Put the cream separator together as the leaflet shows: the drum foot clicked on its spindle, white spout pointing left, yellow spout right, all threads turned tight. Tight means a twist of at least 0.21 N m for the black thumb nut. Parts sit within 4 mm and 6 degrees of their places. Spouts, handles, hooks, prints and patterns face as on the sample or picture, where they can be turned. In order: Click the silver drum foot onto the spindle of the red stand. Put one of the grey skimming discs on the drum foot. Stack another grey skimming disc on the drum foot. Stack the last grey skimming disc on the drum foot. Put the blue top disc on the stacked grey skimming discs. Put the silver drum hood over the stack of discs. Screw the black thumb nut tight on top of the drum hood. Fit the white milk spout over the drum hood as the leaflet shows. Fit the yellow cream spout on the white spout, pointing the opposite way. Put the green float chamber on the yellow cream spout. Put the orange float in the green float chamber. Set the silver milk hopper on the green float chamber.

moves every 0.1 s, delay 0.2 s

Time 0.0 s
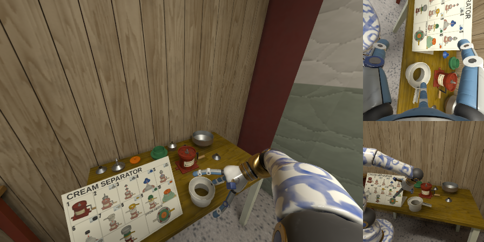C523 R529609335427567511487469594142t500418647i571541647m429541647e536540262 E493524

hold
R500499500t500506500i495497500m505497500
R500497500t500512500i490494500m510494500
R500496500t500511500i490494500m510494500
Rt500509499i491495499m509495499
Rt500506500i491495500m509495500
Rt500505500i490495500m510495500
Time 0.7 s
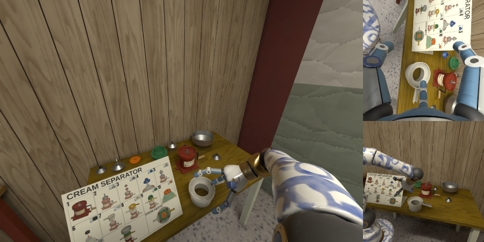C523 R529608335427567511486469594127t500429647i562536647m438536647e536540261 E493524

Rt500506500i490494500m510494500
Rt500507500i490494500m510494500
R500498500t500508500i490494500m510494500
R500494500t500508500i490494500m510494500e500494500
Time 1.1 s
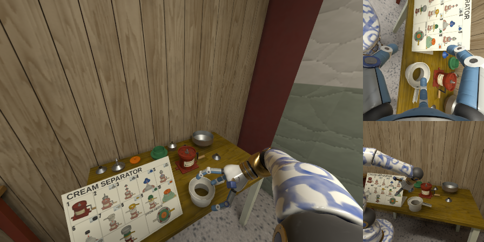C523 R529608335427567511486469594105t500436647i551530647m449530647e536540261 E493524

R500489500t500508500i490494500m510494500e500488500
R500484500t500508500i490494500m510494500e500482501
R500479500t500509500i489494500m511494500e500480500
R500475500t500510500i489494500m511494500e500479499
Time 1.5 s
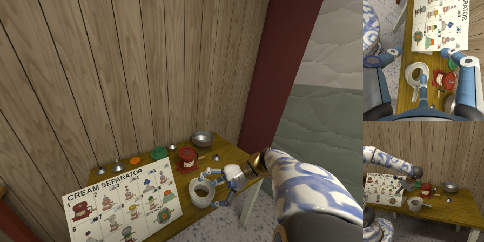C523 R529607335427567511486469594081t500446647i539523647m461523647e536540261 E493524

R500474500t500512500i489494500m511494500e499479499
R500476500t500512500i495497500m505497500e500479500
R500479500t500512500i495497500m505497500e500479500
R500479500t500512500e500479500
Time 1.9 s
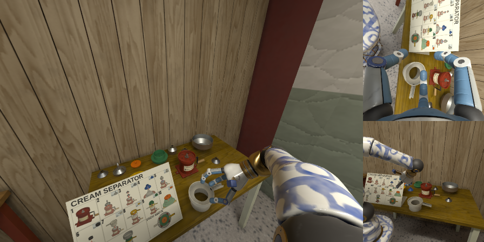C523 R529606335427567511486469594054t500457647i527516647m473516647e536540261 E493524

R500479500t500505498i492495497m508495497e500479500
R500480500t500514495i480488491m520488491e501479501
R500480500t500522490i471483482m529483482e501479501
R500478500t500501501i505503502m495503502e500479500
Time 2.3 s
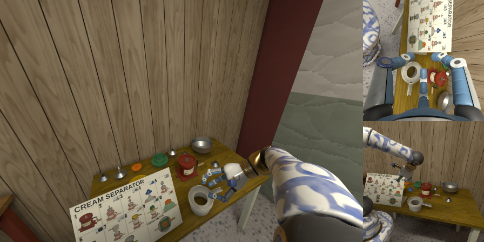C523 R529606335427567511486469594037t500471647i522513647m478513647e536540261 E493524

R500479500t500493504e500479500
R500480500e500479501
R500480500e500479501
R500478500t500499501e500479500
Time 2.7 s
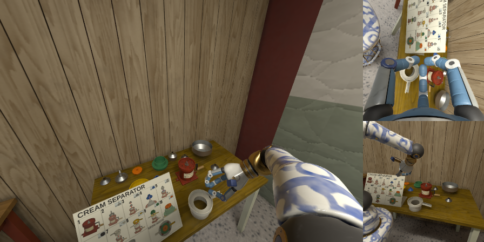C523 R529606335427567511486469594019t500479644i514507643m486507643e536540261 E493524

R500478500e501479500
R501479500e501479500
R500479500e500479501
R500479500e500479501
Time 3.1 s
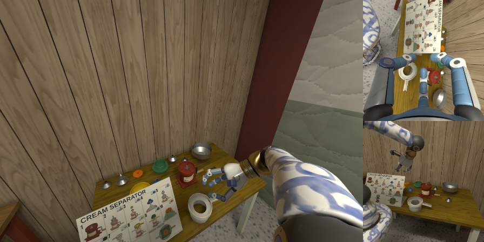C523 R529606335427567511487469594034t500474647i521512646m479512646e536540261 E493524

R500480500e500479501
R500483500e501479501
R500488500e501482502
R500493500e501490501
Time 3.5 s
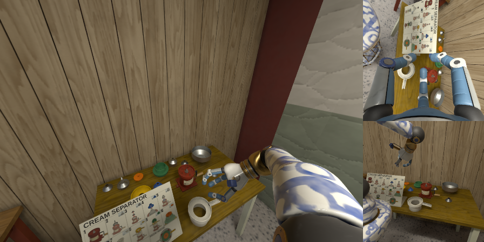C523 R529606335427567511486469594034t500474647i521512646m479512646e536540261 E493524

hold
R500499500
hold
hold
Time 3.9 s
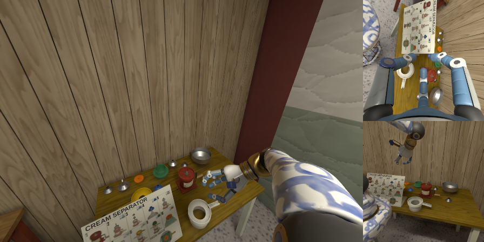C523 R529608335427567511487469594034t500474647i521512646m479512646e536540261 E493524

B501500502
B503500508
B507500516
B511499526
B514499534
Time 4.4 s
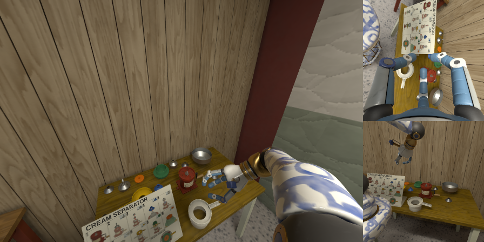C523 R529608335427567511486469594034t500474647i521512646m479512646e536540262 E493524

B517499542
B521500549
B524500557
B526500563
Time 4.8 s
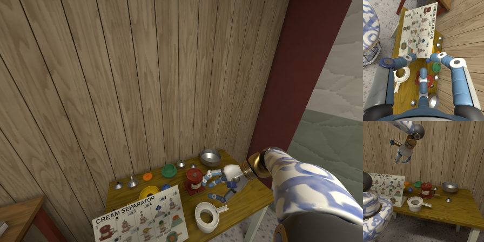C523 R529607335427567511487469594034t500474647i521512646m479512646e536540262 E493524

B529500569
B531500573
B532500577
B533500580
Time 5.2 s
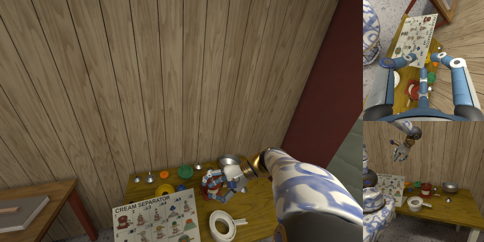C523 R529607335427567511486469594034t500474647i521512646m479512646e536540262 E493524

B534500583
B535500583
B535500583
B534500582
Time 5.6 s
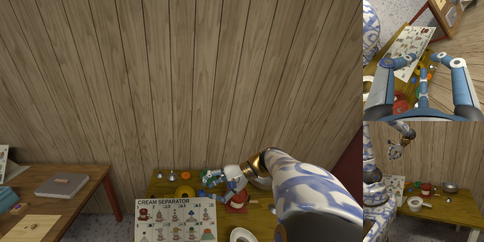C523 R529608335427567511486469594034t500474647i521512646m479512646e536540261 E493524

B533501580
B533501578
B531500574
B529499569
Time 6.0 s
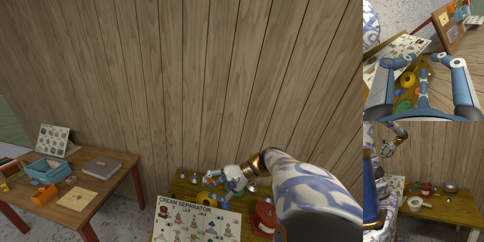C523 R529608335427567511486469594034t500474647i521512646m479512646e536540261 E493524

B527499564
B524500558
B521500551
B518500543
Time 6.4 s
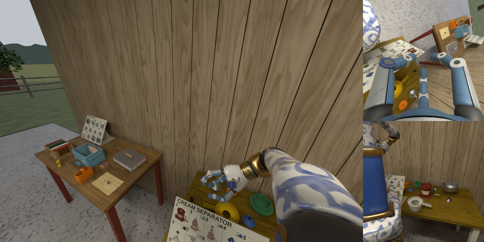C523 R529607335427567511486469594034t500474647i521512646m479512646e536540261 E493524

B515499535
B511499526
B507500518
B503500509
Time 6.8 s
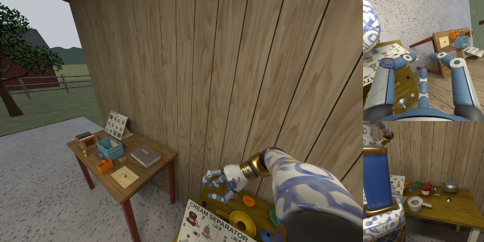C523 R529608335427567511486469594034t500474647i521512646m479512646e536540261 E493524

hold
hold
hold
hold
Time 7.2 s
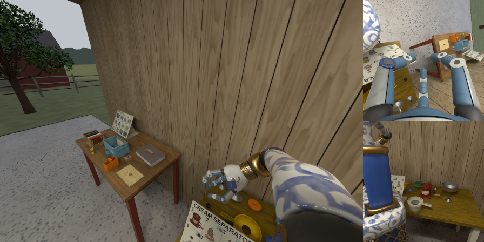C523 R529607335427567511486469594034t500474647i521512646m479512646e536540261 E493524

E497501
E482509
E454522
E419537
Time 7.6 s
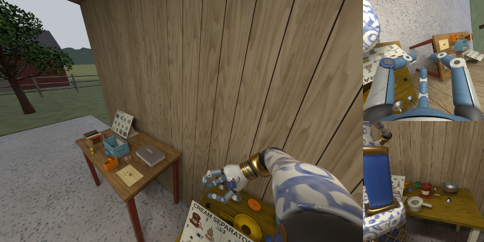C523 R529607335427567511486469594034t500474647i521512646m479512646e536540261 E493524

E388551
E367561
E358566
E363564
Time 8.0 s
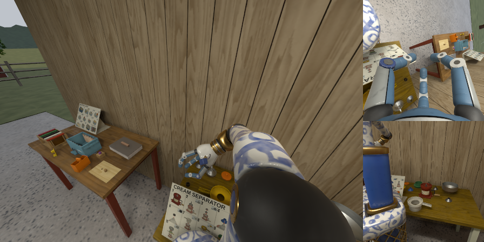C531 R499605339427567491461469587034t500474647i521512646m479512646e526537270 E477531

E380556
E409542
E444526
hold
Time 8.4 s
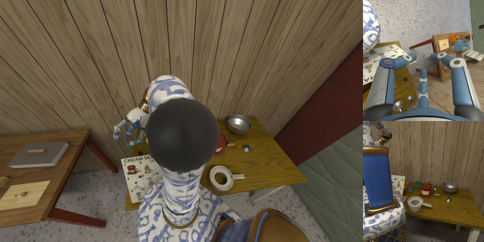C546 R440600321444567452419469551034t500474647i521512646m479512646e500532278 E444547

hold
hold
hold
hold
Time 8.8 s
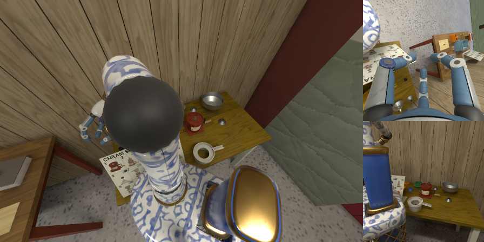C551 R424598308454567442411469534034t500474647i521512646m479512646e491531278 E433552

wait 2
R499501503500500499500
R497503509501501497500
R494507519501503495500
R492512528502504492500
R489517538503505489500
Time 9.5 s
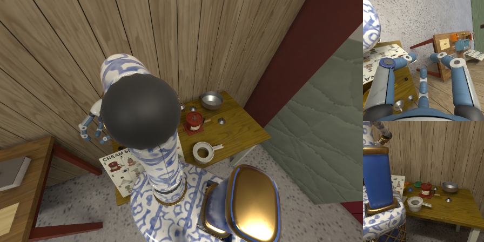C552 R423599310455568442411471535034t500474647i521512646m479512646e490531280 E432552

R486523547504507487500
R484529554505508486500
R482535561507509485500
R481541566508510484500
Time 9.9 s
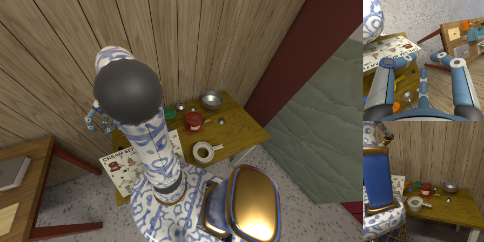C552 R419606325462577448410483540034t500474647i521512646m479512646e482532292 E432552

R481548569509511484500e466527550
R481554570510512485500e467533550
R482558568511512486500e468539547
R483561566512511487500e469544543
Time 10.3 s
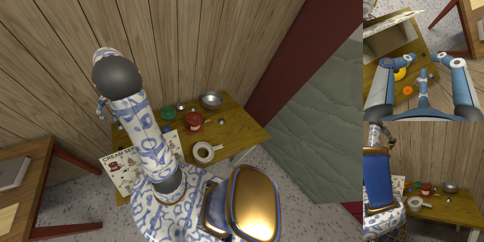C552 R411624353476588460414500551034t500474647i521512646m478512646e467541313 E432552

R484562561512511489500e472547538
R486562555512511491500e475549533
R489561549512510492500e479549527
R491557542512509494500e482546521
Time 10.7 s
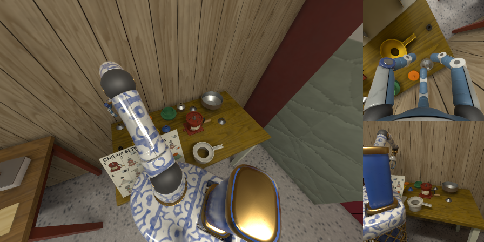C552 R404649381489597476424507565034t500474647i521512646m478512646e453560333 E432552

R493550535511507495500e486542516
R495542528509506496500e490536512
R496535521508505498500e492528508
R498526514506504499500e495520505
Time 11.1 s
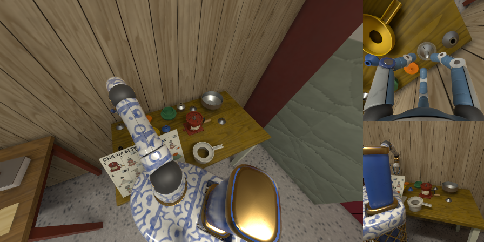C552 R400673400498600491434505575034t500474647i521512646m478512646e445581343 E432552

R499515509
R500506504502501500500
R500502501
hold
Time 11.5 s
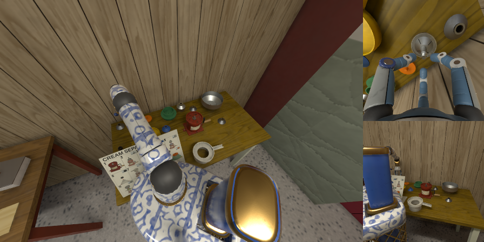C552 R399685407500600499438501578034t500474647i521512646m478512646e443592346 E432552

hold
R500504500
R500510499
R500520498
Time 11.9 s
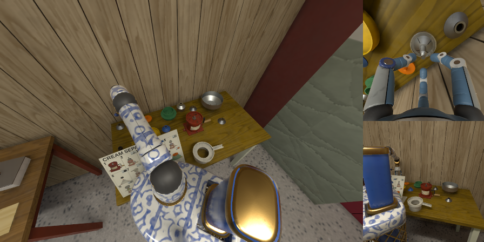C552 R399685407500600500438500579034t500474647i521512646m478512646e443592346 E432552

R500526498
R500528499
R500525500t500503500i498499501m502499501
R500519500t500506500i496498501m504498501
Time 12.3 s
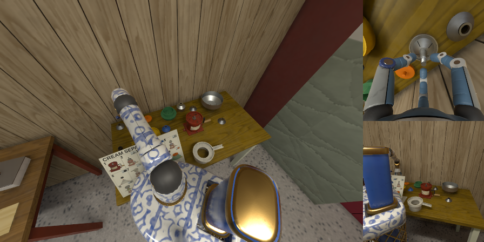C552 R399693406500600500438500579034t500474647i521512646m478512646e442596347 E432552

R500512500i496498500m504498500
R500506500t500506500i495497500m505497500
Rt500505500i495497500m505497500
Rt500505500i495497500m505497500
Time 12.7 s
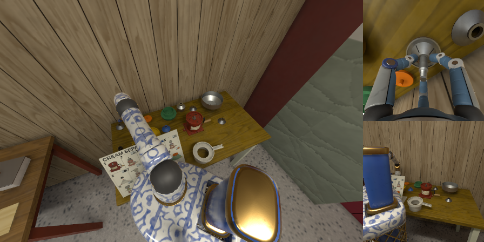C552 R399702406500600500438500579027t500479647i519511647m481511647e441602348 E432552

Rt500505500i495497500m505497500
Rt500505500i495497500m505497500
Rt500502499i498498499m502499499
Rt500514492i482489488m518489488
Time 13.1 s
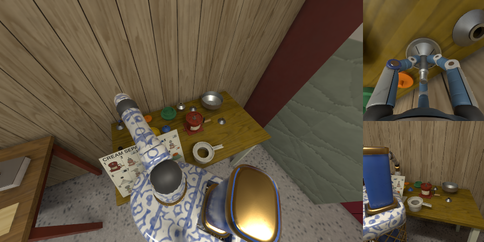C552 R399702406500600500438500579016t500484647i514508647m486508647e441602348 E432552

R501498500t500526483i469482474m531482474
R501492500t500532477i462478464m537478464
R501484500i463479465m537479465
R506474500t500530479m536479466
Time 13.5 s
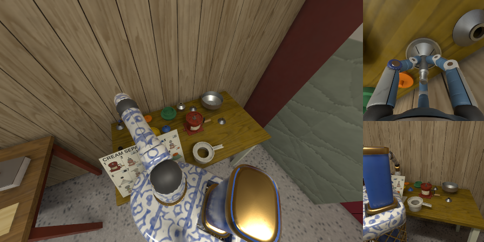C552 R399702406500600500438500579011t500487646i512507646m488507646e441602348 E432552

R515466499500499500500
R528464498500498500500
R540466498
R546469497500499499500
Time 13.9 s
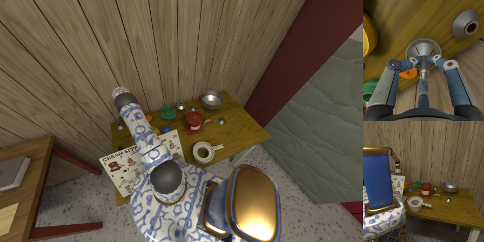C552 R404691406499600500437499578011t500488646i512507646m488507646e443592347 E432552

R549472497499499499500
R551475497499498500500
R552477497
R553478497500498499500
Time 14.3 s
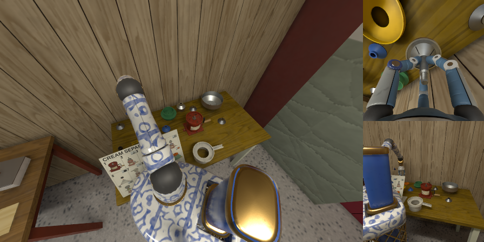C552 R423678405500600500436500577011t500488646i512508646m488507646e454574345 E432552

R552479497500498499500
R553481497499498499500
R554482497499498500500
R554483497499498500500
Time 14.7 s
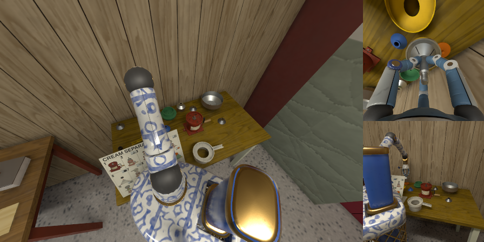C552 R446669404500600501434499575011t500488646i512508646m488507646e467562341 E432552

R554484497499498499500
R553485497500498499500
R554486498500498500500
R555488497500498500500
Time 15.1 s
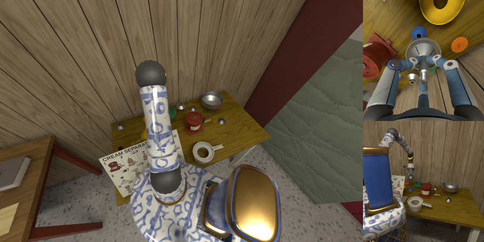C552 R469663403500600500431500573011t500488646i512508646m488507646e479554338 E432552

R555489498
R555490498499498499500
R555491498
R555495497500498500500t500529480i464478465m536480467
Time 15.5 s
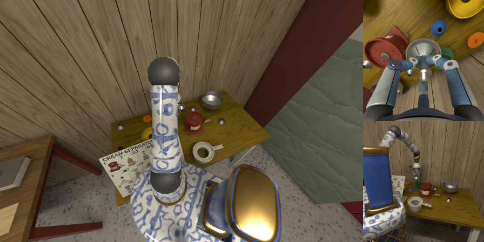C552 R493658402499600500430499571011t500488646i512508646m488507646e490551334 E432552

R554498498
R551503498500499499500
R543508499500499499500
R528511499
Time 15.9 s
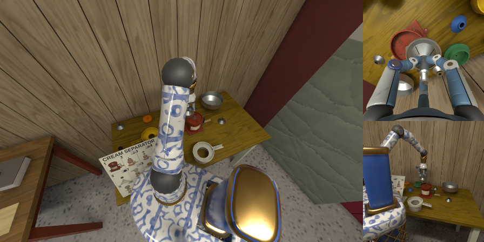C552 R516656401499600500428499569011t500488646i512507646m488507646e500551334 E432552

R514510499500499500500
R504506500
hold
hold
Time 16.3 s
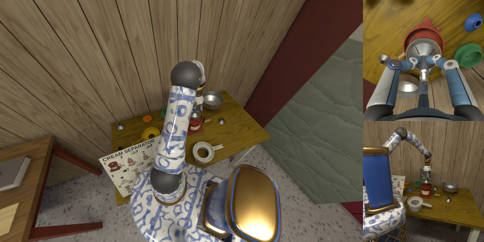C552 R527661401499600500427500568011t500488646i512507646m488507646e506554336 E432552

hold
R499504500
R499509500500501500500
R499512500
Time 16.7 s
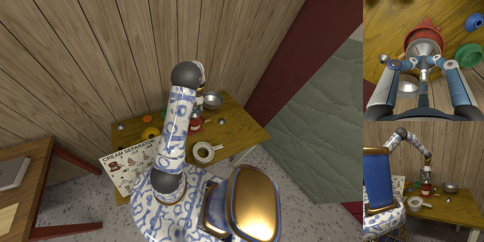C552 R527661401500600500427500568011t500488646i512507646m488507646e506555336 E432552

R500512499500501500500
R500511499
R500510500
R499510500
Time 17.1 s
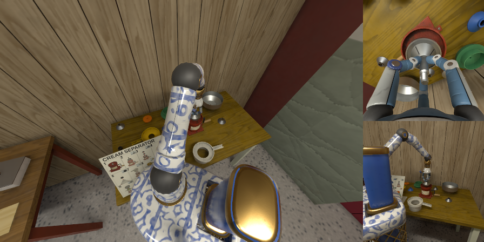C552 R527666401500600500427500569011t500488646i512507646m488507646e507557338 E432552

R500509500
hold
Ri463478464
hold
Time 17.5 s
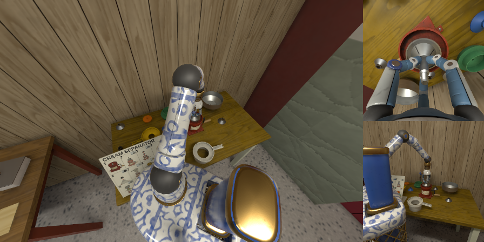C552 R527671401500600500428500569011t500488646i512507646m488507646e507559340 E432552

hold
R499502500
R499506500
R500508500
R500511499
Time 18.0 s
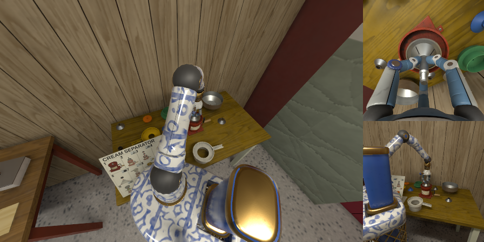C552 R526671401500600500428500569010t500488646i512507646m488507646e507559340 E432552

R499514500
R499516500i464479467m536479467
R499516500
hold
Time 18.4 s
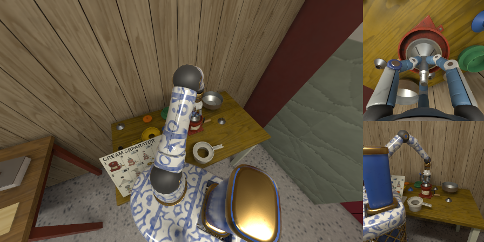C551 R527672402500600501428500569010t500488645i512507645m489507645e507559342 E432552

hold
R499511499
R499506499
R499501500
R499497500
R499496500
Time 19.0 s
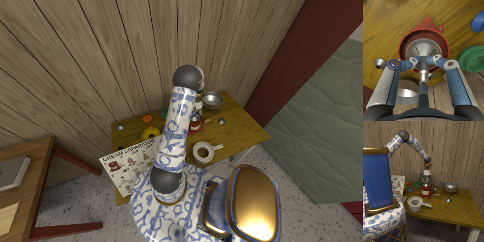C552 R527672401500600500428500569010t500488645i512507645m488507645e507559341 E432552

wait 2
Rt500516491i479488486m521488486
Rt500500499i499500500m501500500
R500496499t500499500i501500500m499500500
Rt500499500i501501500m499501500
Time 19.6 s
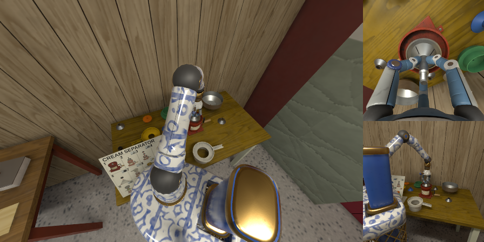C552 R526671401500600500428500569011t500487646i512507646m488507646e507559340 E432552

Rt500499499i501501499m499501499
Rt500498499i502501499m499501499
Rt500497500i503502500m498501499
Rt500498500i502501500
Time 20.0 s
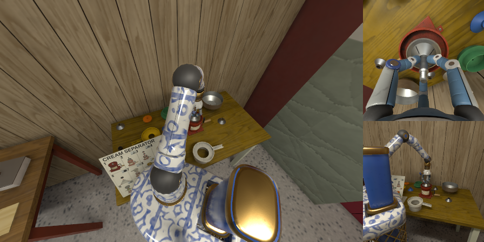C552 R527670401500600500427500569017t500484646i514509647m485508647e507558340 E432552

R500498500t500496501i504502500m496502500
R500492500t500490500i508504500m492505500
R499482500501501500500t500489501i509505501m491505501
R498470500502503500500
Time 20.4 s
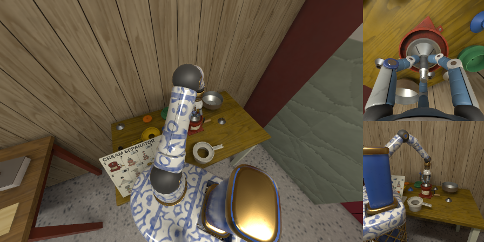C552 R527670401500600500428500569022t500482646i517510646m483509646e507558340 E432552

R496459499502504500500i504502500
R492452497504505499500i502501500m498501500
R486450496505505499500t500499500m499501500e489474470
R478452494507505500500
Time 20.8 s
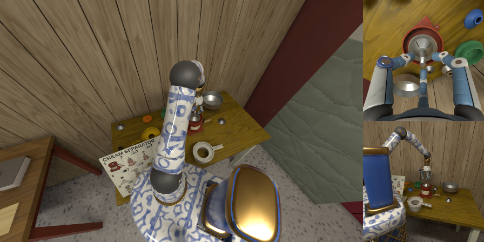C552 R526658401500600502430498571042t500471647i525514647m475514647e505552334 E432552

R471458493508505500500
R461466491509505501500
R453476491509506502500
R449487490510506503500
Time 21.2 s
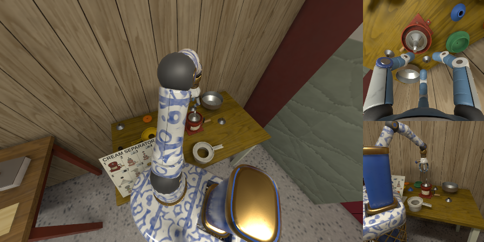C552 R517638399501599513436491576043t500470647i526515647m474515647e499541320 E432552

R447496491510506504500
R447503491509506506500
R447508492509506507500
R448512493508506509500
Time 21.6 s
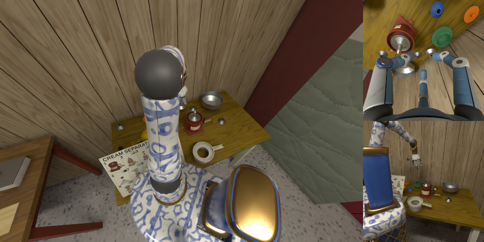C552 R496631395500596528443477579043t500470647i526515647m474515647e491535306 E432552

R449515494507506510500
R449518495505506510500
R450520495503506510500
R450521496502505510500
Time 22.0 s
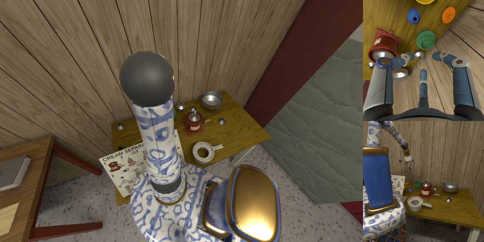C552 R473636392491592539455461580043t500470647i526515647m474515647e487533301 E432552

R451523498500505510500
R451524499498506509500
R452525500496506508500
R452525501494506507500
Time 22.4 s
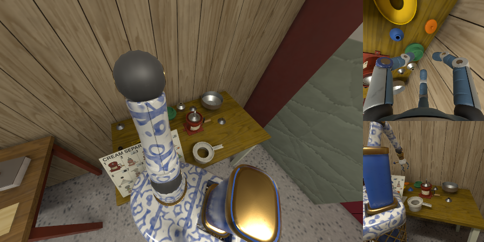C552 R451645390482589543468454583043t500470647i526515647m474515647e482535307 E432552

R452526502493506506500
R452527502492506504500
R453528503492506502500
R453528504492506501500
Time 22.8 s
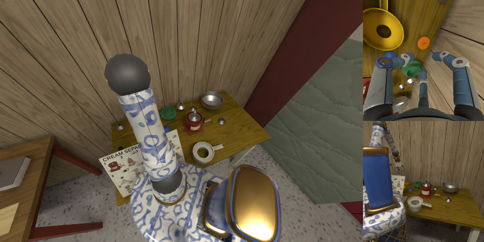C552 R431656390477590538481458589043t500470647i526515647m474515647e471542317 E432552

R454528506491505500500
R455528507491505499500e467534520
R455528508491506498500
R455528509492506498500
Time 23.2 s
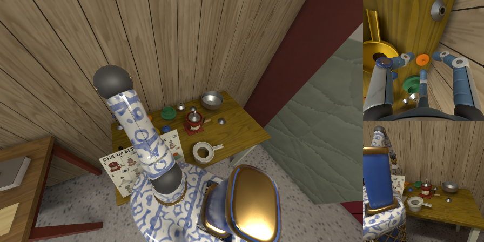C552 R410668392479594527489470595043t500470647i526515647m474515647e454553325 E432552

R455528510493505498500
R455529513494505497500
R457528514495505497500
R461526515496505498500
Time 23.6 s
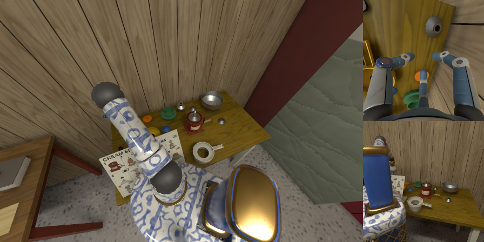C552 R391681395485598516497483598043t500470647i526515647m474515647e439572332 E432552

R468521515498504499500
R478514512499504500500
R487508508500504501500
hold
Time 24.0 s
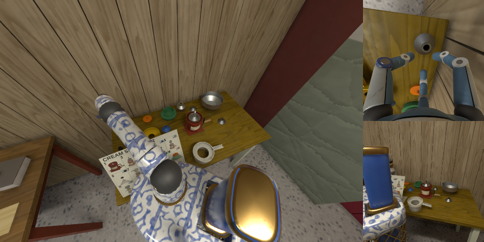C552 R374692400491599510503490599043t500470647i526515647m474515647e430599337 E432552

hold
hold
hold
hold
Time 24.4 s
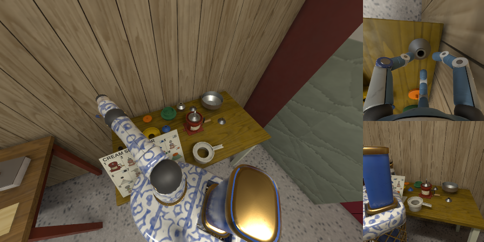C552 R371694402490599510507490599044t500470647i526515647m474515647e429608338 E432552

R500505500
R500511499
R500519498
R500523498t500503500i498499500m503499500
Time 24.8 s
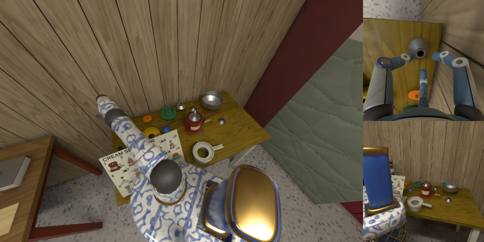C552 R370695402490599511507490599044t500470647i526515647m474515647e429608338 E432552

R500520499t500505500i496497500m505497500
R501513500
R501506500t500505500i496497500m505497500
R500502500t500505500i495498500m505497500
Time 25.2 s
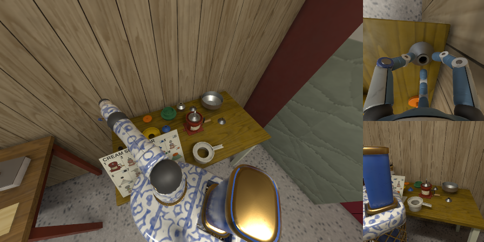C552 R370703402490599511507490599039t500472647i524514647m476514647e429615339 E432552

Rt500505500i495498500m505497500
Rt500505500i495498500m505497500
Rt500505500i495497500m502499500
Rt500503499i496497498m504497498
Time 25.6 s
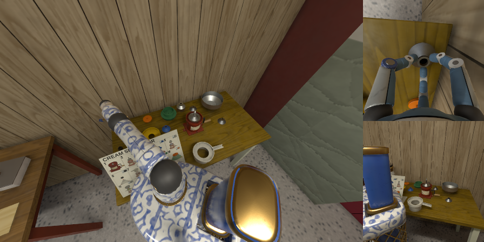C552 R371705402490599511507490599027t500478647i519511647m482511647e429616339 E432552

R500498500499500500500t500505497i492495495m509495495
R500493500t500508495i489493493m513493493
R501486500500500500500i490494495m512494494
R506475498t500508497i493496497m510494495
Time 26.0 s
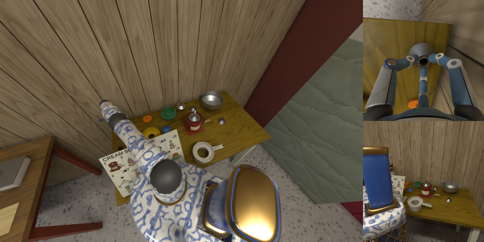C552 R370704402490599510507490599024t500480647i518510647m483510647e429616339 E432552

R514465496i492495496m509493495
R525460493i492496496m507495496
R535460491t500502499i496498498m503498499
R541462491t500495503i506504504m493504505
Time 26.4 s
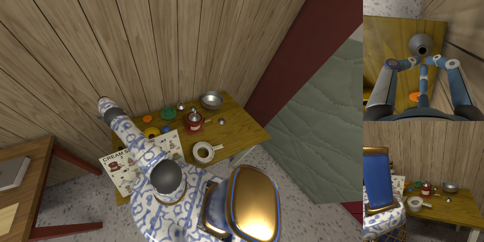C552 R373695401490599510507490599007t500487643i510506643m492505642e429603338 E432552

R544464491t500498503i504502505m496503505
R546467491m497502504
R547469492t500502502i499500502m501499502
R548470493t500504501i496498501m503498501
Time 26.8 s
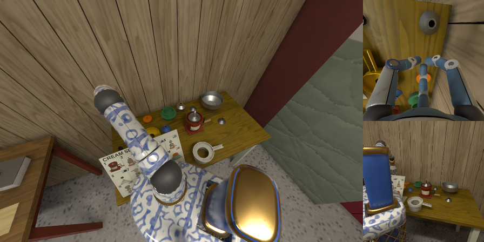C552 R390678397489599511507490599011t500485645i512507645m490506645e438576334 E432552

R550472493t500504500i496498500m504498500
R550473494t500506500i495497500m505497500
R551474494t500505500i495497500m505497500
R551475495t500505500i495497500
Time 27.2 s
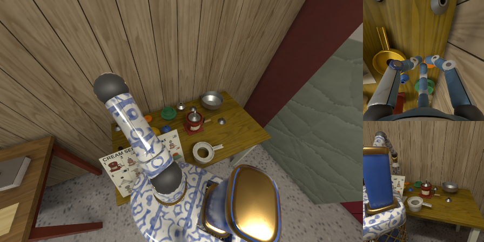C552 R410666394489599511507490599005t500489647i510506647m491505647e450559329 E432552

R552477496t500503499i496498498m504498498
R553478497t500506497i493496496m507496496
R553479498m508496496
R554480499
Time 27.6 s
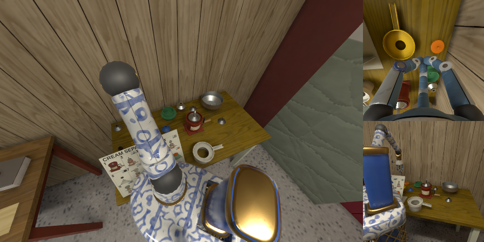C552 R432655392489599511507490599000t500492648i507504648m493504648e463547323 E432552

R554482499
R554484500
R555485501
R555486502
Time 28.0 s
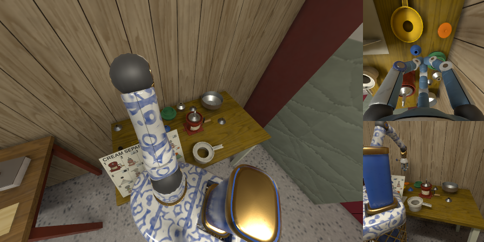C552 R455647391489599511507490599000t500493647i507504647m494504648e475541318 E432552

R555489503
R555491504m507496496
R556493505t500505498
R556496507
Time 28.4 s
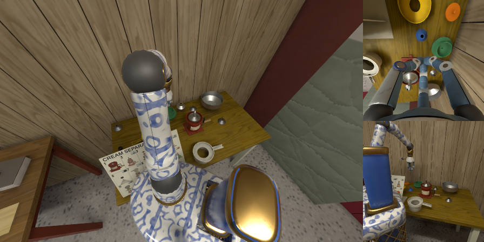C552 R478641392489599510507490599000t500493647i507504647m494504648e483539315 E432552

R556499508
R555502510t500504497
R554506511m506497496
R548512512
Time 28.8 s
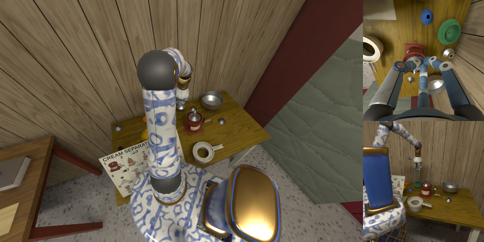C552 R502639395490599510507491599000t500493647i507504647m494504648e490540319 E432552

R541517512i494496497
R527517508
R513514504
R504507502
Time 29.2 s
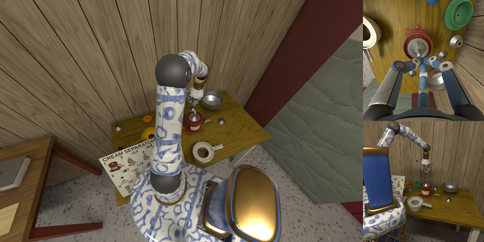C552 R523644400490599510507491599000t500492647i507504647m494504647e498546328 E432552

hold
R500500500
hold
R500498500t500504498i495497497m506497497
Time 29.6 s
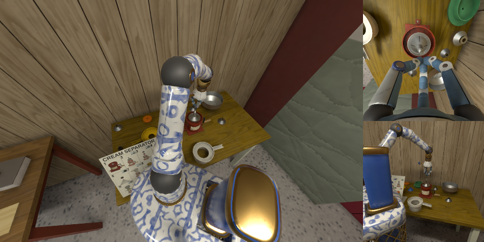C552 R527647401490599510507491599000t500492647i507503648m494503647e500549331 E432552

R500493500t500497499i501500498m499501498
R498487500t500485500i512507499m488508500
R491482499501500500500t500479500i520511500m480512500
R481480497502501500500t500480500
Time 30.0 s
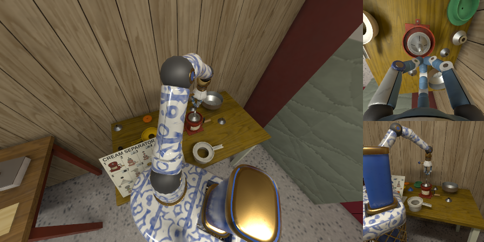C552 R527646401490599510507490599001t500491646i507504647m493504647e500548330 E432552

R466483496504502499500t500489500i512507500
R453489495505501499500
R447495494506501500500
R445499494507501501500
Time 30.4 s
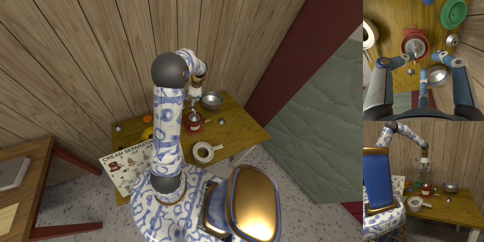C552 R516638400491598515508486599043t500470646i526514647m475515647e495543324 E432552

R445502495508502501500t500501500i499500500
R445505496509502502500i499500500
R445508496509501504500
R445510496509501505500
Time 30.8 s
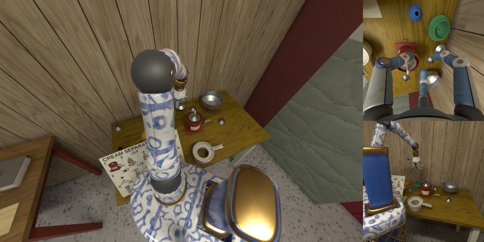C552 R493638398491596526511475596045t500469647i526515646m474516647e488538314 E432552

R446512496508501505500
R446513497507501505500
R447515498505501506500
R447516499504501507500
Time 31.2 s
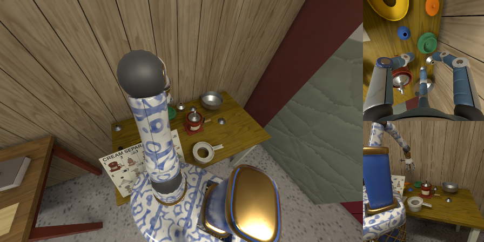C552 R469643397486591538515464592044t500470647i526515646m474516647e483536309 E432552

R448517499502500506500
R448518499500500505500
R448519500498500505500
R448520501497501504500
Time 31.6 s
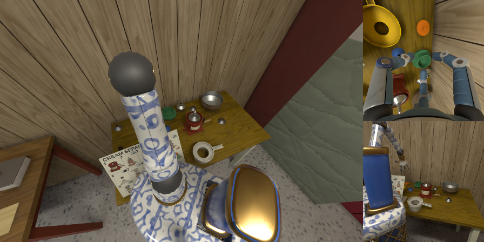C552 R446650396479588542519461590044t500470647i526515646m474516647e476538312 E432552

R449521501496501503500
R449523501494501502500
R450523502493500500500
R450524503492500499500
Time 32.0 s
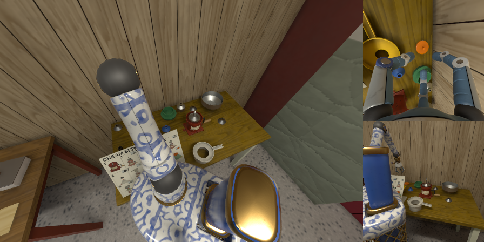C552 R424659396475589537522467592044t500470647i526515646m474516647e464545319 E432552

R450525503492501498500
R452526503492501497500
R452528503492501496500
R452529504493501496500
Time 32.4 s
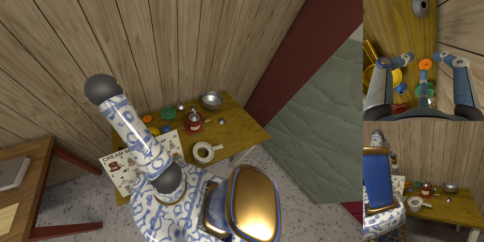C552 R402670397478594526522479595044t500470647i526515646m474516647e446558324 E432552

R453529505494501496500
R454530505494501497500
R458529506495501497500
R463527506497501498500
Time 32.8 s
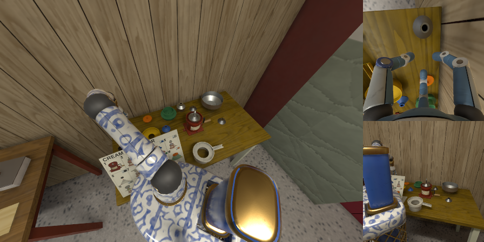C552 R382682398485598516522488597044t500470647i526515646m474516647e431578328 E432552

R473520504498501499500
R484512503499501500500
R493505503
hold
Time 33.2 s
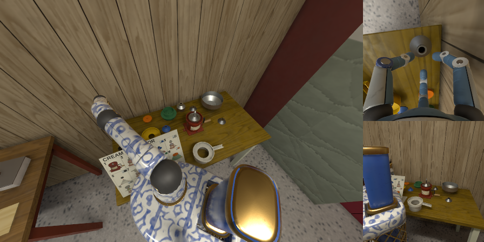C552 R368693399490599511524492597044t500470647i526515646m474516647e425604333 E432552

hold
R500500500500500500500
hold
hold
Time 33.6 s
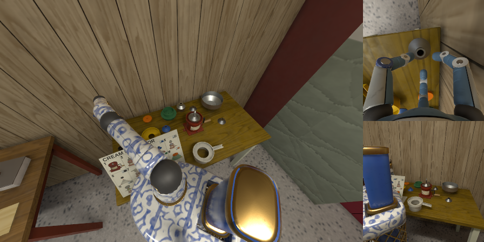C552 R367694400489599511524492597044t500470647i526515646m474516647e425609334 E432552

R499504499
R499511498
R499519498
R499523498t500503500i498499500m504498499
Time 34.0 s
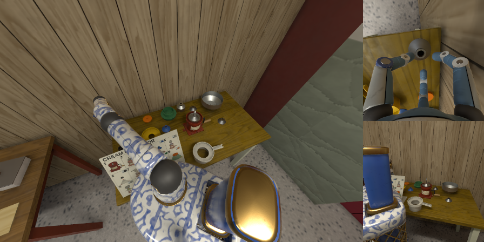C552 R367695399490599511524492597044t500470647i526515646m474516647e425610334 E432552

R499520499t500505500i496498500m505496499
R500514500t500505500
R500506500t500504500i496498500m504498500
Rt500502499i497498499m503499499
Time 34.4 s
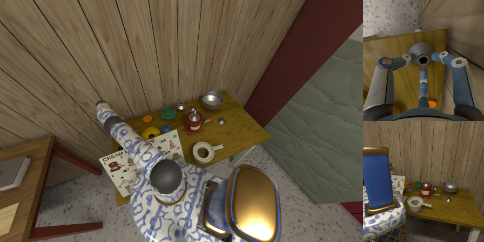C552 R366704399490599511524492597037t500474647i524514646m477513647e425617335 E432552

R500499499t500506498i493496497m507496497
R501499498499500500500t500501500i499500500m501499500
R504500496498500499500t500503499i497498499m504498499
R507500494497500497500t500505498i494497498m506497498
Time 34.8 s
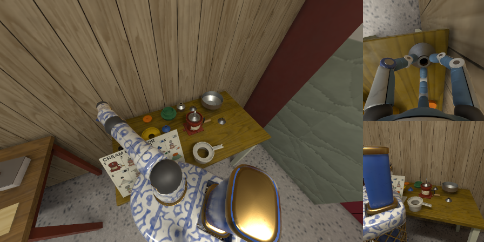C552 R366705398490599511524492597026t500478645i519511645m482510645e425618335 E432552

R509500491496500496500t500504499i495497498m505497498
R511500489496500496500i496498499
R512500488496500496500t500502500i498498500m502499499
R512500489496500496500t500503499i497498499m503498499
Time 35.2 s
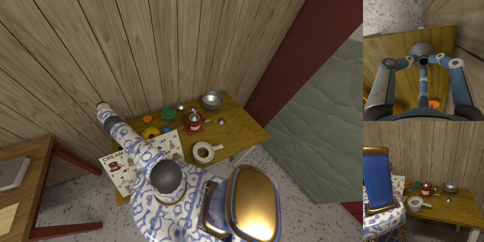C552 R370705395494600506524496597024t500479645i517510645m483510645e425616335 E432552

R510500492496500496500t500504498i496497498m504498498
R507501494497500497500t500505498i494496498m506497498
R504501496t500506497i493496497m507496497
R501500498499500499500t500506497
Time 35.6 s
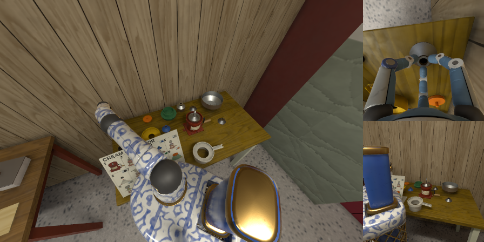C552 R374705391499600501523499597024t500479646i517510645m483509645e424612334 E432552

Rt500505498i495497498m505498498
Rt500502499i498498499m503499499
Rm502499499
Rt500501500i499499500m501500500
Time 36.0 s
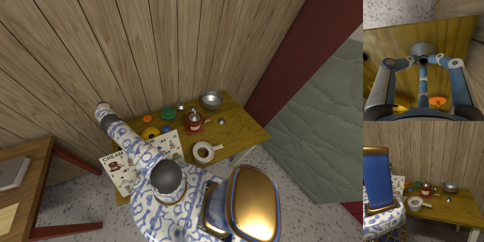C552 R375704390500600500523500597023t500480645i517510645m484509645e424612334 E432552

Rt500500499i499500500m499500500
Rt500499500i501501500
Rt500498500i501501500m498501500
Ri502501500
hold
Rt500499500
hold
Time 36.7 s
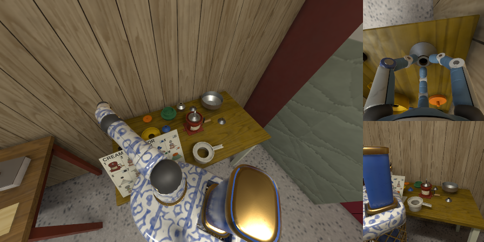C552 R375705390500600500523500597027t500478645i519511645m482510645e424612334 E432552

Rt500499500m498501500
Rt500498501i502501501m497502501
Rt500497501m497502501
Ri503501501m497502501
Rt500501501i500500501m501500501
R500500500t500504501i497498501m504498501
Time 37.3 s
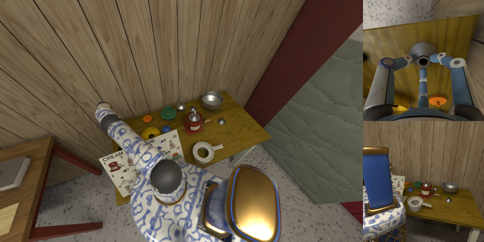C552 R375705390500600500524500597033t500475646i521512646m479512646e424612334 E432552

R500501499t500504500m504498500
Rt500505500i496498500m505497500
Rt500506500i495497500m505497500
Rt500501499i499499499m502499499
Rt500503498i494496497m506497497
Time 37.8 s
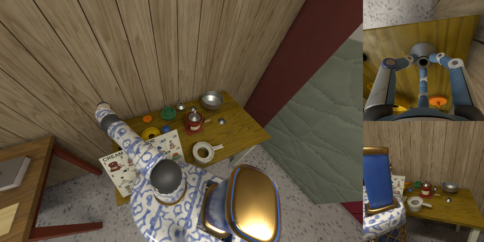C552 R375705390500600500524500597027t500478647i519511647m481510647e424612334 E432552

Rt500505497i492495496m508495496
hold
Ri493496497m507496497
Rm506497497
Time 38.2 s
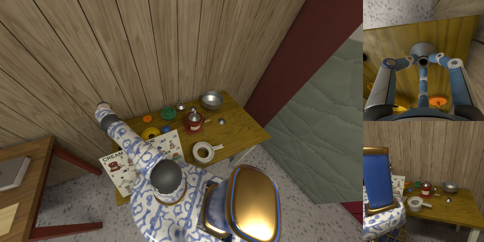C552 R375705390500600500524500597025t500479647i518510647m483510647e424612333 E432552

R500499500
R500493500
R501485500
R507474501
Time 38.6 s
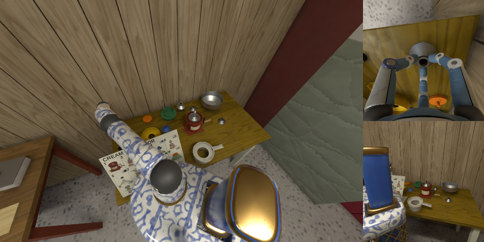C552 R375705390500600500524500597025t500479646i518510647m483510647e424612333 E432552

R515466502
R528463502
R539464503
R545466504
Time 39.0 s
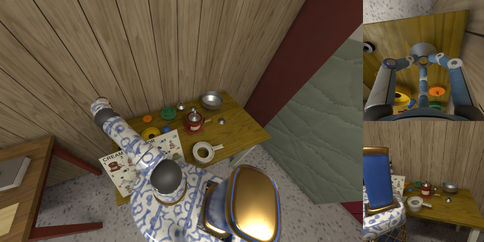C552 R379693391499600500523500597025t500479646i518510647m483510647e425601332 E432552

R548469504
R550471504
R551473505
R553474505
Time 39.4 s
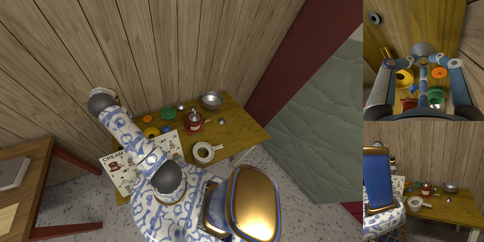C552 R399679392499600500524500597025t500479646i518510647m483510647e432580330 E432552

R553475505
R553477505
R553478505
R553478504
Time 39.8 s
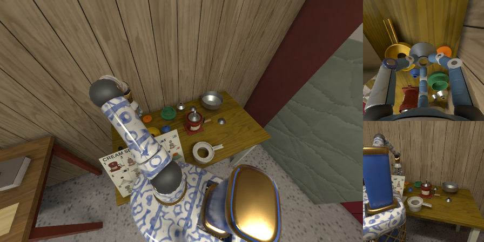C552 R421668395499600500524500597025t500479646i518510647m483510647e443565329 E432552

R554479504
R554480504
R554481504
R554482504
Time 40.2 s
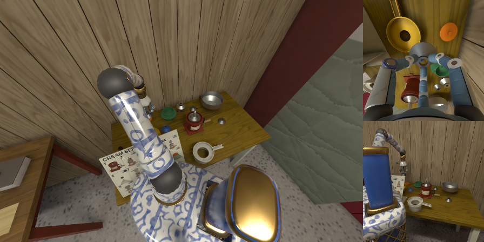C552 R444659396499600500524500597025t500479646i518510647m483510647e454556328 E432552

R555483504
R554484504
R555484504
R555485504i492497497m505496497
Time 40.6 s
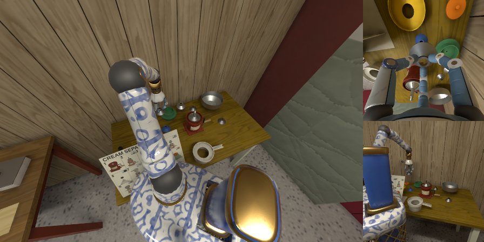C552 R467652398499600500524500597025t500479646i518510647m483510647e465550328 E432552

R556487503
R556489503
R556490503
R557493503
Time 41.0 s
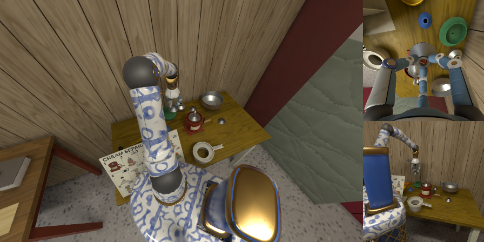C552 R491646400499600500524500597025t500479646i517511647m482509646e475548329 E432552

R556496502i494495497m507497497
R552501501
R546507500
R531511500
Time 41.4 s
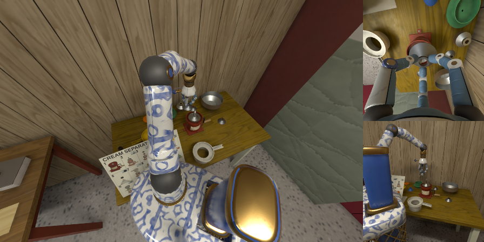C552 R515643401499600500524500597025t500479646i518511647m482509646e485549332 E432552

R516511501
R505507500
hold
hold
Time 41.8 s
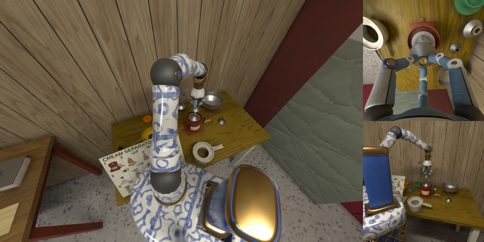C552 R527647401500600500524500597025t500479646i518510647m482510646e491552336 E432552

R500500500
R500501500
R500505500
R499512500
R499520501
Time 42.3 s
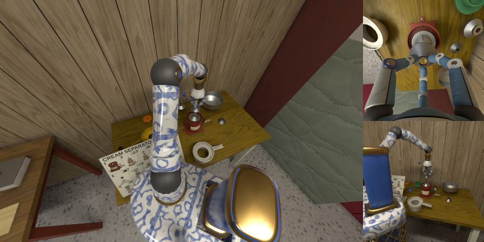C552 R527648401500600500524500597025t500479646i518510647m482510646e491553337 E432552

R499526501
R499532500
R500535499
R500531499
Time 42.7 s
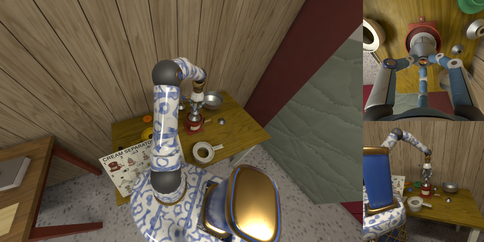C552 R526656402500600500524500597025t500479646i518510647m483510646e491555340 E432552

R500524500
R500516500
R500511500
R500506500
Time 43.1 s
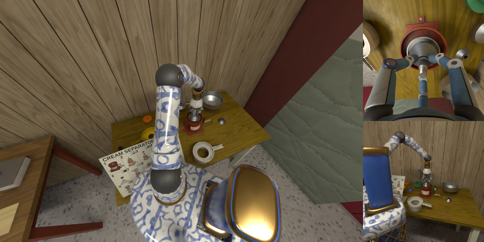C552 R526669402500600500524500597025t500479646i518510647m482510646e492561344 E432552

hold
hold
Rt500503499i497498499m503498499
R500500500t500499500i499500500m500499500
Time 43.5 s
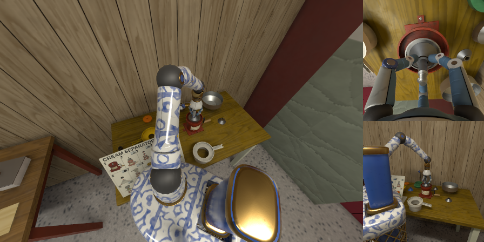C552 R526672402500600500524500597025t500479647i518510646m483510646e493562345 E432552

Ri501500500m499500500
Rt500498500i502501500m498501500
Rt500498500i502501500m498502500
Rt500497500i503502500m497502500
Rt500497500i503502500m497502500
Rm497502500
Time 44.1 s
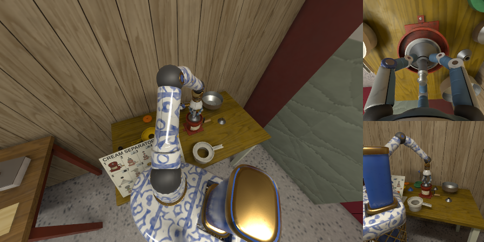C552 R526672402500600500524500597029t500477647i520511647m481510646e493562345 E432552

R500497499t500497500i503502500m497502500
R500491499501500500500t500496500i504502500m496503500
R499482499503500499500
R499468498506500498500
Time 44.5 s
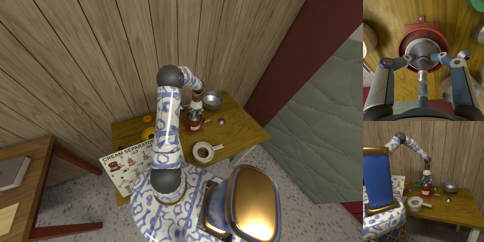C552 R526672401500600500524500597036t500474647i523513647m477512646e493562345 E432552

R498457495510500497500
R497453488514500496500
R495457480516500495500
R493470473516500495500
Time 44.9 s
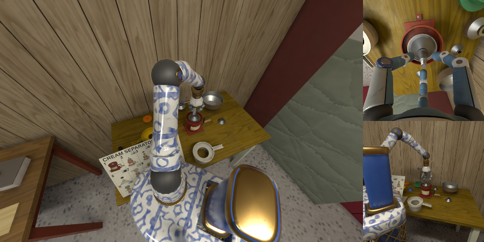C552 R526659401503600509524490597043t500470647i526515647m474515646e491552336 E432552

R491486471515499495500
R492498477513499496500
R494502485510500497500
R497502494
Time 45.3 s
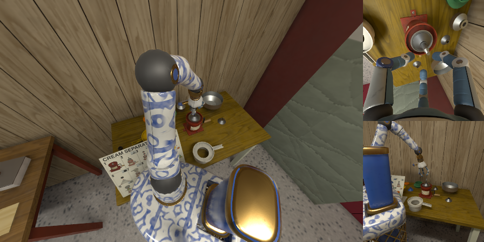C552 R524646391509594533522466591043t500470647i526515647m474515646e489538313 E432552

R499501499
hold
hold
B499499498
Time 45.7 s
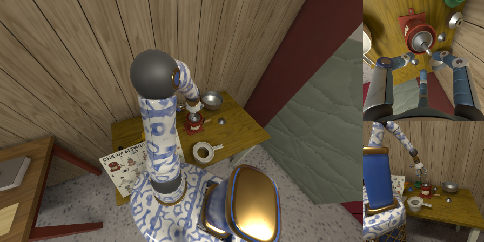C552 R522647387512590541521457588043t500470647i526515647m474515646e490535307 E432552

R500500500 B494497489
B486492473
B477487456
R502500500500500500500 B469484444
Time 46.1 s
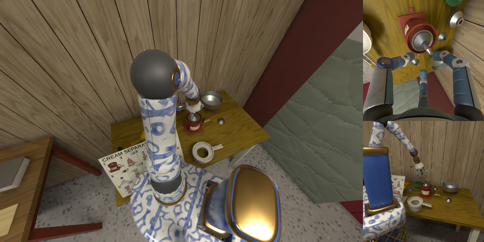C552 R522647387512590541521457588043t500470647i526515647m474515646e490535307 E432552

B464482436
B463481431
R500500500 B464482432
B466483437
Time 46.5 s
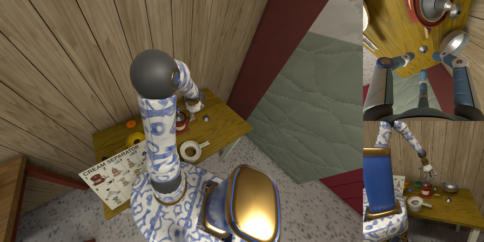C552 R522647387512590541521457588043t500470647i526515647m474515646e490535307 E432552

B471485447
B480489462
B489494478
B496496489
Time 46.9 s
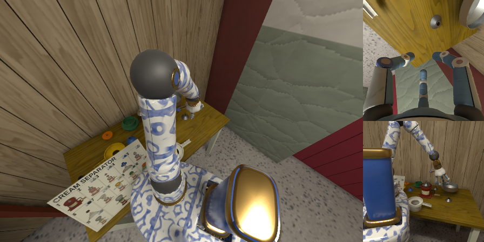C552 R522647387512590541521457588043t500470647i526515647m474515646e489535307 E432552

B500492486
B501484471
B501475454
B501468442
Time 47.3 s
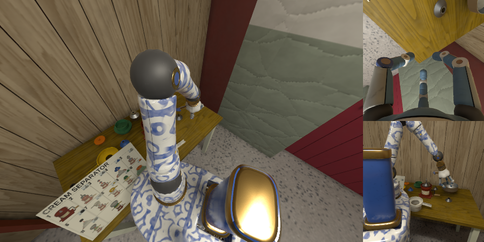C551 R522647387512590541521457588043t500470647i526515647m474515646e490535308 E432552

B501463435
B500462431
B500463432
B500466438
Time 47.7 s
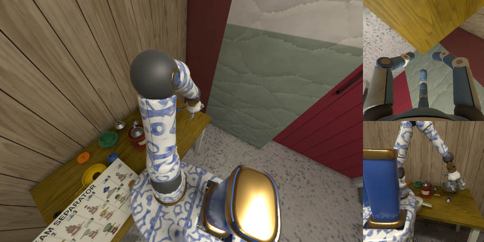C552 R522647387512590541521457588043t500470647i526515647m474515646e490535307 E432552

B501472449
B501480464
B501489480
hold
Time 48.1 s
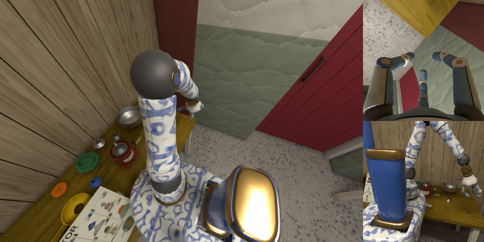C552 R522647387512591541521458588043t500470647i526515647m474515646e490535307 E432552

hold
hold
hold
hold
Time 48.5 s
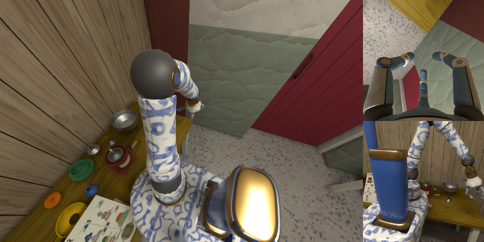C552 R522647387512590541521457588043t500470647i526515647m474515646e490535307 E432552

hold
E502500
E517500
E545500
E579500
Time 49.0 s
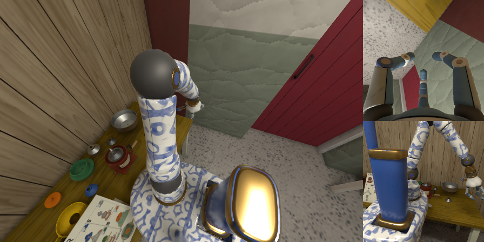C552 R522647387512590541521457588043t500470647i526515647m474515646e490535307 E432552

E611500
E633500
E642500
E636500
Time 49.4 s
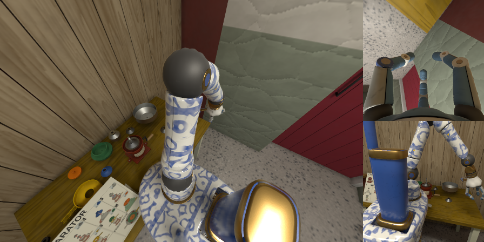C552 R563647376523590536544457579043t500470647i526515647m474515646e510535308 E448552

E616500
E585500
E550500
hold
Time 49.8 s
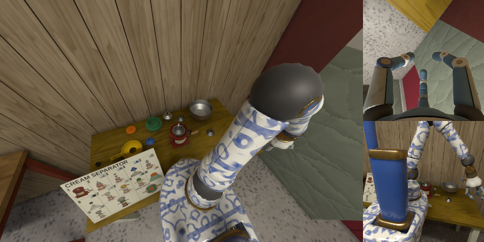C552 R631647320539590518580457542043t500470647i526515647m474515646e550535292 E481552

hold
hold
hold
hold
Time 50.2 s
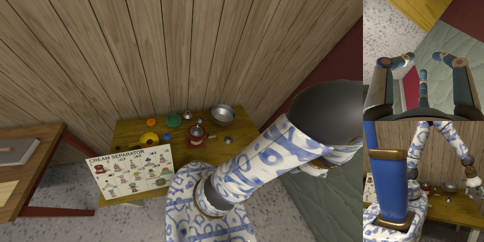C552 R644647297541590511586457528043t500470647i526515647m474515646e559535283 E491552

hold
R500494500500499500500
R500489501499498501500
R496492506497496502500
R492500513496493502500
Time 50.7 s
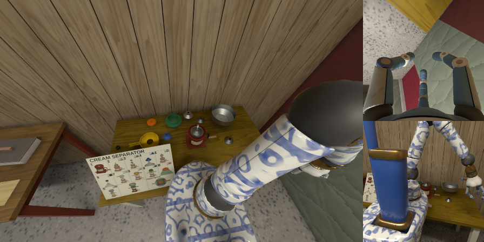C552 R644645297541591511586458529043t500470647i526515647m474515646e559535283 E491552

R485511524495490503500
R480520532494489504500
R476525538494488504500
R474527541494487505500
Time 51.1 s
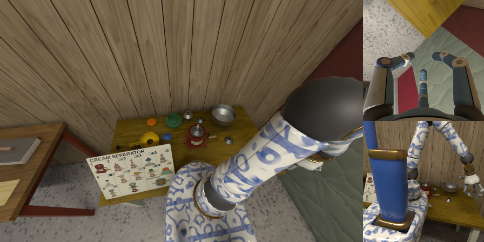C552 R640647304536593510583463541043t500470647i526515647m474515646e557535285 E491552

R473528541494486505500
R474528541494485505500
R474528541495484506500
R474529541495483507500
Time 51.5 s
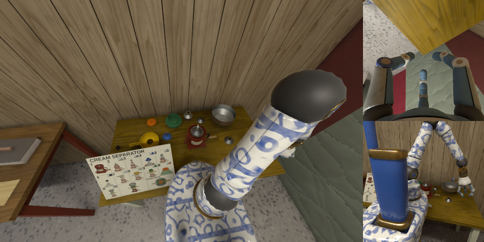C552 R628659321528596507575473560043t500470647i526515647m474515646e559539296 E491552

R474529541495483507500
R474529542495483507500
R474528541496483506500
R474528540497484506500
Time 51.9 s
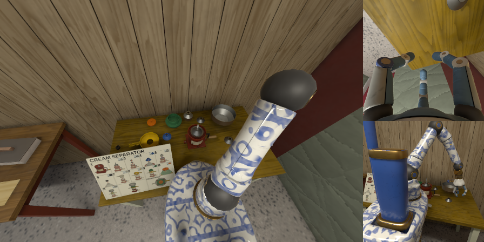C552 R617672339518598504560486579043t500470647i526515647m474515646e562545309 E491552

R474529540498485506500
R474528540498486506500
R475526538499487505500
R478524534499488505500
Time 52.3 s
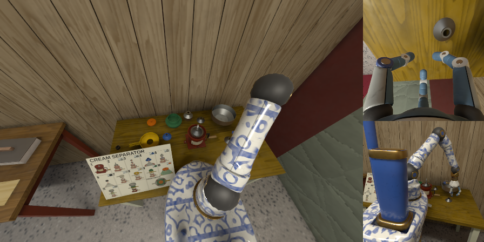C552 R605684356508600501541495591043t500470647i526515647m474515646e565555321 E491552

R484518525499489505500
R491510516500491504500
R496504507501495502500
hold
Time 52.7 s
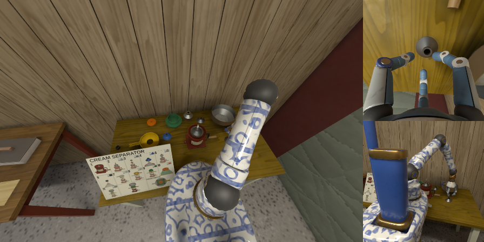C552 R597693369501600499525500597043t500470647i526515647m474515646e566565330 E491552

hold
R500499500500500500500
hold
R500501500
R501506500
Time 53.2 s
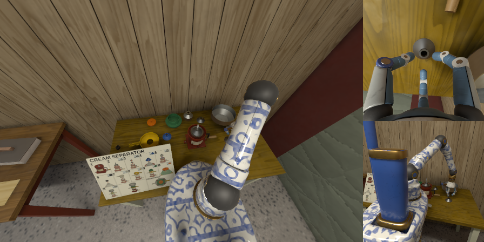C552 R596694370500600500522500598043t500470647i526515647m474515646e567566331 E491552

R501511500
R501519500
R501524500t500503500i497499500m502499500
R501520501t500505500i495498500m504498500
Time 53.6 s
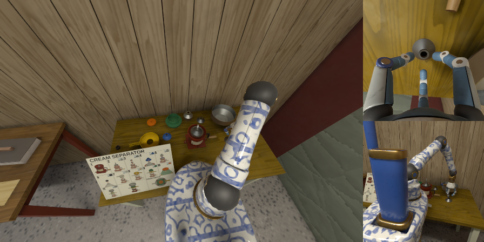C552 R596696370500600500522500598043t500470647i526515647m474515646e568568332 E491552

R500513501t500505500
R500506500t500505500i495497500m504498500
Rt500505500i495497500m504498500
Rt500505500i495497500m504498500
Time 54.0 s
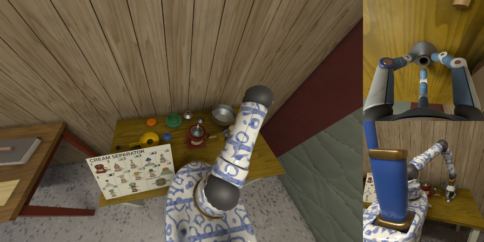C552 R596705370500600500522500598036t500474647i522513647m477513646e570574334 E491552

Rt500505500i495497500m504498500
Rt500501500i499499500m504497500
R499500500m504497500
R499499500t500504498i495496497m503498498
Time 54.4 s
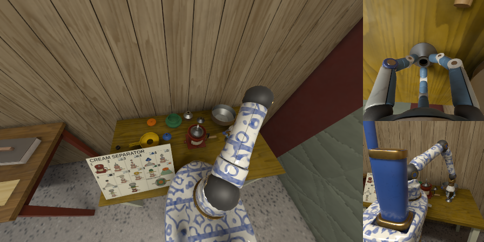C552 R597705370500600500522500598027t500479647i518511647m481511647e570575335 E491552

R499493500t500509496i490494495m507496496
R499484500
R495471499t500508497
R490460499i491494496
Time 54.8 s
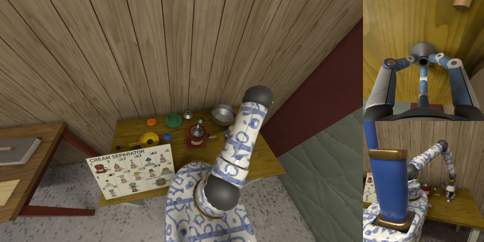C552 R596704370500600500522500598025t500479647i518511647m482510646e570574334 E491552

R481454498i490493496m507496497
R474452498t500508497i489492495m509495496
R469453498t500509496i488492494m510495495
R466454498m510494495
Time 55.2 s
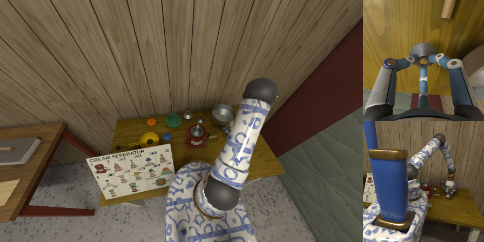C552 R591688370500600501522499598024t500480646i517511647m482510646e563562328 E491552

R464455498
R462457499i488491494
R459460499
R458462499
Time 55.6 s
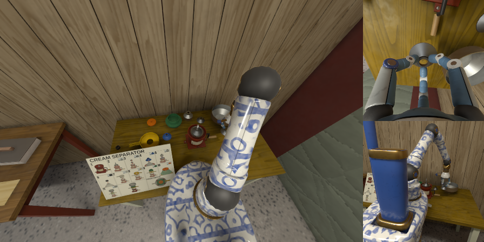C552 R577669369501600501522499598024t500480646i517511647m483510646e551548318 E491552

R456465500
R453468500
R450473501
R448480502
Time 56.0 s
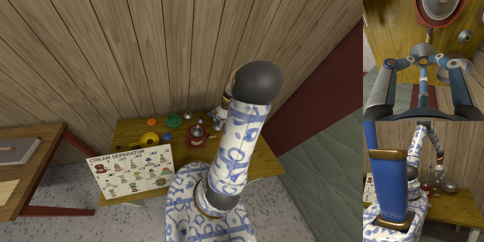C552 R559652368500600501522499598024t500480646i517511647m483510646e541540307 E491552

R450491503
R456502503
R470509502t500508497i490492495m508496496
R484511501t500506498i492493496m507497497
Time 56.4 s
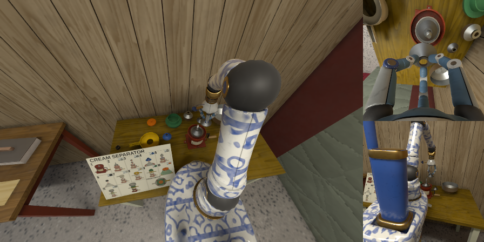C552 R538644369501600500522500598024t500480646i517511647m483510646e534537301 E491552

R495508501
R499503500
R500500500t500507497m506496497
hold
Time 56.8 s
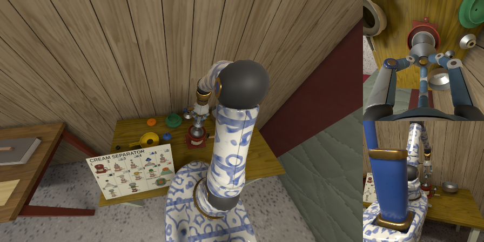C552 R529648369500600500522500598024t500480647i518510647m483510646e532538303 E491552

hold
R501505500
R501511499
R501518500
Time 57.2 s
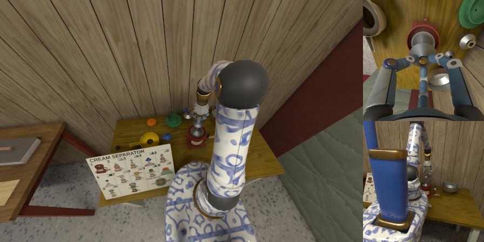C552 R529648369500600500522500598024t500480647i518510647m483510646e532538303 E491552

R500524500
R500530500
R500533499i490493495m507496497
R500528500t500508497i489493495m508495497
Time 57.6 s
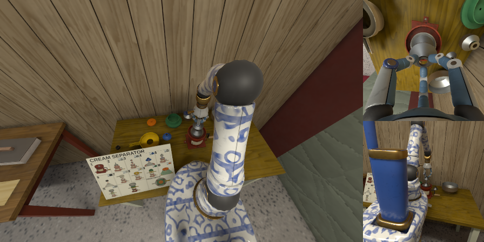C552 R529655369500600500522500598024t500480647i518510647m483510646e531540307 E491552

R500521500t500509496i488492494m509495496
R500514499t500510496m510494495
R500510499t500507498i491493496m506496497
R500505500
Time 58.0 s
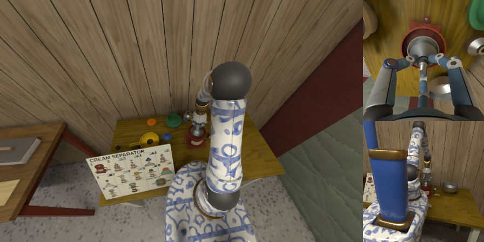C552 R529667369500600500522500598024t500480647i517510647m483510646e531544315 E491552

hold
Rt500508497i491493495m507497497
Rt500509496i490493495m508496496
Rt500507497i492494496m507497497
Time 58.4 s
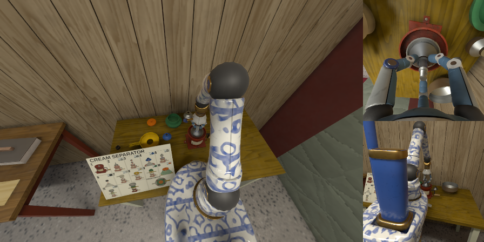C552 R529670369500600500522500598024t500480647i517510647m482510646e530545316 E491552

R500500500t500502499i497498499m502499499
R500499500t500499500i501500500m499500500
Rt500498500
Rt500498500i502501500m498501500
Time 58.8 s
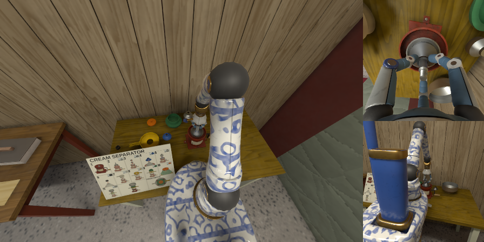C552 R529670369500600500522500598025t500479647i518511647m482510646e530545316 E491552

Rt500497500i502501500m498501500
Rt500495500i505503500m495503500
Ri504502499m497502500
R500498500t500498499
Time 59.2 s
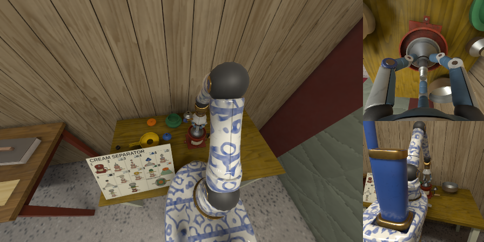C552 R529670369500600500522500598030t500476647i520512647m480511646e530545316 E491552

R500492500500499500500t500496499i504502499m496502500
R500483500501499500500
R500471498503497500500m497502500
R501461497505495500500
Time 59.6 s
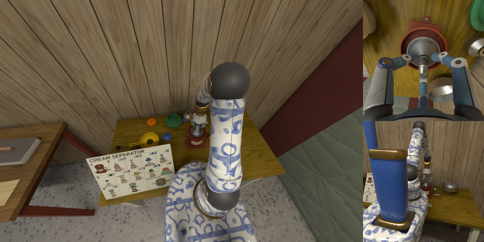C552 R529667369500600500521500598040t500472646i524514646m476513646e531545315 E491552

R502457500509495500500
R504462505512495500500
R506474514513494499500
R508489523514493499500
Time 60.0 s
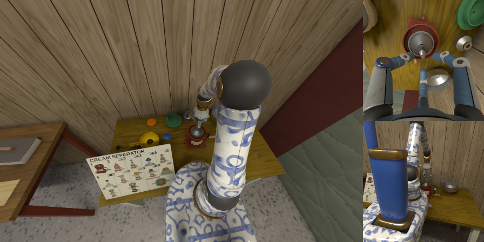C552 R530651369499599511515489598044t500470646i526515646m474515646e532538302 E491552

R510506533513492498500
R512518538511492497500
R512528540509492496500
R512533540505492496500
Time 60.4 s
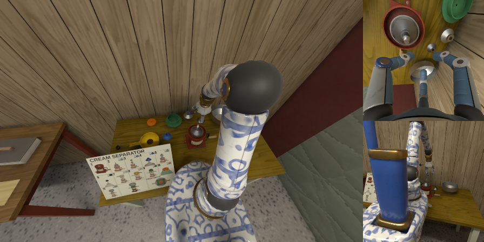C552 R533648381499596529504471596044t500470646i526515646m474515646e534536299 E491552

R512536539500492496500
R511538538496492497500
R510540537492492498500
R510541536489492498500
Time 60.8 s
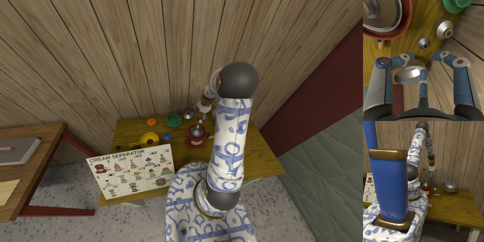C552 R538662398501594533491467594044t500470646i526515646m474515646e536545316 E491552

R510542535487493498500
R509542532486494499500
R508540528487494500500
R507535523490494500500
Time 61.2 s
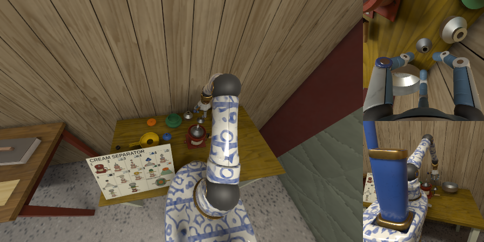C552 R542679413501599516479485597044t500470646i526515646m474515646e539564337 E491552

R504526514493495500500
R502516507496496500500
hold
R500501501500499500500
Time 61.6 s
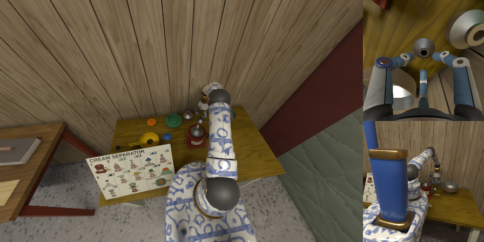C552 R545693420500600501471500596044t500470646i526515646m474515646e542589349 E491552

hold
R500500500
R500501500
R500506500
R500513500
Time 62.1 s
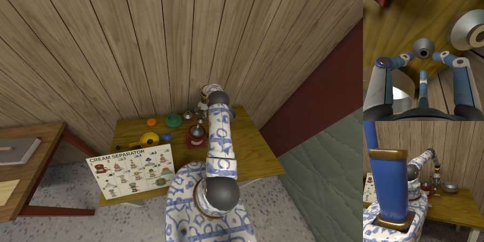C552 R545694421500600500470500595044t500470646i526515646m474515646e542592350 E491552

R501520500
R501523500t500503500i497498500m503498500
R500519501t500504500m504498500
R500512500i497498500
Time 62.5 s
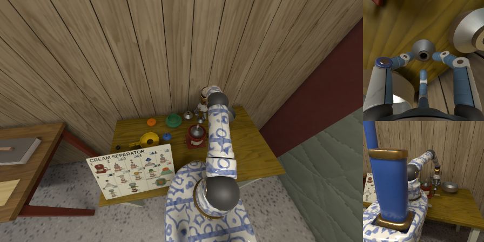C552 R545699421500600500470500595044t500470646i526515646m474515646e542595351 E491552

R500505500t500504500i497498500m504498500
Rt500504500i497498500m504498500
Rt500504500i497498500m504498500
Rt500504500i496498500m504498500
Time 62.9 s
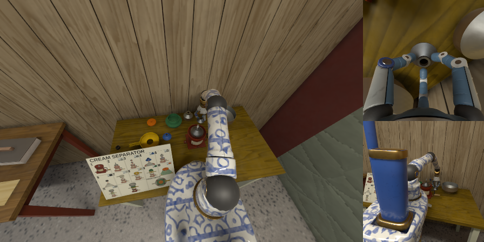C552 R545705421500600500470500595036t500474646i523513646m478513646e542600352 E491552

Rt500504500m504498500
Rt500504500i496498500m504498500
Rt500499500i499500500m500499500
Rt500502499i496497498m504497498
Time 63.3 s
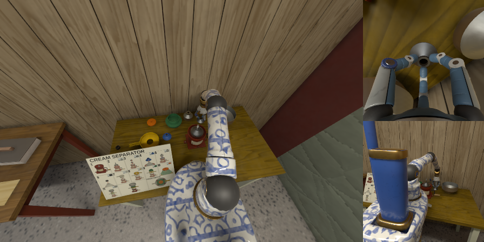C552 R545705421500600500470500595027t500479646i520511646m482511647e542600352 E491552

R500500499t500506497i492495496m509495495
Rt500509496i489494495m511494494
R500497500
R500492500
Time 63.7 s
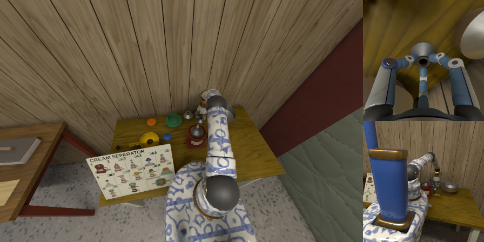C552 R545705421500600500470500595025t500479646i519510646m483510646e542600352 E491552

R500483499
R499470495
R497460490
R495454484
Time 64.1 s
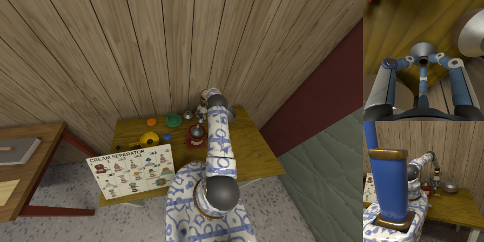C552 R545701421500600500470500595024t500480646i518510646m483509646e542597351 E491552

R494452479
R493452476
R492453474
R491454472
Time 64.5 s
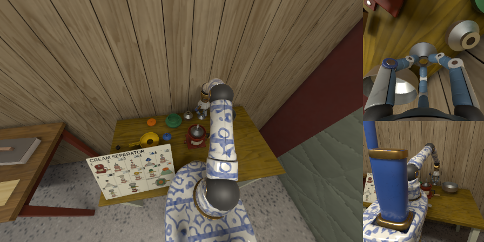C552 R543683414500600501470499595024t500480646i518510646m483509646e541578345 E491552

R490456470
R489458467
R489460465
R489462463
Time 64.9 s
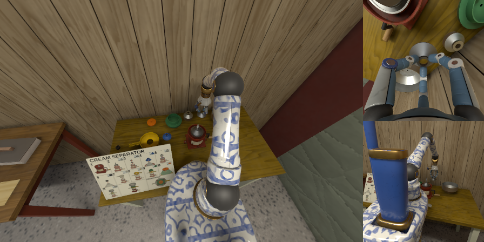C552 R540663403500600501470499595024t500480646i518510646m483509646e539559332 E491552

R487466460
R486473457
R486483457
R488496462m510496495
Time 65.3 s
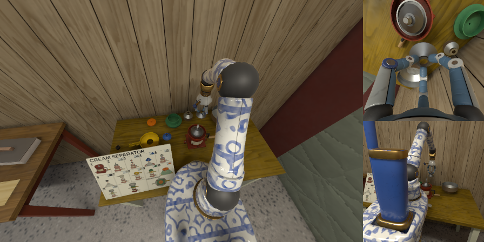C552 R535648387500600501470499595024t500480646i518510646m483509646e537545316 E491552

R491506471
R494511483
R497511492
hold
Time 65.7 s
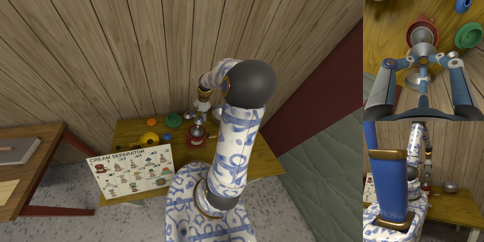C552 R530645371500600501470499595024t500480645i518510646m483510646e535538303 E491552

hold
hold
R500505500
R500511501
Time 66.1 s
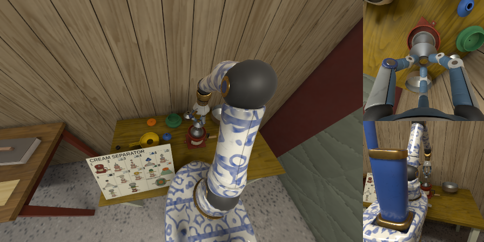C552 R529648369500600500470500595024t500480645i518510646m483510646e535538303 E491552

R500517501
R500522500
R500527500
R500529500
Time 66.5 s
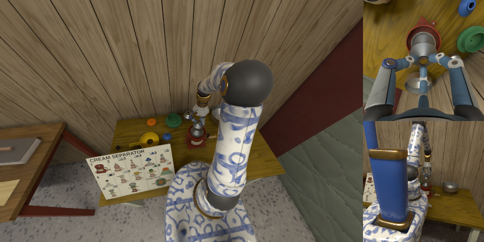C552 R529652369500600500470500595024t500480645i518510646m483510646e535539306 E491552

R500524500
R500518499
R500513499
R500509500
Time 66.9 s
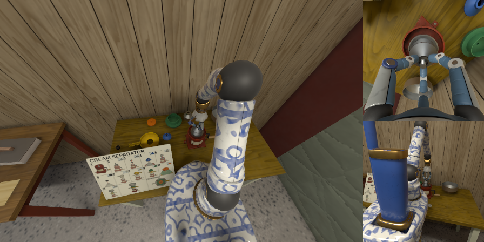C552 R529663369500600500470500595024t500480645i518510646m483510646e535543313 E491552

R500505500
hold
Rt500506498i489495495m510495496
hold
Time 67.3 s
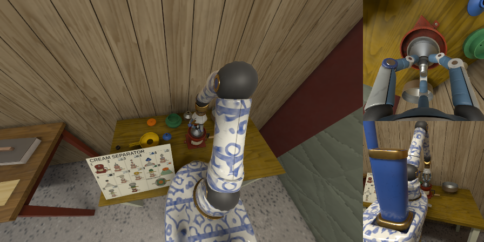C552 R529668369500600500470500595024t500480645i518510646m483510646e535544315 E491552

hold
R500500500t500505498i492497496m508496497
R500499500t500502499i497499499m503499499
Rt500499500i501500500m500501500
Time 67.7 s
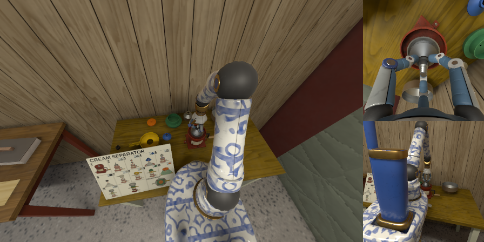C552 R529668369500600500470500595024t500480646i518510646m483510646e535544315 E491552

Rt500498500i501500500m499501500
Rt500498500i502501500m498501500
Rt500498500i502501500
Rt500498500i502501500m498501500
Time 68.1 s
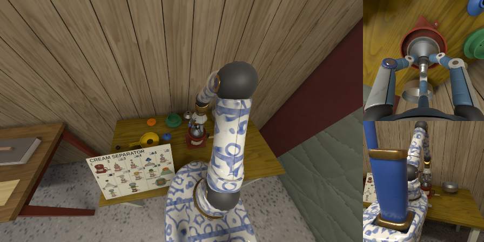C552 R529667369500600500470500595027t500479646i519511646m482511646e535544315 E491552

Rt500498500i502501500m498501500
R501500500t500498500m498501500
R501498500t500496500i503502500m496502500
R500493500t500495500i504503500m495503500
R500485500
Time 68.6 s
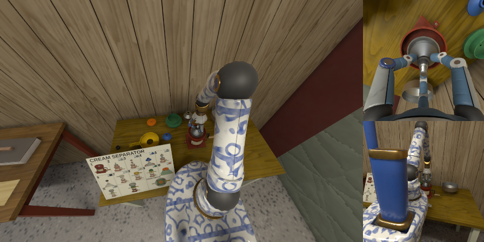C552 R530667369500600500470500595033t500475646i522512646m479512646e535544315 E491552

R500473499502500500500
R500464498505500500500
R499464496508500500500
R496471496510500501500
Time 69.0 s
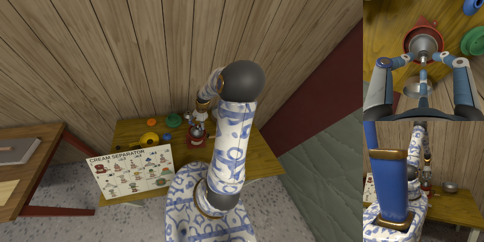C552 R530659369500600502470498595043t500471646i525515646m474515646e535541310 E491552

R490486497512500502500
R482501498513500502500
R472515500512499503500
R465525502510499504500
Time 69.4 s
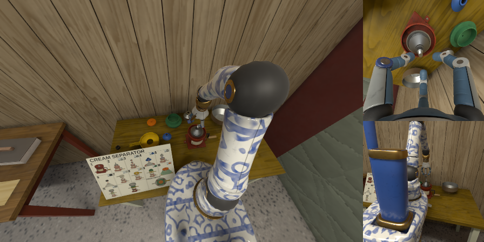C552 R526650368498598519470482594043t500471646i526515646m474515646e535535296 E491552

R461531505507500504500
R458533507503500504500
R457533508499499504500
R457532509496499503500
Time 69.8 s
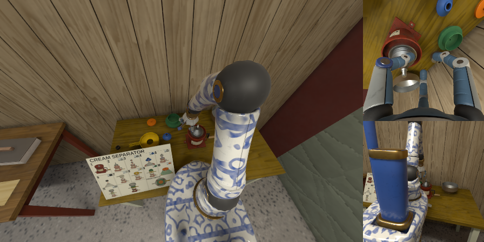C552 R511660369493595531471469590043t500471646i526515646m474515646e530537300 E491552

R458532510492499501500
R458533511490500499500
R458533511488500497500
R459532510488500496500
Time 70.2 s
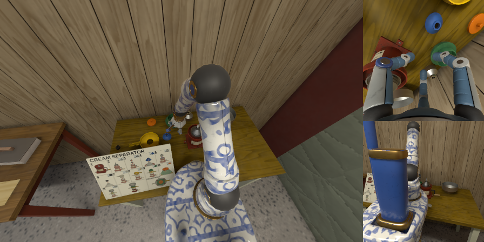C552 R493674373491597523471476593043t500471646i526515646m474515646e520546314 E491552

R463531510489500496500
R470529509491500496500
R481522506493499497500
R490515503496500498500
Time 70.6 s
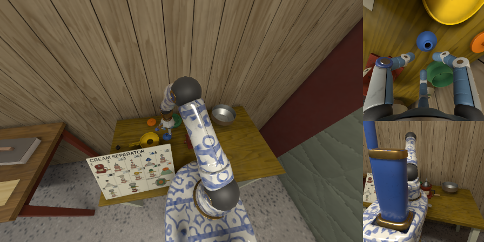C552 R477688377497600505470494595043t500471646i526515646m474515646e506561327 E491552

R497507500
R499502499500500500500
hold
hold
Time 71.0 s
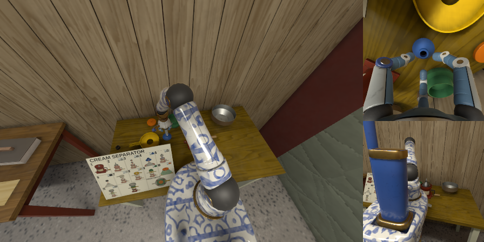C552 R473694378500600500470500595043t500471646i526515646m474515646e501571332 E491552

R501505501
R502511501
R502519500
R501523499t500501500i499499500m502499500
R500519500t500503500i497498500m504498500
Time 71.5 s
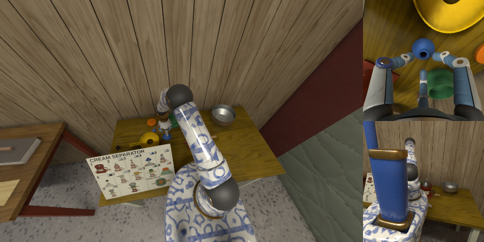C552 R473696378500600500470500595043t500471646i526515646m474515646e501572333 E491552

R500513500t500503501
R501506500t500503501i497498501m504498501
Rt500504500i497498500m504498500
R500500500t500505500i496498500m504498500
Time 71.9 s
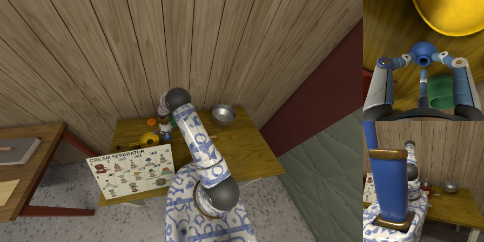C552 R473704378500600500470500595038t500473646i524514646m477513646e499578335 E491552

Rt500505500i496497500m505497500
Rt500505500i496497500m504497500
Rt500505500i496497500m504497500
Rt500502499i498499499m502499499
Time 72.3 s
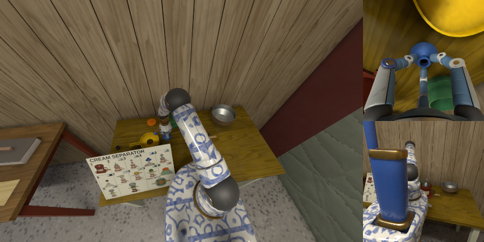C552 R473704378500600500470500595029t500478647i520512646m481511647e499578336 E491552

Rt500505497i493496496m507496496
R499500499t500509496i489493494m512493494
Rt500510496i487493494m513493494
R500499500i488493494m512493494
R501493501
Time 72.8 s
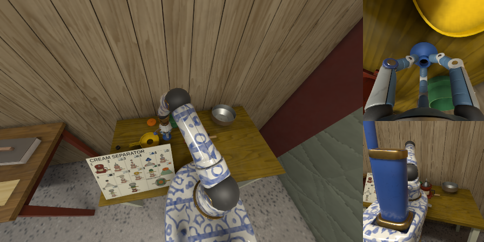C552 R473704378500600500470500595024t500480646i518511646m483510646e499578335 E491552

R502486501
R505474499t500509496
R509463498
R516455498
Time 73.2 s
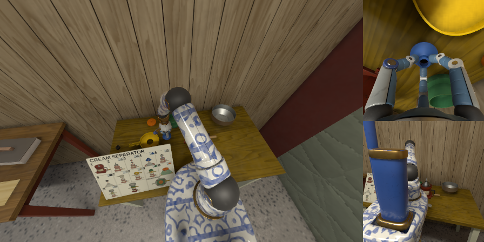C552 R473702378500600500470500595024t500480646i518511646m484509646e500576335 E491552

R522453497
R525453496
R527454495
R530455495
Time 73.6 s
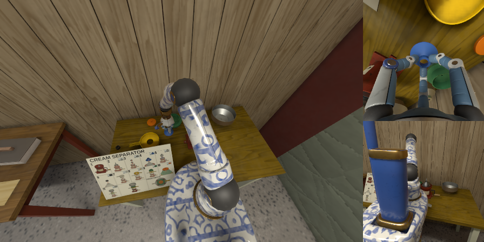C552 R479684377500600501470499595024t500480646i518511646m484509646e507562328 E491552

R532456495
R533458495i489492495m512494494
R535461494
R538463494
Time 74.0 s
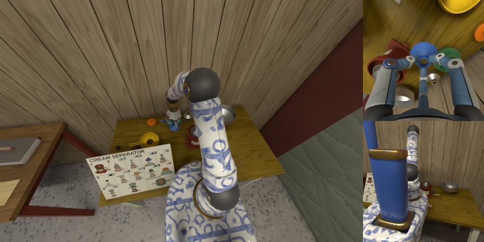C552 R492664375500600501470499595024t500480646i518511646m484509646e517549318 E491552

R541466493
R544472493
R546480492
R544492492
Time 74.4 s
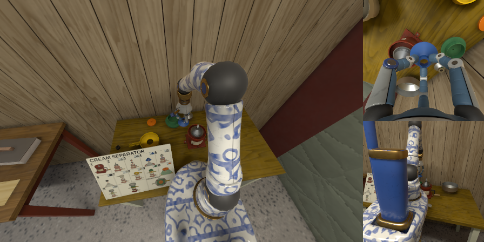C552 R508648372499600501470499595024t500480646i518510646m484510646e527540307 E491552

R537503493
R524510496
R513511498
R505508499
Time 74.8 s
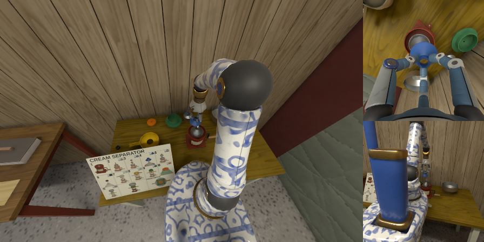C552 R526644369499600500470500595024t500480646i518510646m484510646e533537302 E491552

hold
hold
hold
R500504500
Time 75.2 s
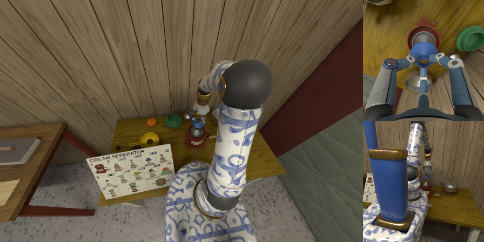C552 R529648369500600500470500595024t500480646i518510646m484510646e534538303 E491552

R501509501
R501515501
R500520500
R500523499
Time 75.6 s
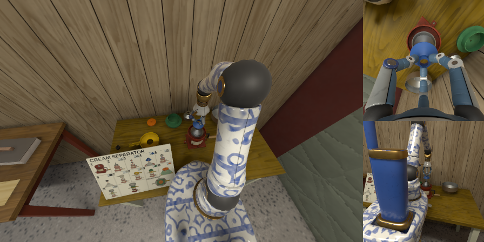C552 R530650369500600500470500595024t500480646i518510646m484510646e533538304 E491552

R500524500
R500521500
R500516500
R500511499
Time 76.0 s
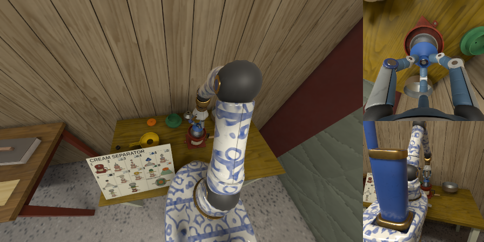C552 R530660369500600500470500595024t500480646i518510646m484510646e533541310 E491552

R500508499
R500504500
Ri488492494m511494495
hold
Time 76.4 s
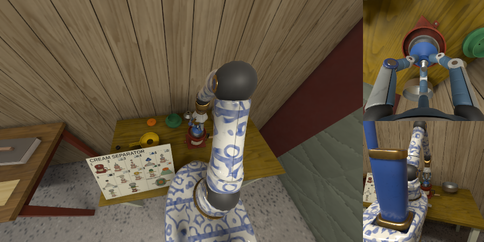C552 R530665369500600500470500595024t500480646i518510646m484510646e533543313 E491552

hold
Rt500505498i494496497m505497497
R500499500t500499500i500500501m501500500
Ri501500500m499500500
R500499500t500498500i501501500m499501500
Rt500498500i502501500m498501500
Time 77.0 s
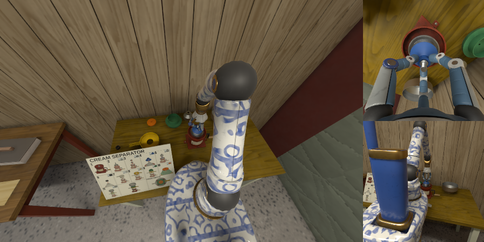C552 R530665369500600500470500595025t500480646i519511646m483510646e533543313 E491552

Rt500498500i502501500m498501500
Rt500497500i503502500m497502500
R500498500i502501500m497502500
R500493500t500492500i506504500m492504500
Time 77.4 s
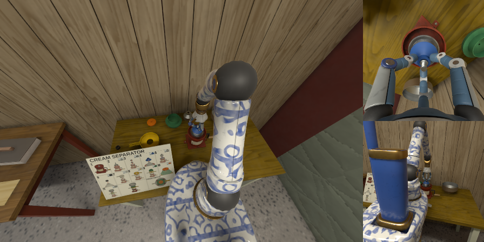C552 R530665369500600500470500595030t500477647i521512647m481511647e533543313 E491552

R500486500t500490500i508505500m490505500
R500475501
R500467504
R499470511
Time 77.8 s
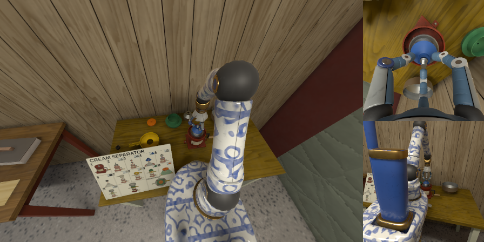C552 R530661369500600500470500595043t500470647i526515647m475515647e533542311 E491552

R497481519
R495496530
R493507539
R491517545
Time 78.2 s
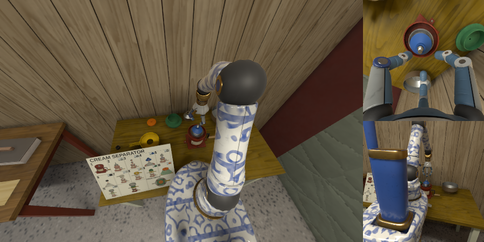C552 R529650373500600500470500595053t500465647i530518647m470517647e533540308 E491552

R490523546
R490527546
R490528544
R490530543
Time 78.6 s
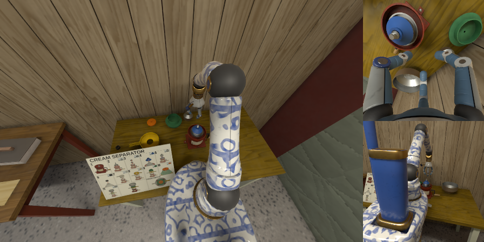C552 R525656391500600499470501595054t500465647i530518647m470517647e531550323 E491552

R491531543
R491532543
R491532541
R491532536
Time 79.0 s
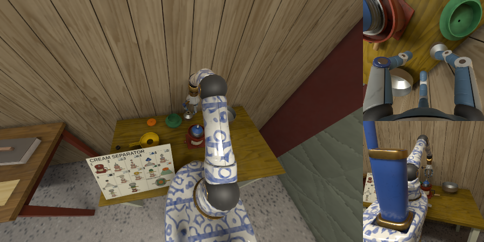C552 R521668410500600499470501595054t500465647i530518647m470517647e529568339 E491552

R493529530
R496522520
R498515511
R499508505
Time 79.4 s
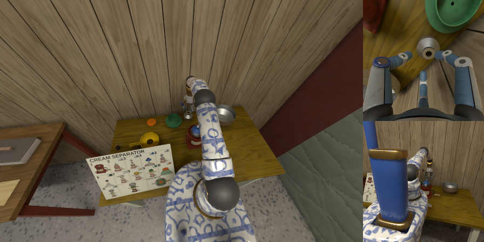C552 R517681425500600499470501595054t500465647i530518647m470517647e526592350 E491552

hold
hold
hold
R500505500
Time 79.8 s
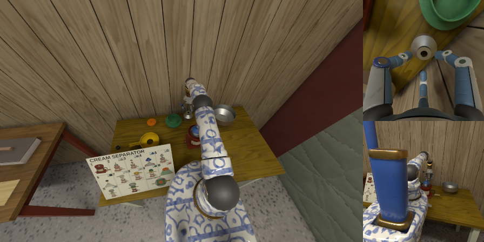C552 R517685428500600500470500595054t500465647i530518647m470517647e526599351 E491552

R499511500
R499518500
R500522500t500503500i497498500m502499500
R500519500t500505500i495497500m504498500
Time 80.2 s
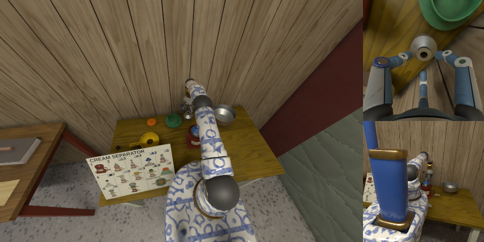C552 R517687428500600500470500595054t500465647i530518647m470517647e526600352 E491552

R500513500t500505500
R500506500t500505500i495497500m504498500
Rt500505500i495497500m504498500
R500500500t500505500i495497500m504498500
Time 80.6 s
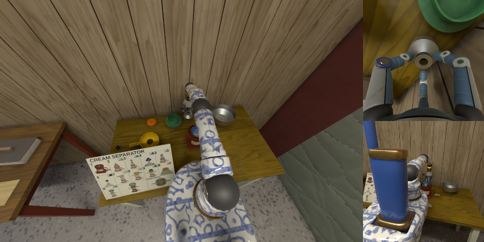C552 R516695428500600500470500595046t500470647i527516647m473516647e526606352 E491552

Rt500505500i495497500m504497500
Rt500499500i499500500m504497500
Rt500504498i494496497m505497498
Rt500511495i486491493m513493494
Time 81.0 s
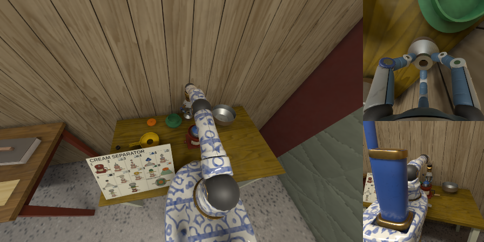C552 R516696429500600500470500595037t500474647i523513647m476514647e526606353 E491552

R500494500t500514495i483490492m515492493
R500485499t500513495
R501472495
R502461489
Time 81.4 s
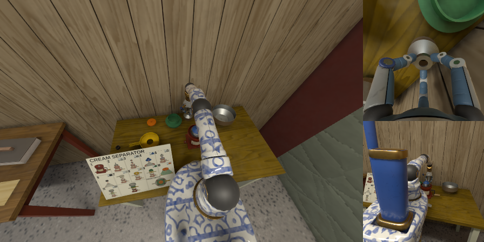C552 R516694428500600500470500595034t500475646i522512646m478513646e526605352 E491552

R503454482t500514494i482490491m516490492
R503452476t500515494i480489490m518489491
R504452471t500517493i478487488m520488489
R505454469
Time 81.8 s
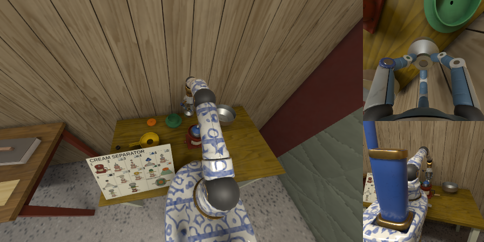C552 R517678423500600501470500595034t500475646i521512646m478513646e526588349 E491552

R506455467
R506457466
R507458464
R507459461
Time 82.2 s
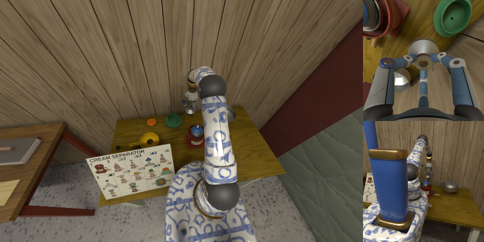C552 R520659409500600501470499595033t500476646i521512646m478513646e528566337 E491552

R508462459
R509466457
R511471455
R512477453
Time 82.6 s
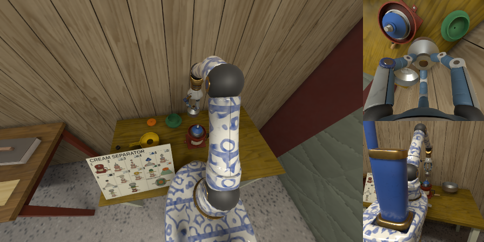C552 R523642393500600501470499595033t500476646i521512646m478513646e530548321 E491552

R512490456
R510502462
R507509475
R505510487
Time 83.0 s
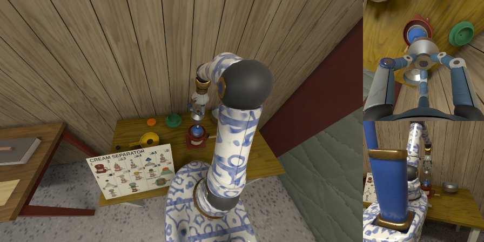C552 R528635374500600501470499595033t500476646i521512646m478513646e533538303 E491552

R502507496
R501502499
hold
hold
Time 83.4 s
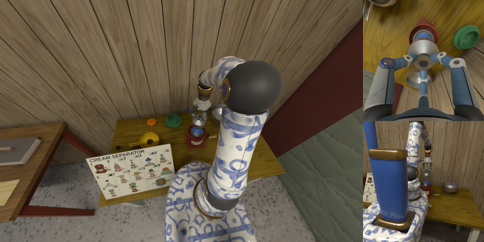C552 R529639369500600500470500595033t500476646i521512646m478513646e534536298 E491552

R499505500
R499512500
R499520500
R500526500
R500532500
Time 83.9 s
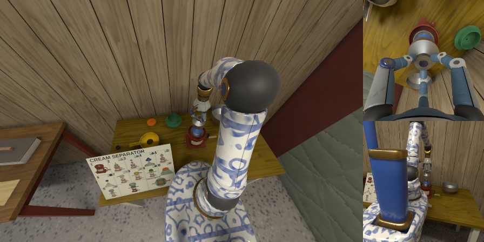C552 R529641369500600500470500595033t500476646i521512646m478513646e534536300 E491552

R500535500
R500530500
R500523499
R500516499m519487490
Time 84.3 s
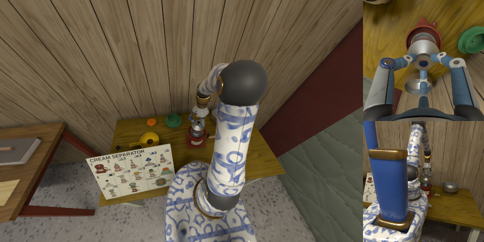C552 R529655369500600500470500595033t500476646i521512646m478513646e533540307 E491552

R500511500
R500505500
hold
hold
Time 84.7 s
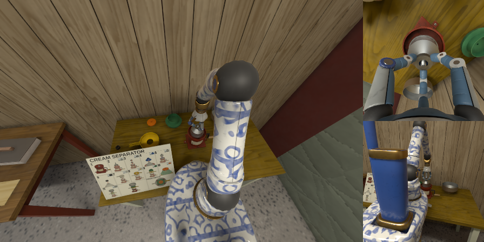C552 R529663369500600500470500595033t500476646i521512646m478512646e533543312 E491552

hold
Rt500509497i489493496m510494496
R500499500t500500501i499500500m501500500
Rt500499500i501500500m499500500
Rt500499500i501501500m499501500
Rt500498499i501501499m499501499
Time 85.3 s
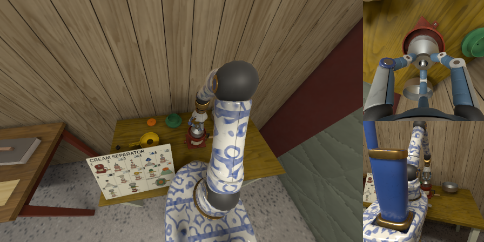C552 R529663369500600500470500595036t500474647i522513647m477513646e533543312 E491552

Rt500498499i502501499m498501499
Rt500495500i505503500m496502500
Rt500496500i504502500
Rm498501501
hold
R501498500
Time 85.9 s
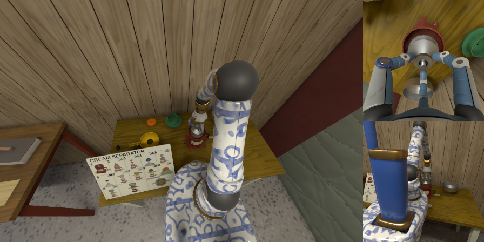C552 R529663369500600500470500595045t500469646i526515646m473515646e533543312 E491552

R500492500501500500500
R499482500502500500500
R498469500505500500500
R498463501508500501500i499500500m502499500
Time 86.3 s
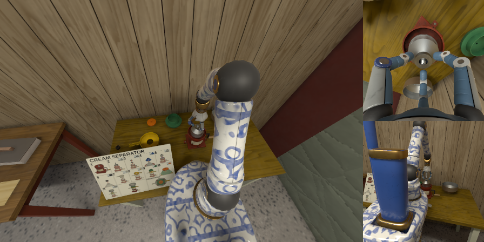C552 R529661369500600501470499595047t500468646i527516646m472516647e533542311 E491552

R497467501510500501500t500504499i494497498m507496498
R497477500511500500500t500501500i499500500m501499500
R501489498510500500500m499501500
R505497496507500501500
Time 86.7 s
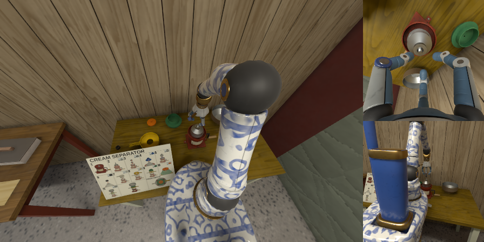C552 R528647369499599513470487595042t500470646i525515646m476514646e533536299 E491552

R504500498504500500500
R501501499501500500500
R500500500
hold
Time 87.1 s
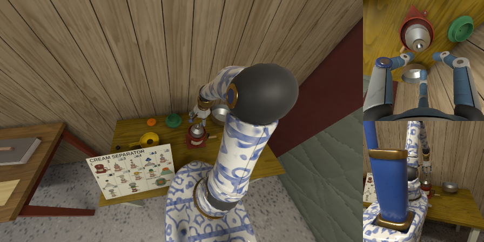C552 R529645369499597523470478593045t500470646i526515646m474515646e534534291 E491552

B500501500
B499505500
B498511500
B497518500
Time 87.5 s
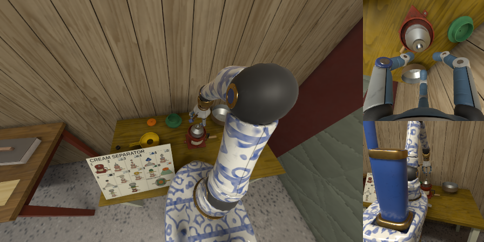C552 R529645369499598522470478593045t500470646i526515646m473515646e534534291 E491552

B496524500
B495530499
B494535499
B494540499
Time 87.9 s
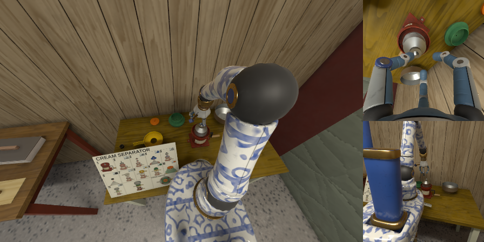C552 R529645369498598522470478593045t500470646i526515646m473515646e536534292 E491552

B493543500
B492546500
B492547500
B493547499
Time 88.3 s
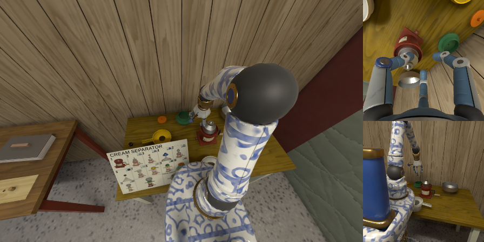C552 R529645369499598522470479593045t500470646i526515646m473515646e537534292 E491552

B493545499
B493544499
B493541500
B494537500
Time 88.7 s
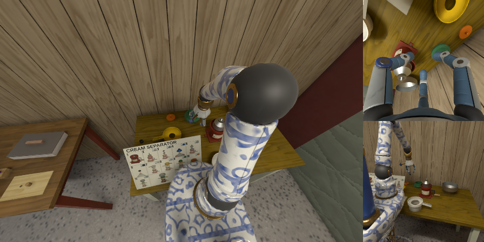C552 R529645369499598522470478593045t500470646i526515646m473515646e537534292 E491552

B495532499
B496527499
B496520500
B497513500
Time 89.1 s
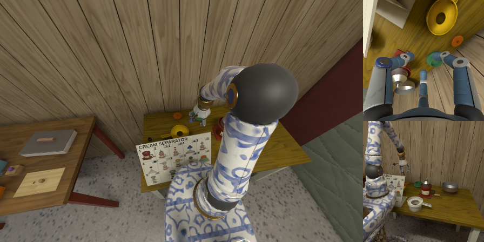C552 R529645369499598522470478593045t500470646i526515646m473515646e536534292 E491552

B499507500
hold
hold
hold
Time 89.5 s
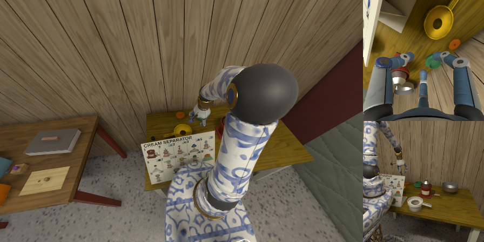C552 R529645369499597522470478593045t500470646i526515646m473515646e534534292 E491552

hold
hold
R500500500
hold
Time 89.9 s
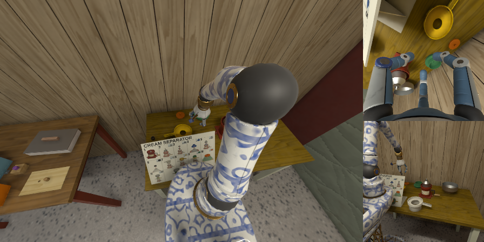C552 R529645369499598522470478593045t500470646i526515646m473515646e534534291 E491552

hold
R500494500
R499489501500499500500
R493488504501497499500
R485492508503495499500
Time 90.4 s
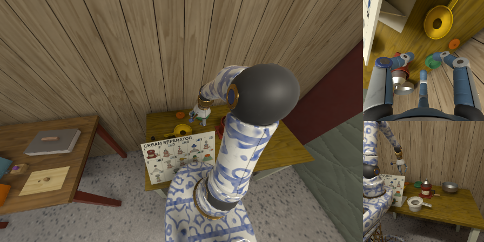C552 R529644369499598522470478593045t500470646i526515646m473515646e534534291 E491552

R472498513506494500500
R461503518508493500500
R454508520510492501500
R451512519511492502500
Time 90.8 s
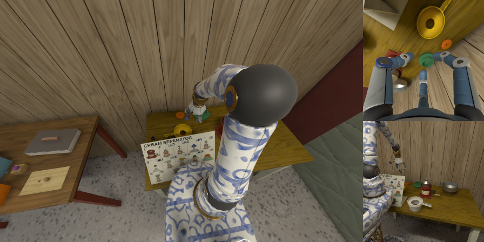C552 R520641373497596528463473589045t500469646i526515646m473515646e533533290 E491552

R450516515511491503500
R450519513510490503500
R451523511507490502500
R452526509504490502500
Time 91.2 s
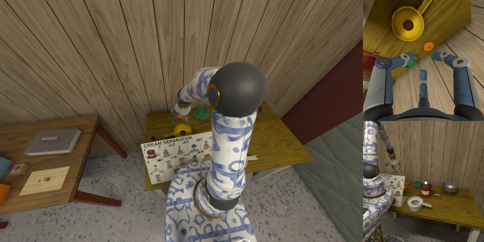C552 R499647381491591541453460579045t500469646i526515646m473515646e527536297 E491552

R453529506501489501500
R455531503498489499500
R456534501494489497500
R457536498491490495500
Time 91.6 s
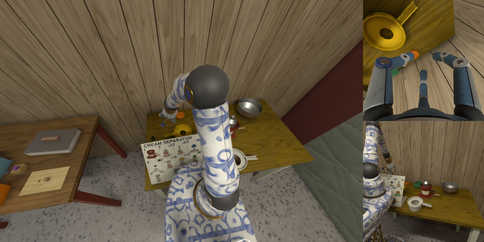C552 R479658384484589542442456569045t500469646i526515646m473515646e516542307 E491552

R461538495489490494500
R463539492488491493500
R466541490487491492500
R468542487486492492500
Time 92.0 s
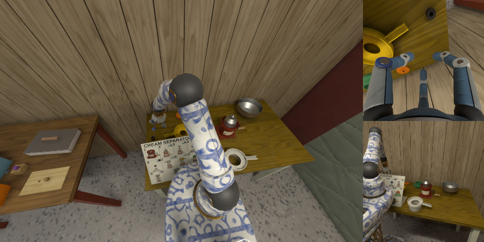C552 R461674383486595527429471564045t500469646i526515646m473515646e506555320 E491552

R473541485487493493500
R478536485490493494500
R485527488492493495500
R492517492495494497500
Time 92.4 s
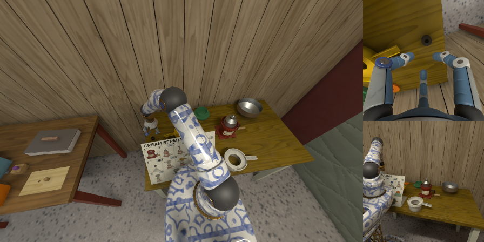C552 R448692376496600507420493559045t500469646i526515646m473515646e496573330 E491552

R497508496497497499500
R499502499499499500500
hold
hold
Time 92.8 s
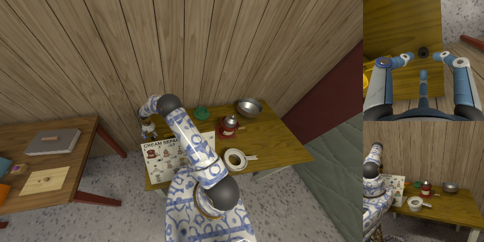C552 R445699373500600500416500554045t500469646i526515646m473515646e491583333 E491552

hold
R501505500
R501512500
R501520500
R501524500t500502500i499499500m502499500
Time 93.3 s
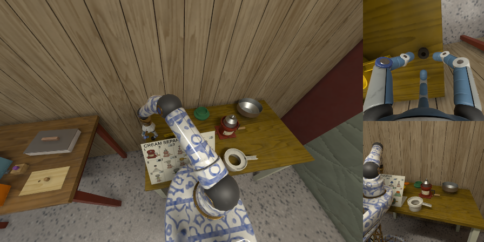C552 R445700373500600500416500554045t500469646i526515646m473515646e491583333 E491552

R501520500t500504500i497498500m504498500
R500513500
R500506500t500504500i497498500m504498500
Rt500504500i497498500m504498500
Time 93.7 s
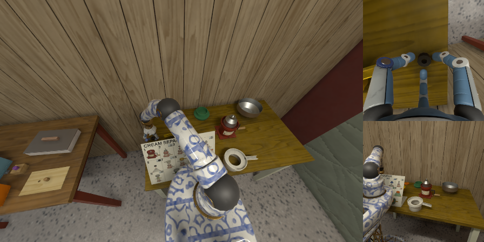C552 R446709373500600500416500554040t500472646i525514646m476514646e490589335 E491552

Rt500504500i497498500m504498500
Rt500504500i497498500m504498500
Rt500504500i496498500m504497500
Rt500504500i496498500m504497500
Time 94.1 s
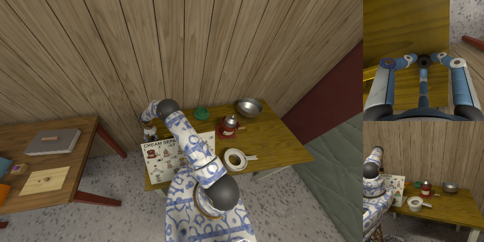C552 R445710373500600500416500554031t500477646i521512646m480512646e489591335 E491552

R500500499t500502499i497498498m504498498
R499500499t500508496i489494494m511493494
Rt500514493i482489490m518489489
R500499500t500515493i481489490m519489489
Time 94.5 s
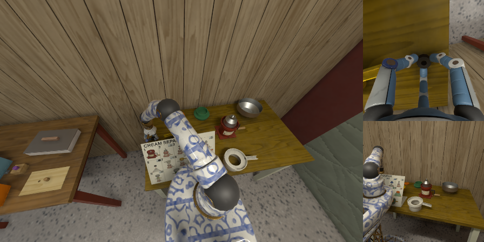C552 R445710373500600500416500554028t500478647i520511646m482511647e489590335 E491552

R501494500
R502486501500499500500
R506477501500496500500
R513471501500493500500
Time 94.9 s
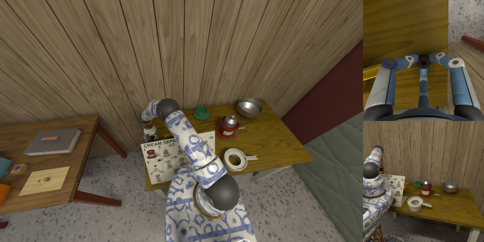C552 R445708373500600500416500554025t500479646i519510645m483510646e489590335 E491552

R526469503500491500500
R539471504500490500500
R547474505500489500500
R550477505499488500500
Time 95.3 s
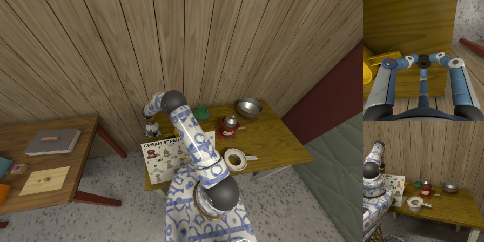C552 R454696374500600500410500544025t500479646i519510645m483510646e496579334 E491552

R551480505499488499500
R551482505500487499500
R551482505500486500500
R552483505500486500500
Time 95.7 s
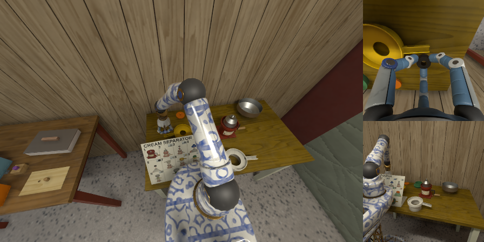C552 R475687376500600500404500528025t500479646i519510645m483510646e511567334 E491552

R553484505499485499500i481491490m517489490
R552484506499484499500
R552484506500484500500
R552484506500483500500
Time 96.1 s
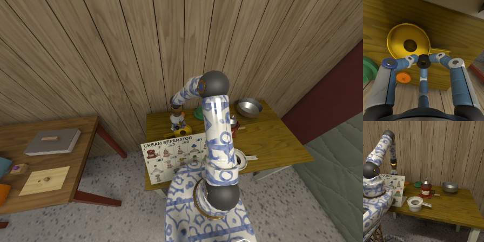C552 R497680379500600500400500506025t500479646i519510645m483510646e527559332 E491552

R552484505500483499500
R552485505500483499500
R552485505500483500500
R553485506500483500500
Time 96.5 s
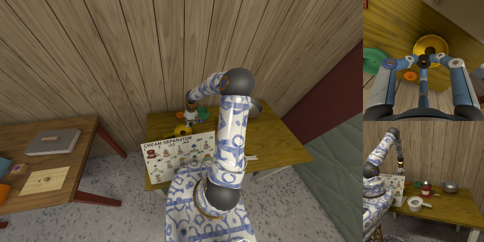C552 R520673381500600500402500481025t500479646i519511645m483510646e543555328 E491552

R552484506500483500500
R552484506500483500500
R552484506500484499500
R553484506500485499500
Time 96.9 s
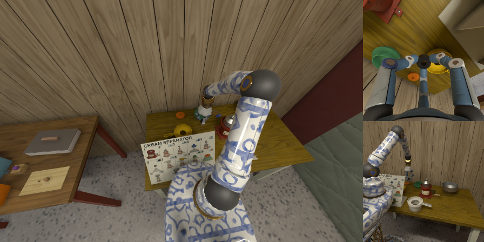C552 R542666384499600500410499457025t500479646i519511645m483510646e557553322 E491552

R552484505500486500500
R552484505500487500500
R551483506500488499500
R551483506500489499500
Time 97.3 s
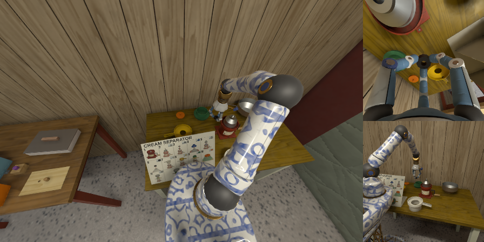C552 R564659386499600500421499438025t500479646i519511645m483510646e568554318 E491552

R547484505500489500500
R542486504500489500500
R531489503500490499500
R519493502500492499500
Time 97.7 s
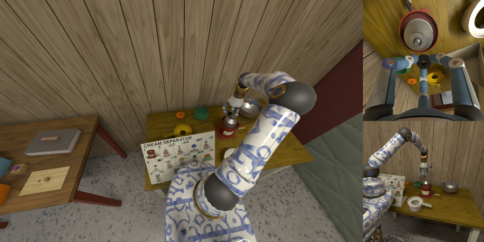C552 R585652389499600500433499426025t500479646i519511645m483510646e577557315 E491552

R508496502500495500500t500515493i482490491
R502499501
hold
R500500500500500499500
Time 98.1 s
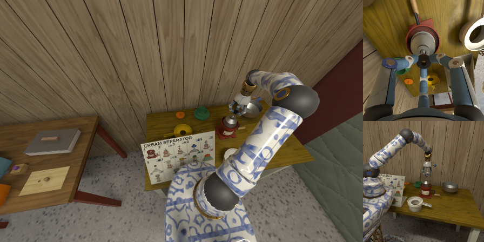C552 R593649390499600500441499419025t500479646i519511645m483510646e580560314 E491552

R500500500
hold
R499504501501500500500
R499508501
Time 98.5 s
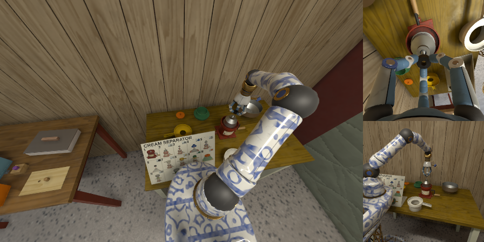C552 R593650390500600500441500419025t500479646i519511645m483510646e580560315 E491552

R499510501
R499510501
R500508501
R500507500
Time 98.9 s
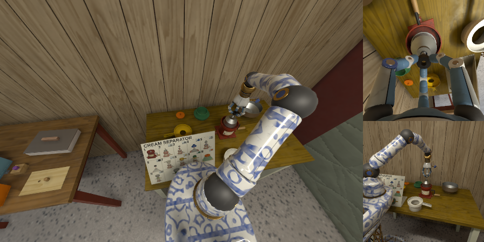C552 R592653390500600500441500419025t500479646i519511645m483510646e581560315 E491552

R500506500
R500506500
R500506500
R500506500
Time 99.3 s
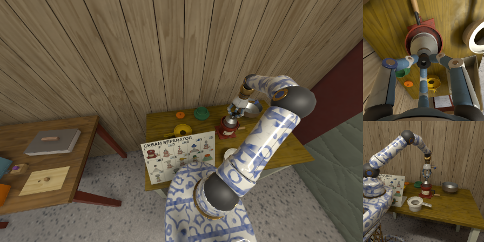C552 R592656390500600501441500419025t500479646i519511645m483510646e581562316 E491552

R500506500
R500505500
hold
hold
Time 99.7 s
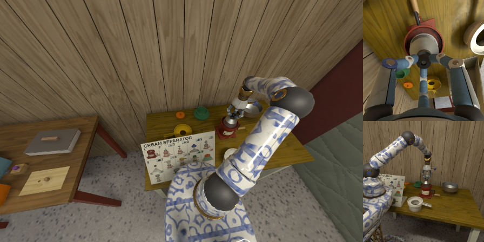C552 R592659390500600500441500419025t500480646i519511645m483510646e582563317 E491552

R500501500500513500500
R500502500500527500500
R500502500500540500500
R500502500499549500500
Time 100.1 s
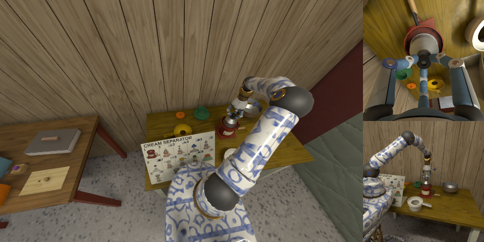C552 R592659391500600501431501427025t500480645i519510645m483510646e581562317 E491552

R500502500499552500500
R500502500500553500500e491497505
R500502499500553500500
R499502499500553500500
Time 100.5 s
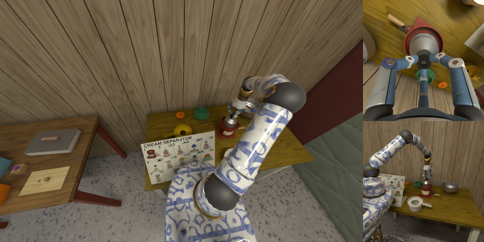C552 R592659391501600500401501488025t500480645i519510645m483510645e576561319 E491552

R499502500500553500500
R499502500500554501500
R499502500500554501500
R499502500499553500500
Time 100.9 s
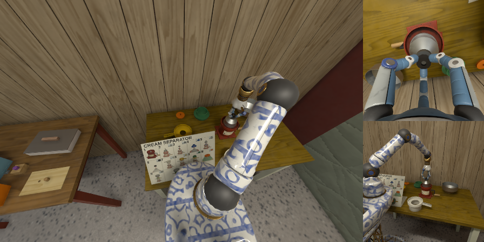C552 R593659391501600500421501562025t500480646i519510645m483510645e571559321 E491552

R499502500499553500500i482491491m516489491
R499502500500553500500
R499502500500553500500
R499502500500553500500
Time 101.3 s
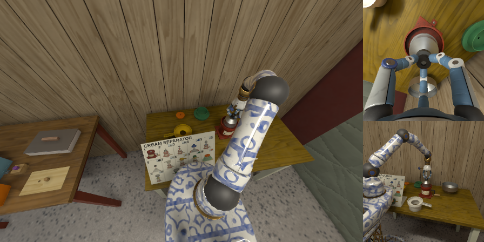C552 R593659390500600499488501599025t500480646i519510645m483510645e566559324 E491552

R499502500500554500500
R499502500500554500500
R499502501500553500500
R499502501500553500500
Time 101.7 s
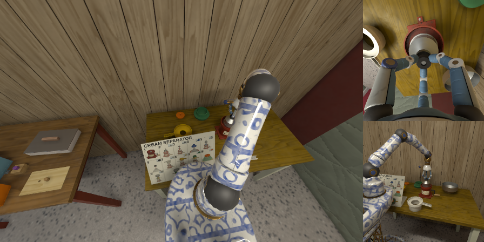C552 R593659390500600500562500579025t500480645i519510645m483510645e561558327 E491552

R499502501500553500500
R499502501500553500500
R500502500500553500500
R500502500500554500500
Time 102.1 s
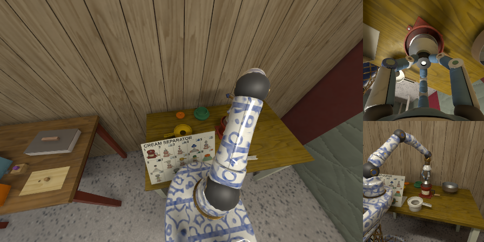C552 R592659390499600500599501513025t500480645i518510645m483510646e556559329 E491552

R500502500500554499500
R500502500500553499500
R500502500500553500500
R500502500500553500500
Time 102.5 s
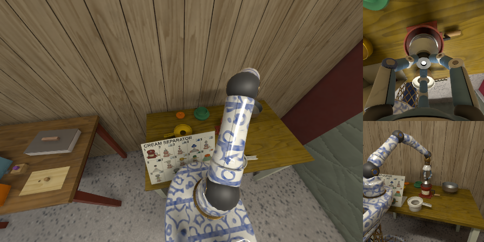C552 R592659390500600501579500439025t500480645i519510645m483510646e550560332 E491552

R500502500500554500500
R500502500500552500500e491506506
R500502500499545500500
R500502500499535500500t500511495i486493494m513491494
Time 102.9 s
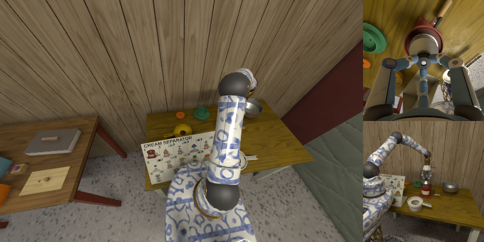C552 R592659390500600501514501401025t500480645i519510645m483510645e545562334 E491552

R500502500500520500500t500504498i495498498m504497498
Rt500499500i501500500m499500500
Rt500499500i501501500m499501500
Rt500498500i502501500m499501500
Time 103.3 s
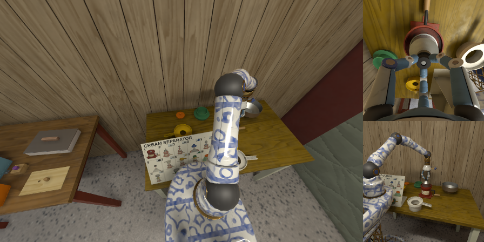C552 R592659391500600501473501404026t500479646i519511646m482510646e542564336 E491552

Rt500498500i502501500m498501500
Rt500494500i505503500m494503500
Rt500492500i506504500m492505500
R500500500t500493501i505504501
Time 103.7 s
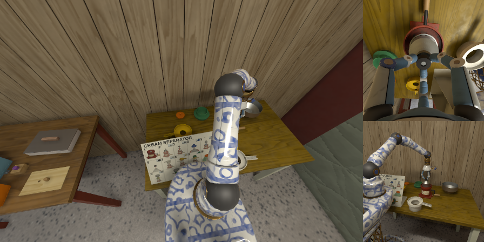C552 R592660390500600501473501404031t500476646i521512646m480512646e542564336 E491552

Rm496502501
R500500500500498500500i502501501
R500500500500487500500
R500500500500474500500
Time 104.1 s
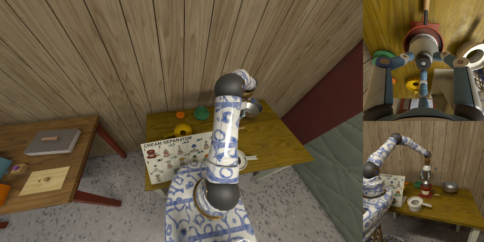C552 R592660390500600501473501404046t500469647i527516646m473516646e542564336 E491552

R501499499500462500500
R500499500500453500500
R500500500500449500500
R500500500500447500500
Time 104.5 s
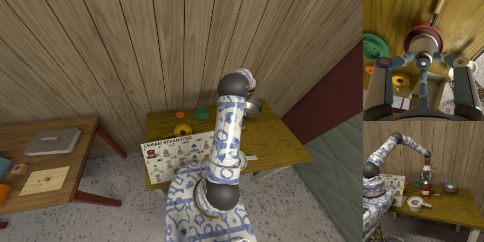C552 R592660390500600501516501401047t500468647i527516647m472516647e545563335 E491552

R500499500500448501500
R500499500500448501500
R500500500500448500500
R500500500500448500500
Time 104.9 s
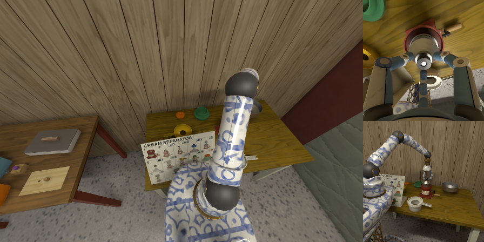C552 R592660390500600500581500441047t500468647i527516647m472516647e550561332 E491552

R500500500500448500500
R500500500500448501500
R500500500500448501500
R500499500500448500500
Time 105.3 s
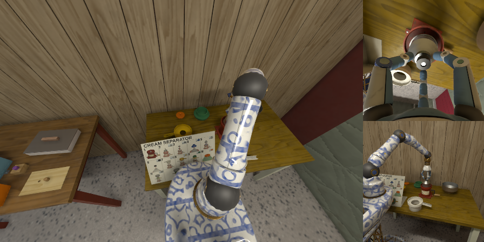C552 R592660390500600500599500514047t500468647i527516647m472516647e555559330 E491552

R500500500500448500500
R500500500500448500500
R500500500500448500500
R500499499500448501500
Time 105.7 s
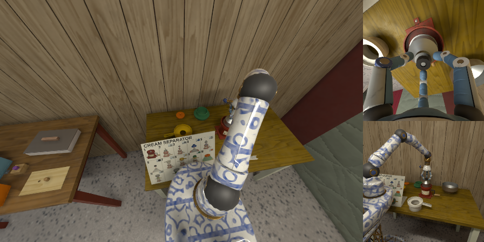C552 R592660390500600500560500580047t500468647i527516647m472516647e560559327 E491552

R500499500500447501500
R500500500500448500500
R500500500500448500500
R500500500500448500500
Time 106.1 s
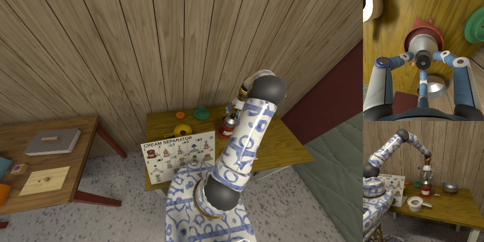C552 R592660390500600500487500599047t500468647i527516647m473516647e565559325 E491552

R500500500500448500500
R499500500500448500500
R500500500500448500500
R500500500500448500500
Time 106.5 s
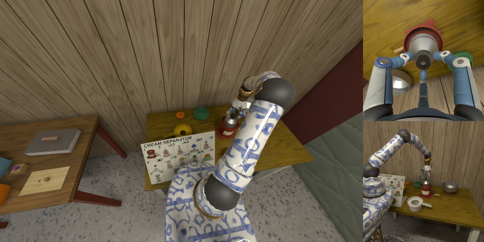C552 R592660390501600500421501562047t500468647i527516647m472516647e570559322 E491552

R500499500500449500500e516504492
R500499500500448500500t500503500i497499500m503498500
R501500500500448500500t500509500i492496500m508496500
R500500500500449501500t500502499i498499499m503499499
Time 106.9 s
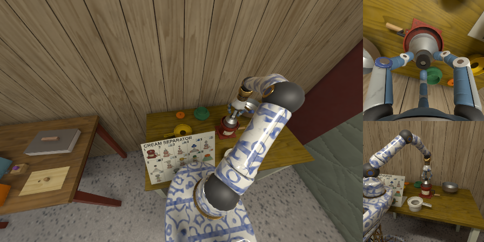C552 R592660390501600500401501489047t500468647i527516647m473516647e576561320 E491552

R500500500501457501500t500507498i491495497m509495497
R500500499501467500500t500504500i497498500m503498500
R500500500500481500500t500503501m503498501
Rt500502501i503501501m498501501
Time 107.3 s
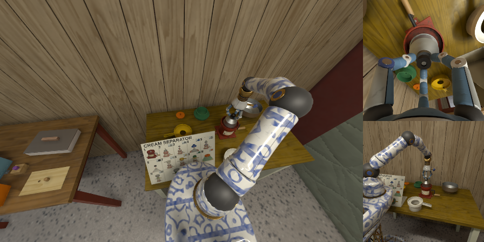C552 R592660390500600500430500428032t500475646i521512645m480512645e581563317 E491552

R500500500t500503499i495497498m505498498
Rt500508496i489493494m511494494
R500500500500502500500i489493495
R500500500500513500500t500510495i486492493m513492493
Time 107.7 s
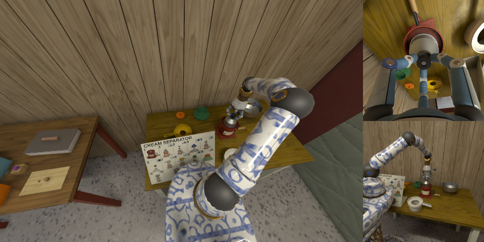C552 R592660390500600500439500421029t500478646i520512646m481511646e582563317 E491552

R500499500500526500500t500512495i484490492m516491492
R500499500500539500500t500514494i482490491m517489491
R500499500500548500500i481490490
R500499500500551500500t500516492i478489488m519487488
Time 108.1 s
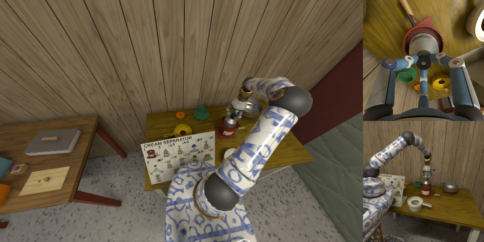C552 R592660390500600500420500440026t500479645i519510645m483511645e581563318 E491552

R500499500500552500500t500518491i476488486m522486486
R500499500499552500500t500520490i474487484m523485485
R500499500499552500500
R500499499500552500500
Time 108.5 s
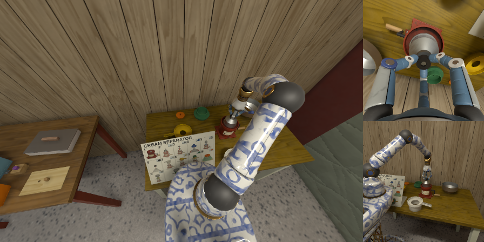C552 R592660390500600500401500512025t500479645i519510645m483510645e576561320 E491552

R499499499500552499500m523485485
R499499500499552500500
R499499500500552500500
R499500500500552500500
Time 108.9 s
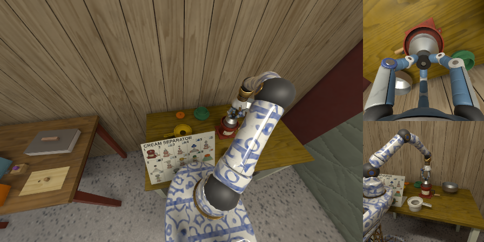C552 R592660390501600500437500578025t500479645i518510645m483510645e570559322 E491552

R499500500500552500500
R499499500500552500500
R499499500500552500500
R499500500500552500500m523484484
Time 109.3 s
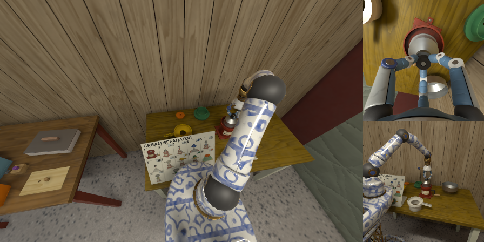C552 R592660390500600500510500600025t500479645i518510645m483510645e564559325 E491552

R499500500500552500500
R499500500500552500500
R499500500500552500500
R499500500500552500500
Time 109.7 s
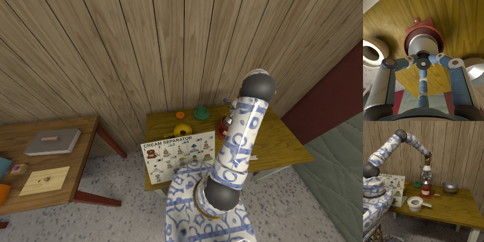C552 R592660390500600500576500564025t500479645i518510645m482509645e559559327 E491552

R499500500500552500500
R499500500500552500500e491502505
R499500500500552500500
R500500500500552500500
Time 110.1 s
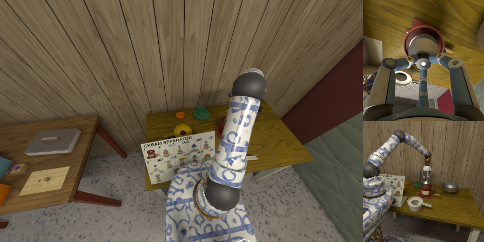C552 R592660390500600500600501493025t500479645i518510645m482509645e554559330 E491552

R500500500500552500500
R500500500499552499500
R500500500499552499500
R500500500500552500500
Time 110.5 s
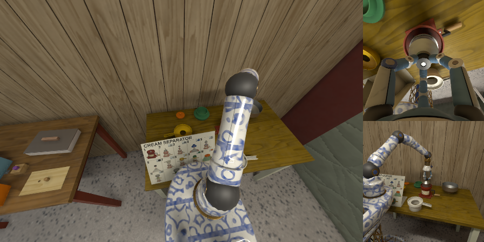C552 R592660390499600501566501425025t500479645i518510645m483509645e550561332 E491552

R500500500500551500500
R500500500500544499500
R500500500500534499500t500515492i481490489m518488489
R500500500500519500500t500505498i493496497m506495497
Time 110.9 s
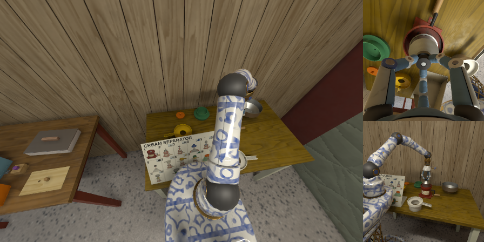C552 R592660390500600500496500400025t500479645i518510645m482509645e544563335 E491552

Rt500499500i500501500m499500500
Rt500499500i501501500m499500500
Rt500498500i501501500m499501500
R500500500t500498500i501501500m499501500
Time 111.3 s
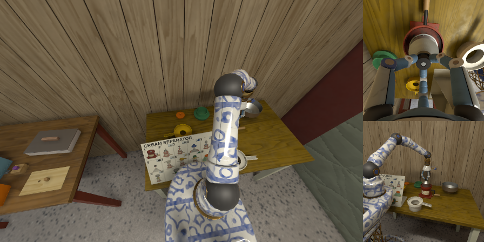C552 R592660390500600501473501404029t500477646i520511646m481510645e542564336 E491552

Rt500494500i505503500m495503500
Rt500493501i507504501m491505501
Rt500494501m493504501
hold
R500500500500498500500t500498500
R500500500500487500500i501501500m499501500
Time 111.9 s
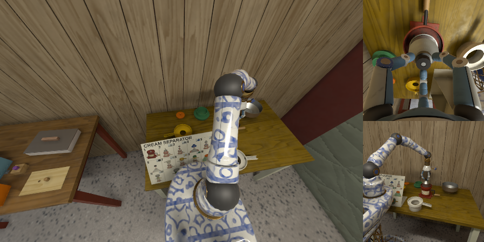C552 R592660390500600500473500404044t500470646i526515646m474515646e542564336 E491552

R500499500500474500500
R500499500500461500500
R500500500500452500500
R500500500500449500500
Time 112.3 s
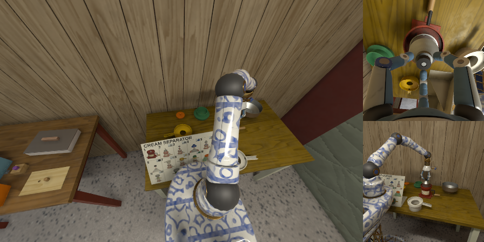C552 R592660390500600500492500400047t500468646i527516646m472516646e543563335 E491552

R500500500500448501500
R500499500500448501500
R500499500500448500500
R500500499500448500500
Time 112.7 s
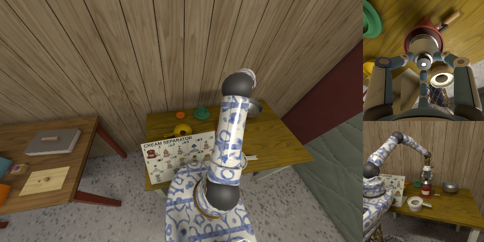C552 R592660390500600500561500421048t500468646i528516646m472516646e548561333 E491552

R500500499500448501500
R501499500500448501500
R501499500500448500500
R500500500500448500500
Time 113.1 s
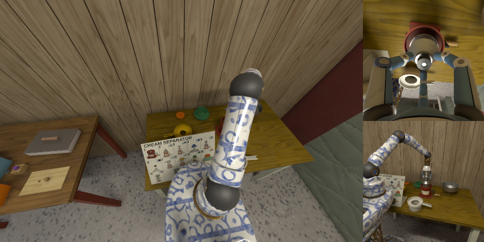C552 R592660390500600500599500486048t500468646i528516646m472516646e553560330 E491552

R499500500500448501500
R500500500500448501500
R500500500500448500500
R500500500500448500500
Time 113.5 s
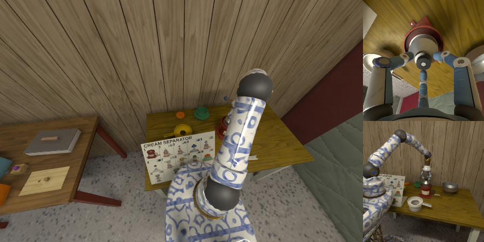C552 R592660390500600500580500560048t500468646i528516646m472516646e558559328 E491552

R500500500500448500500
R500499500500448500500
R500499500500448500500
R500500500500448501500
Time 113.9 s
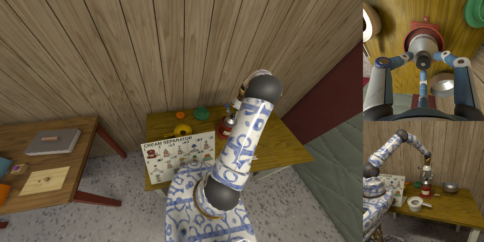C552 R592660390500600500515500599048t500468646i528516646m472516646e563559326 E491552

R500500500500449501500
R500500500500448500500e515502493
R499500500500448500500
R500500500500448500500
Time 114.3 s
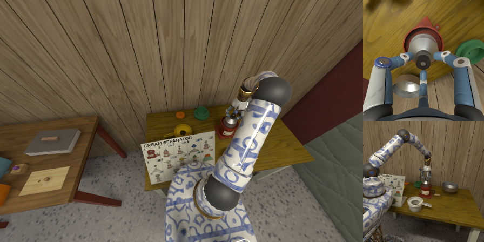C552 R592660390500600500442500581048t500468646i528516646m472516646e569559323 E491552

R500499500500448500500
R500499500500448500500
R500500500501448500500t500502500i498499500m502499500
R500500500501448500500t500508500i493496500m507496500
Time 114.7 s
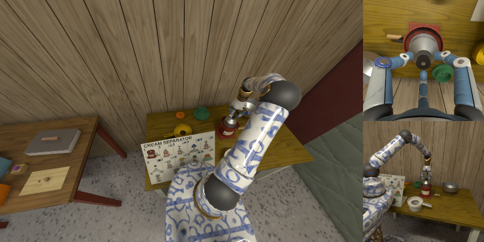C552 R592660390501600500402501517048t500468646i528516646m472516646e574560320 E491552

R500500500500450500500t500511500i490494500m510494500
R500500500500457500500t500505499i493496498m507496498
R500500500500466500500t500501500i499499500m501500500
R500499500500481500500t500503500i501500500m502499500
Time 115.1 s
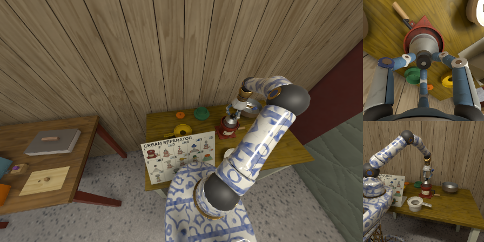C552 R592660390501600500417501444036t500475647i523513647m477513647e580562318 E491552

Rt500509497i490493496m509495496
Rt500516493i479488489m520488490
Rt500515493i479487489m520488489
R500500500500502500500i480488489m519489490
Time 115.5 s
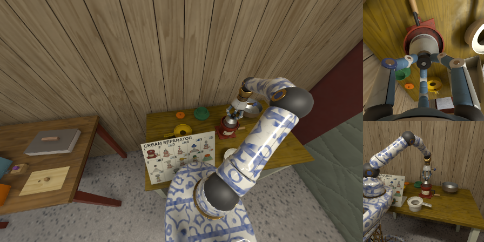C552 R592660390501600500439501421029t500478646i520512646m481511646e582563317 E491552

R500499500500513500500m518490490
R500499500500526500500
R500500500500539500500
R500500500500548500500t500515493i479488488m520490489
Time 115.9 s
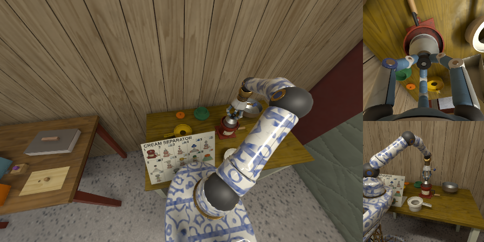C552 R592660390500600500433500426026t500480646i519511646m482510645e581563318 E491552

R500500500500551500500t500518491i476487486m522489487
R500499499500552500500t500520490i474485484m525487485
R499499499500552500500t500521489i472485482m526486484
R499500500500552500500
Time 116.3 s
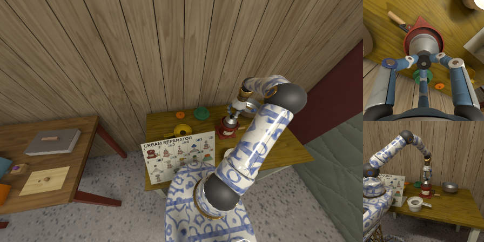C552 R592660390501600500402501482026t500480646i519511646m482510645e577561320 E491552

R499499500500552500500i473485483
R499499500500552500500
R499500500500552500500
R499499500500552500500e491500505
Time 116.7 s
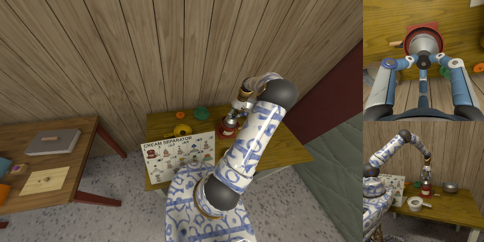C552 R592660390501600500417500556025t500480645i518511646m482509645e571559322 E491552

R499499500500552500500
R499500500500553500500
R499499500500552500500
R499499500500552500500
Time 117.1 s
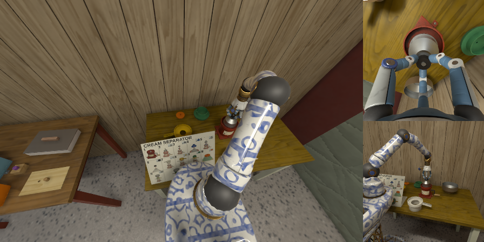C552 R592660390500600500480500598025t500480646i518511646m482509645e566559324 E491552

R500500500500552500500
R500499500500553500500t500520490i475485484m527488484
R500499500500552500500
R499500500500552500500
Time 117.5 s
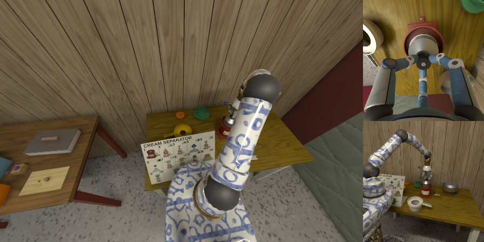C552 R592660390500600500554500584025t500480645i518511645m481509645e561559327 E491552

R499499500500552500500
R500499500500552500500
R500500500500552500500
R500500500500552500500
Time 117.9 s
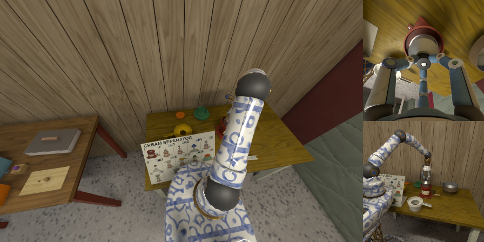C552 R592660390499600500598501521025t500480645i518511646m482510645e556559329 E491552

R500499500500552500500
R500499500499552499500t500519490i475486484m525487484
R500500500499552499500t500517492i476490487m522488487
R500500500500553500500t500514494i479493490m518489490
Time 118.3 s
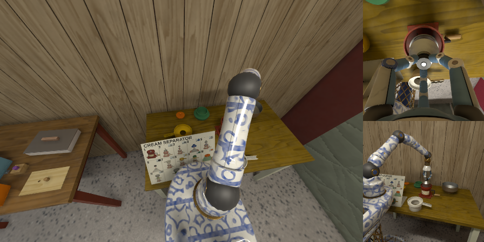C552 R592660390499600501585501447025t500480646i519509646m482511645e551560331 E491552

R500500500500552500500t500516492i476492487m520488488
R500500499500551500500t500514493i477494489m518488489
R500500499500544500500t500516492i476493487m519487488
R500500499500534500500t500513494i481493491m516490491
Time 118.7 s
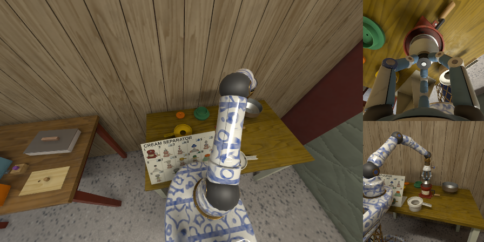C552 R592660391500600501523501403026t500480646i520508646m483511646e545562335 E491552

R500500499500519500500t500505499i493499498m506497498
Rt500499500i501500500m500501500
Ri501501500m499501500
Rt500499499i501501500m498501500
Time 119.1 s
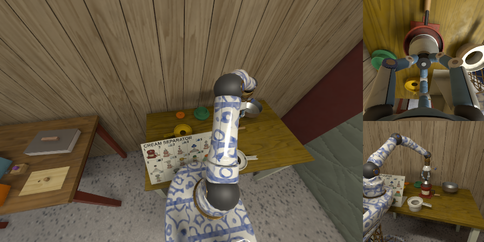C552 R592660390500600501474501403026t500479646i520509646m482511646e542564336 E491552

Rt500499500i501501500m498501500
Rt500495500i504503500m495503500
Rt500491500i506505500m493504500
Ri505505500
Rm495502500
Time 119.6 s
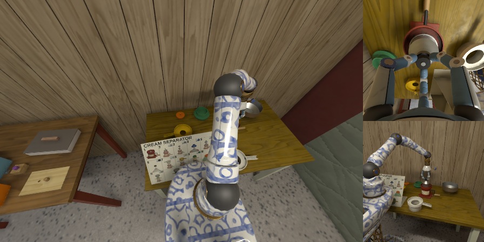C552 R592660390500600501473501404033t500475646i523510646m479513646e542564336 E491552

R500499500500498500500t500499500
R500499500500487500500
R500500500500474500500i500501500
R500500500500462500500
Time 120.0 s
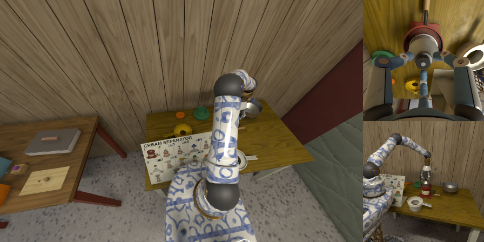C552 R592660390500600501474501403047t500468646i527515646m473516646e542564336 E491552

R500500500500453500500
R500499500500449500500
R500499500500448500500
R500500500500448501500
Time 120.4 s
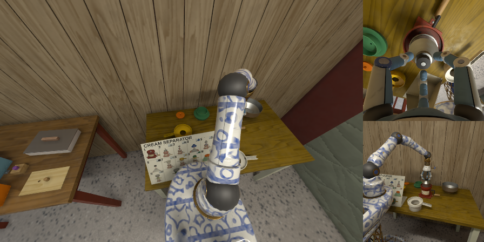C552 R592660390500600501526501404048t500468646i527516646m472516646e545562334 E491552

R500500500500448501500
R500500500500448500500
R500499500500448500500
R500499500500447500500
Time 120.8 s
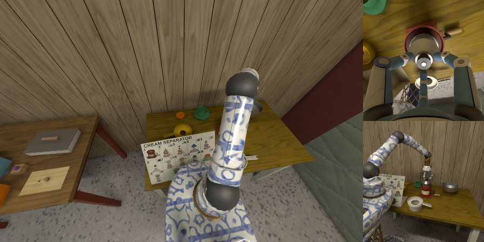C552 R592660390499600500586501450048t500468646i527516646m472516646e551560332 E491552

R500500500500448500500
R500500500500448501500
R500500500500448501500
R501500500500448500500e515499493
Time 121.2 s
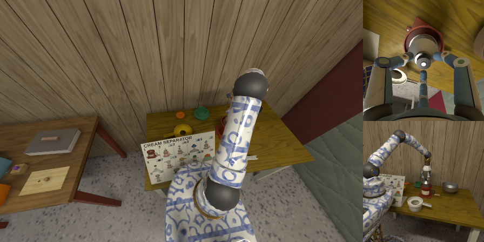C552 R592660390500600500597500525048t500468646i527516646m472516646e555559329 E491552

R500500500500448500500
R500499500500448500500
R500499500500448500500
R500500500500448500500
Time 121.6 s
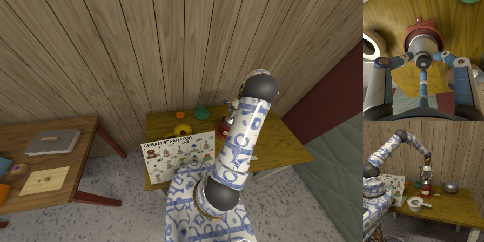C552 R592660390500600500552500586048t500468646i527516646m472516646e561559326 E491552

R500500500500448500500
R500500500500448500500
R500500500500448500500
R500500500500448500500
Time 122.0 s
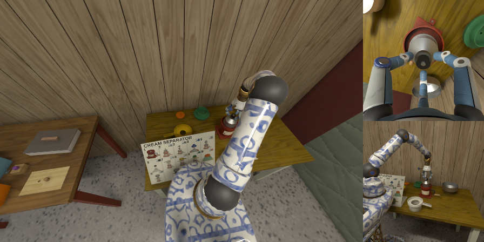C552 R592660390500600500477500597048t500468646i527516646m472516646e566559324 E491552

R500500500500448500500
R500499500500448500500
R500499500500448500500
R500500500500448500500
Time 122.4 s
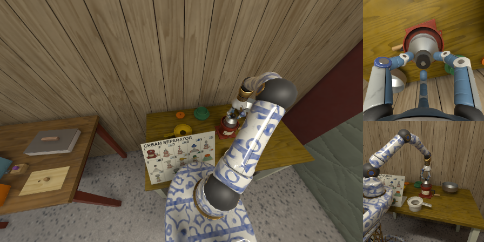C552 R592660390501600500415501553048t500468646i527516646m472516646e572560322 E491552

R500500500500448500500t500502500i498499500m501499500
R500500500500448500500t500508500i494496500m506496500
R500500499500450500500t500511500i490494500m509495500
R500499500500457500500t500507500i494497500m507496500
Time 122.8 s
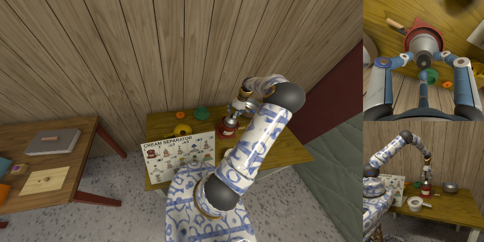C552 R592660390501600500402501479047t500468646i527516646m472516646e577561319 E491552

R500499500500467500500t500505498i492496497m507496497
R500500500500481500500t500513494i483490491m517491492
Rt500519491i476485486m523487487
Rt500514494i482488490m517491491
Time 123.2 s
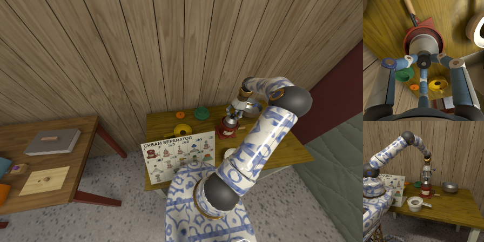C552 R592660390501600500434500425030t500477646i519513646m480511646e581563318 E491552

Ri483487490
Rm516492492
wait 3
R500498500
hold
hold
R500499500500512500500
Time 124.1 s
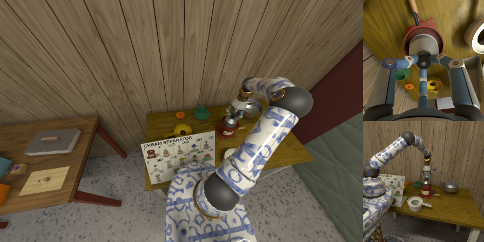C552 R592660390500600500439500421026t500479645i518512645m482510645e581563317 E491552

R500499500500527500500
R500499500500540500500
R500499500500548500500t500515493i480488489m517490491e492496503
R500499500500552500500t500517492i477487487m519488489
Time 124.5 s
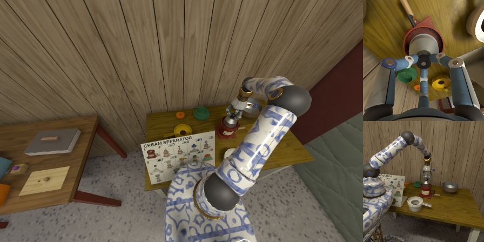C552 R592660390500600500420500440026t500479645i519510645m483511645e580562318 E491552

R500499499500553500500t500519490i474486484m521486487
R500499499500553500500t500520490i473485483m522485486
R500499500500553500500i473486483
R500499500500553500500
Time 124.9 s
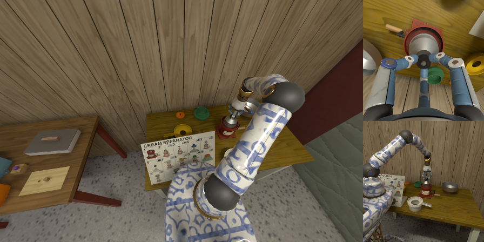C552 R592660390501600500401501512025t500479645i519510645m483511645e576561320 E491552

R500499499500552500500
R500499499500552500500
R500499500499553500500
R499499500500553500500
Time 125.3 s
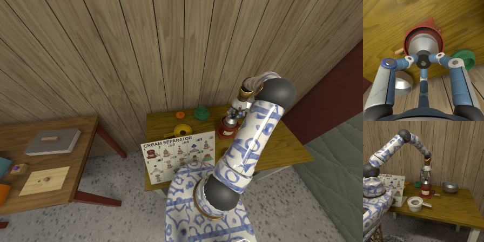C552 R592660390501600500438500579025t500479645i519510645m483511645e570559322 E491552

R499499500500552500500m521485485
R499499500500552500500
R499499500500553500500
R499499500500553500500
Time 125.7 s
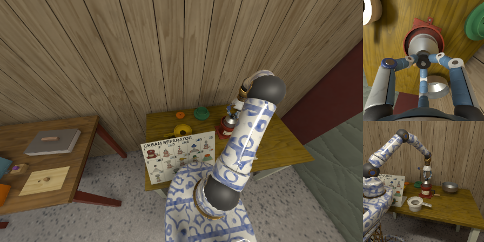C552 R592660390500600499512501599025t500479645i518510645m483510645e565559325 E491552

R500499500500553500500
R499499500500552500500
R499499500500552500500
R499499500500553500500
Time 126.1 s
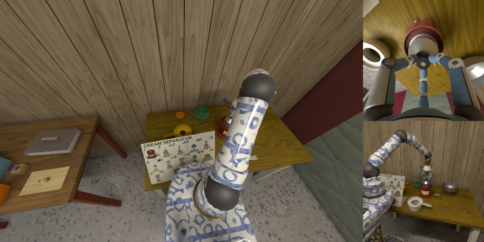C552 R592660390500600500579501562025t500479645i518510645m483510645e559559328 E491552

R499499500500553499500t500520489i474487483m522484485
R500498500500553499500
R500498501500553500500i471491484m519481486
R500498501500553500500i470493483m516478486
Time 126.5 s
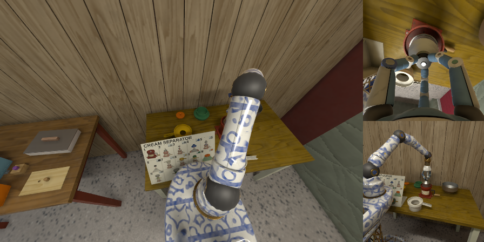C552 R592660390500600500599500488025t500480645i520507645m485513644e554560330 E491552

R501499501500553499500i468496483m513474486
R500499499500554499500t501519490i469499484m514471485
R499498498500552499500i470502485m513469485
R499498498500545500500t501519490i469505485m511467484e492502503
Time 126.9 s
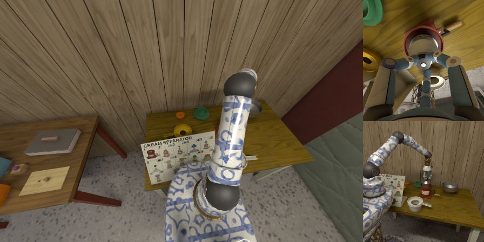C552 R592660390500600500563501422024t500481644i519501644m488518644e549561333 E491552

R500498498500535500500t501519490i469508485m509464484
R498498498500521500500t501519490i471512487m507462484
Rt501518491i474516490m506463486
Rt501516492i476516491m504463487
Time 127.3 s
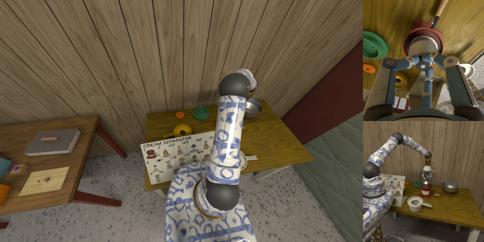C552 R593660390500600501509501400022t500481644i515496642m492521643e545563334 E491552

Rt502514493i477516491m503464488
Rt501510495i482511494m507475491
R497496497t500504498i495501498m503494498
Rt500500499i499500500m500501500
Rt500499500i500501500m498501500
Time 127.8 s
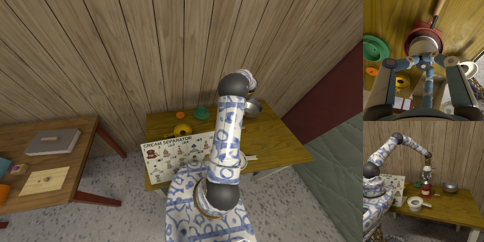C552 R593660391500600501507501400023t500481644i517496643m494522643e545563335 E491552

Rt500499500i500503500m496500501
Rt500499500m496500501
Rt500495500i504507500m492500501
Rt500488501i508516502m486498503
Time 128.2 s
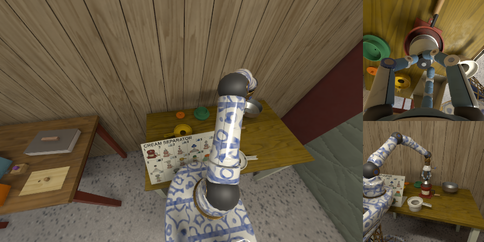C552 R592660391500600501506501400029t500479645i521495643m492524643e545563335 E491552

Ri511518502m486497502
Rt500494501i506517502m489496502
R500499500t500498501i502509501m491496501
R500494500t500493501i504507501m489500501
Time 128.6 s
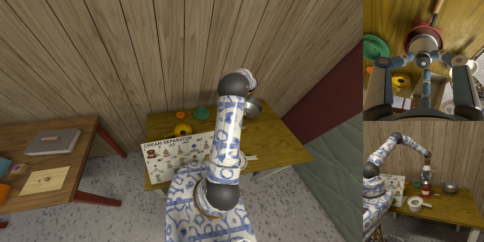C552 R592659390500600501506501400045t500468646i529510645m479521645e545562334 E491552

R500489500t500488501i509506501m486504501
R501482499t500484501i514508501m484507501
R502478499t500482500i516509500m483508500
R501482500t500482500i517510500m483509500
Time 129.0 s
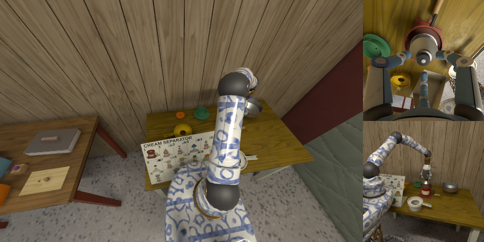C552 R592656390500600501506501400064t500459647i534520646m466521647e544562334 E491552

R499489501t500482500i517510500m483509500
R498494501t500482500i516510500m483510500
Rt500481499i516509499m484509499
Rt500485499i514508499m486508499
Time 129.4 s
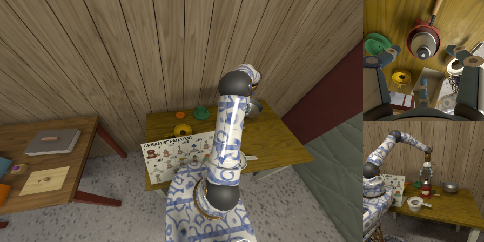C552 R592650390500600501506501400109t500437647i554531647m446531647e544559332 E491552

Rt500491500
Rt500495500i505503500m495503500
hold
hold
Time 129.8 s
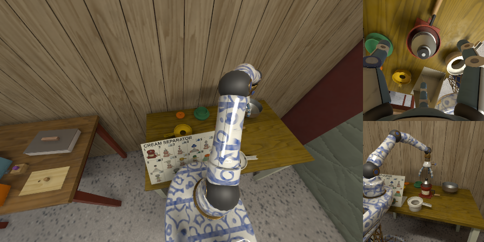C552 R592649390500600501506501400142t500419647i570540646m430540646e544559332 E491552

Rt500497499i502501499m498501499
Rt500490494i509505495m491505495
Rt500481487i518510488m482510488
Rt500476482i521512484m479512484
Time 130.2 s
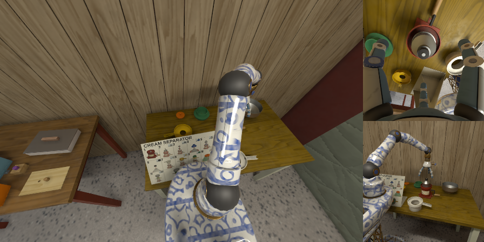C552 R592649390500600501506501400142t500416646i572542646m428542646e544559332 E491552

Ri517510486m483510486
Rt500491492
hold
hold
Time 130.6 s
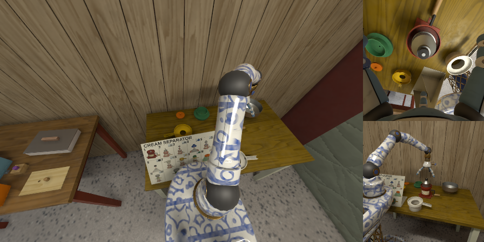C552 R592649390500600501506501400142t500392628i593554631m407554631e544559332 E491552

R500494500
R500488499500501500500
R500488492503502498500
R501493483506502497500
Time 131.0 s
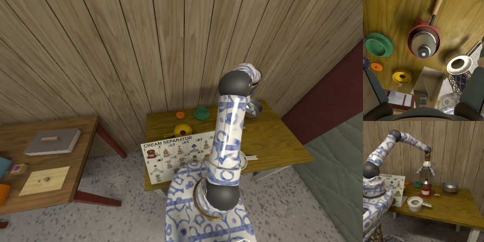C552 R592648390500600501506501400142t500391627i596555629m404555629e544559331 E491552

R501502470510502495500
R501511458512502493500
R500518451512503492500
R499522449511503493500
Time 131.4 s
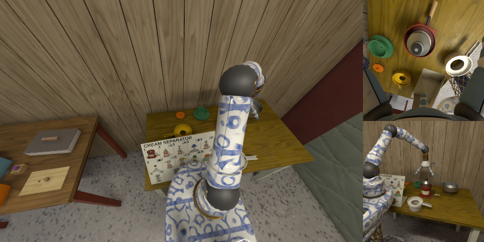C552 R593647381506599512503512401142t500391627i596555629m404555629e541550323 E491552

R499526448508503494500
R499527449504504496500t500503502i497498502m503498502
R498529451499504499500t500508507i492495506m508495506
R498530452494504502500t500512509i489494508m511494508
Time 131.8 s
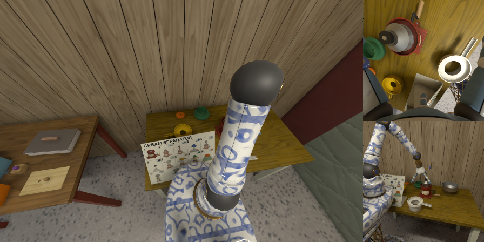C552 R593657360516595526500527404142t500391627i596555629m404555629e541540307 E491552

R498532454490504505500t500512509i489494508m511494508
R497533456488503508500t500513509i490495507m510495507
R496533461488503510500t500510508i494497505
R496530466488503510500t500504504i496497504m505497504
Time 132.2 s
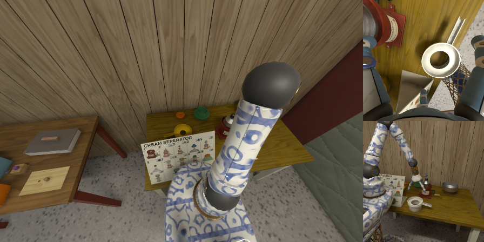C552 R592670340513598517494518402142t500404637i584549637m416549637e547539305 E491552

R497523476490503507500t500502501i496497503m504497503
R498515486494502505500t500502501i496497503m503498503
R499507494t500503501i494497503m504498502
R500502498499500501500t500510504i485492506m513492505
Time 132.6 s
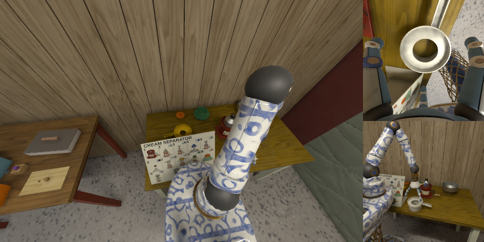C552 R590682326502600501489502401142t500411642i579545642m422545642e554546314 E491552

R500500500t500500499i498499501m503498501
Rt500509503i489494504m512493505
Rt500495498i507504497m494504498
Rt500496499
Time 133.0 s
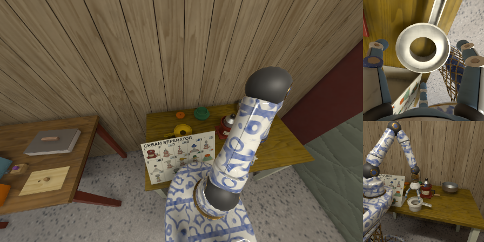C552 R590683325500600500488500401142t500416644i570540646m430541645e556548316 E491552

hold
hold
hold
R500500500
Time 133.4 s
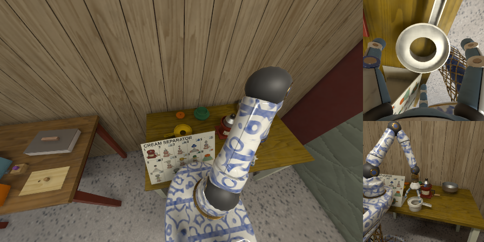C552 R590683326500600500488500401142t500412643i575544643m425544644e556548316 E491552

R500504500
R500510501
R500517501
R500523501t500503502m501499501
R500522501t500507503i497498502m504497502
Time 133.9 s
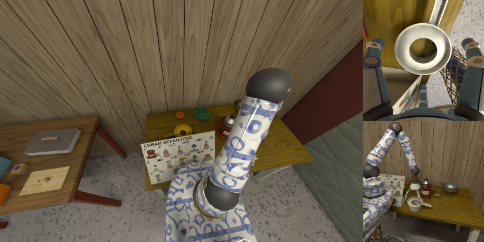C552 R591686326500600500488500401142t500412643i576544643m424544644e557549317 E491552

R500516500m504497503
R500508500i497498502m504498502
Rt500501501i497498502m503498502
R500500500i497498502m504498501
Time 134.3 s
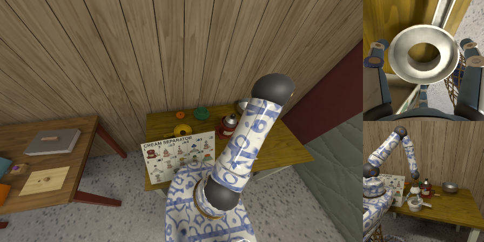C552 R590694326500600499488499401142t500418646i573542645m427542646e565554320 E491552

Rt500501500i497498501m505497500
Rt500504500i495497501
Rt500505500m499500500
Rt500503501i499500501m501500501
Rt500507503i490494504m513493504
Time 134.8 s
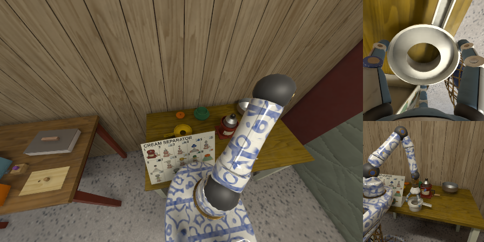C552 R591694326500600500488500401142t500421646i569540646m432539646e566555320 E491552

Rt500513504i480488505m522488504
Rt500519504i473484505m527485504
Ri474485505m525486504
R500496500i475486505
R500490500
R500479500500496500500i476485505
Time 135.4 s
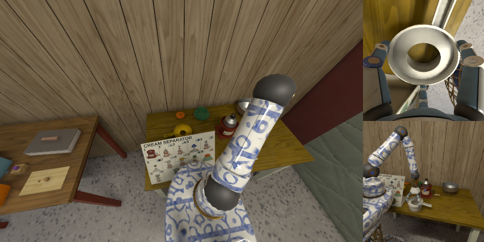C552 R591694326500600500488500401138t500423647i567539647m434538647e566555320 E491552

R501467500500490500500
R503456501500486500500e471475478
R506449501500485500500e471473472
R509446502499484500500e474475468
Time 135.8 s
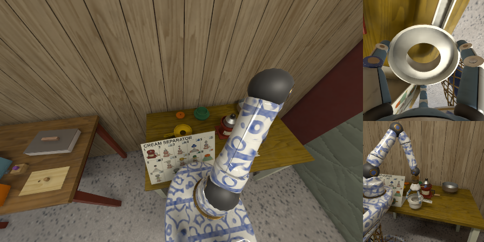C552 R591684326500600500498500400138t500423647i567539647m434538647e559549317 E491552

R510445504499484500500
R513445505499483499500
R515446505500482499500
R517446506500481500500
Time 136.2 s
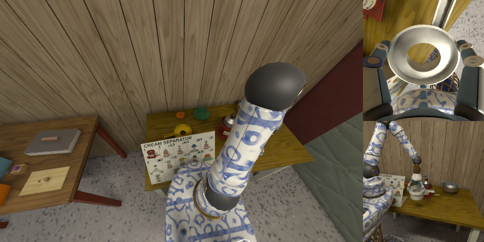C552 R594661327500600500522500402138t500423647i568539647m434538647e548539303 E491552

R518446508499481500500
R519447510499480500500
R519448511500478500500
R520449511500477500500i477484505m524486504
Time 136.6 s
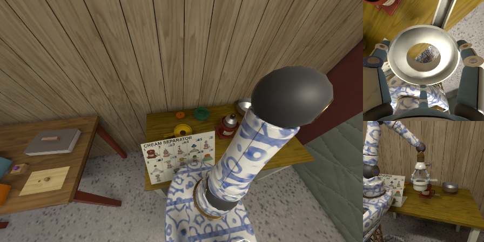C552 R601637330500600500548500412138t500422647i568539647m434538647e545534290 E491552

R521449512500477500500
R521450515500476500500
R521451517500475500500
R520452519500474500500
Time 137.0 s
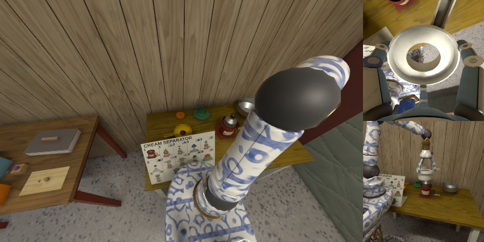C552 R610615335500600500575500434138t500422647i568538647m434538647e546533288 E491552

R519452521500473500500
R518454525500473500500
R516456530500473500500
R510463535500473500500
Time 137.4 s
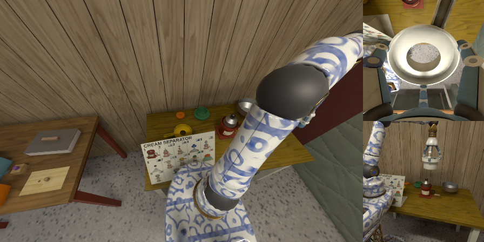C552 R618594343500600500595500469138t500422647i568538647m434538647e550536296 E491552

R504472538500473501500
R496484539501473501500
R489496540501473500500
R481508540501473500500
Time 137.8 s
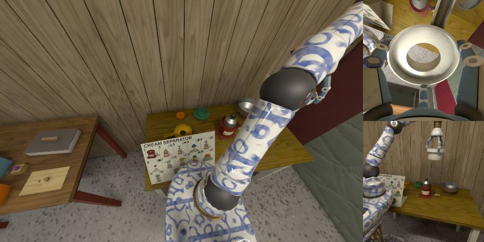C552 R621579358500600499600500509138t500422647i568538647m434538647e562545309 E491552

R475519539500474500500
R472529535500475500500
R471535529501475501500
R472540524501476501500t501518504i477484505m523485504
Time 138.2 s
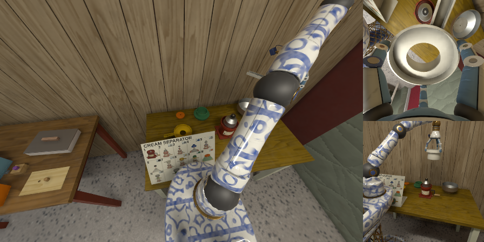C552 R613584375501600499588500547138t500422647i568538647m434538647e564552317 E491552

R474544521501477500500t501518504
R476546518501478500500t501518504
R479547514500479500500t501518504
R483550511500481500500t501518504
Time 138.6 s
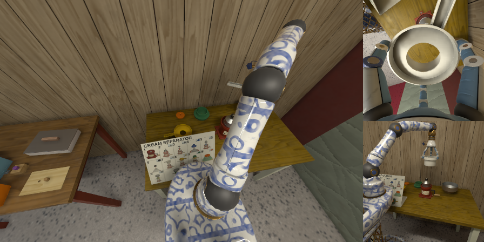C552 R601603385500600500566500575138t500422647i568538647m434537647e556550319 E491552

R486552509501482501500t502518504i477483505
R490552505501482501500t502519504
R494552503500483500500t502519504
R497547501500484500500t502519504
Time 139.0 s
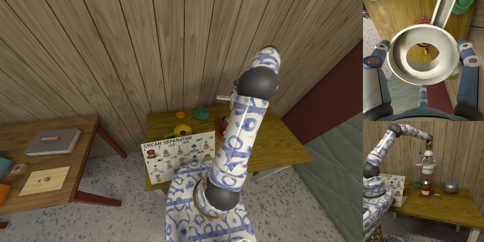C552 R594625390500600500541500591138t500422647i568538647m434537647e552550321 E491552

R499539500500484500500t502519504
R500529499501484500500t502519504
R500519499501485500500t502519504
R499510500500490500500t502519504
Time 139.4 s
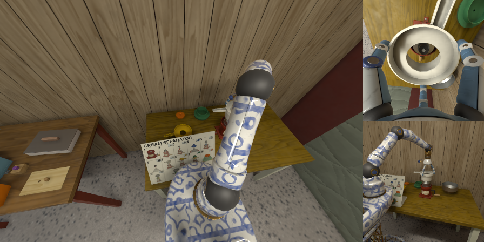C552 R593645390500600500518500598138t500422647i568538647m434537647e554554324 E491552

Rt502519504
Rt502519504
Rt502519504
Rt502519504
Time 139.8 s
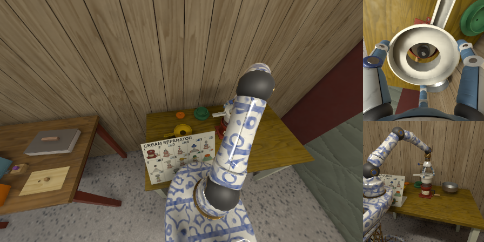C552 R593649390500600500506500600138t500422647i568538647m434537647e555555325 E491552

R500503500t502519504
R500508500t502519504
R500513500500499500500t502519504
R500514501t502519504
R500515500t502519504m522486504
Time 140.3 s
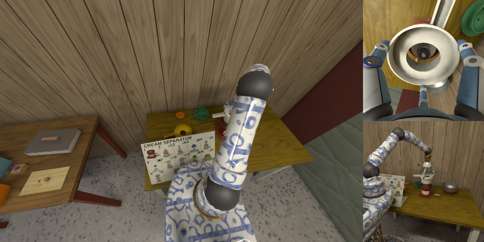C552 R593652390500600500506500600138t500422647i568538647m434537647e555556326 E491552

R500515500t502519504
R500515500t502519504
R500514500t502519504
R500513499t502519504
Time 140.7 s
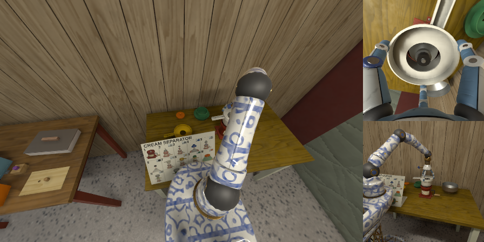C552 R593659390500600500505500600138t500422647i568538647m434537647e556558328 E491552

R500510499t502519504
R500506500t502519504
Rt502519504
Rt502519504
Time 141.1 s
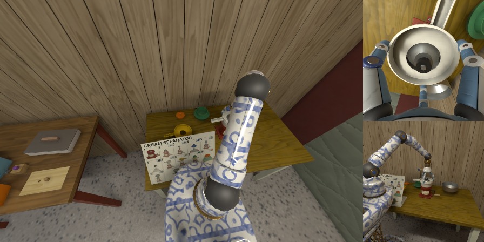C552 R593664390500600500505500600138t500422647i568538647m434537647e557561330 E491552

Rt502519504
R500500500t502517504i479485505m519487504
Rt501507502i491493503m509494502
R500499500t500499500i500500501m499500500
Ri501501500m499501500
Rt500499500i501501500m499501500
Rt500499501i501501500m499501501
Rt500497499i503501499m497502500
Rt500493496i506504496m493504497
Rm494504497
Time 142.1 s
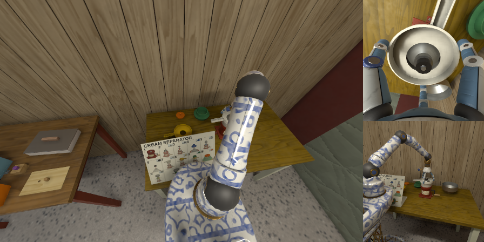C552 R593664390500600500505500600142t500418647i571540647m431539647e557561330 E491552

Rt500496498i503503498
hold
Rm499501499
hold
R500499500
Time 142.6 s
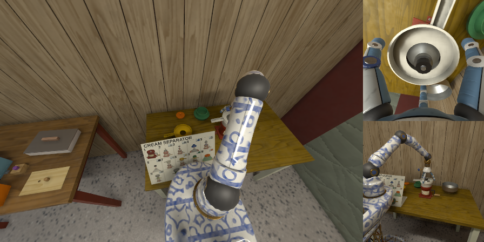C552 R593664390500600500505500600142t500412644i576544644m424543644e557561330 E491552

R500494500
R500487500500499500500
R499474497500495500500
R497461494500491500500
R492453488500489501500
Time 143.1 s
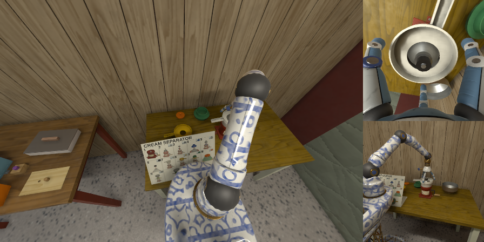C552 R593662390500600500505500600142t500412644i576543644m424544643e557560329 E491552

R488450483500489501500
R482452479499488500500
R476455477499487500500
R469461475499486500500
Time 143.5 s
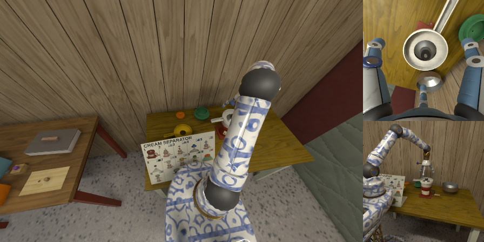C552 R590643386500600501490499599142t500412644i575543644m424544643e554550319 E491552

R464467475499486500500
R456477478499485501500
R450487482499483501500
R447499488499482500500
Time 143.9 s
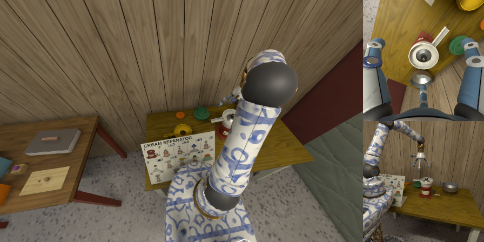C552 R578626375501600501470499595142t500412644i575543644m424544643e546539304 E491552

R445510493499482500500
R447519498499482501500
R450526502500481501500
R454531506500481501500
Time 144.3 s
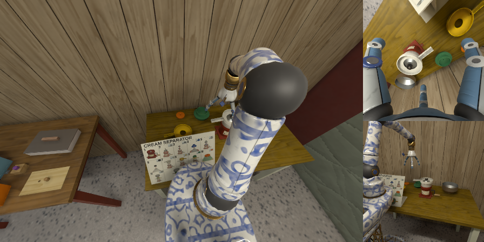C552 R556625370501600500447500585142t500412644i575543644m424544643e540535295 E491552

R456534508500481501500
R459537510500481501500
R462539511500481501500
R465542512500482501500
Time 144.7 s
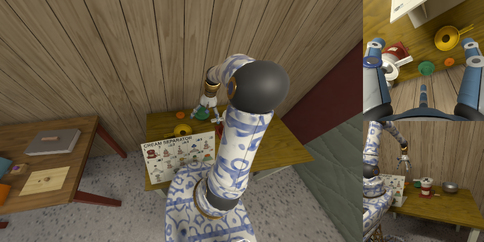C552 R535638371500600500425500566142t500412644i575544644m424544643e537537300 E491552

R467543513500483500500
R469545513501484500500
R472546513501485501500
R475547512501486501500
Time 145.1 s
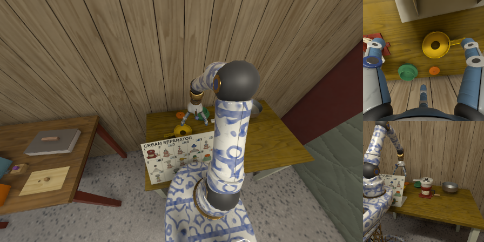C552 R520655376500600499410501544142t500412644i575543644m424544643e532544314 E491552

R479549512501487500500
R483548510501488500500
R488544508501489501500
R493534505501490501500
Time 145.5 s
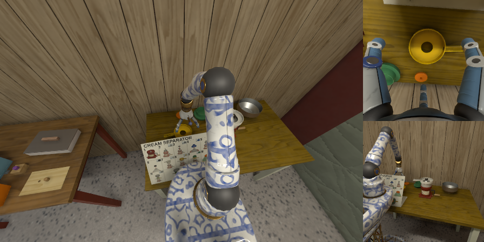C552 R509676381500600499403501524142t500412644i575543644m424544643e527556328 E491552

R497523502501490500500
R500512501501493500500
hold
R501500500
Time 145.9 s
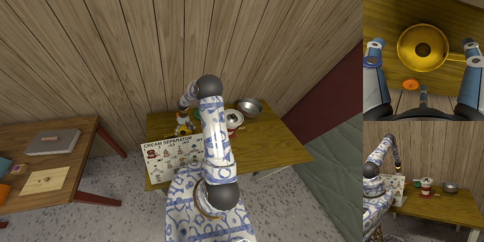C552 R505691384500600499400500508142t500412644i575543644m424544643e525566337 E491552

R500500500500500500500
hold
hold
R501504500
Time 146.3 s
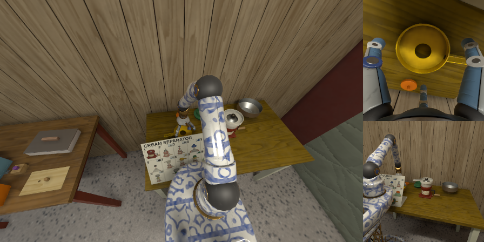C552 R505692384500600500400500505142t500412644i575543644m424544643e525567337 E491552

R501510500
R501518500
R501523500t500504502i498499501m501499501
R501521500t500507503i495497503m504498503
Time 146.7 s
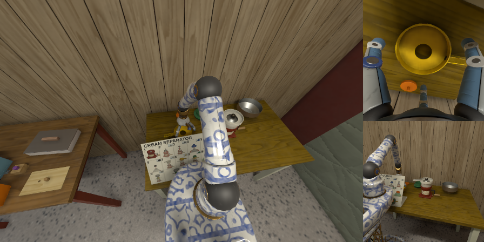C552 R505694384500600500400500505142t500412644i575543644m424544643e525568338 E491552

R501515500
R500508500i495497502m505497502
Ri496498500m506496501
Rt500501500i495497500m505497501
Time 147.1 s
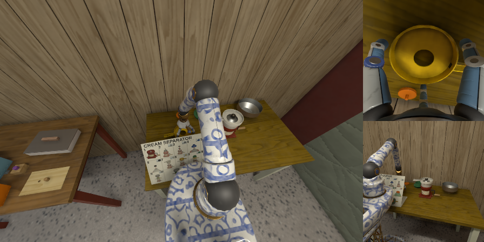C552 R505703384500600500400500505142t500418646i572541646m426542645e524574342 E491552

Rt500502500i501500500m505497500
Rt500504500i501501500m500501500
Rt500502501i495498502m503499501
Rt500508503i484492504m512493504
R500495500t500515504i476486505m523486505
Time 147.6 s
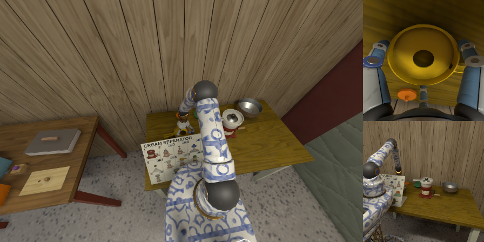C552 R505704384500600500400500505142t500420647i570540646m432539646e524574342 E491552

R500489500t500519504i474485504m527484505
R501477500500505500500
R501465500500511500500
R502456500500514500500
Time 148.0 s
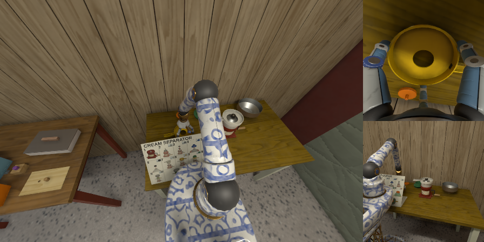C552 R505702384500600500400500505139t500422647i567538647m433538647e524573341 E491552

R502450501500515500500e500470477
R504447501500516500500e500471475
R505445501499516500500
R508444501499517500500
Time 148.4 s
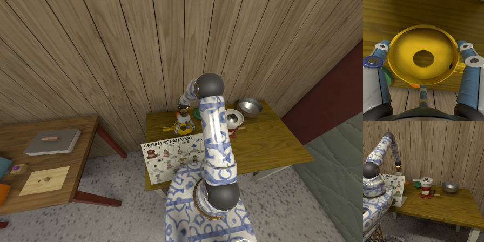C552 R506684384500600500403500524138t500422647i567539647m433538647e525561333 E491552

R509443502500518500500
R511444502500519500500
R513444503499520500500
R516446504499521500500t499517504m525484504
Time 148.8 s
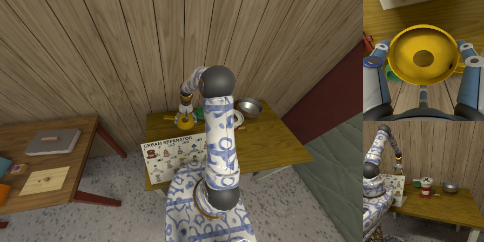C552 R509660384500600500412500548138t500422647i567539647m433538647e527550321 E491552

R517446504500522500500
R520447503500523499500
R522448503500523499500
R524449504500524500500
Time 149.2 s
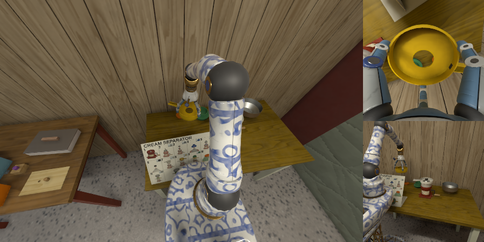C552 R515637386499600500432500573138t500422647i567538647m433538647e529543312 E491552

R527450504500525500500
R530452504500526500500
R532454505500527500500
R534456505500527500500
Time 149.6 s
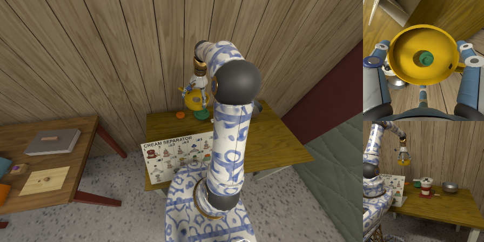C552 R526615387500600500462500592138t500422647i566538647m433537647e531540307 E491552

R538458504499527499500
R541462503499528499500t499518504i477485504
R544466504500528500500t499518504
R548473504500527500500t499518504
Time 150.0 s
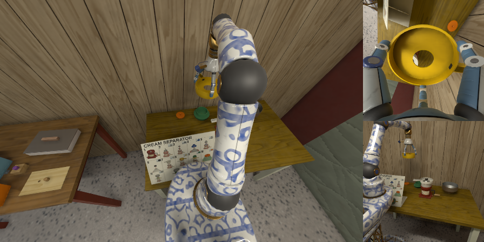C552 R540595389500600500502500600138t500422647i566538647m433537647e535541309 E491552

R551480503500527500500t499518504
R551491502500527499500t498518504i476486504m525484504
R550502501500526499500t498518504
R545517500500525499500t498518504m524484504
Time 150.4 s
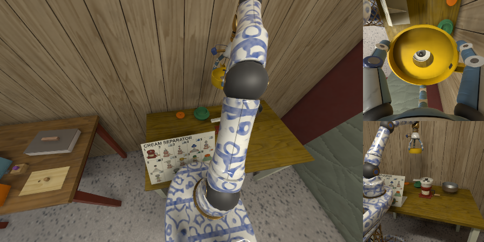C552 R560583391499600500542501591138t500422647i567538647m433537647e541545316 E491552

R540529499501524500500t498518504
R533539498501524499500t498518504
R527546498500523499500t498518504
R520551499500521499500t498518504i477485504
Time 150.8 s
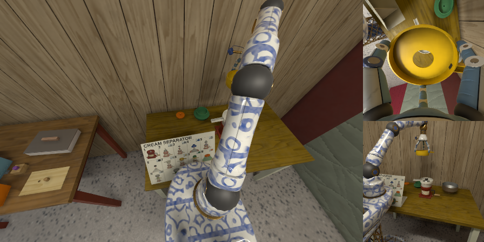C552 R580590391499600500573501568138t500422647i567538647m433537647e548549320 E491552

R515554499500520499500t498518504
R511554498500520499500t498518504
R507554499501519500500t498518504
R504554499501518500500t498518504
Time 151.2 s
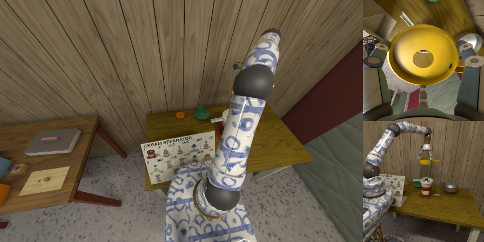C552 R590611390500600500591500541138t500422647i567538647m433537647e549550321 E491552

R503553499500516499500t498518504
R501548499500516499500t498518504m525484504
R500542499500516500500t498518504
R500530499501515500500t498518504
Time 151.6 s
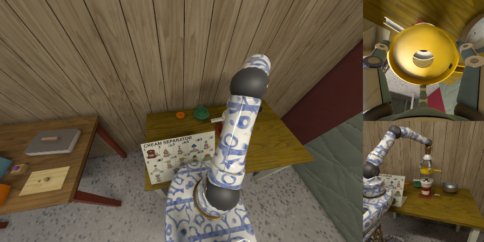C552 R592635390500600500599500514138t500422647i567538647m433537647e549553325 E491552

R500518500501514499500t498518504
R500508500500510499500t498518504
Rt498518504
R500499500t498518504i478485504
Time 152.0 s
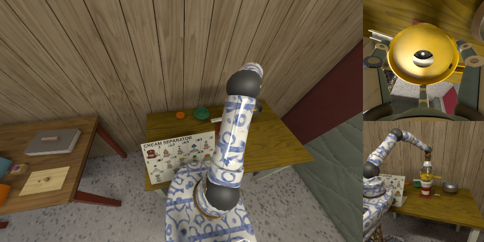C552 R593649390500600500600500491138t500422647i567538647m433537647e548557329 E491552

Rt497518504
Rt497518504m525483504
Rt497518504i478486504
R500500500t497518504
R500503500t497518504
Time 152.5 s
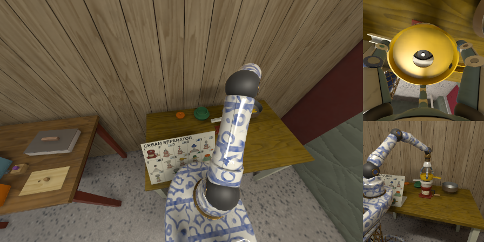C552 R593650390500600500599500487138t500421647i567538647m433537647e548557329 E491552

R500506501500499500500t497518504
R500507501t497518504
R500508500t497518504
R499510499t497518504
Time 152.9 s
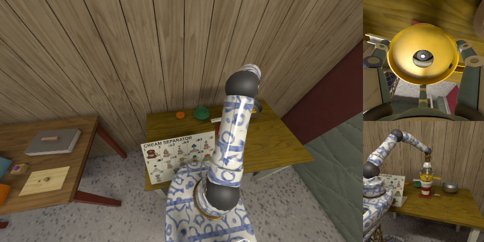C552 R593652390500600500599500488138t500421647i567538647m433537647e548558330 E491552

R500510499t497518504i479486504
R500509500t497518504
R500507500t497518504
Rt497518504
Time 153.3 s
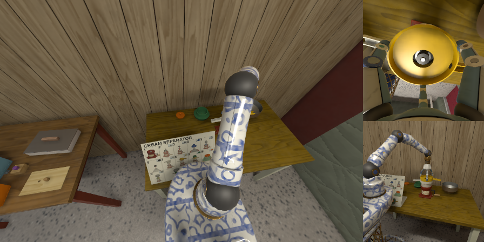C552 R593656390500600500599500488138t500421647i567538647m433537647e549559331 E491552

Rt497518504
Rt497518504
R500500500t497518504
Rt497518504
Rt498516504i483489504m521485504
Rt499506502i493495502m509494503
R500499500500500500500t500499500i501500500m499500500
Rt500499500i501501500m499501500
Rt500499500i501501500m499501500
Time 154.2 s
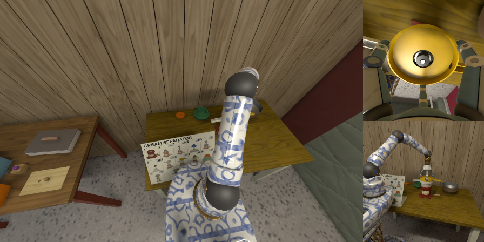C552 R593658390500600500599500488141t500420647i568538646m432537647e549560332 E491552

Rt500498500i501501500m499501500
Rt500496499i504502500m496502500
Rt500493496i507504497m493504497
Rt500495497i505504497m495504497
hold
R500499500
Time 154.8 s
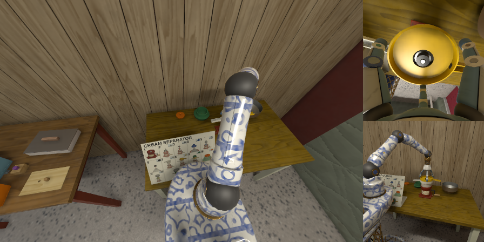C552 R593658390500600500599500488142t500414645i574542645m426541645e549560332 E491552

R500493500m499501499
R500485500502500499500
R499472499505500498500
R498460499508500496500t500505503i500500501m501500501
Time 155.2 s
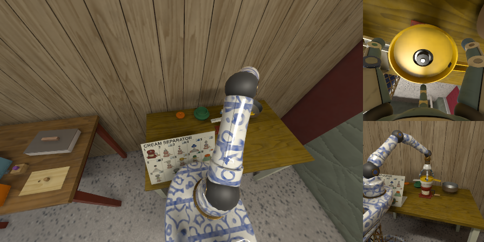C552 R593656390500600501599500488142t500412643i576544643m424543644e549560331 E491552

R498451501511500495500t500511503i495497503m506497503
R497449501513500494500t500513502i491494503m510495503
R497458501514500493500t500510501i489494503m510494503
R497470501514500493500t500503500i491495501m509495501
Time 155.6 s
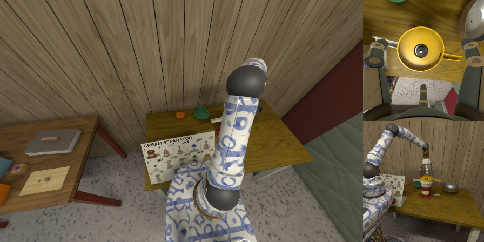C552 R592638391506599514599495488142t500419646i574543645m427542645e545550322 E491552

R500487500514500493500i490495500m510494500
R501502497513500494500t500499500i491495500m509495500
R502512496512500494500t500506500i496498500m504498500
R502514496510500495500t500509500
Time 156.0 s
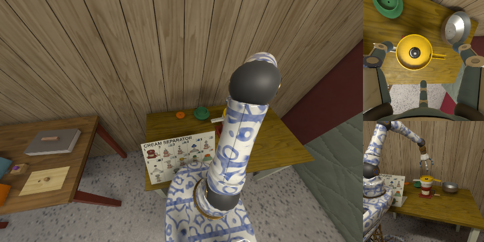C552 R592628392516592535598488486127t500425647i561535647m440535647e541540308 E491552

R501510497506500497500t500504501i493496501m507496501
Rt500498500i499499500m501499500
Rt500502500i499499500
Rt500506500i495497500m505497500
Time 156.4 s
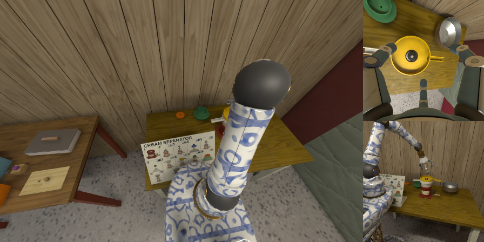C552 R593632390521586545598484484115t500431647i556532647m445532647e541538303 E491552

Rt500503500i501501500m499501500
Rt500501500 B500498507
B501493519
B502487534
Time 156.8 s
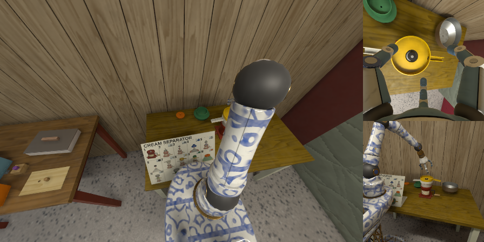C552 R593632390521587545598484484110t500435647i554531647m446531647e541538303 E491552

B503482547
B504479558
B505476567
B505474572
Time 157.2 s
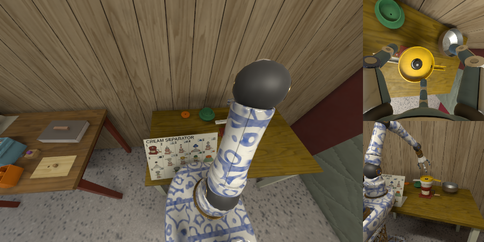C552 R593632390521587545598484484114t500434647i556533647m444533647e541538303 E491552

B506473575
B506474573
B505475569
B504478561
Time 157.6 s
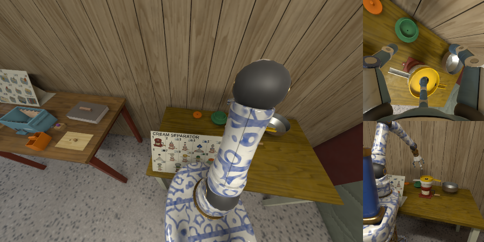C552 R593632390521587545598484484114t500434647i556533647m444533647e541538303 E491552

B503482551
B502486538
B501491525
B501496511
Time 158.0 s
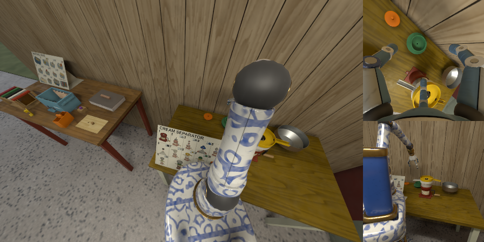C552 R593633390521587545598484484114t500434647i556533647m444533647e541538303 E491552

hold
hold
hold
hold
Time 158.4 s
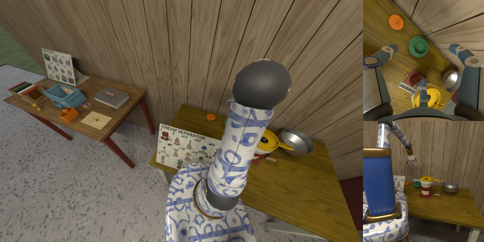C552 R593632390521587545598484484114t500434647i556533647m444533647e541538303 E491552

hold
E498500
E482500
E453500
E418500
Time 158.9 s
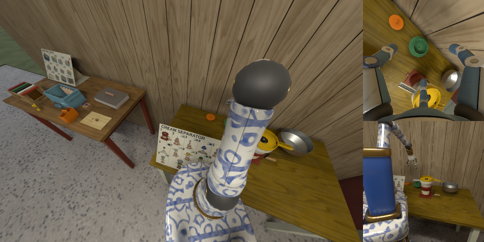C552 R592632391521587545598484485114t500434647i556533647m444533647e541538303 E491552

E389500
E374500
E376500
E395500
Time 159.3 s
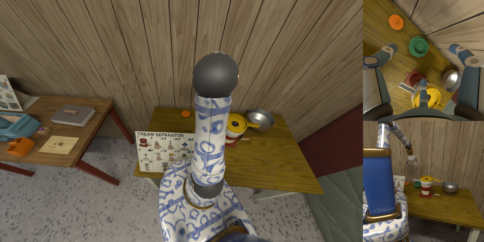C552 R533632412504587550597484519114t500434647i556533647m444533647e515538312 E471552

E428500
hold
hold
hold
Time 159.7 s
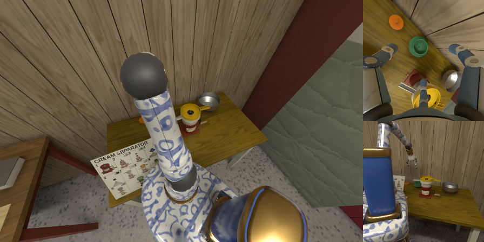C552 R457632408483587547581484557114t500434647i556533647m444533647e481538310 E447552

hold
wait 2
R500499500
R500495500
R500491500
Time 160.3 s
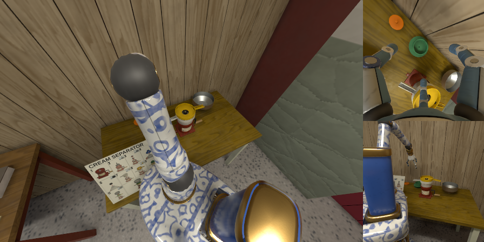C552 R451632406482587547579484560114t500434647i556533647m444533647e479538309 E445552

R500494502498499499500
R500501505497498498500
R500515509497498497500
R500528512498498498500
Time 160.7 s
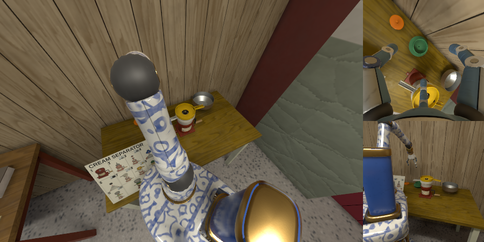C552 R451630407482588545578485561114t500434647i556533647m444533647e479538309 E445552

R501538515498498498500
R501545517497497497500
R500548519495497496500
R500548519493497496500
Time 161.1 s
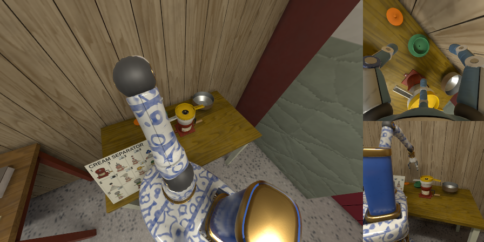C552 R451643412484590541575484564114t500434647i556533647m444533647e475543318 E445552

R501547519490497495500
R501547519489496495500
R501547520488496495500
R502547520487497495500
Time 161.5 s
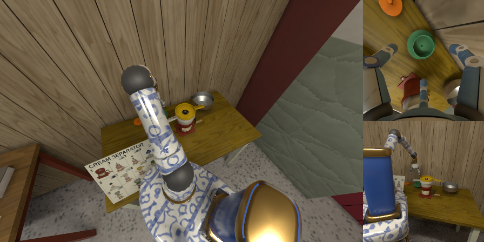C552 R451664420490595528571487569114t500434647i556533647m444533647e469557334 E445552

R502543519488498495500
R502537517489497495500
R502526512491497496500
R501516506493498498500
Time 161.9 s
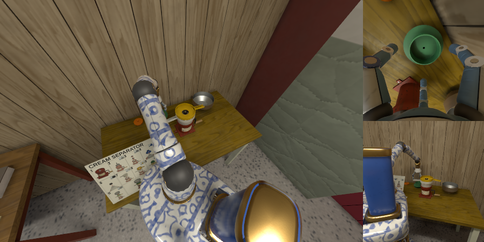C552 R452684428497600509567495574114t500434647i556533647m444533647e465580350 E445552

R501507503496499499500
hold
hold
hold
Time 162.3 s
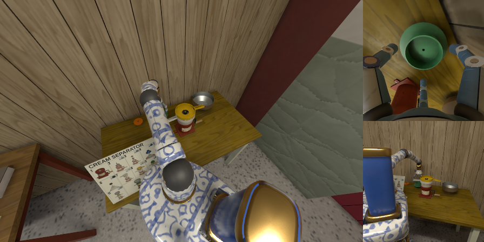C552 R453690430500600500565500576114t500434647i556533647m444533647e467596357 E445552

R499505499
R499511499
R499519499
R499523500t500503500i499499500m501499500
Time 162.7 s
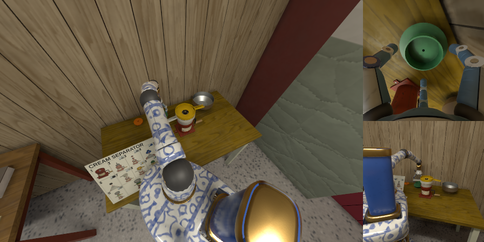C552 R453691430500600500565500576114t500434647i556533647m444533647e467596357 E445552

R500520500t500505500i497498500m503498500
R500513500
Rt500503500i497498500m503498500
R500501500i497498500m503498500
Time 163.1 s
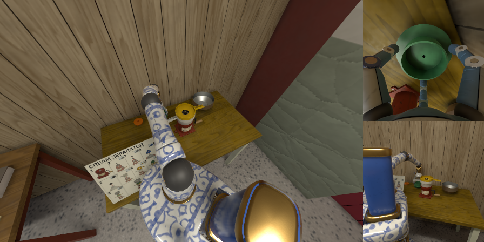C552 R452700430500600500565500576110t500438647i555532647m445532647e467602358 E445552

Rt500501500i497498500m503498500
Rt500502500i496498500m503498500
Rt500503500i496498500m504498500
Rt500503500i496498500
Rt500503500i496498500m504498500
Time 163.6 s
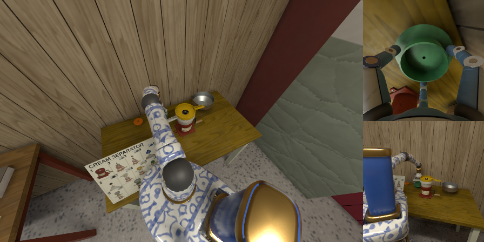C552 R452701430500600500565500576101t500440647i550529647m449529647e467603358 E445552

Rt500503500i501500500m499501500
R501500501t500503500m499501500
Rt500499500i499500500m501500500
Rt500505500i490494500m510494500
Rt500512499i481489498m519489498
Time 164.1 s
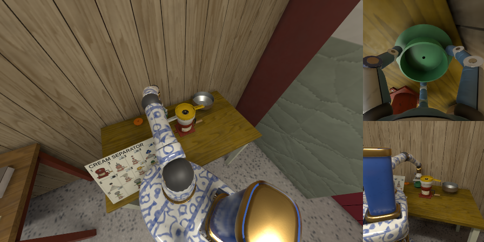C552 R452701430500600500565500576098t500444647i550529647m450529647e467603358 E445552

R500499499t500518498i476486496m524486496
R499494499i477488497m523488497
R499487500
R500475501
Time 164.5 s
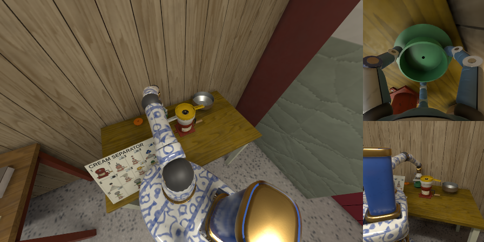C552 R453700430500600500565500576094t500445647i548527647m452527647e467603358 E445552

R502465501
R505454503i478487497
R508448505
R512445506
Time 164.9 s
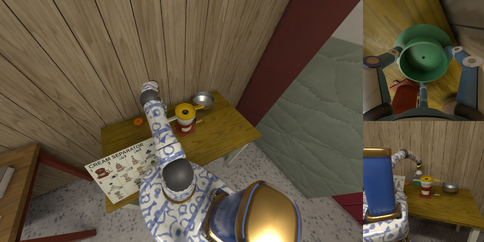C552 R453689431500600500565500576094t500445647i548527647m452527647e467596357 E445552

R516446506
R521447504
R525450502
R530453498
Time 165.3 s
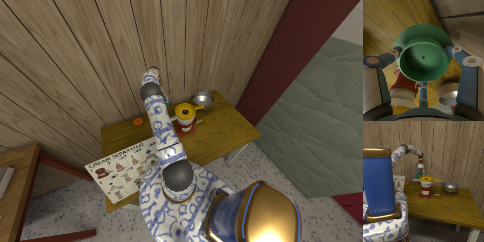C552 R459666433500600500565500576094t500445647i548527647m453527647e471585355 E445552

R534457494
R539461488
R543466483
R545474478
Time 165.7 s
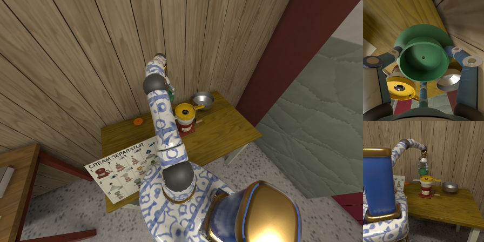C552 R472646432500600501565500576094t500445647i548527647m453527647e477574352 E445552

R545481474
R545486470
R544491466
R543497464m522487497
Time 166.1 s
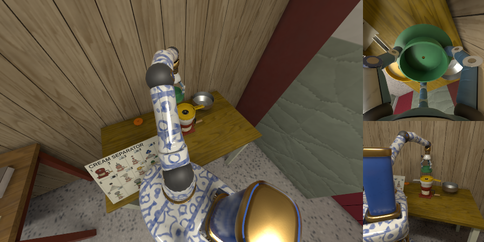C552 R492636422499600501565500576094t500445647i548527647m453527647e485560343 E445552

R541501464
R535503467
R528504471
R519504480
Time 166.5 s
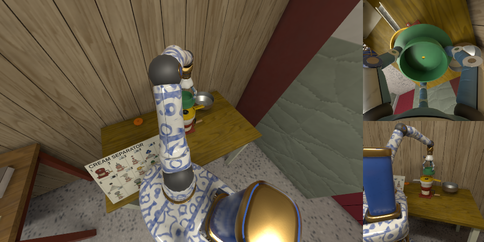C552 R510635407499600501565500576094t500445647i548527647m452527647e491548333 E445552

R511503488
R505502495
hold
hold
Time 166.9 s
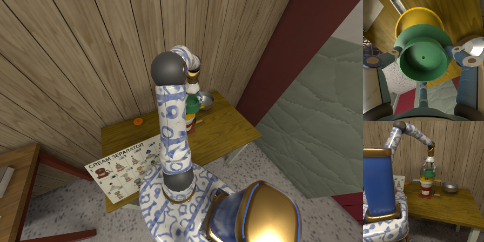C552 R517637399500600500565500576094t500445647i548527647m452527647e494544327 E445552

hold
R494499499
R487500499
R481502499
R479505498
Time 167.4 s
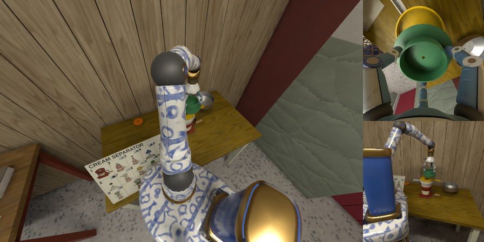C552 R516637399500600500565500576094t500445647i548527647m452527647e494544327 E445552

R485509498
R494513499
R499513501
R500511500
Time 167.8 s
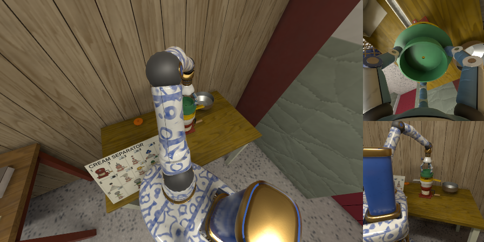C552 R509639398500600500565500576094t500445647i548527647m452527647e492544326 E445552

R500511499
R500512499
R500512500
R500510500
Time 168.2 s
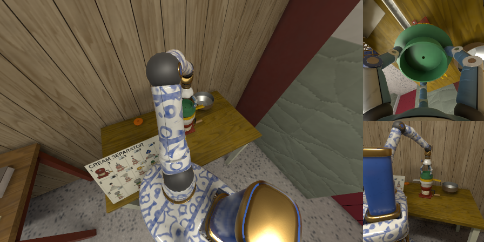C552 R509645398500600500565500576094t500445647i548527647m452527647e491545328 E445552

R500506500
hold
hold
hold
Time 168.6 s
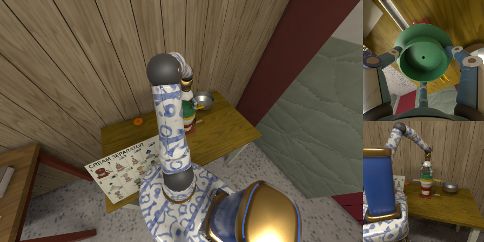C552 R508649398500600500565500576094t500445647i548527647m452527647e491546330 E445552

Rt500508500i489494500m511493500
R500498500t500501500i500500501m500500501
Rt500499500i501500500m499500500
Rt500498500i501500500m499501500
Rt500498500i501501500m499501500
Rt500498500i502501500m498501500
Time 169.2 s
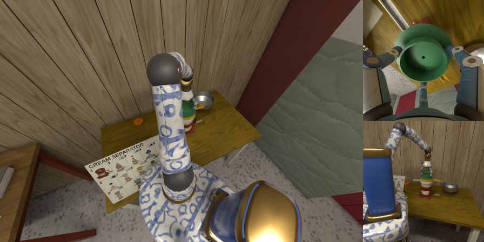C552 R508649398500600500565500576097t500444647i549528647m451528647e491546330 E445552

Rt500493500i506504500m494504500
Rt500494500m495503500
R500498500
R500492500
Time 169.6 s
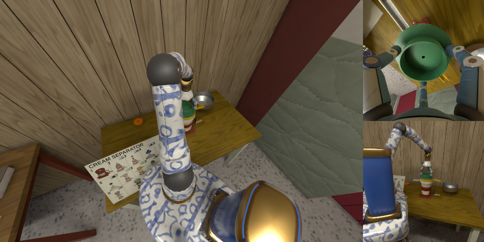C552 R508649398500600500565500576103t500440647i551529647m448529647e491546330 E445552

R500482500500499500500
R497469499502498500500
R491459500504497499500t500506500i498499500m502499500
R482458499506496499500t500512500i493496500m507496500
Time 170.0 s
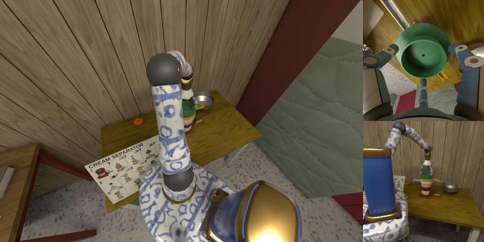C552 R509645398500600500564500577111t500436647i555532647m445531647e491545328 E445552

R472466499507495500500t500512500i491495500m509495500
R461480499509495501500i490495500m509495500
R452492501510495502500t500504500i490495500m509495500
R448506501511495502500t500503500i490494500m510495500
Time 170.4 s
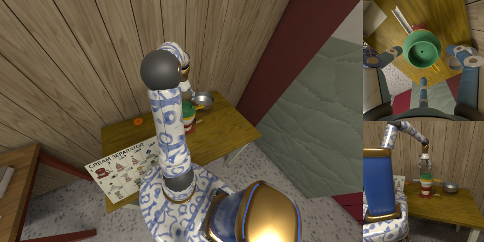C552 R501629398500600509560493580097t500446647i550529647m450529647e491539317 E445552

R448516502511494503500t500504500i490494500m510494500
R449522503510494504500t500506500i490494500m510494500
R451526505508494504500t500510500i489494500m511494500
R452529506507493503500t500512500i489494500m511494500
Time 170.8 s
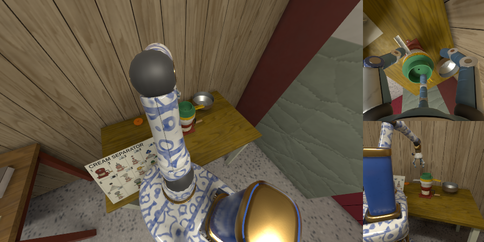C552 R480630399496597524554482582077t500451647i539523647m461523647e488536310 E445552

R454532506505493503500t500512500i489493500m511493500
R455534506502493502500t500513500i490494500m510494500
R456535508500493501500t500513500i495497500m506497500
R457536509498493500500t500502500i497498499m503498499
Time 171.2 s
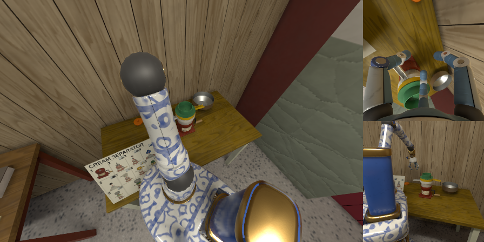C552 R459642401489594533547476585050t500463647i527516647m473516647e481540314 E445552

R458537510496493499500t500506498i490495496m509495496
R459538510494493498500t500504500i498499500m501499500
R460539511492494497500t500508498i493496497m507496497
R460540511491494496500t500511496i489494494m512493494
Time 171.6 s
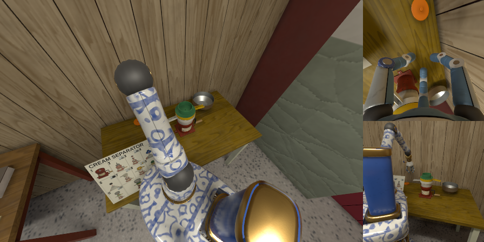C552 R440657405487595529538478590033t500472647i520511646m480511646e470549325 E445552

R461541512491494495500t500500501i503501501m497501501
R463541513492495495500t500497502
R465541513492495496500i509505504
R468539513493496496500
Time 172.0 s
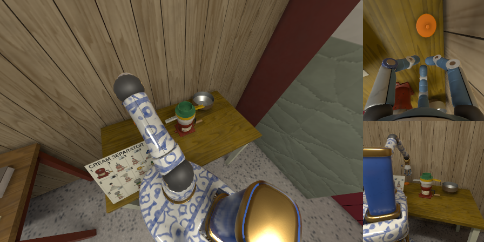C552 R423674409492599515528488595012t500483644i511506642m489506642e457568337 E445552

R474535512495496497500t500499500
R482526507497496498500
R491516504498497499500
R497507502
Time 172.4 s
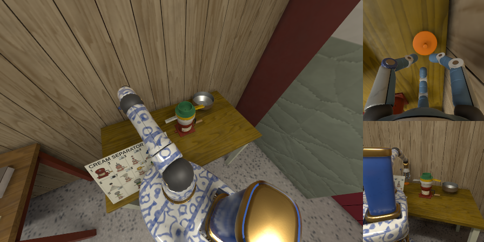C552 R409690413498600504521497598029t500478647i520511646m480511647e449597347 E445552

hold
hold
R500505500
R500511500
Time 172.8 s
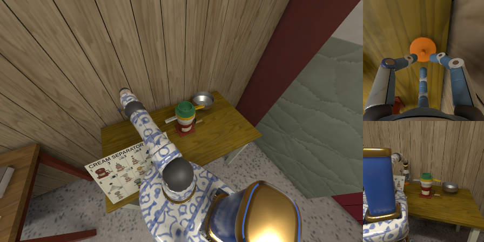C552 R407694414499600502518498598029t500477647i520511646m480511647e449606348 E445552

R500518500
R500523499t500503500i498499500m503499500
R500520500t500505500i496498500m505498500
R500513500t500505500
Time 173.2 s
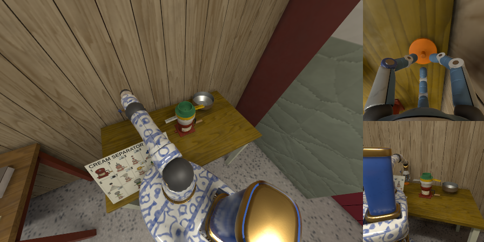C552 R407699414499600502519498598029t500477647i520511646m480511647e449609349 E445552

R500506500t500505500i496498500m505498500
Rt500505500i496498500m504497500
Rt500505500i496498500m504497500
Rt500505500i496498500m505497500
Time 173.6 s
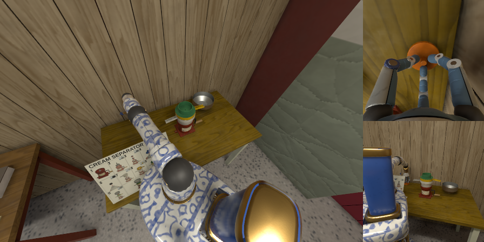C552 R406705414499600502518498598020t500483647i516509646m485509647e449615349 E445552

Rt500505500i496498500m505497500
Rt500500499i496497500m501500500
Rt500504498i495497498m505497497
R501499500t500508496i490494494m511494493
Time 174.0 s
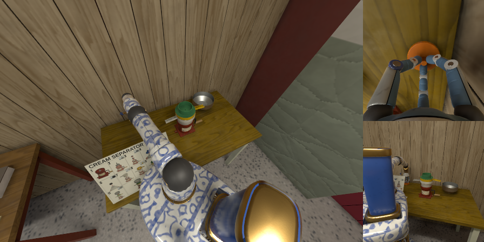C552 R406705414499600502518498598011t500488647i513508647m488507648e449615349 E445552

R500494500t500510495i489494493m513493492
R501486500t500508496i491495494m510494494
R505474498
R510464494500499500500
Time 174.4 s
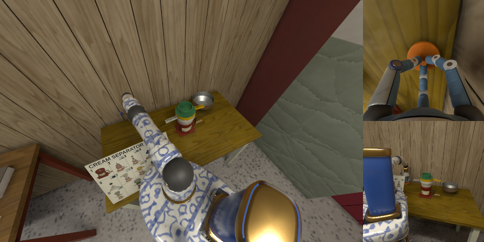C552 R407703414499600502519498598009t500488646i512507646m489506646e449613349 E445552

R518458490m510494494
R525456488t500508496i490494494m511494494
R531456487t500509496i489494494m512493493
R533457487t500510495i487493493m513492492
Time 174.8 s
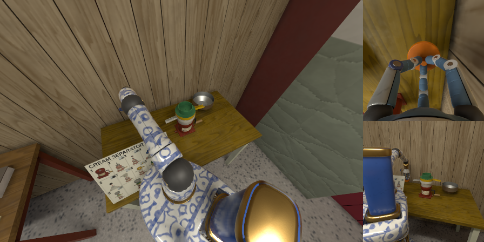C552 R412688412498600503518498598009t500488646i512507646m489506646e450595347 E445552

R535459487
R536460487
R537461487
R538462488
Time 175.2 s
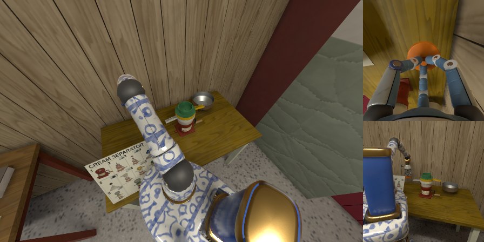C552 R427670406498600503518497598008t500489646i511507646m489506646e457572340 E445552

R540463489
R541464489
R542466490
R543467491
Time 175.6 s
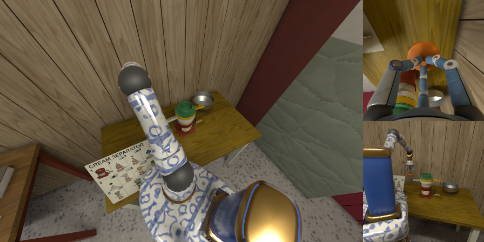C552 R443655401498600503518498598008t500489646i511507646m489506646e467556332 E445552

R545468491
R546470492
R547472494
R548475495
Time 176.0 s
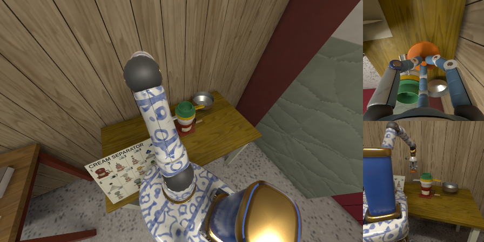C552 R462641397498600503518498598008t500489646i511507646m489506646e478546324 E445552

R550478496
R552482498
R553488501
R552495504t500509496i489494494m512492493
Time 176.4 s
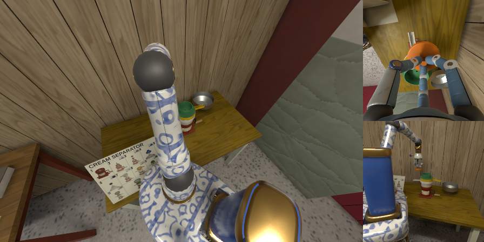C552 R482631395498600503518498598008t500489646i511507646m489506646e487540318 E445552

R547505506t500507497i491496496m509494495
R539513507
R524516506
R512514504i491495495
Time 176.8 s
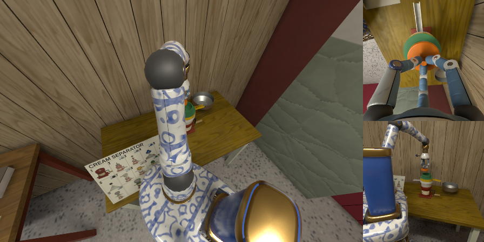C552 R504630397498600502518498598009t500488646i512507646m489506647e493540319 E445552

R504508502
hold
hold
hold
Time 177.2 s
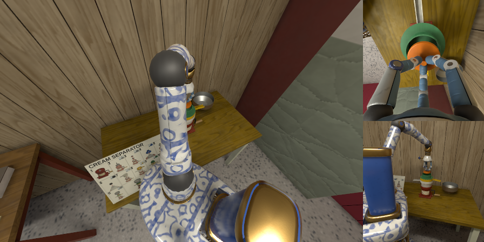C552 R509635398498600502518498598009t500488646i512507646m489506647e495542323 E445552

R499504499
R500509498
R500516499
R500520499
R500520500
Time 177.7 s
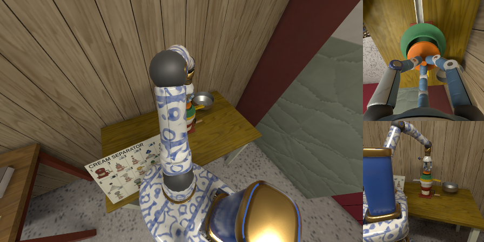C552 R509637398499600502518498598009t500488646i512507646m489506647e495542324 E445552

R500516500
R500512499
R500509500
R500505500
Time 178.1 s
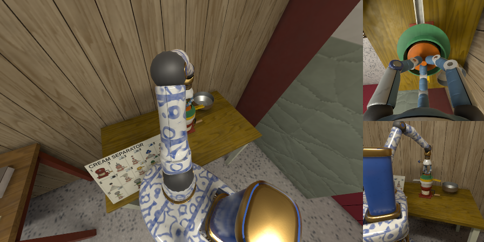C552 R508645398499600502518498598009t500488646i512507646m489506647e494544327 E445552

hold
hold
R500499500t500504498i495497497m505497497
Rt500499500i499500500m501500500
Ri501500500m499500500
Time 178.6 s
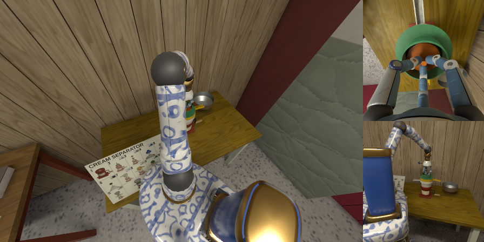C552 R509648398499600502518498598009t500488646i512507646m489506647e494545328 E445552

Rt500498500i501501500m499501500
Rt500498500i502501500m498501500
Rt500497500i502502500m498501500
Rt500495500i504502500m496502500
Ri502501500
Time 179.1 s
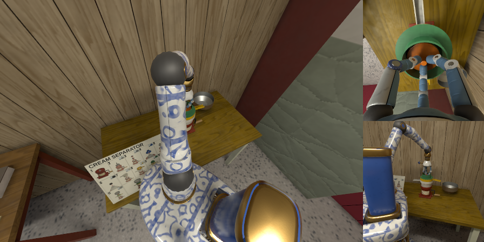C552 R509647398499600502518498598013t500486647i513508647m487507647e494545328 E445552

R500498500
R500492500t500493500i505503500m494504500
R500484501501500500500t500491500i508505500m492505500
R499472504504500499500
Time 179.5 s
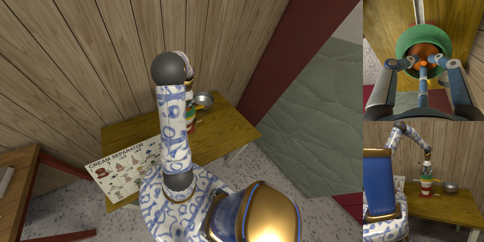C552 R509647398499600502518498598021t500481647i516509647m484509647e494544328 E445552

R498465510507500499500
R496467519511500499500
R497476529513500499500
R501489538515500498500
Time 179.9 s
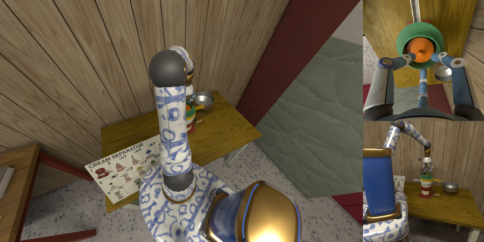C552 R508636400499600508518492598038t500473647i523514647m477513647e495541322 E445552

R506501542516500498500
R512515542516500498500
R519525540515500497500
R524532535512501497500
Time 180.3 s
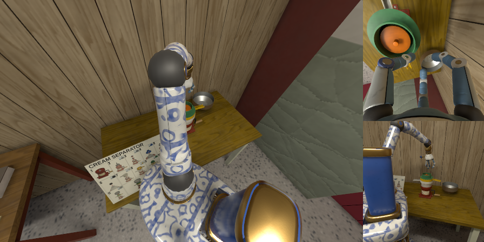C552 R508631415502596528518472594039t500472647i524514647m476514647e494542323 E445552

R527536530509501497500
R529538524
R531540521501500498500
R533541517498500499500
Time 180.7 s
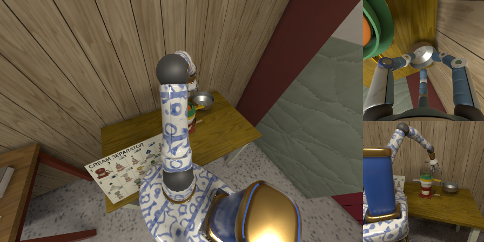C552 R518643431506590544517456588039t500472647i524514647m476514647e497549334 E445552

R534541514495500499500
R536541511493501500500
R535540509492501501500
R533537507492500502500
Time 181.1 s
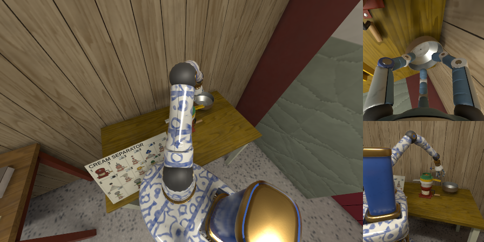C552 R531659439507591541516458589039t500472647i524514647m476514647e505562347 E445552

R528531504494500502500
R520522502497500501500
R512512500499500500500
R505505500
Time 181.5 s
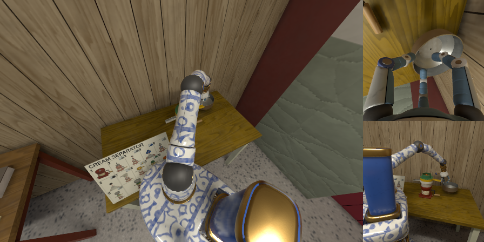C552 R545675442505595530517470594039t500472647i524514647m476514647e514579356 E445552

hold
hold
R500503500
R499509500
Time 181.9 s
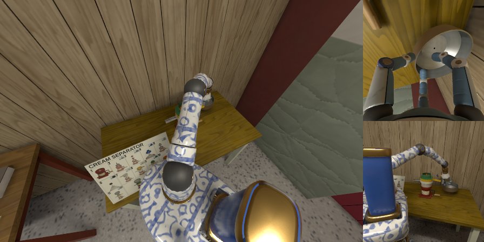C552 R548679443505596529517471594039t500472647i524514647m476514647e517583358 E445552

R499517501
R499523501t500503500i498498500m503498500
R500525500t500505500i496497500m505497500
R500522500t500505500i496497500
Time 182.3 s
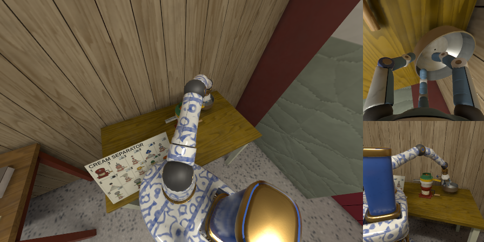C552 R548683443505596529517470594039t500472647i524514647m476514647e517585359 E445552

R499516500t500505500i495497500m505497500
R499511500t500505500i495497500m505497500
R500505500t500505500i495497500m505497500
Rt500505500i495497500m505497500
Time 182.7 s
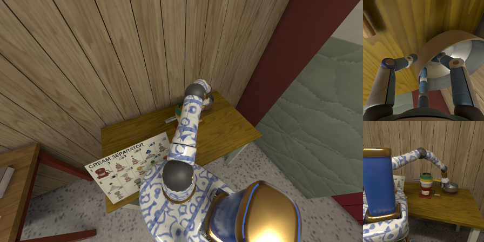C552 R548692443505596529517471594029t500478647i520511647m481511647e518591360 E445552

Rt500505500i495497500m506497500
Rt500505500i495497500m506497500
Rt500505500i495497500m506497500
Rt500501500i495497500m506497499
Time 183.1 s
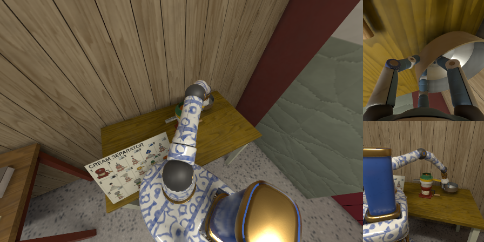C552 R548693443505595529517470594016t500484647i514508647m486508647e518592361 E445552

Ri495497499m506496499
R500500499499500500500i494497499m505496499
Ri495497499
Rt500502499m501499499
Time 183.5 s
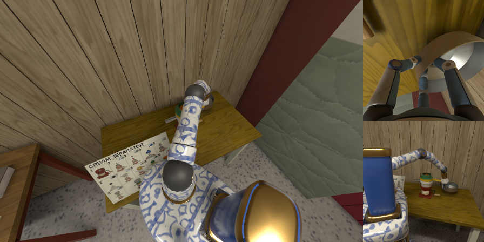C552 R548693443505596529517470594007t500486647i509506647m493505647e518591361 E445552

Rt500514493i485491489m516490488
Rt500525485i472484475m529483474
R500500500t500532477i465480462m537479461
Ri466481464
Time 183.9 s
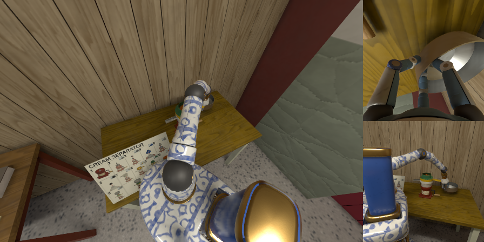C552 R548693443505596528517471594002t500486647i506504647m494503647e518592361 E445552

R500498500i466482465
R500493501
R500485501501499500500t500529479
R499474500501497500500
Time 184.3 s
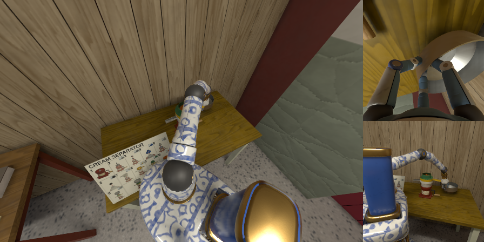C552 R548694443505596528517472594000t500489645i505502645m496502646e518592361 E445552

R499463498501495500500
R498452495501493500500m535480463
R497447490501493500500
R495445485501492500500
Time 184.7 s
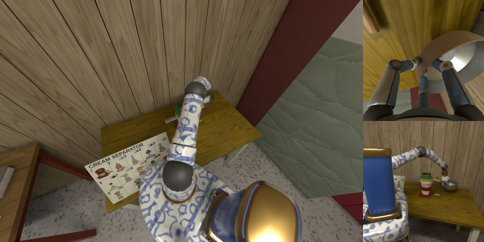C552 R547684443504596528514471595000t500489645i505502645m496502646e518585358 E445552

R493446481501491500500
R491447477500490500500
R490449473500489500500
R488452469500489500500
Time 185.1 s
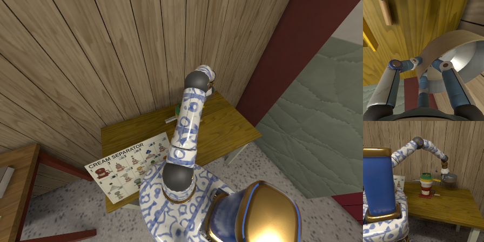C552 R545661437501596530502470596000t500489645i505502645m496502646e517568350 E445552

R487455466500488500500
R485458463500488500500
R484460460500488500500
R483464457500487501500
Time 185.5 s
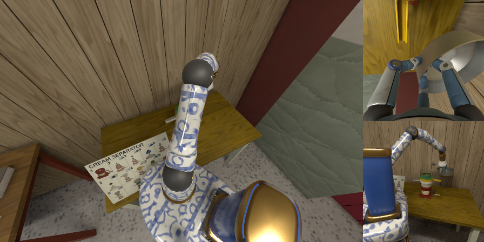C552 R540641424497596529486471595000t500489645i505502645m496502646e515552335 E445552

R482468455500487501500
R481472453500488501500
R480476452499489500500
R480483452499490500500
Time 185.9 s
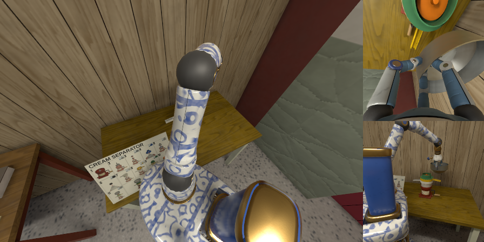C552 R533626406491595528469470590000t500489645i505502645m496502646e511539317 E445552

R481490455500490501500
R484499463500491501500
R489505474499492501500
R494509487499492501500
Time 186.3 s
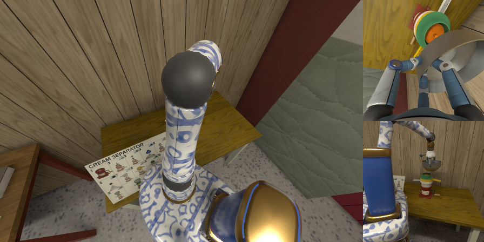C552 R525618386487596527456470585000t500489645i505502645m496503646e505532297 E445552

R498509495500493501500
R500506499
hold
hold
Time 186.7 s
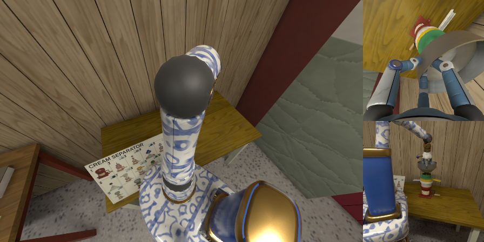C552 R521622379484596524447471579000t500489645i505502645m496503646e504532293 E445552

hold
R503501500
R505502500
R504504500
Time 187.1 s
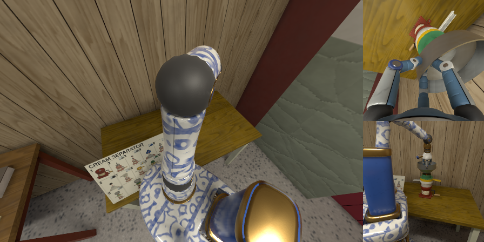C552 R522622379484596524446471579000t500489645i505502645m496503646e504532294 E445552

R501505500
R500506500
R500506500
R500506499
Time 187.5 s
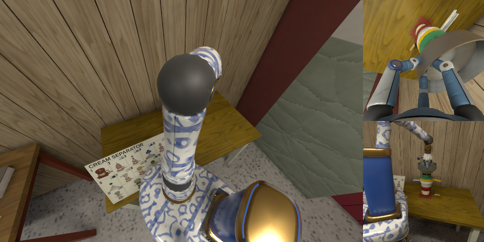C552 R523624379484596524446471579000t500489645i505502645m496503646e505532295 E445552

R499507499
R499508500
R500508500
R501505500501499500500
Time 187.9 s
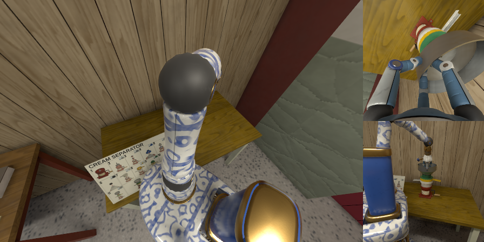C552 R523627379484596524446471579000t500489645i505502645m496503646e505532296 E445552

hold
hold
R499499500500500500500t500523486i473485476m529483474
R499498500t500508496i490494493m511493493
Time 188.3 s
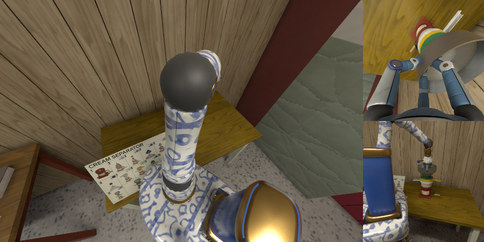C552 R523630379484596524445471578000t500489645i505502645m496503646e506532297 E445552

Rt500499500i501500500m499500500
Rt500499500i501500500m499501500
Rt500499499i501500499m499501499
Rt500499499i501500499m499500499
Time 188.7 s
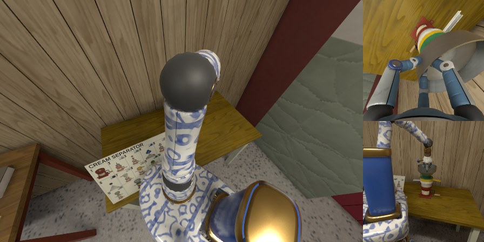C552 R523630379484596524445471579001t500488646i506503645m495503646e506532297 E445552

Rt500495499i506503499m494503499
Rt500489501i512507501m486507500
R501500499500501501500i514508501m485508500
R501499499t500496501i508505502m490505501
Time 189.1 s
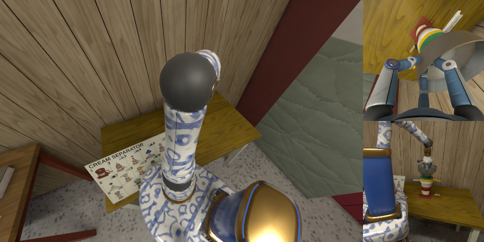C552 R523630379484596524445471579009t500483645i510505645m491506646e506532297 E445552

R500494500500500500500t500501501i502502501
R500486500
R501475499t500502500m500499500
R503466496m501499500
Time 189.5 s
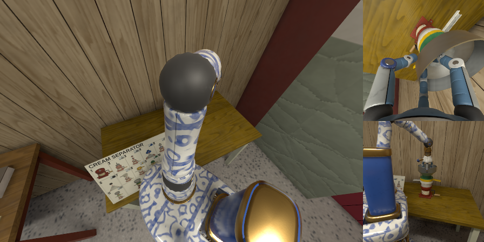C552 R523628379484596524446471579030t500477647i520511647m480512646e505532296 E445552

R508466488m502499500
R513473481
R513482482
R508490488
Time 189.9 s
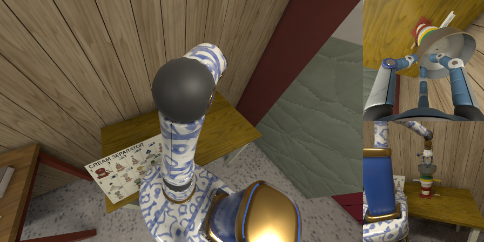C552 R526615375484596525446470579027t500479647i519511647m481511646e504531290 E445552

R504495494
hold
hold
hold
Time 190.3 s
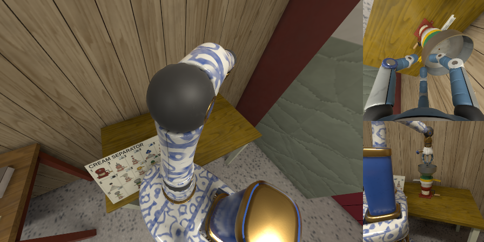C552 R529611370484596525446470579027t500479647i519511647m481511646e503531285 E445552

hold
hold
R500501500
hold
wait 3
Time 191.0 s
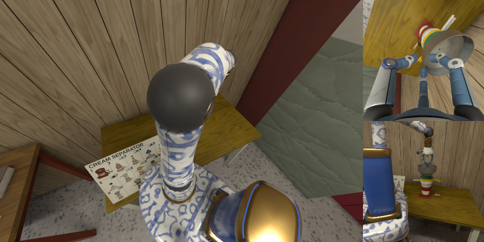C552 R529611370484596524446471579027t500479647i519511647m481511646e503531286 E445552

hold
hold
hold
hold
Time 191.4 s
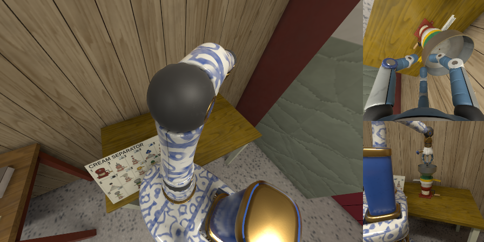C552 R529611370484596524446471579027t500479647i519511647m481511646e503531286 E445552

hold
hold
hold
hold
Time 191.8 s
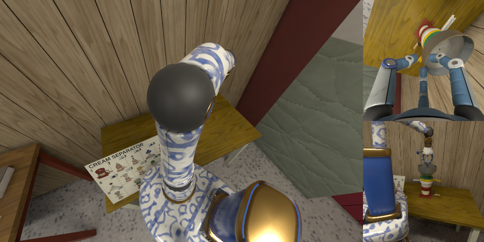C552 R529611370484596524446471579027t500479647i519511647m481511646e503531286 E445552

done
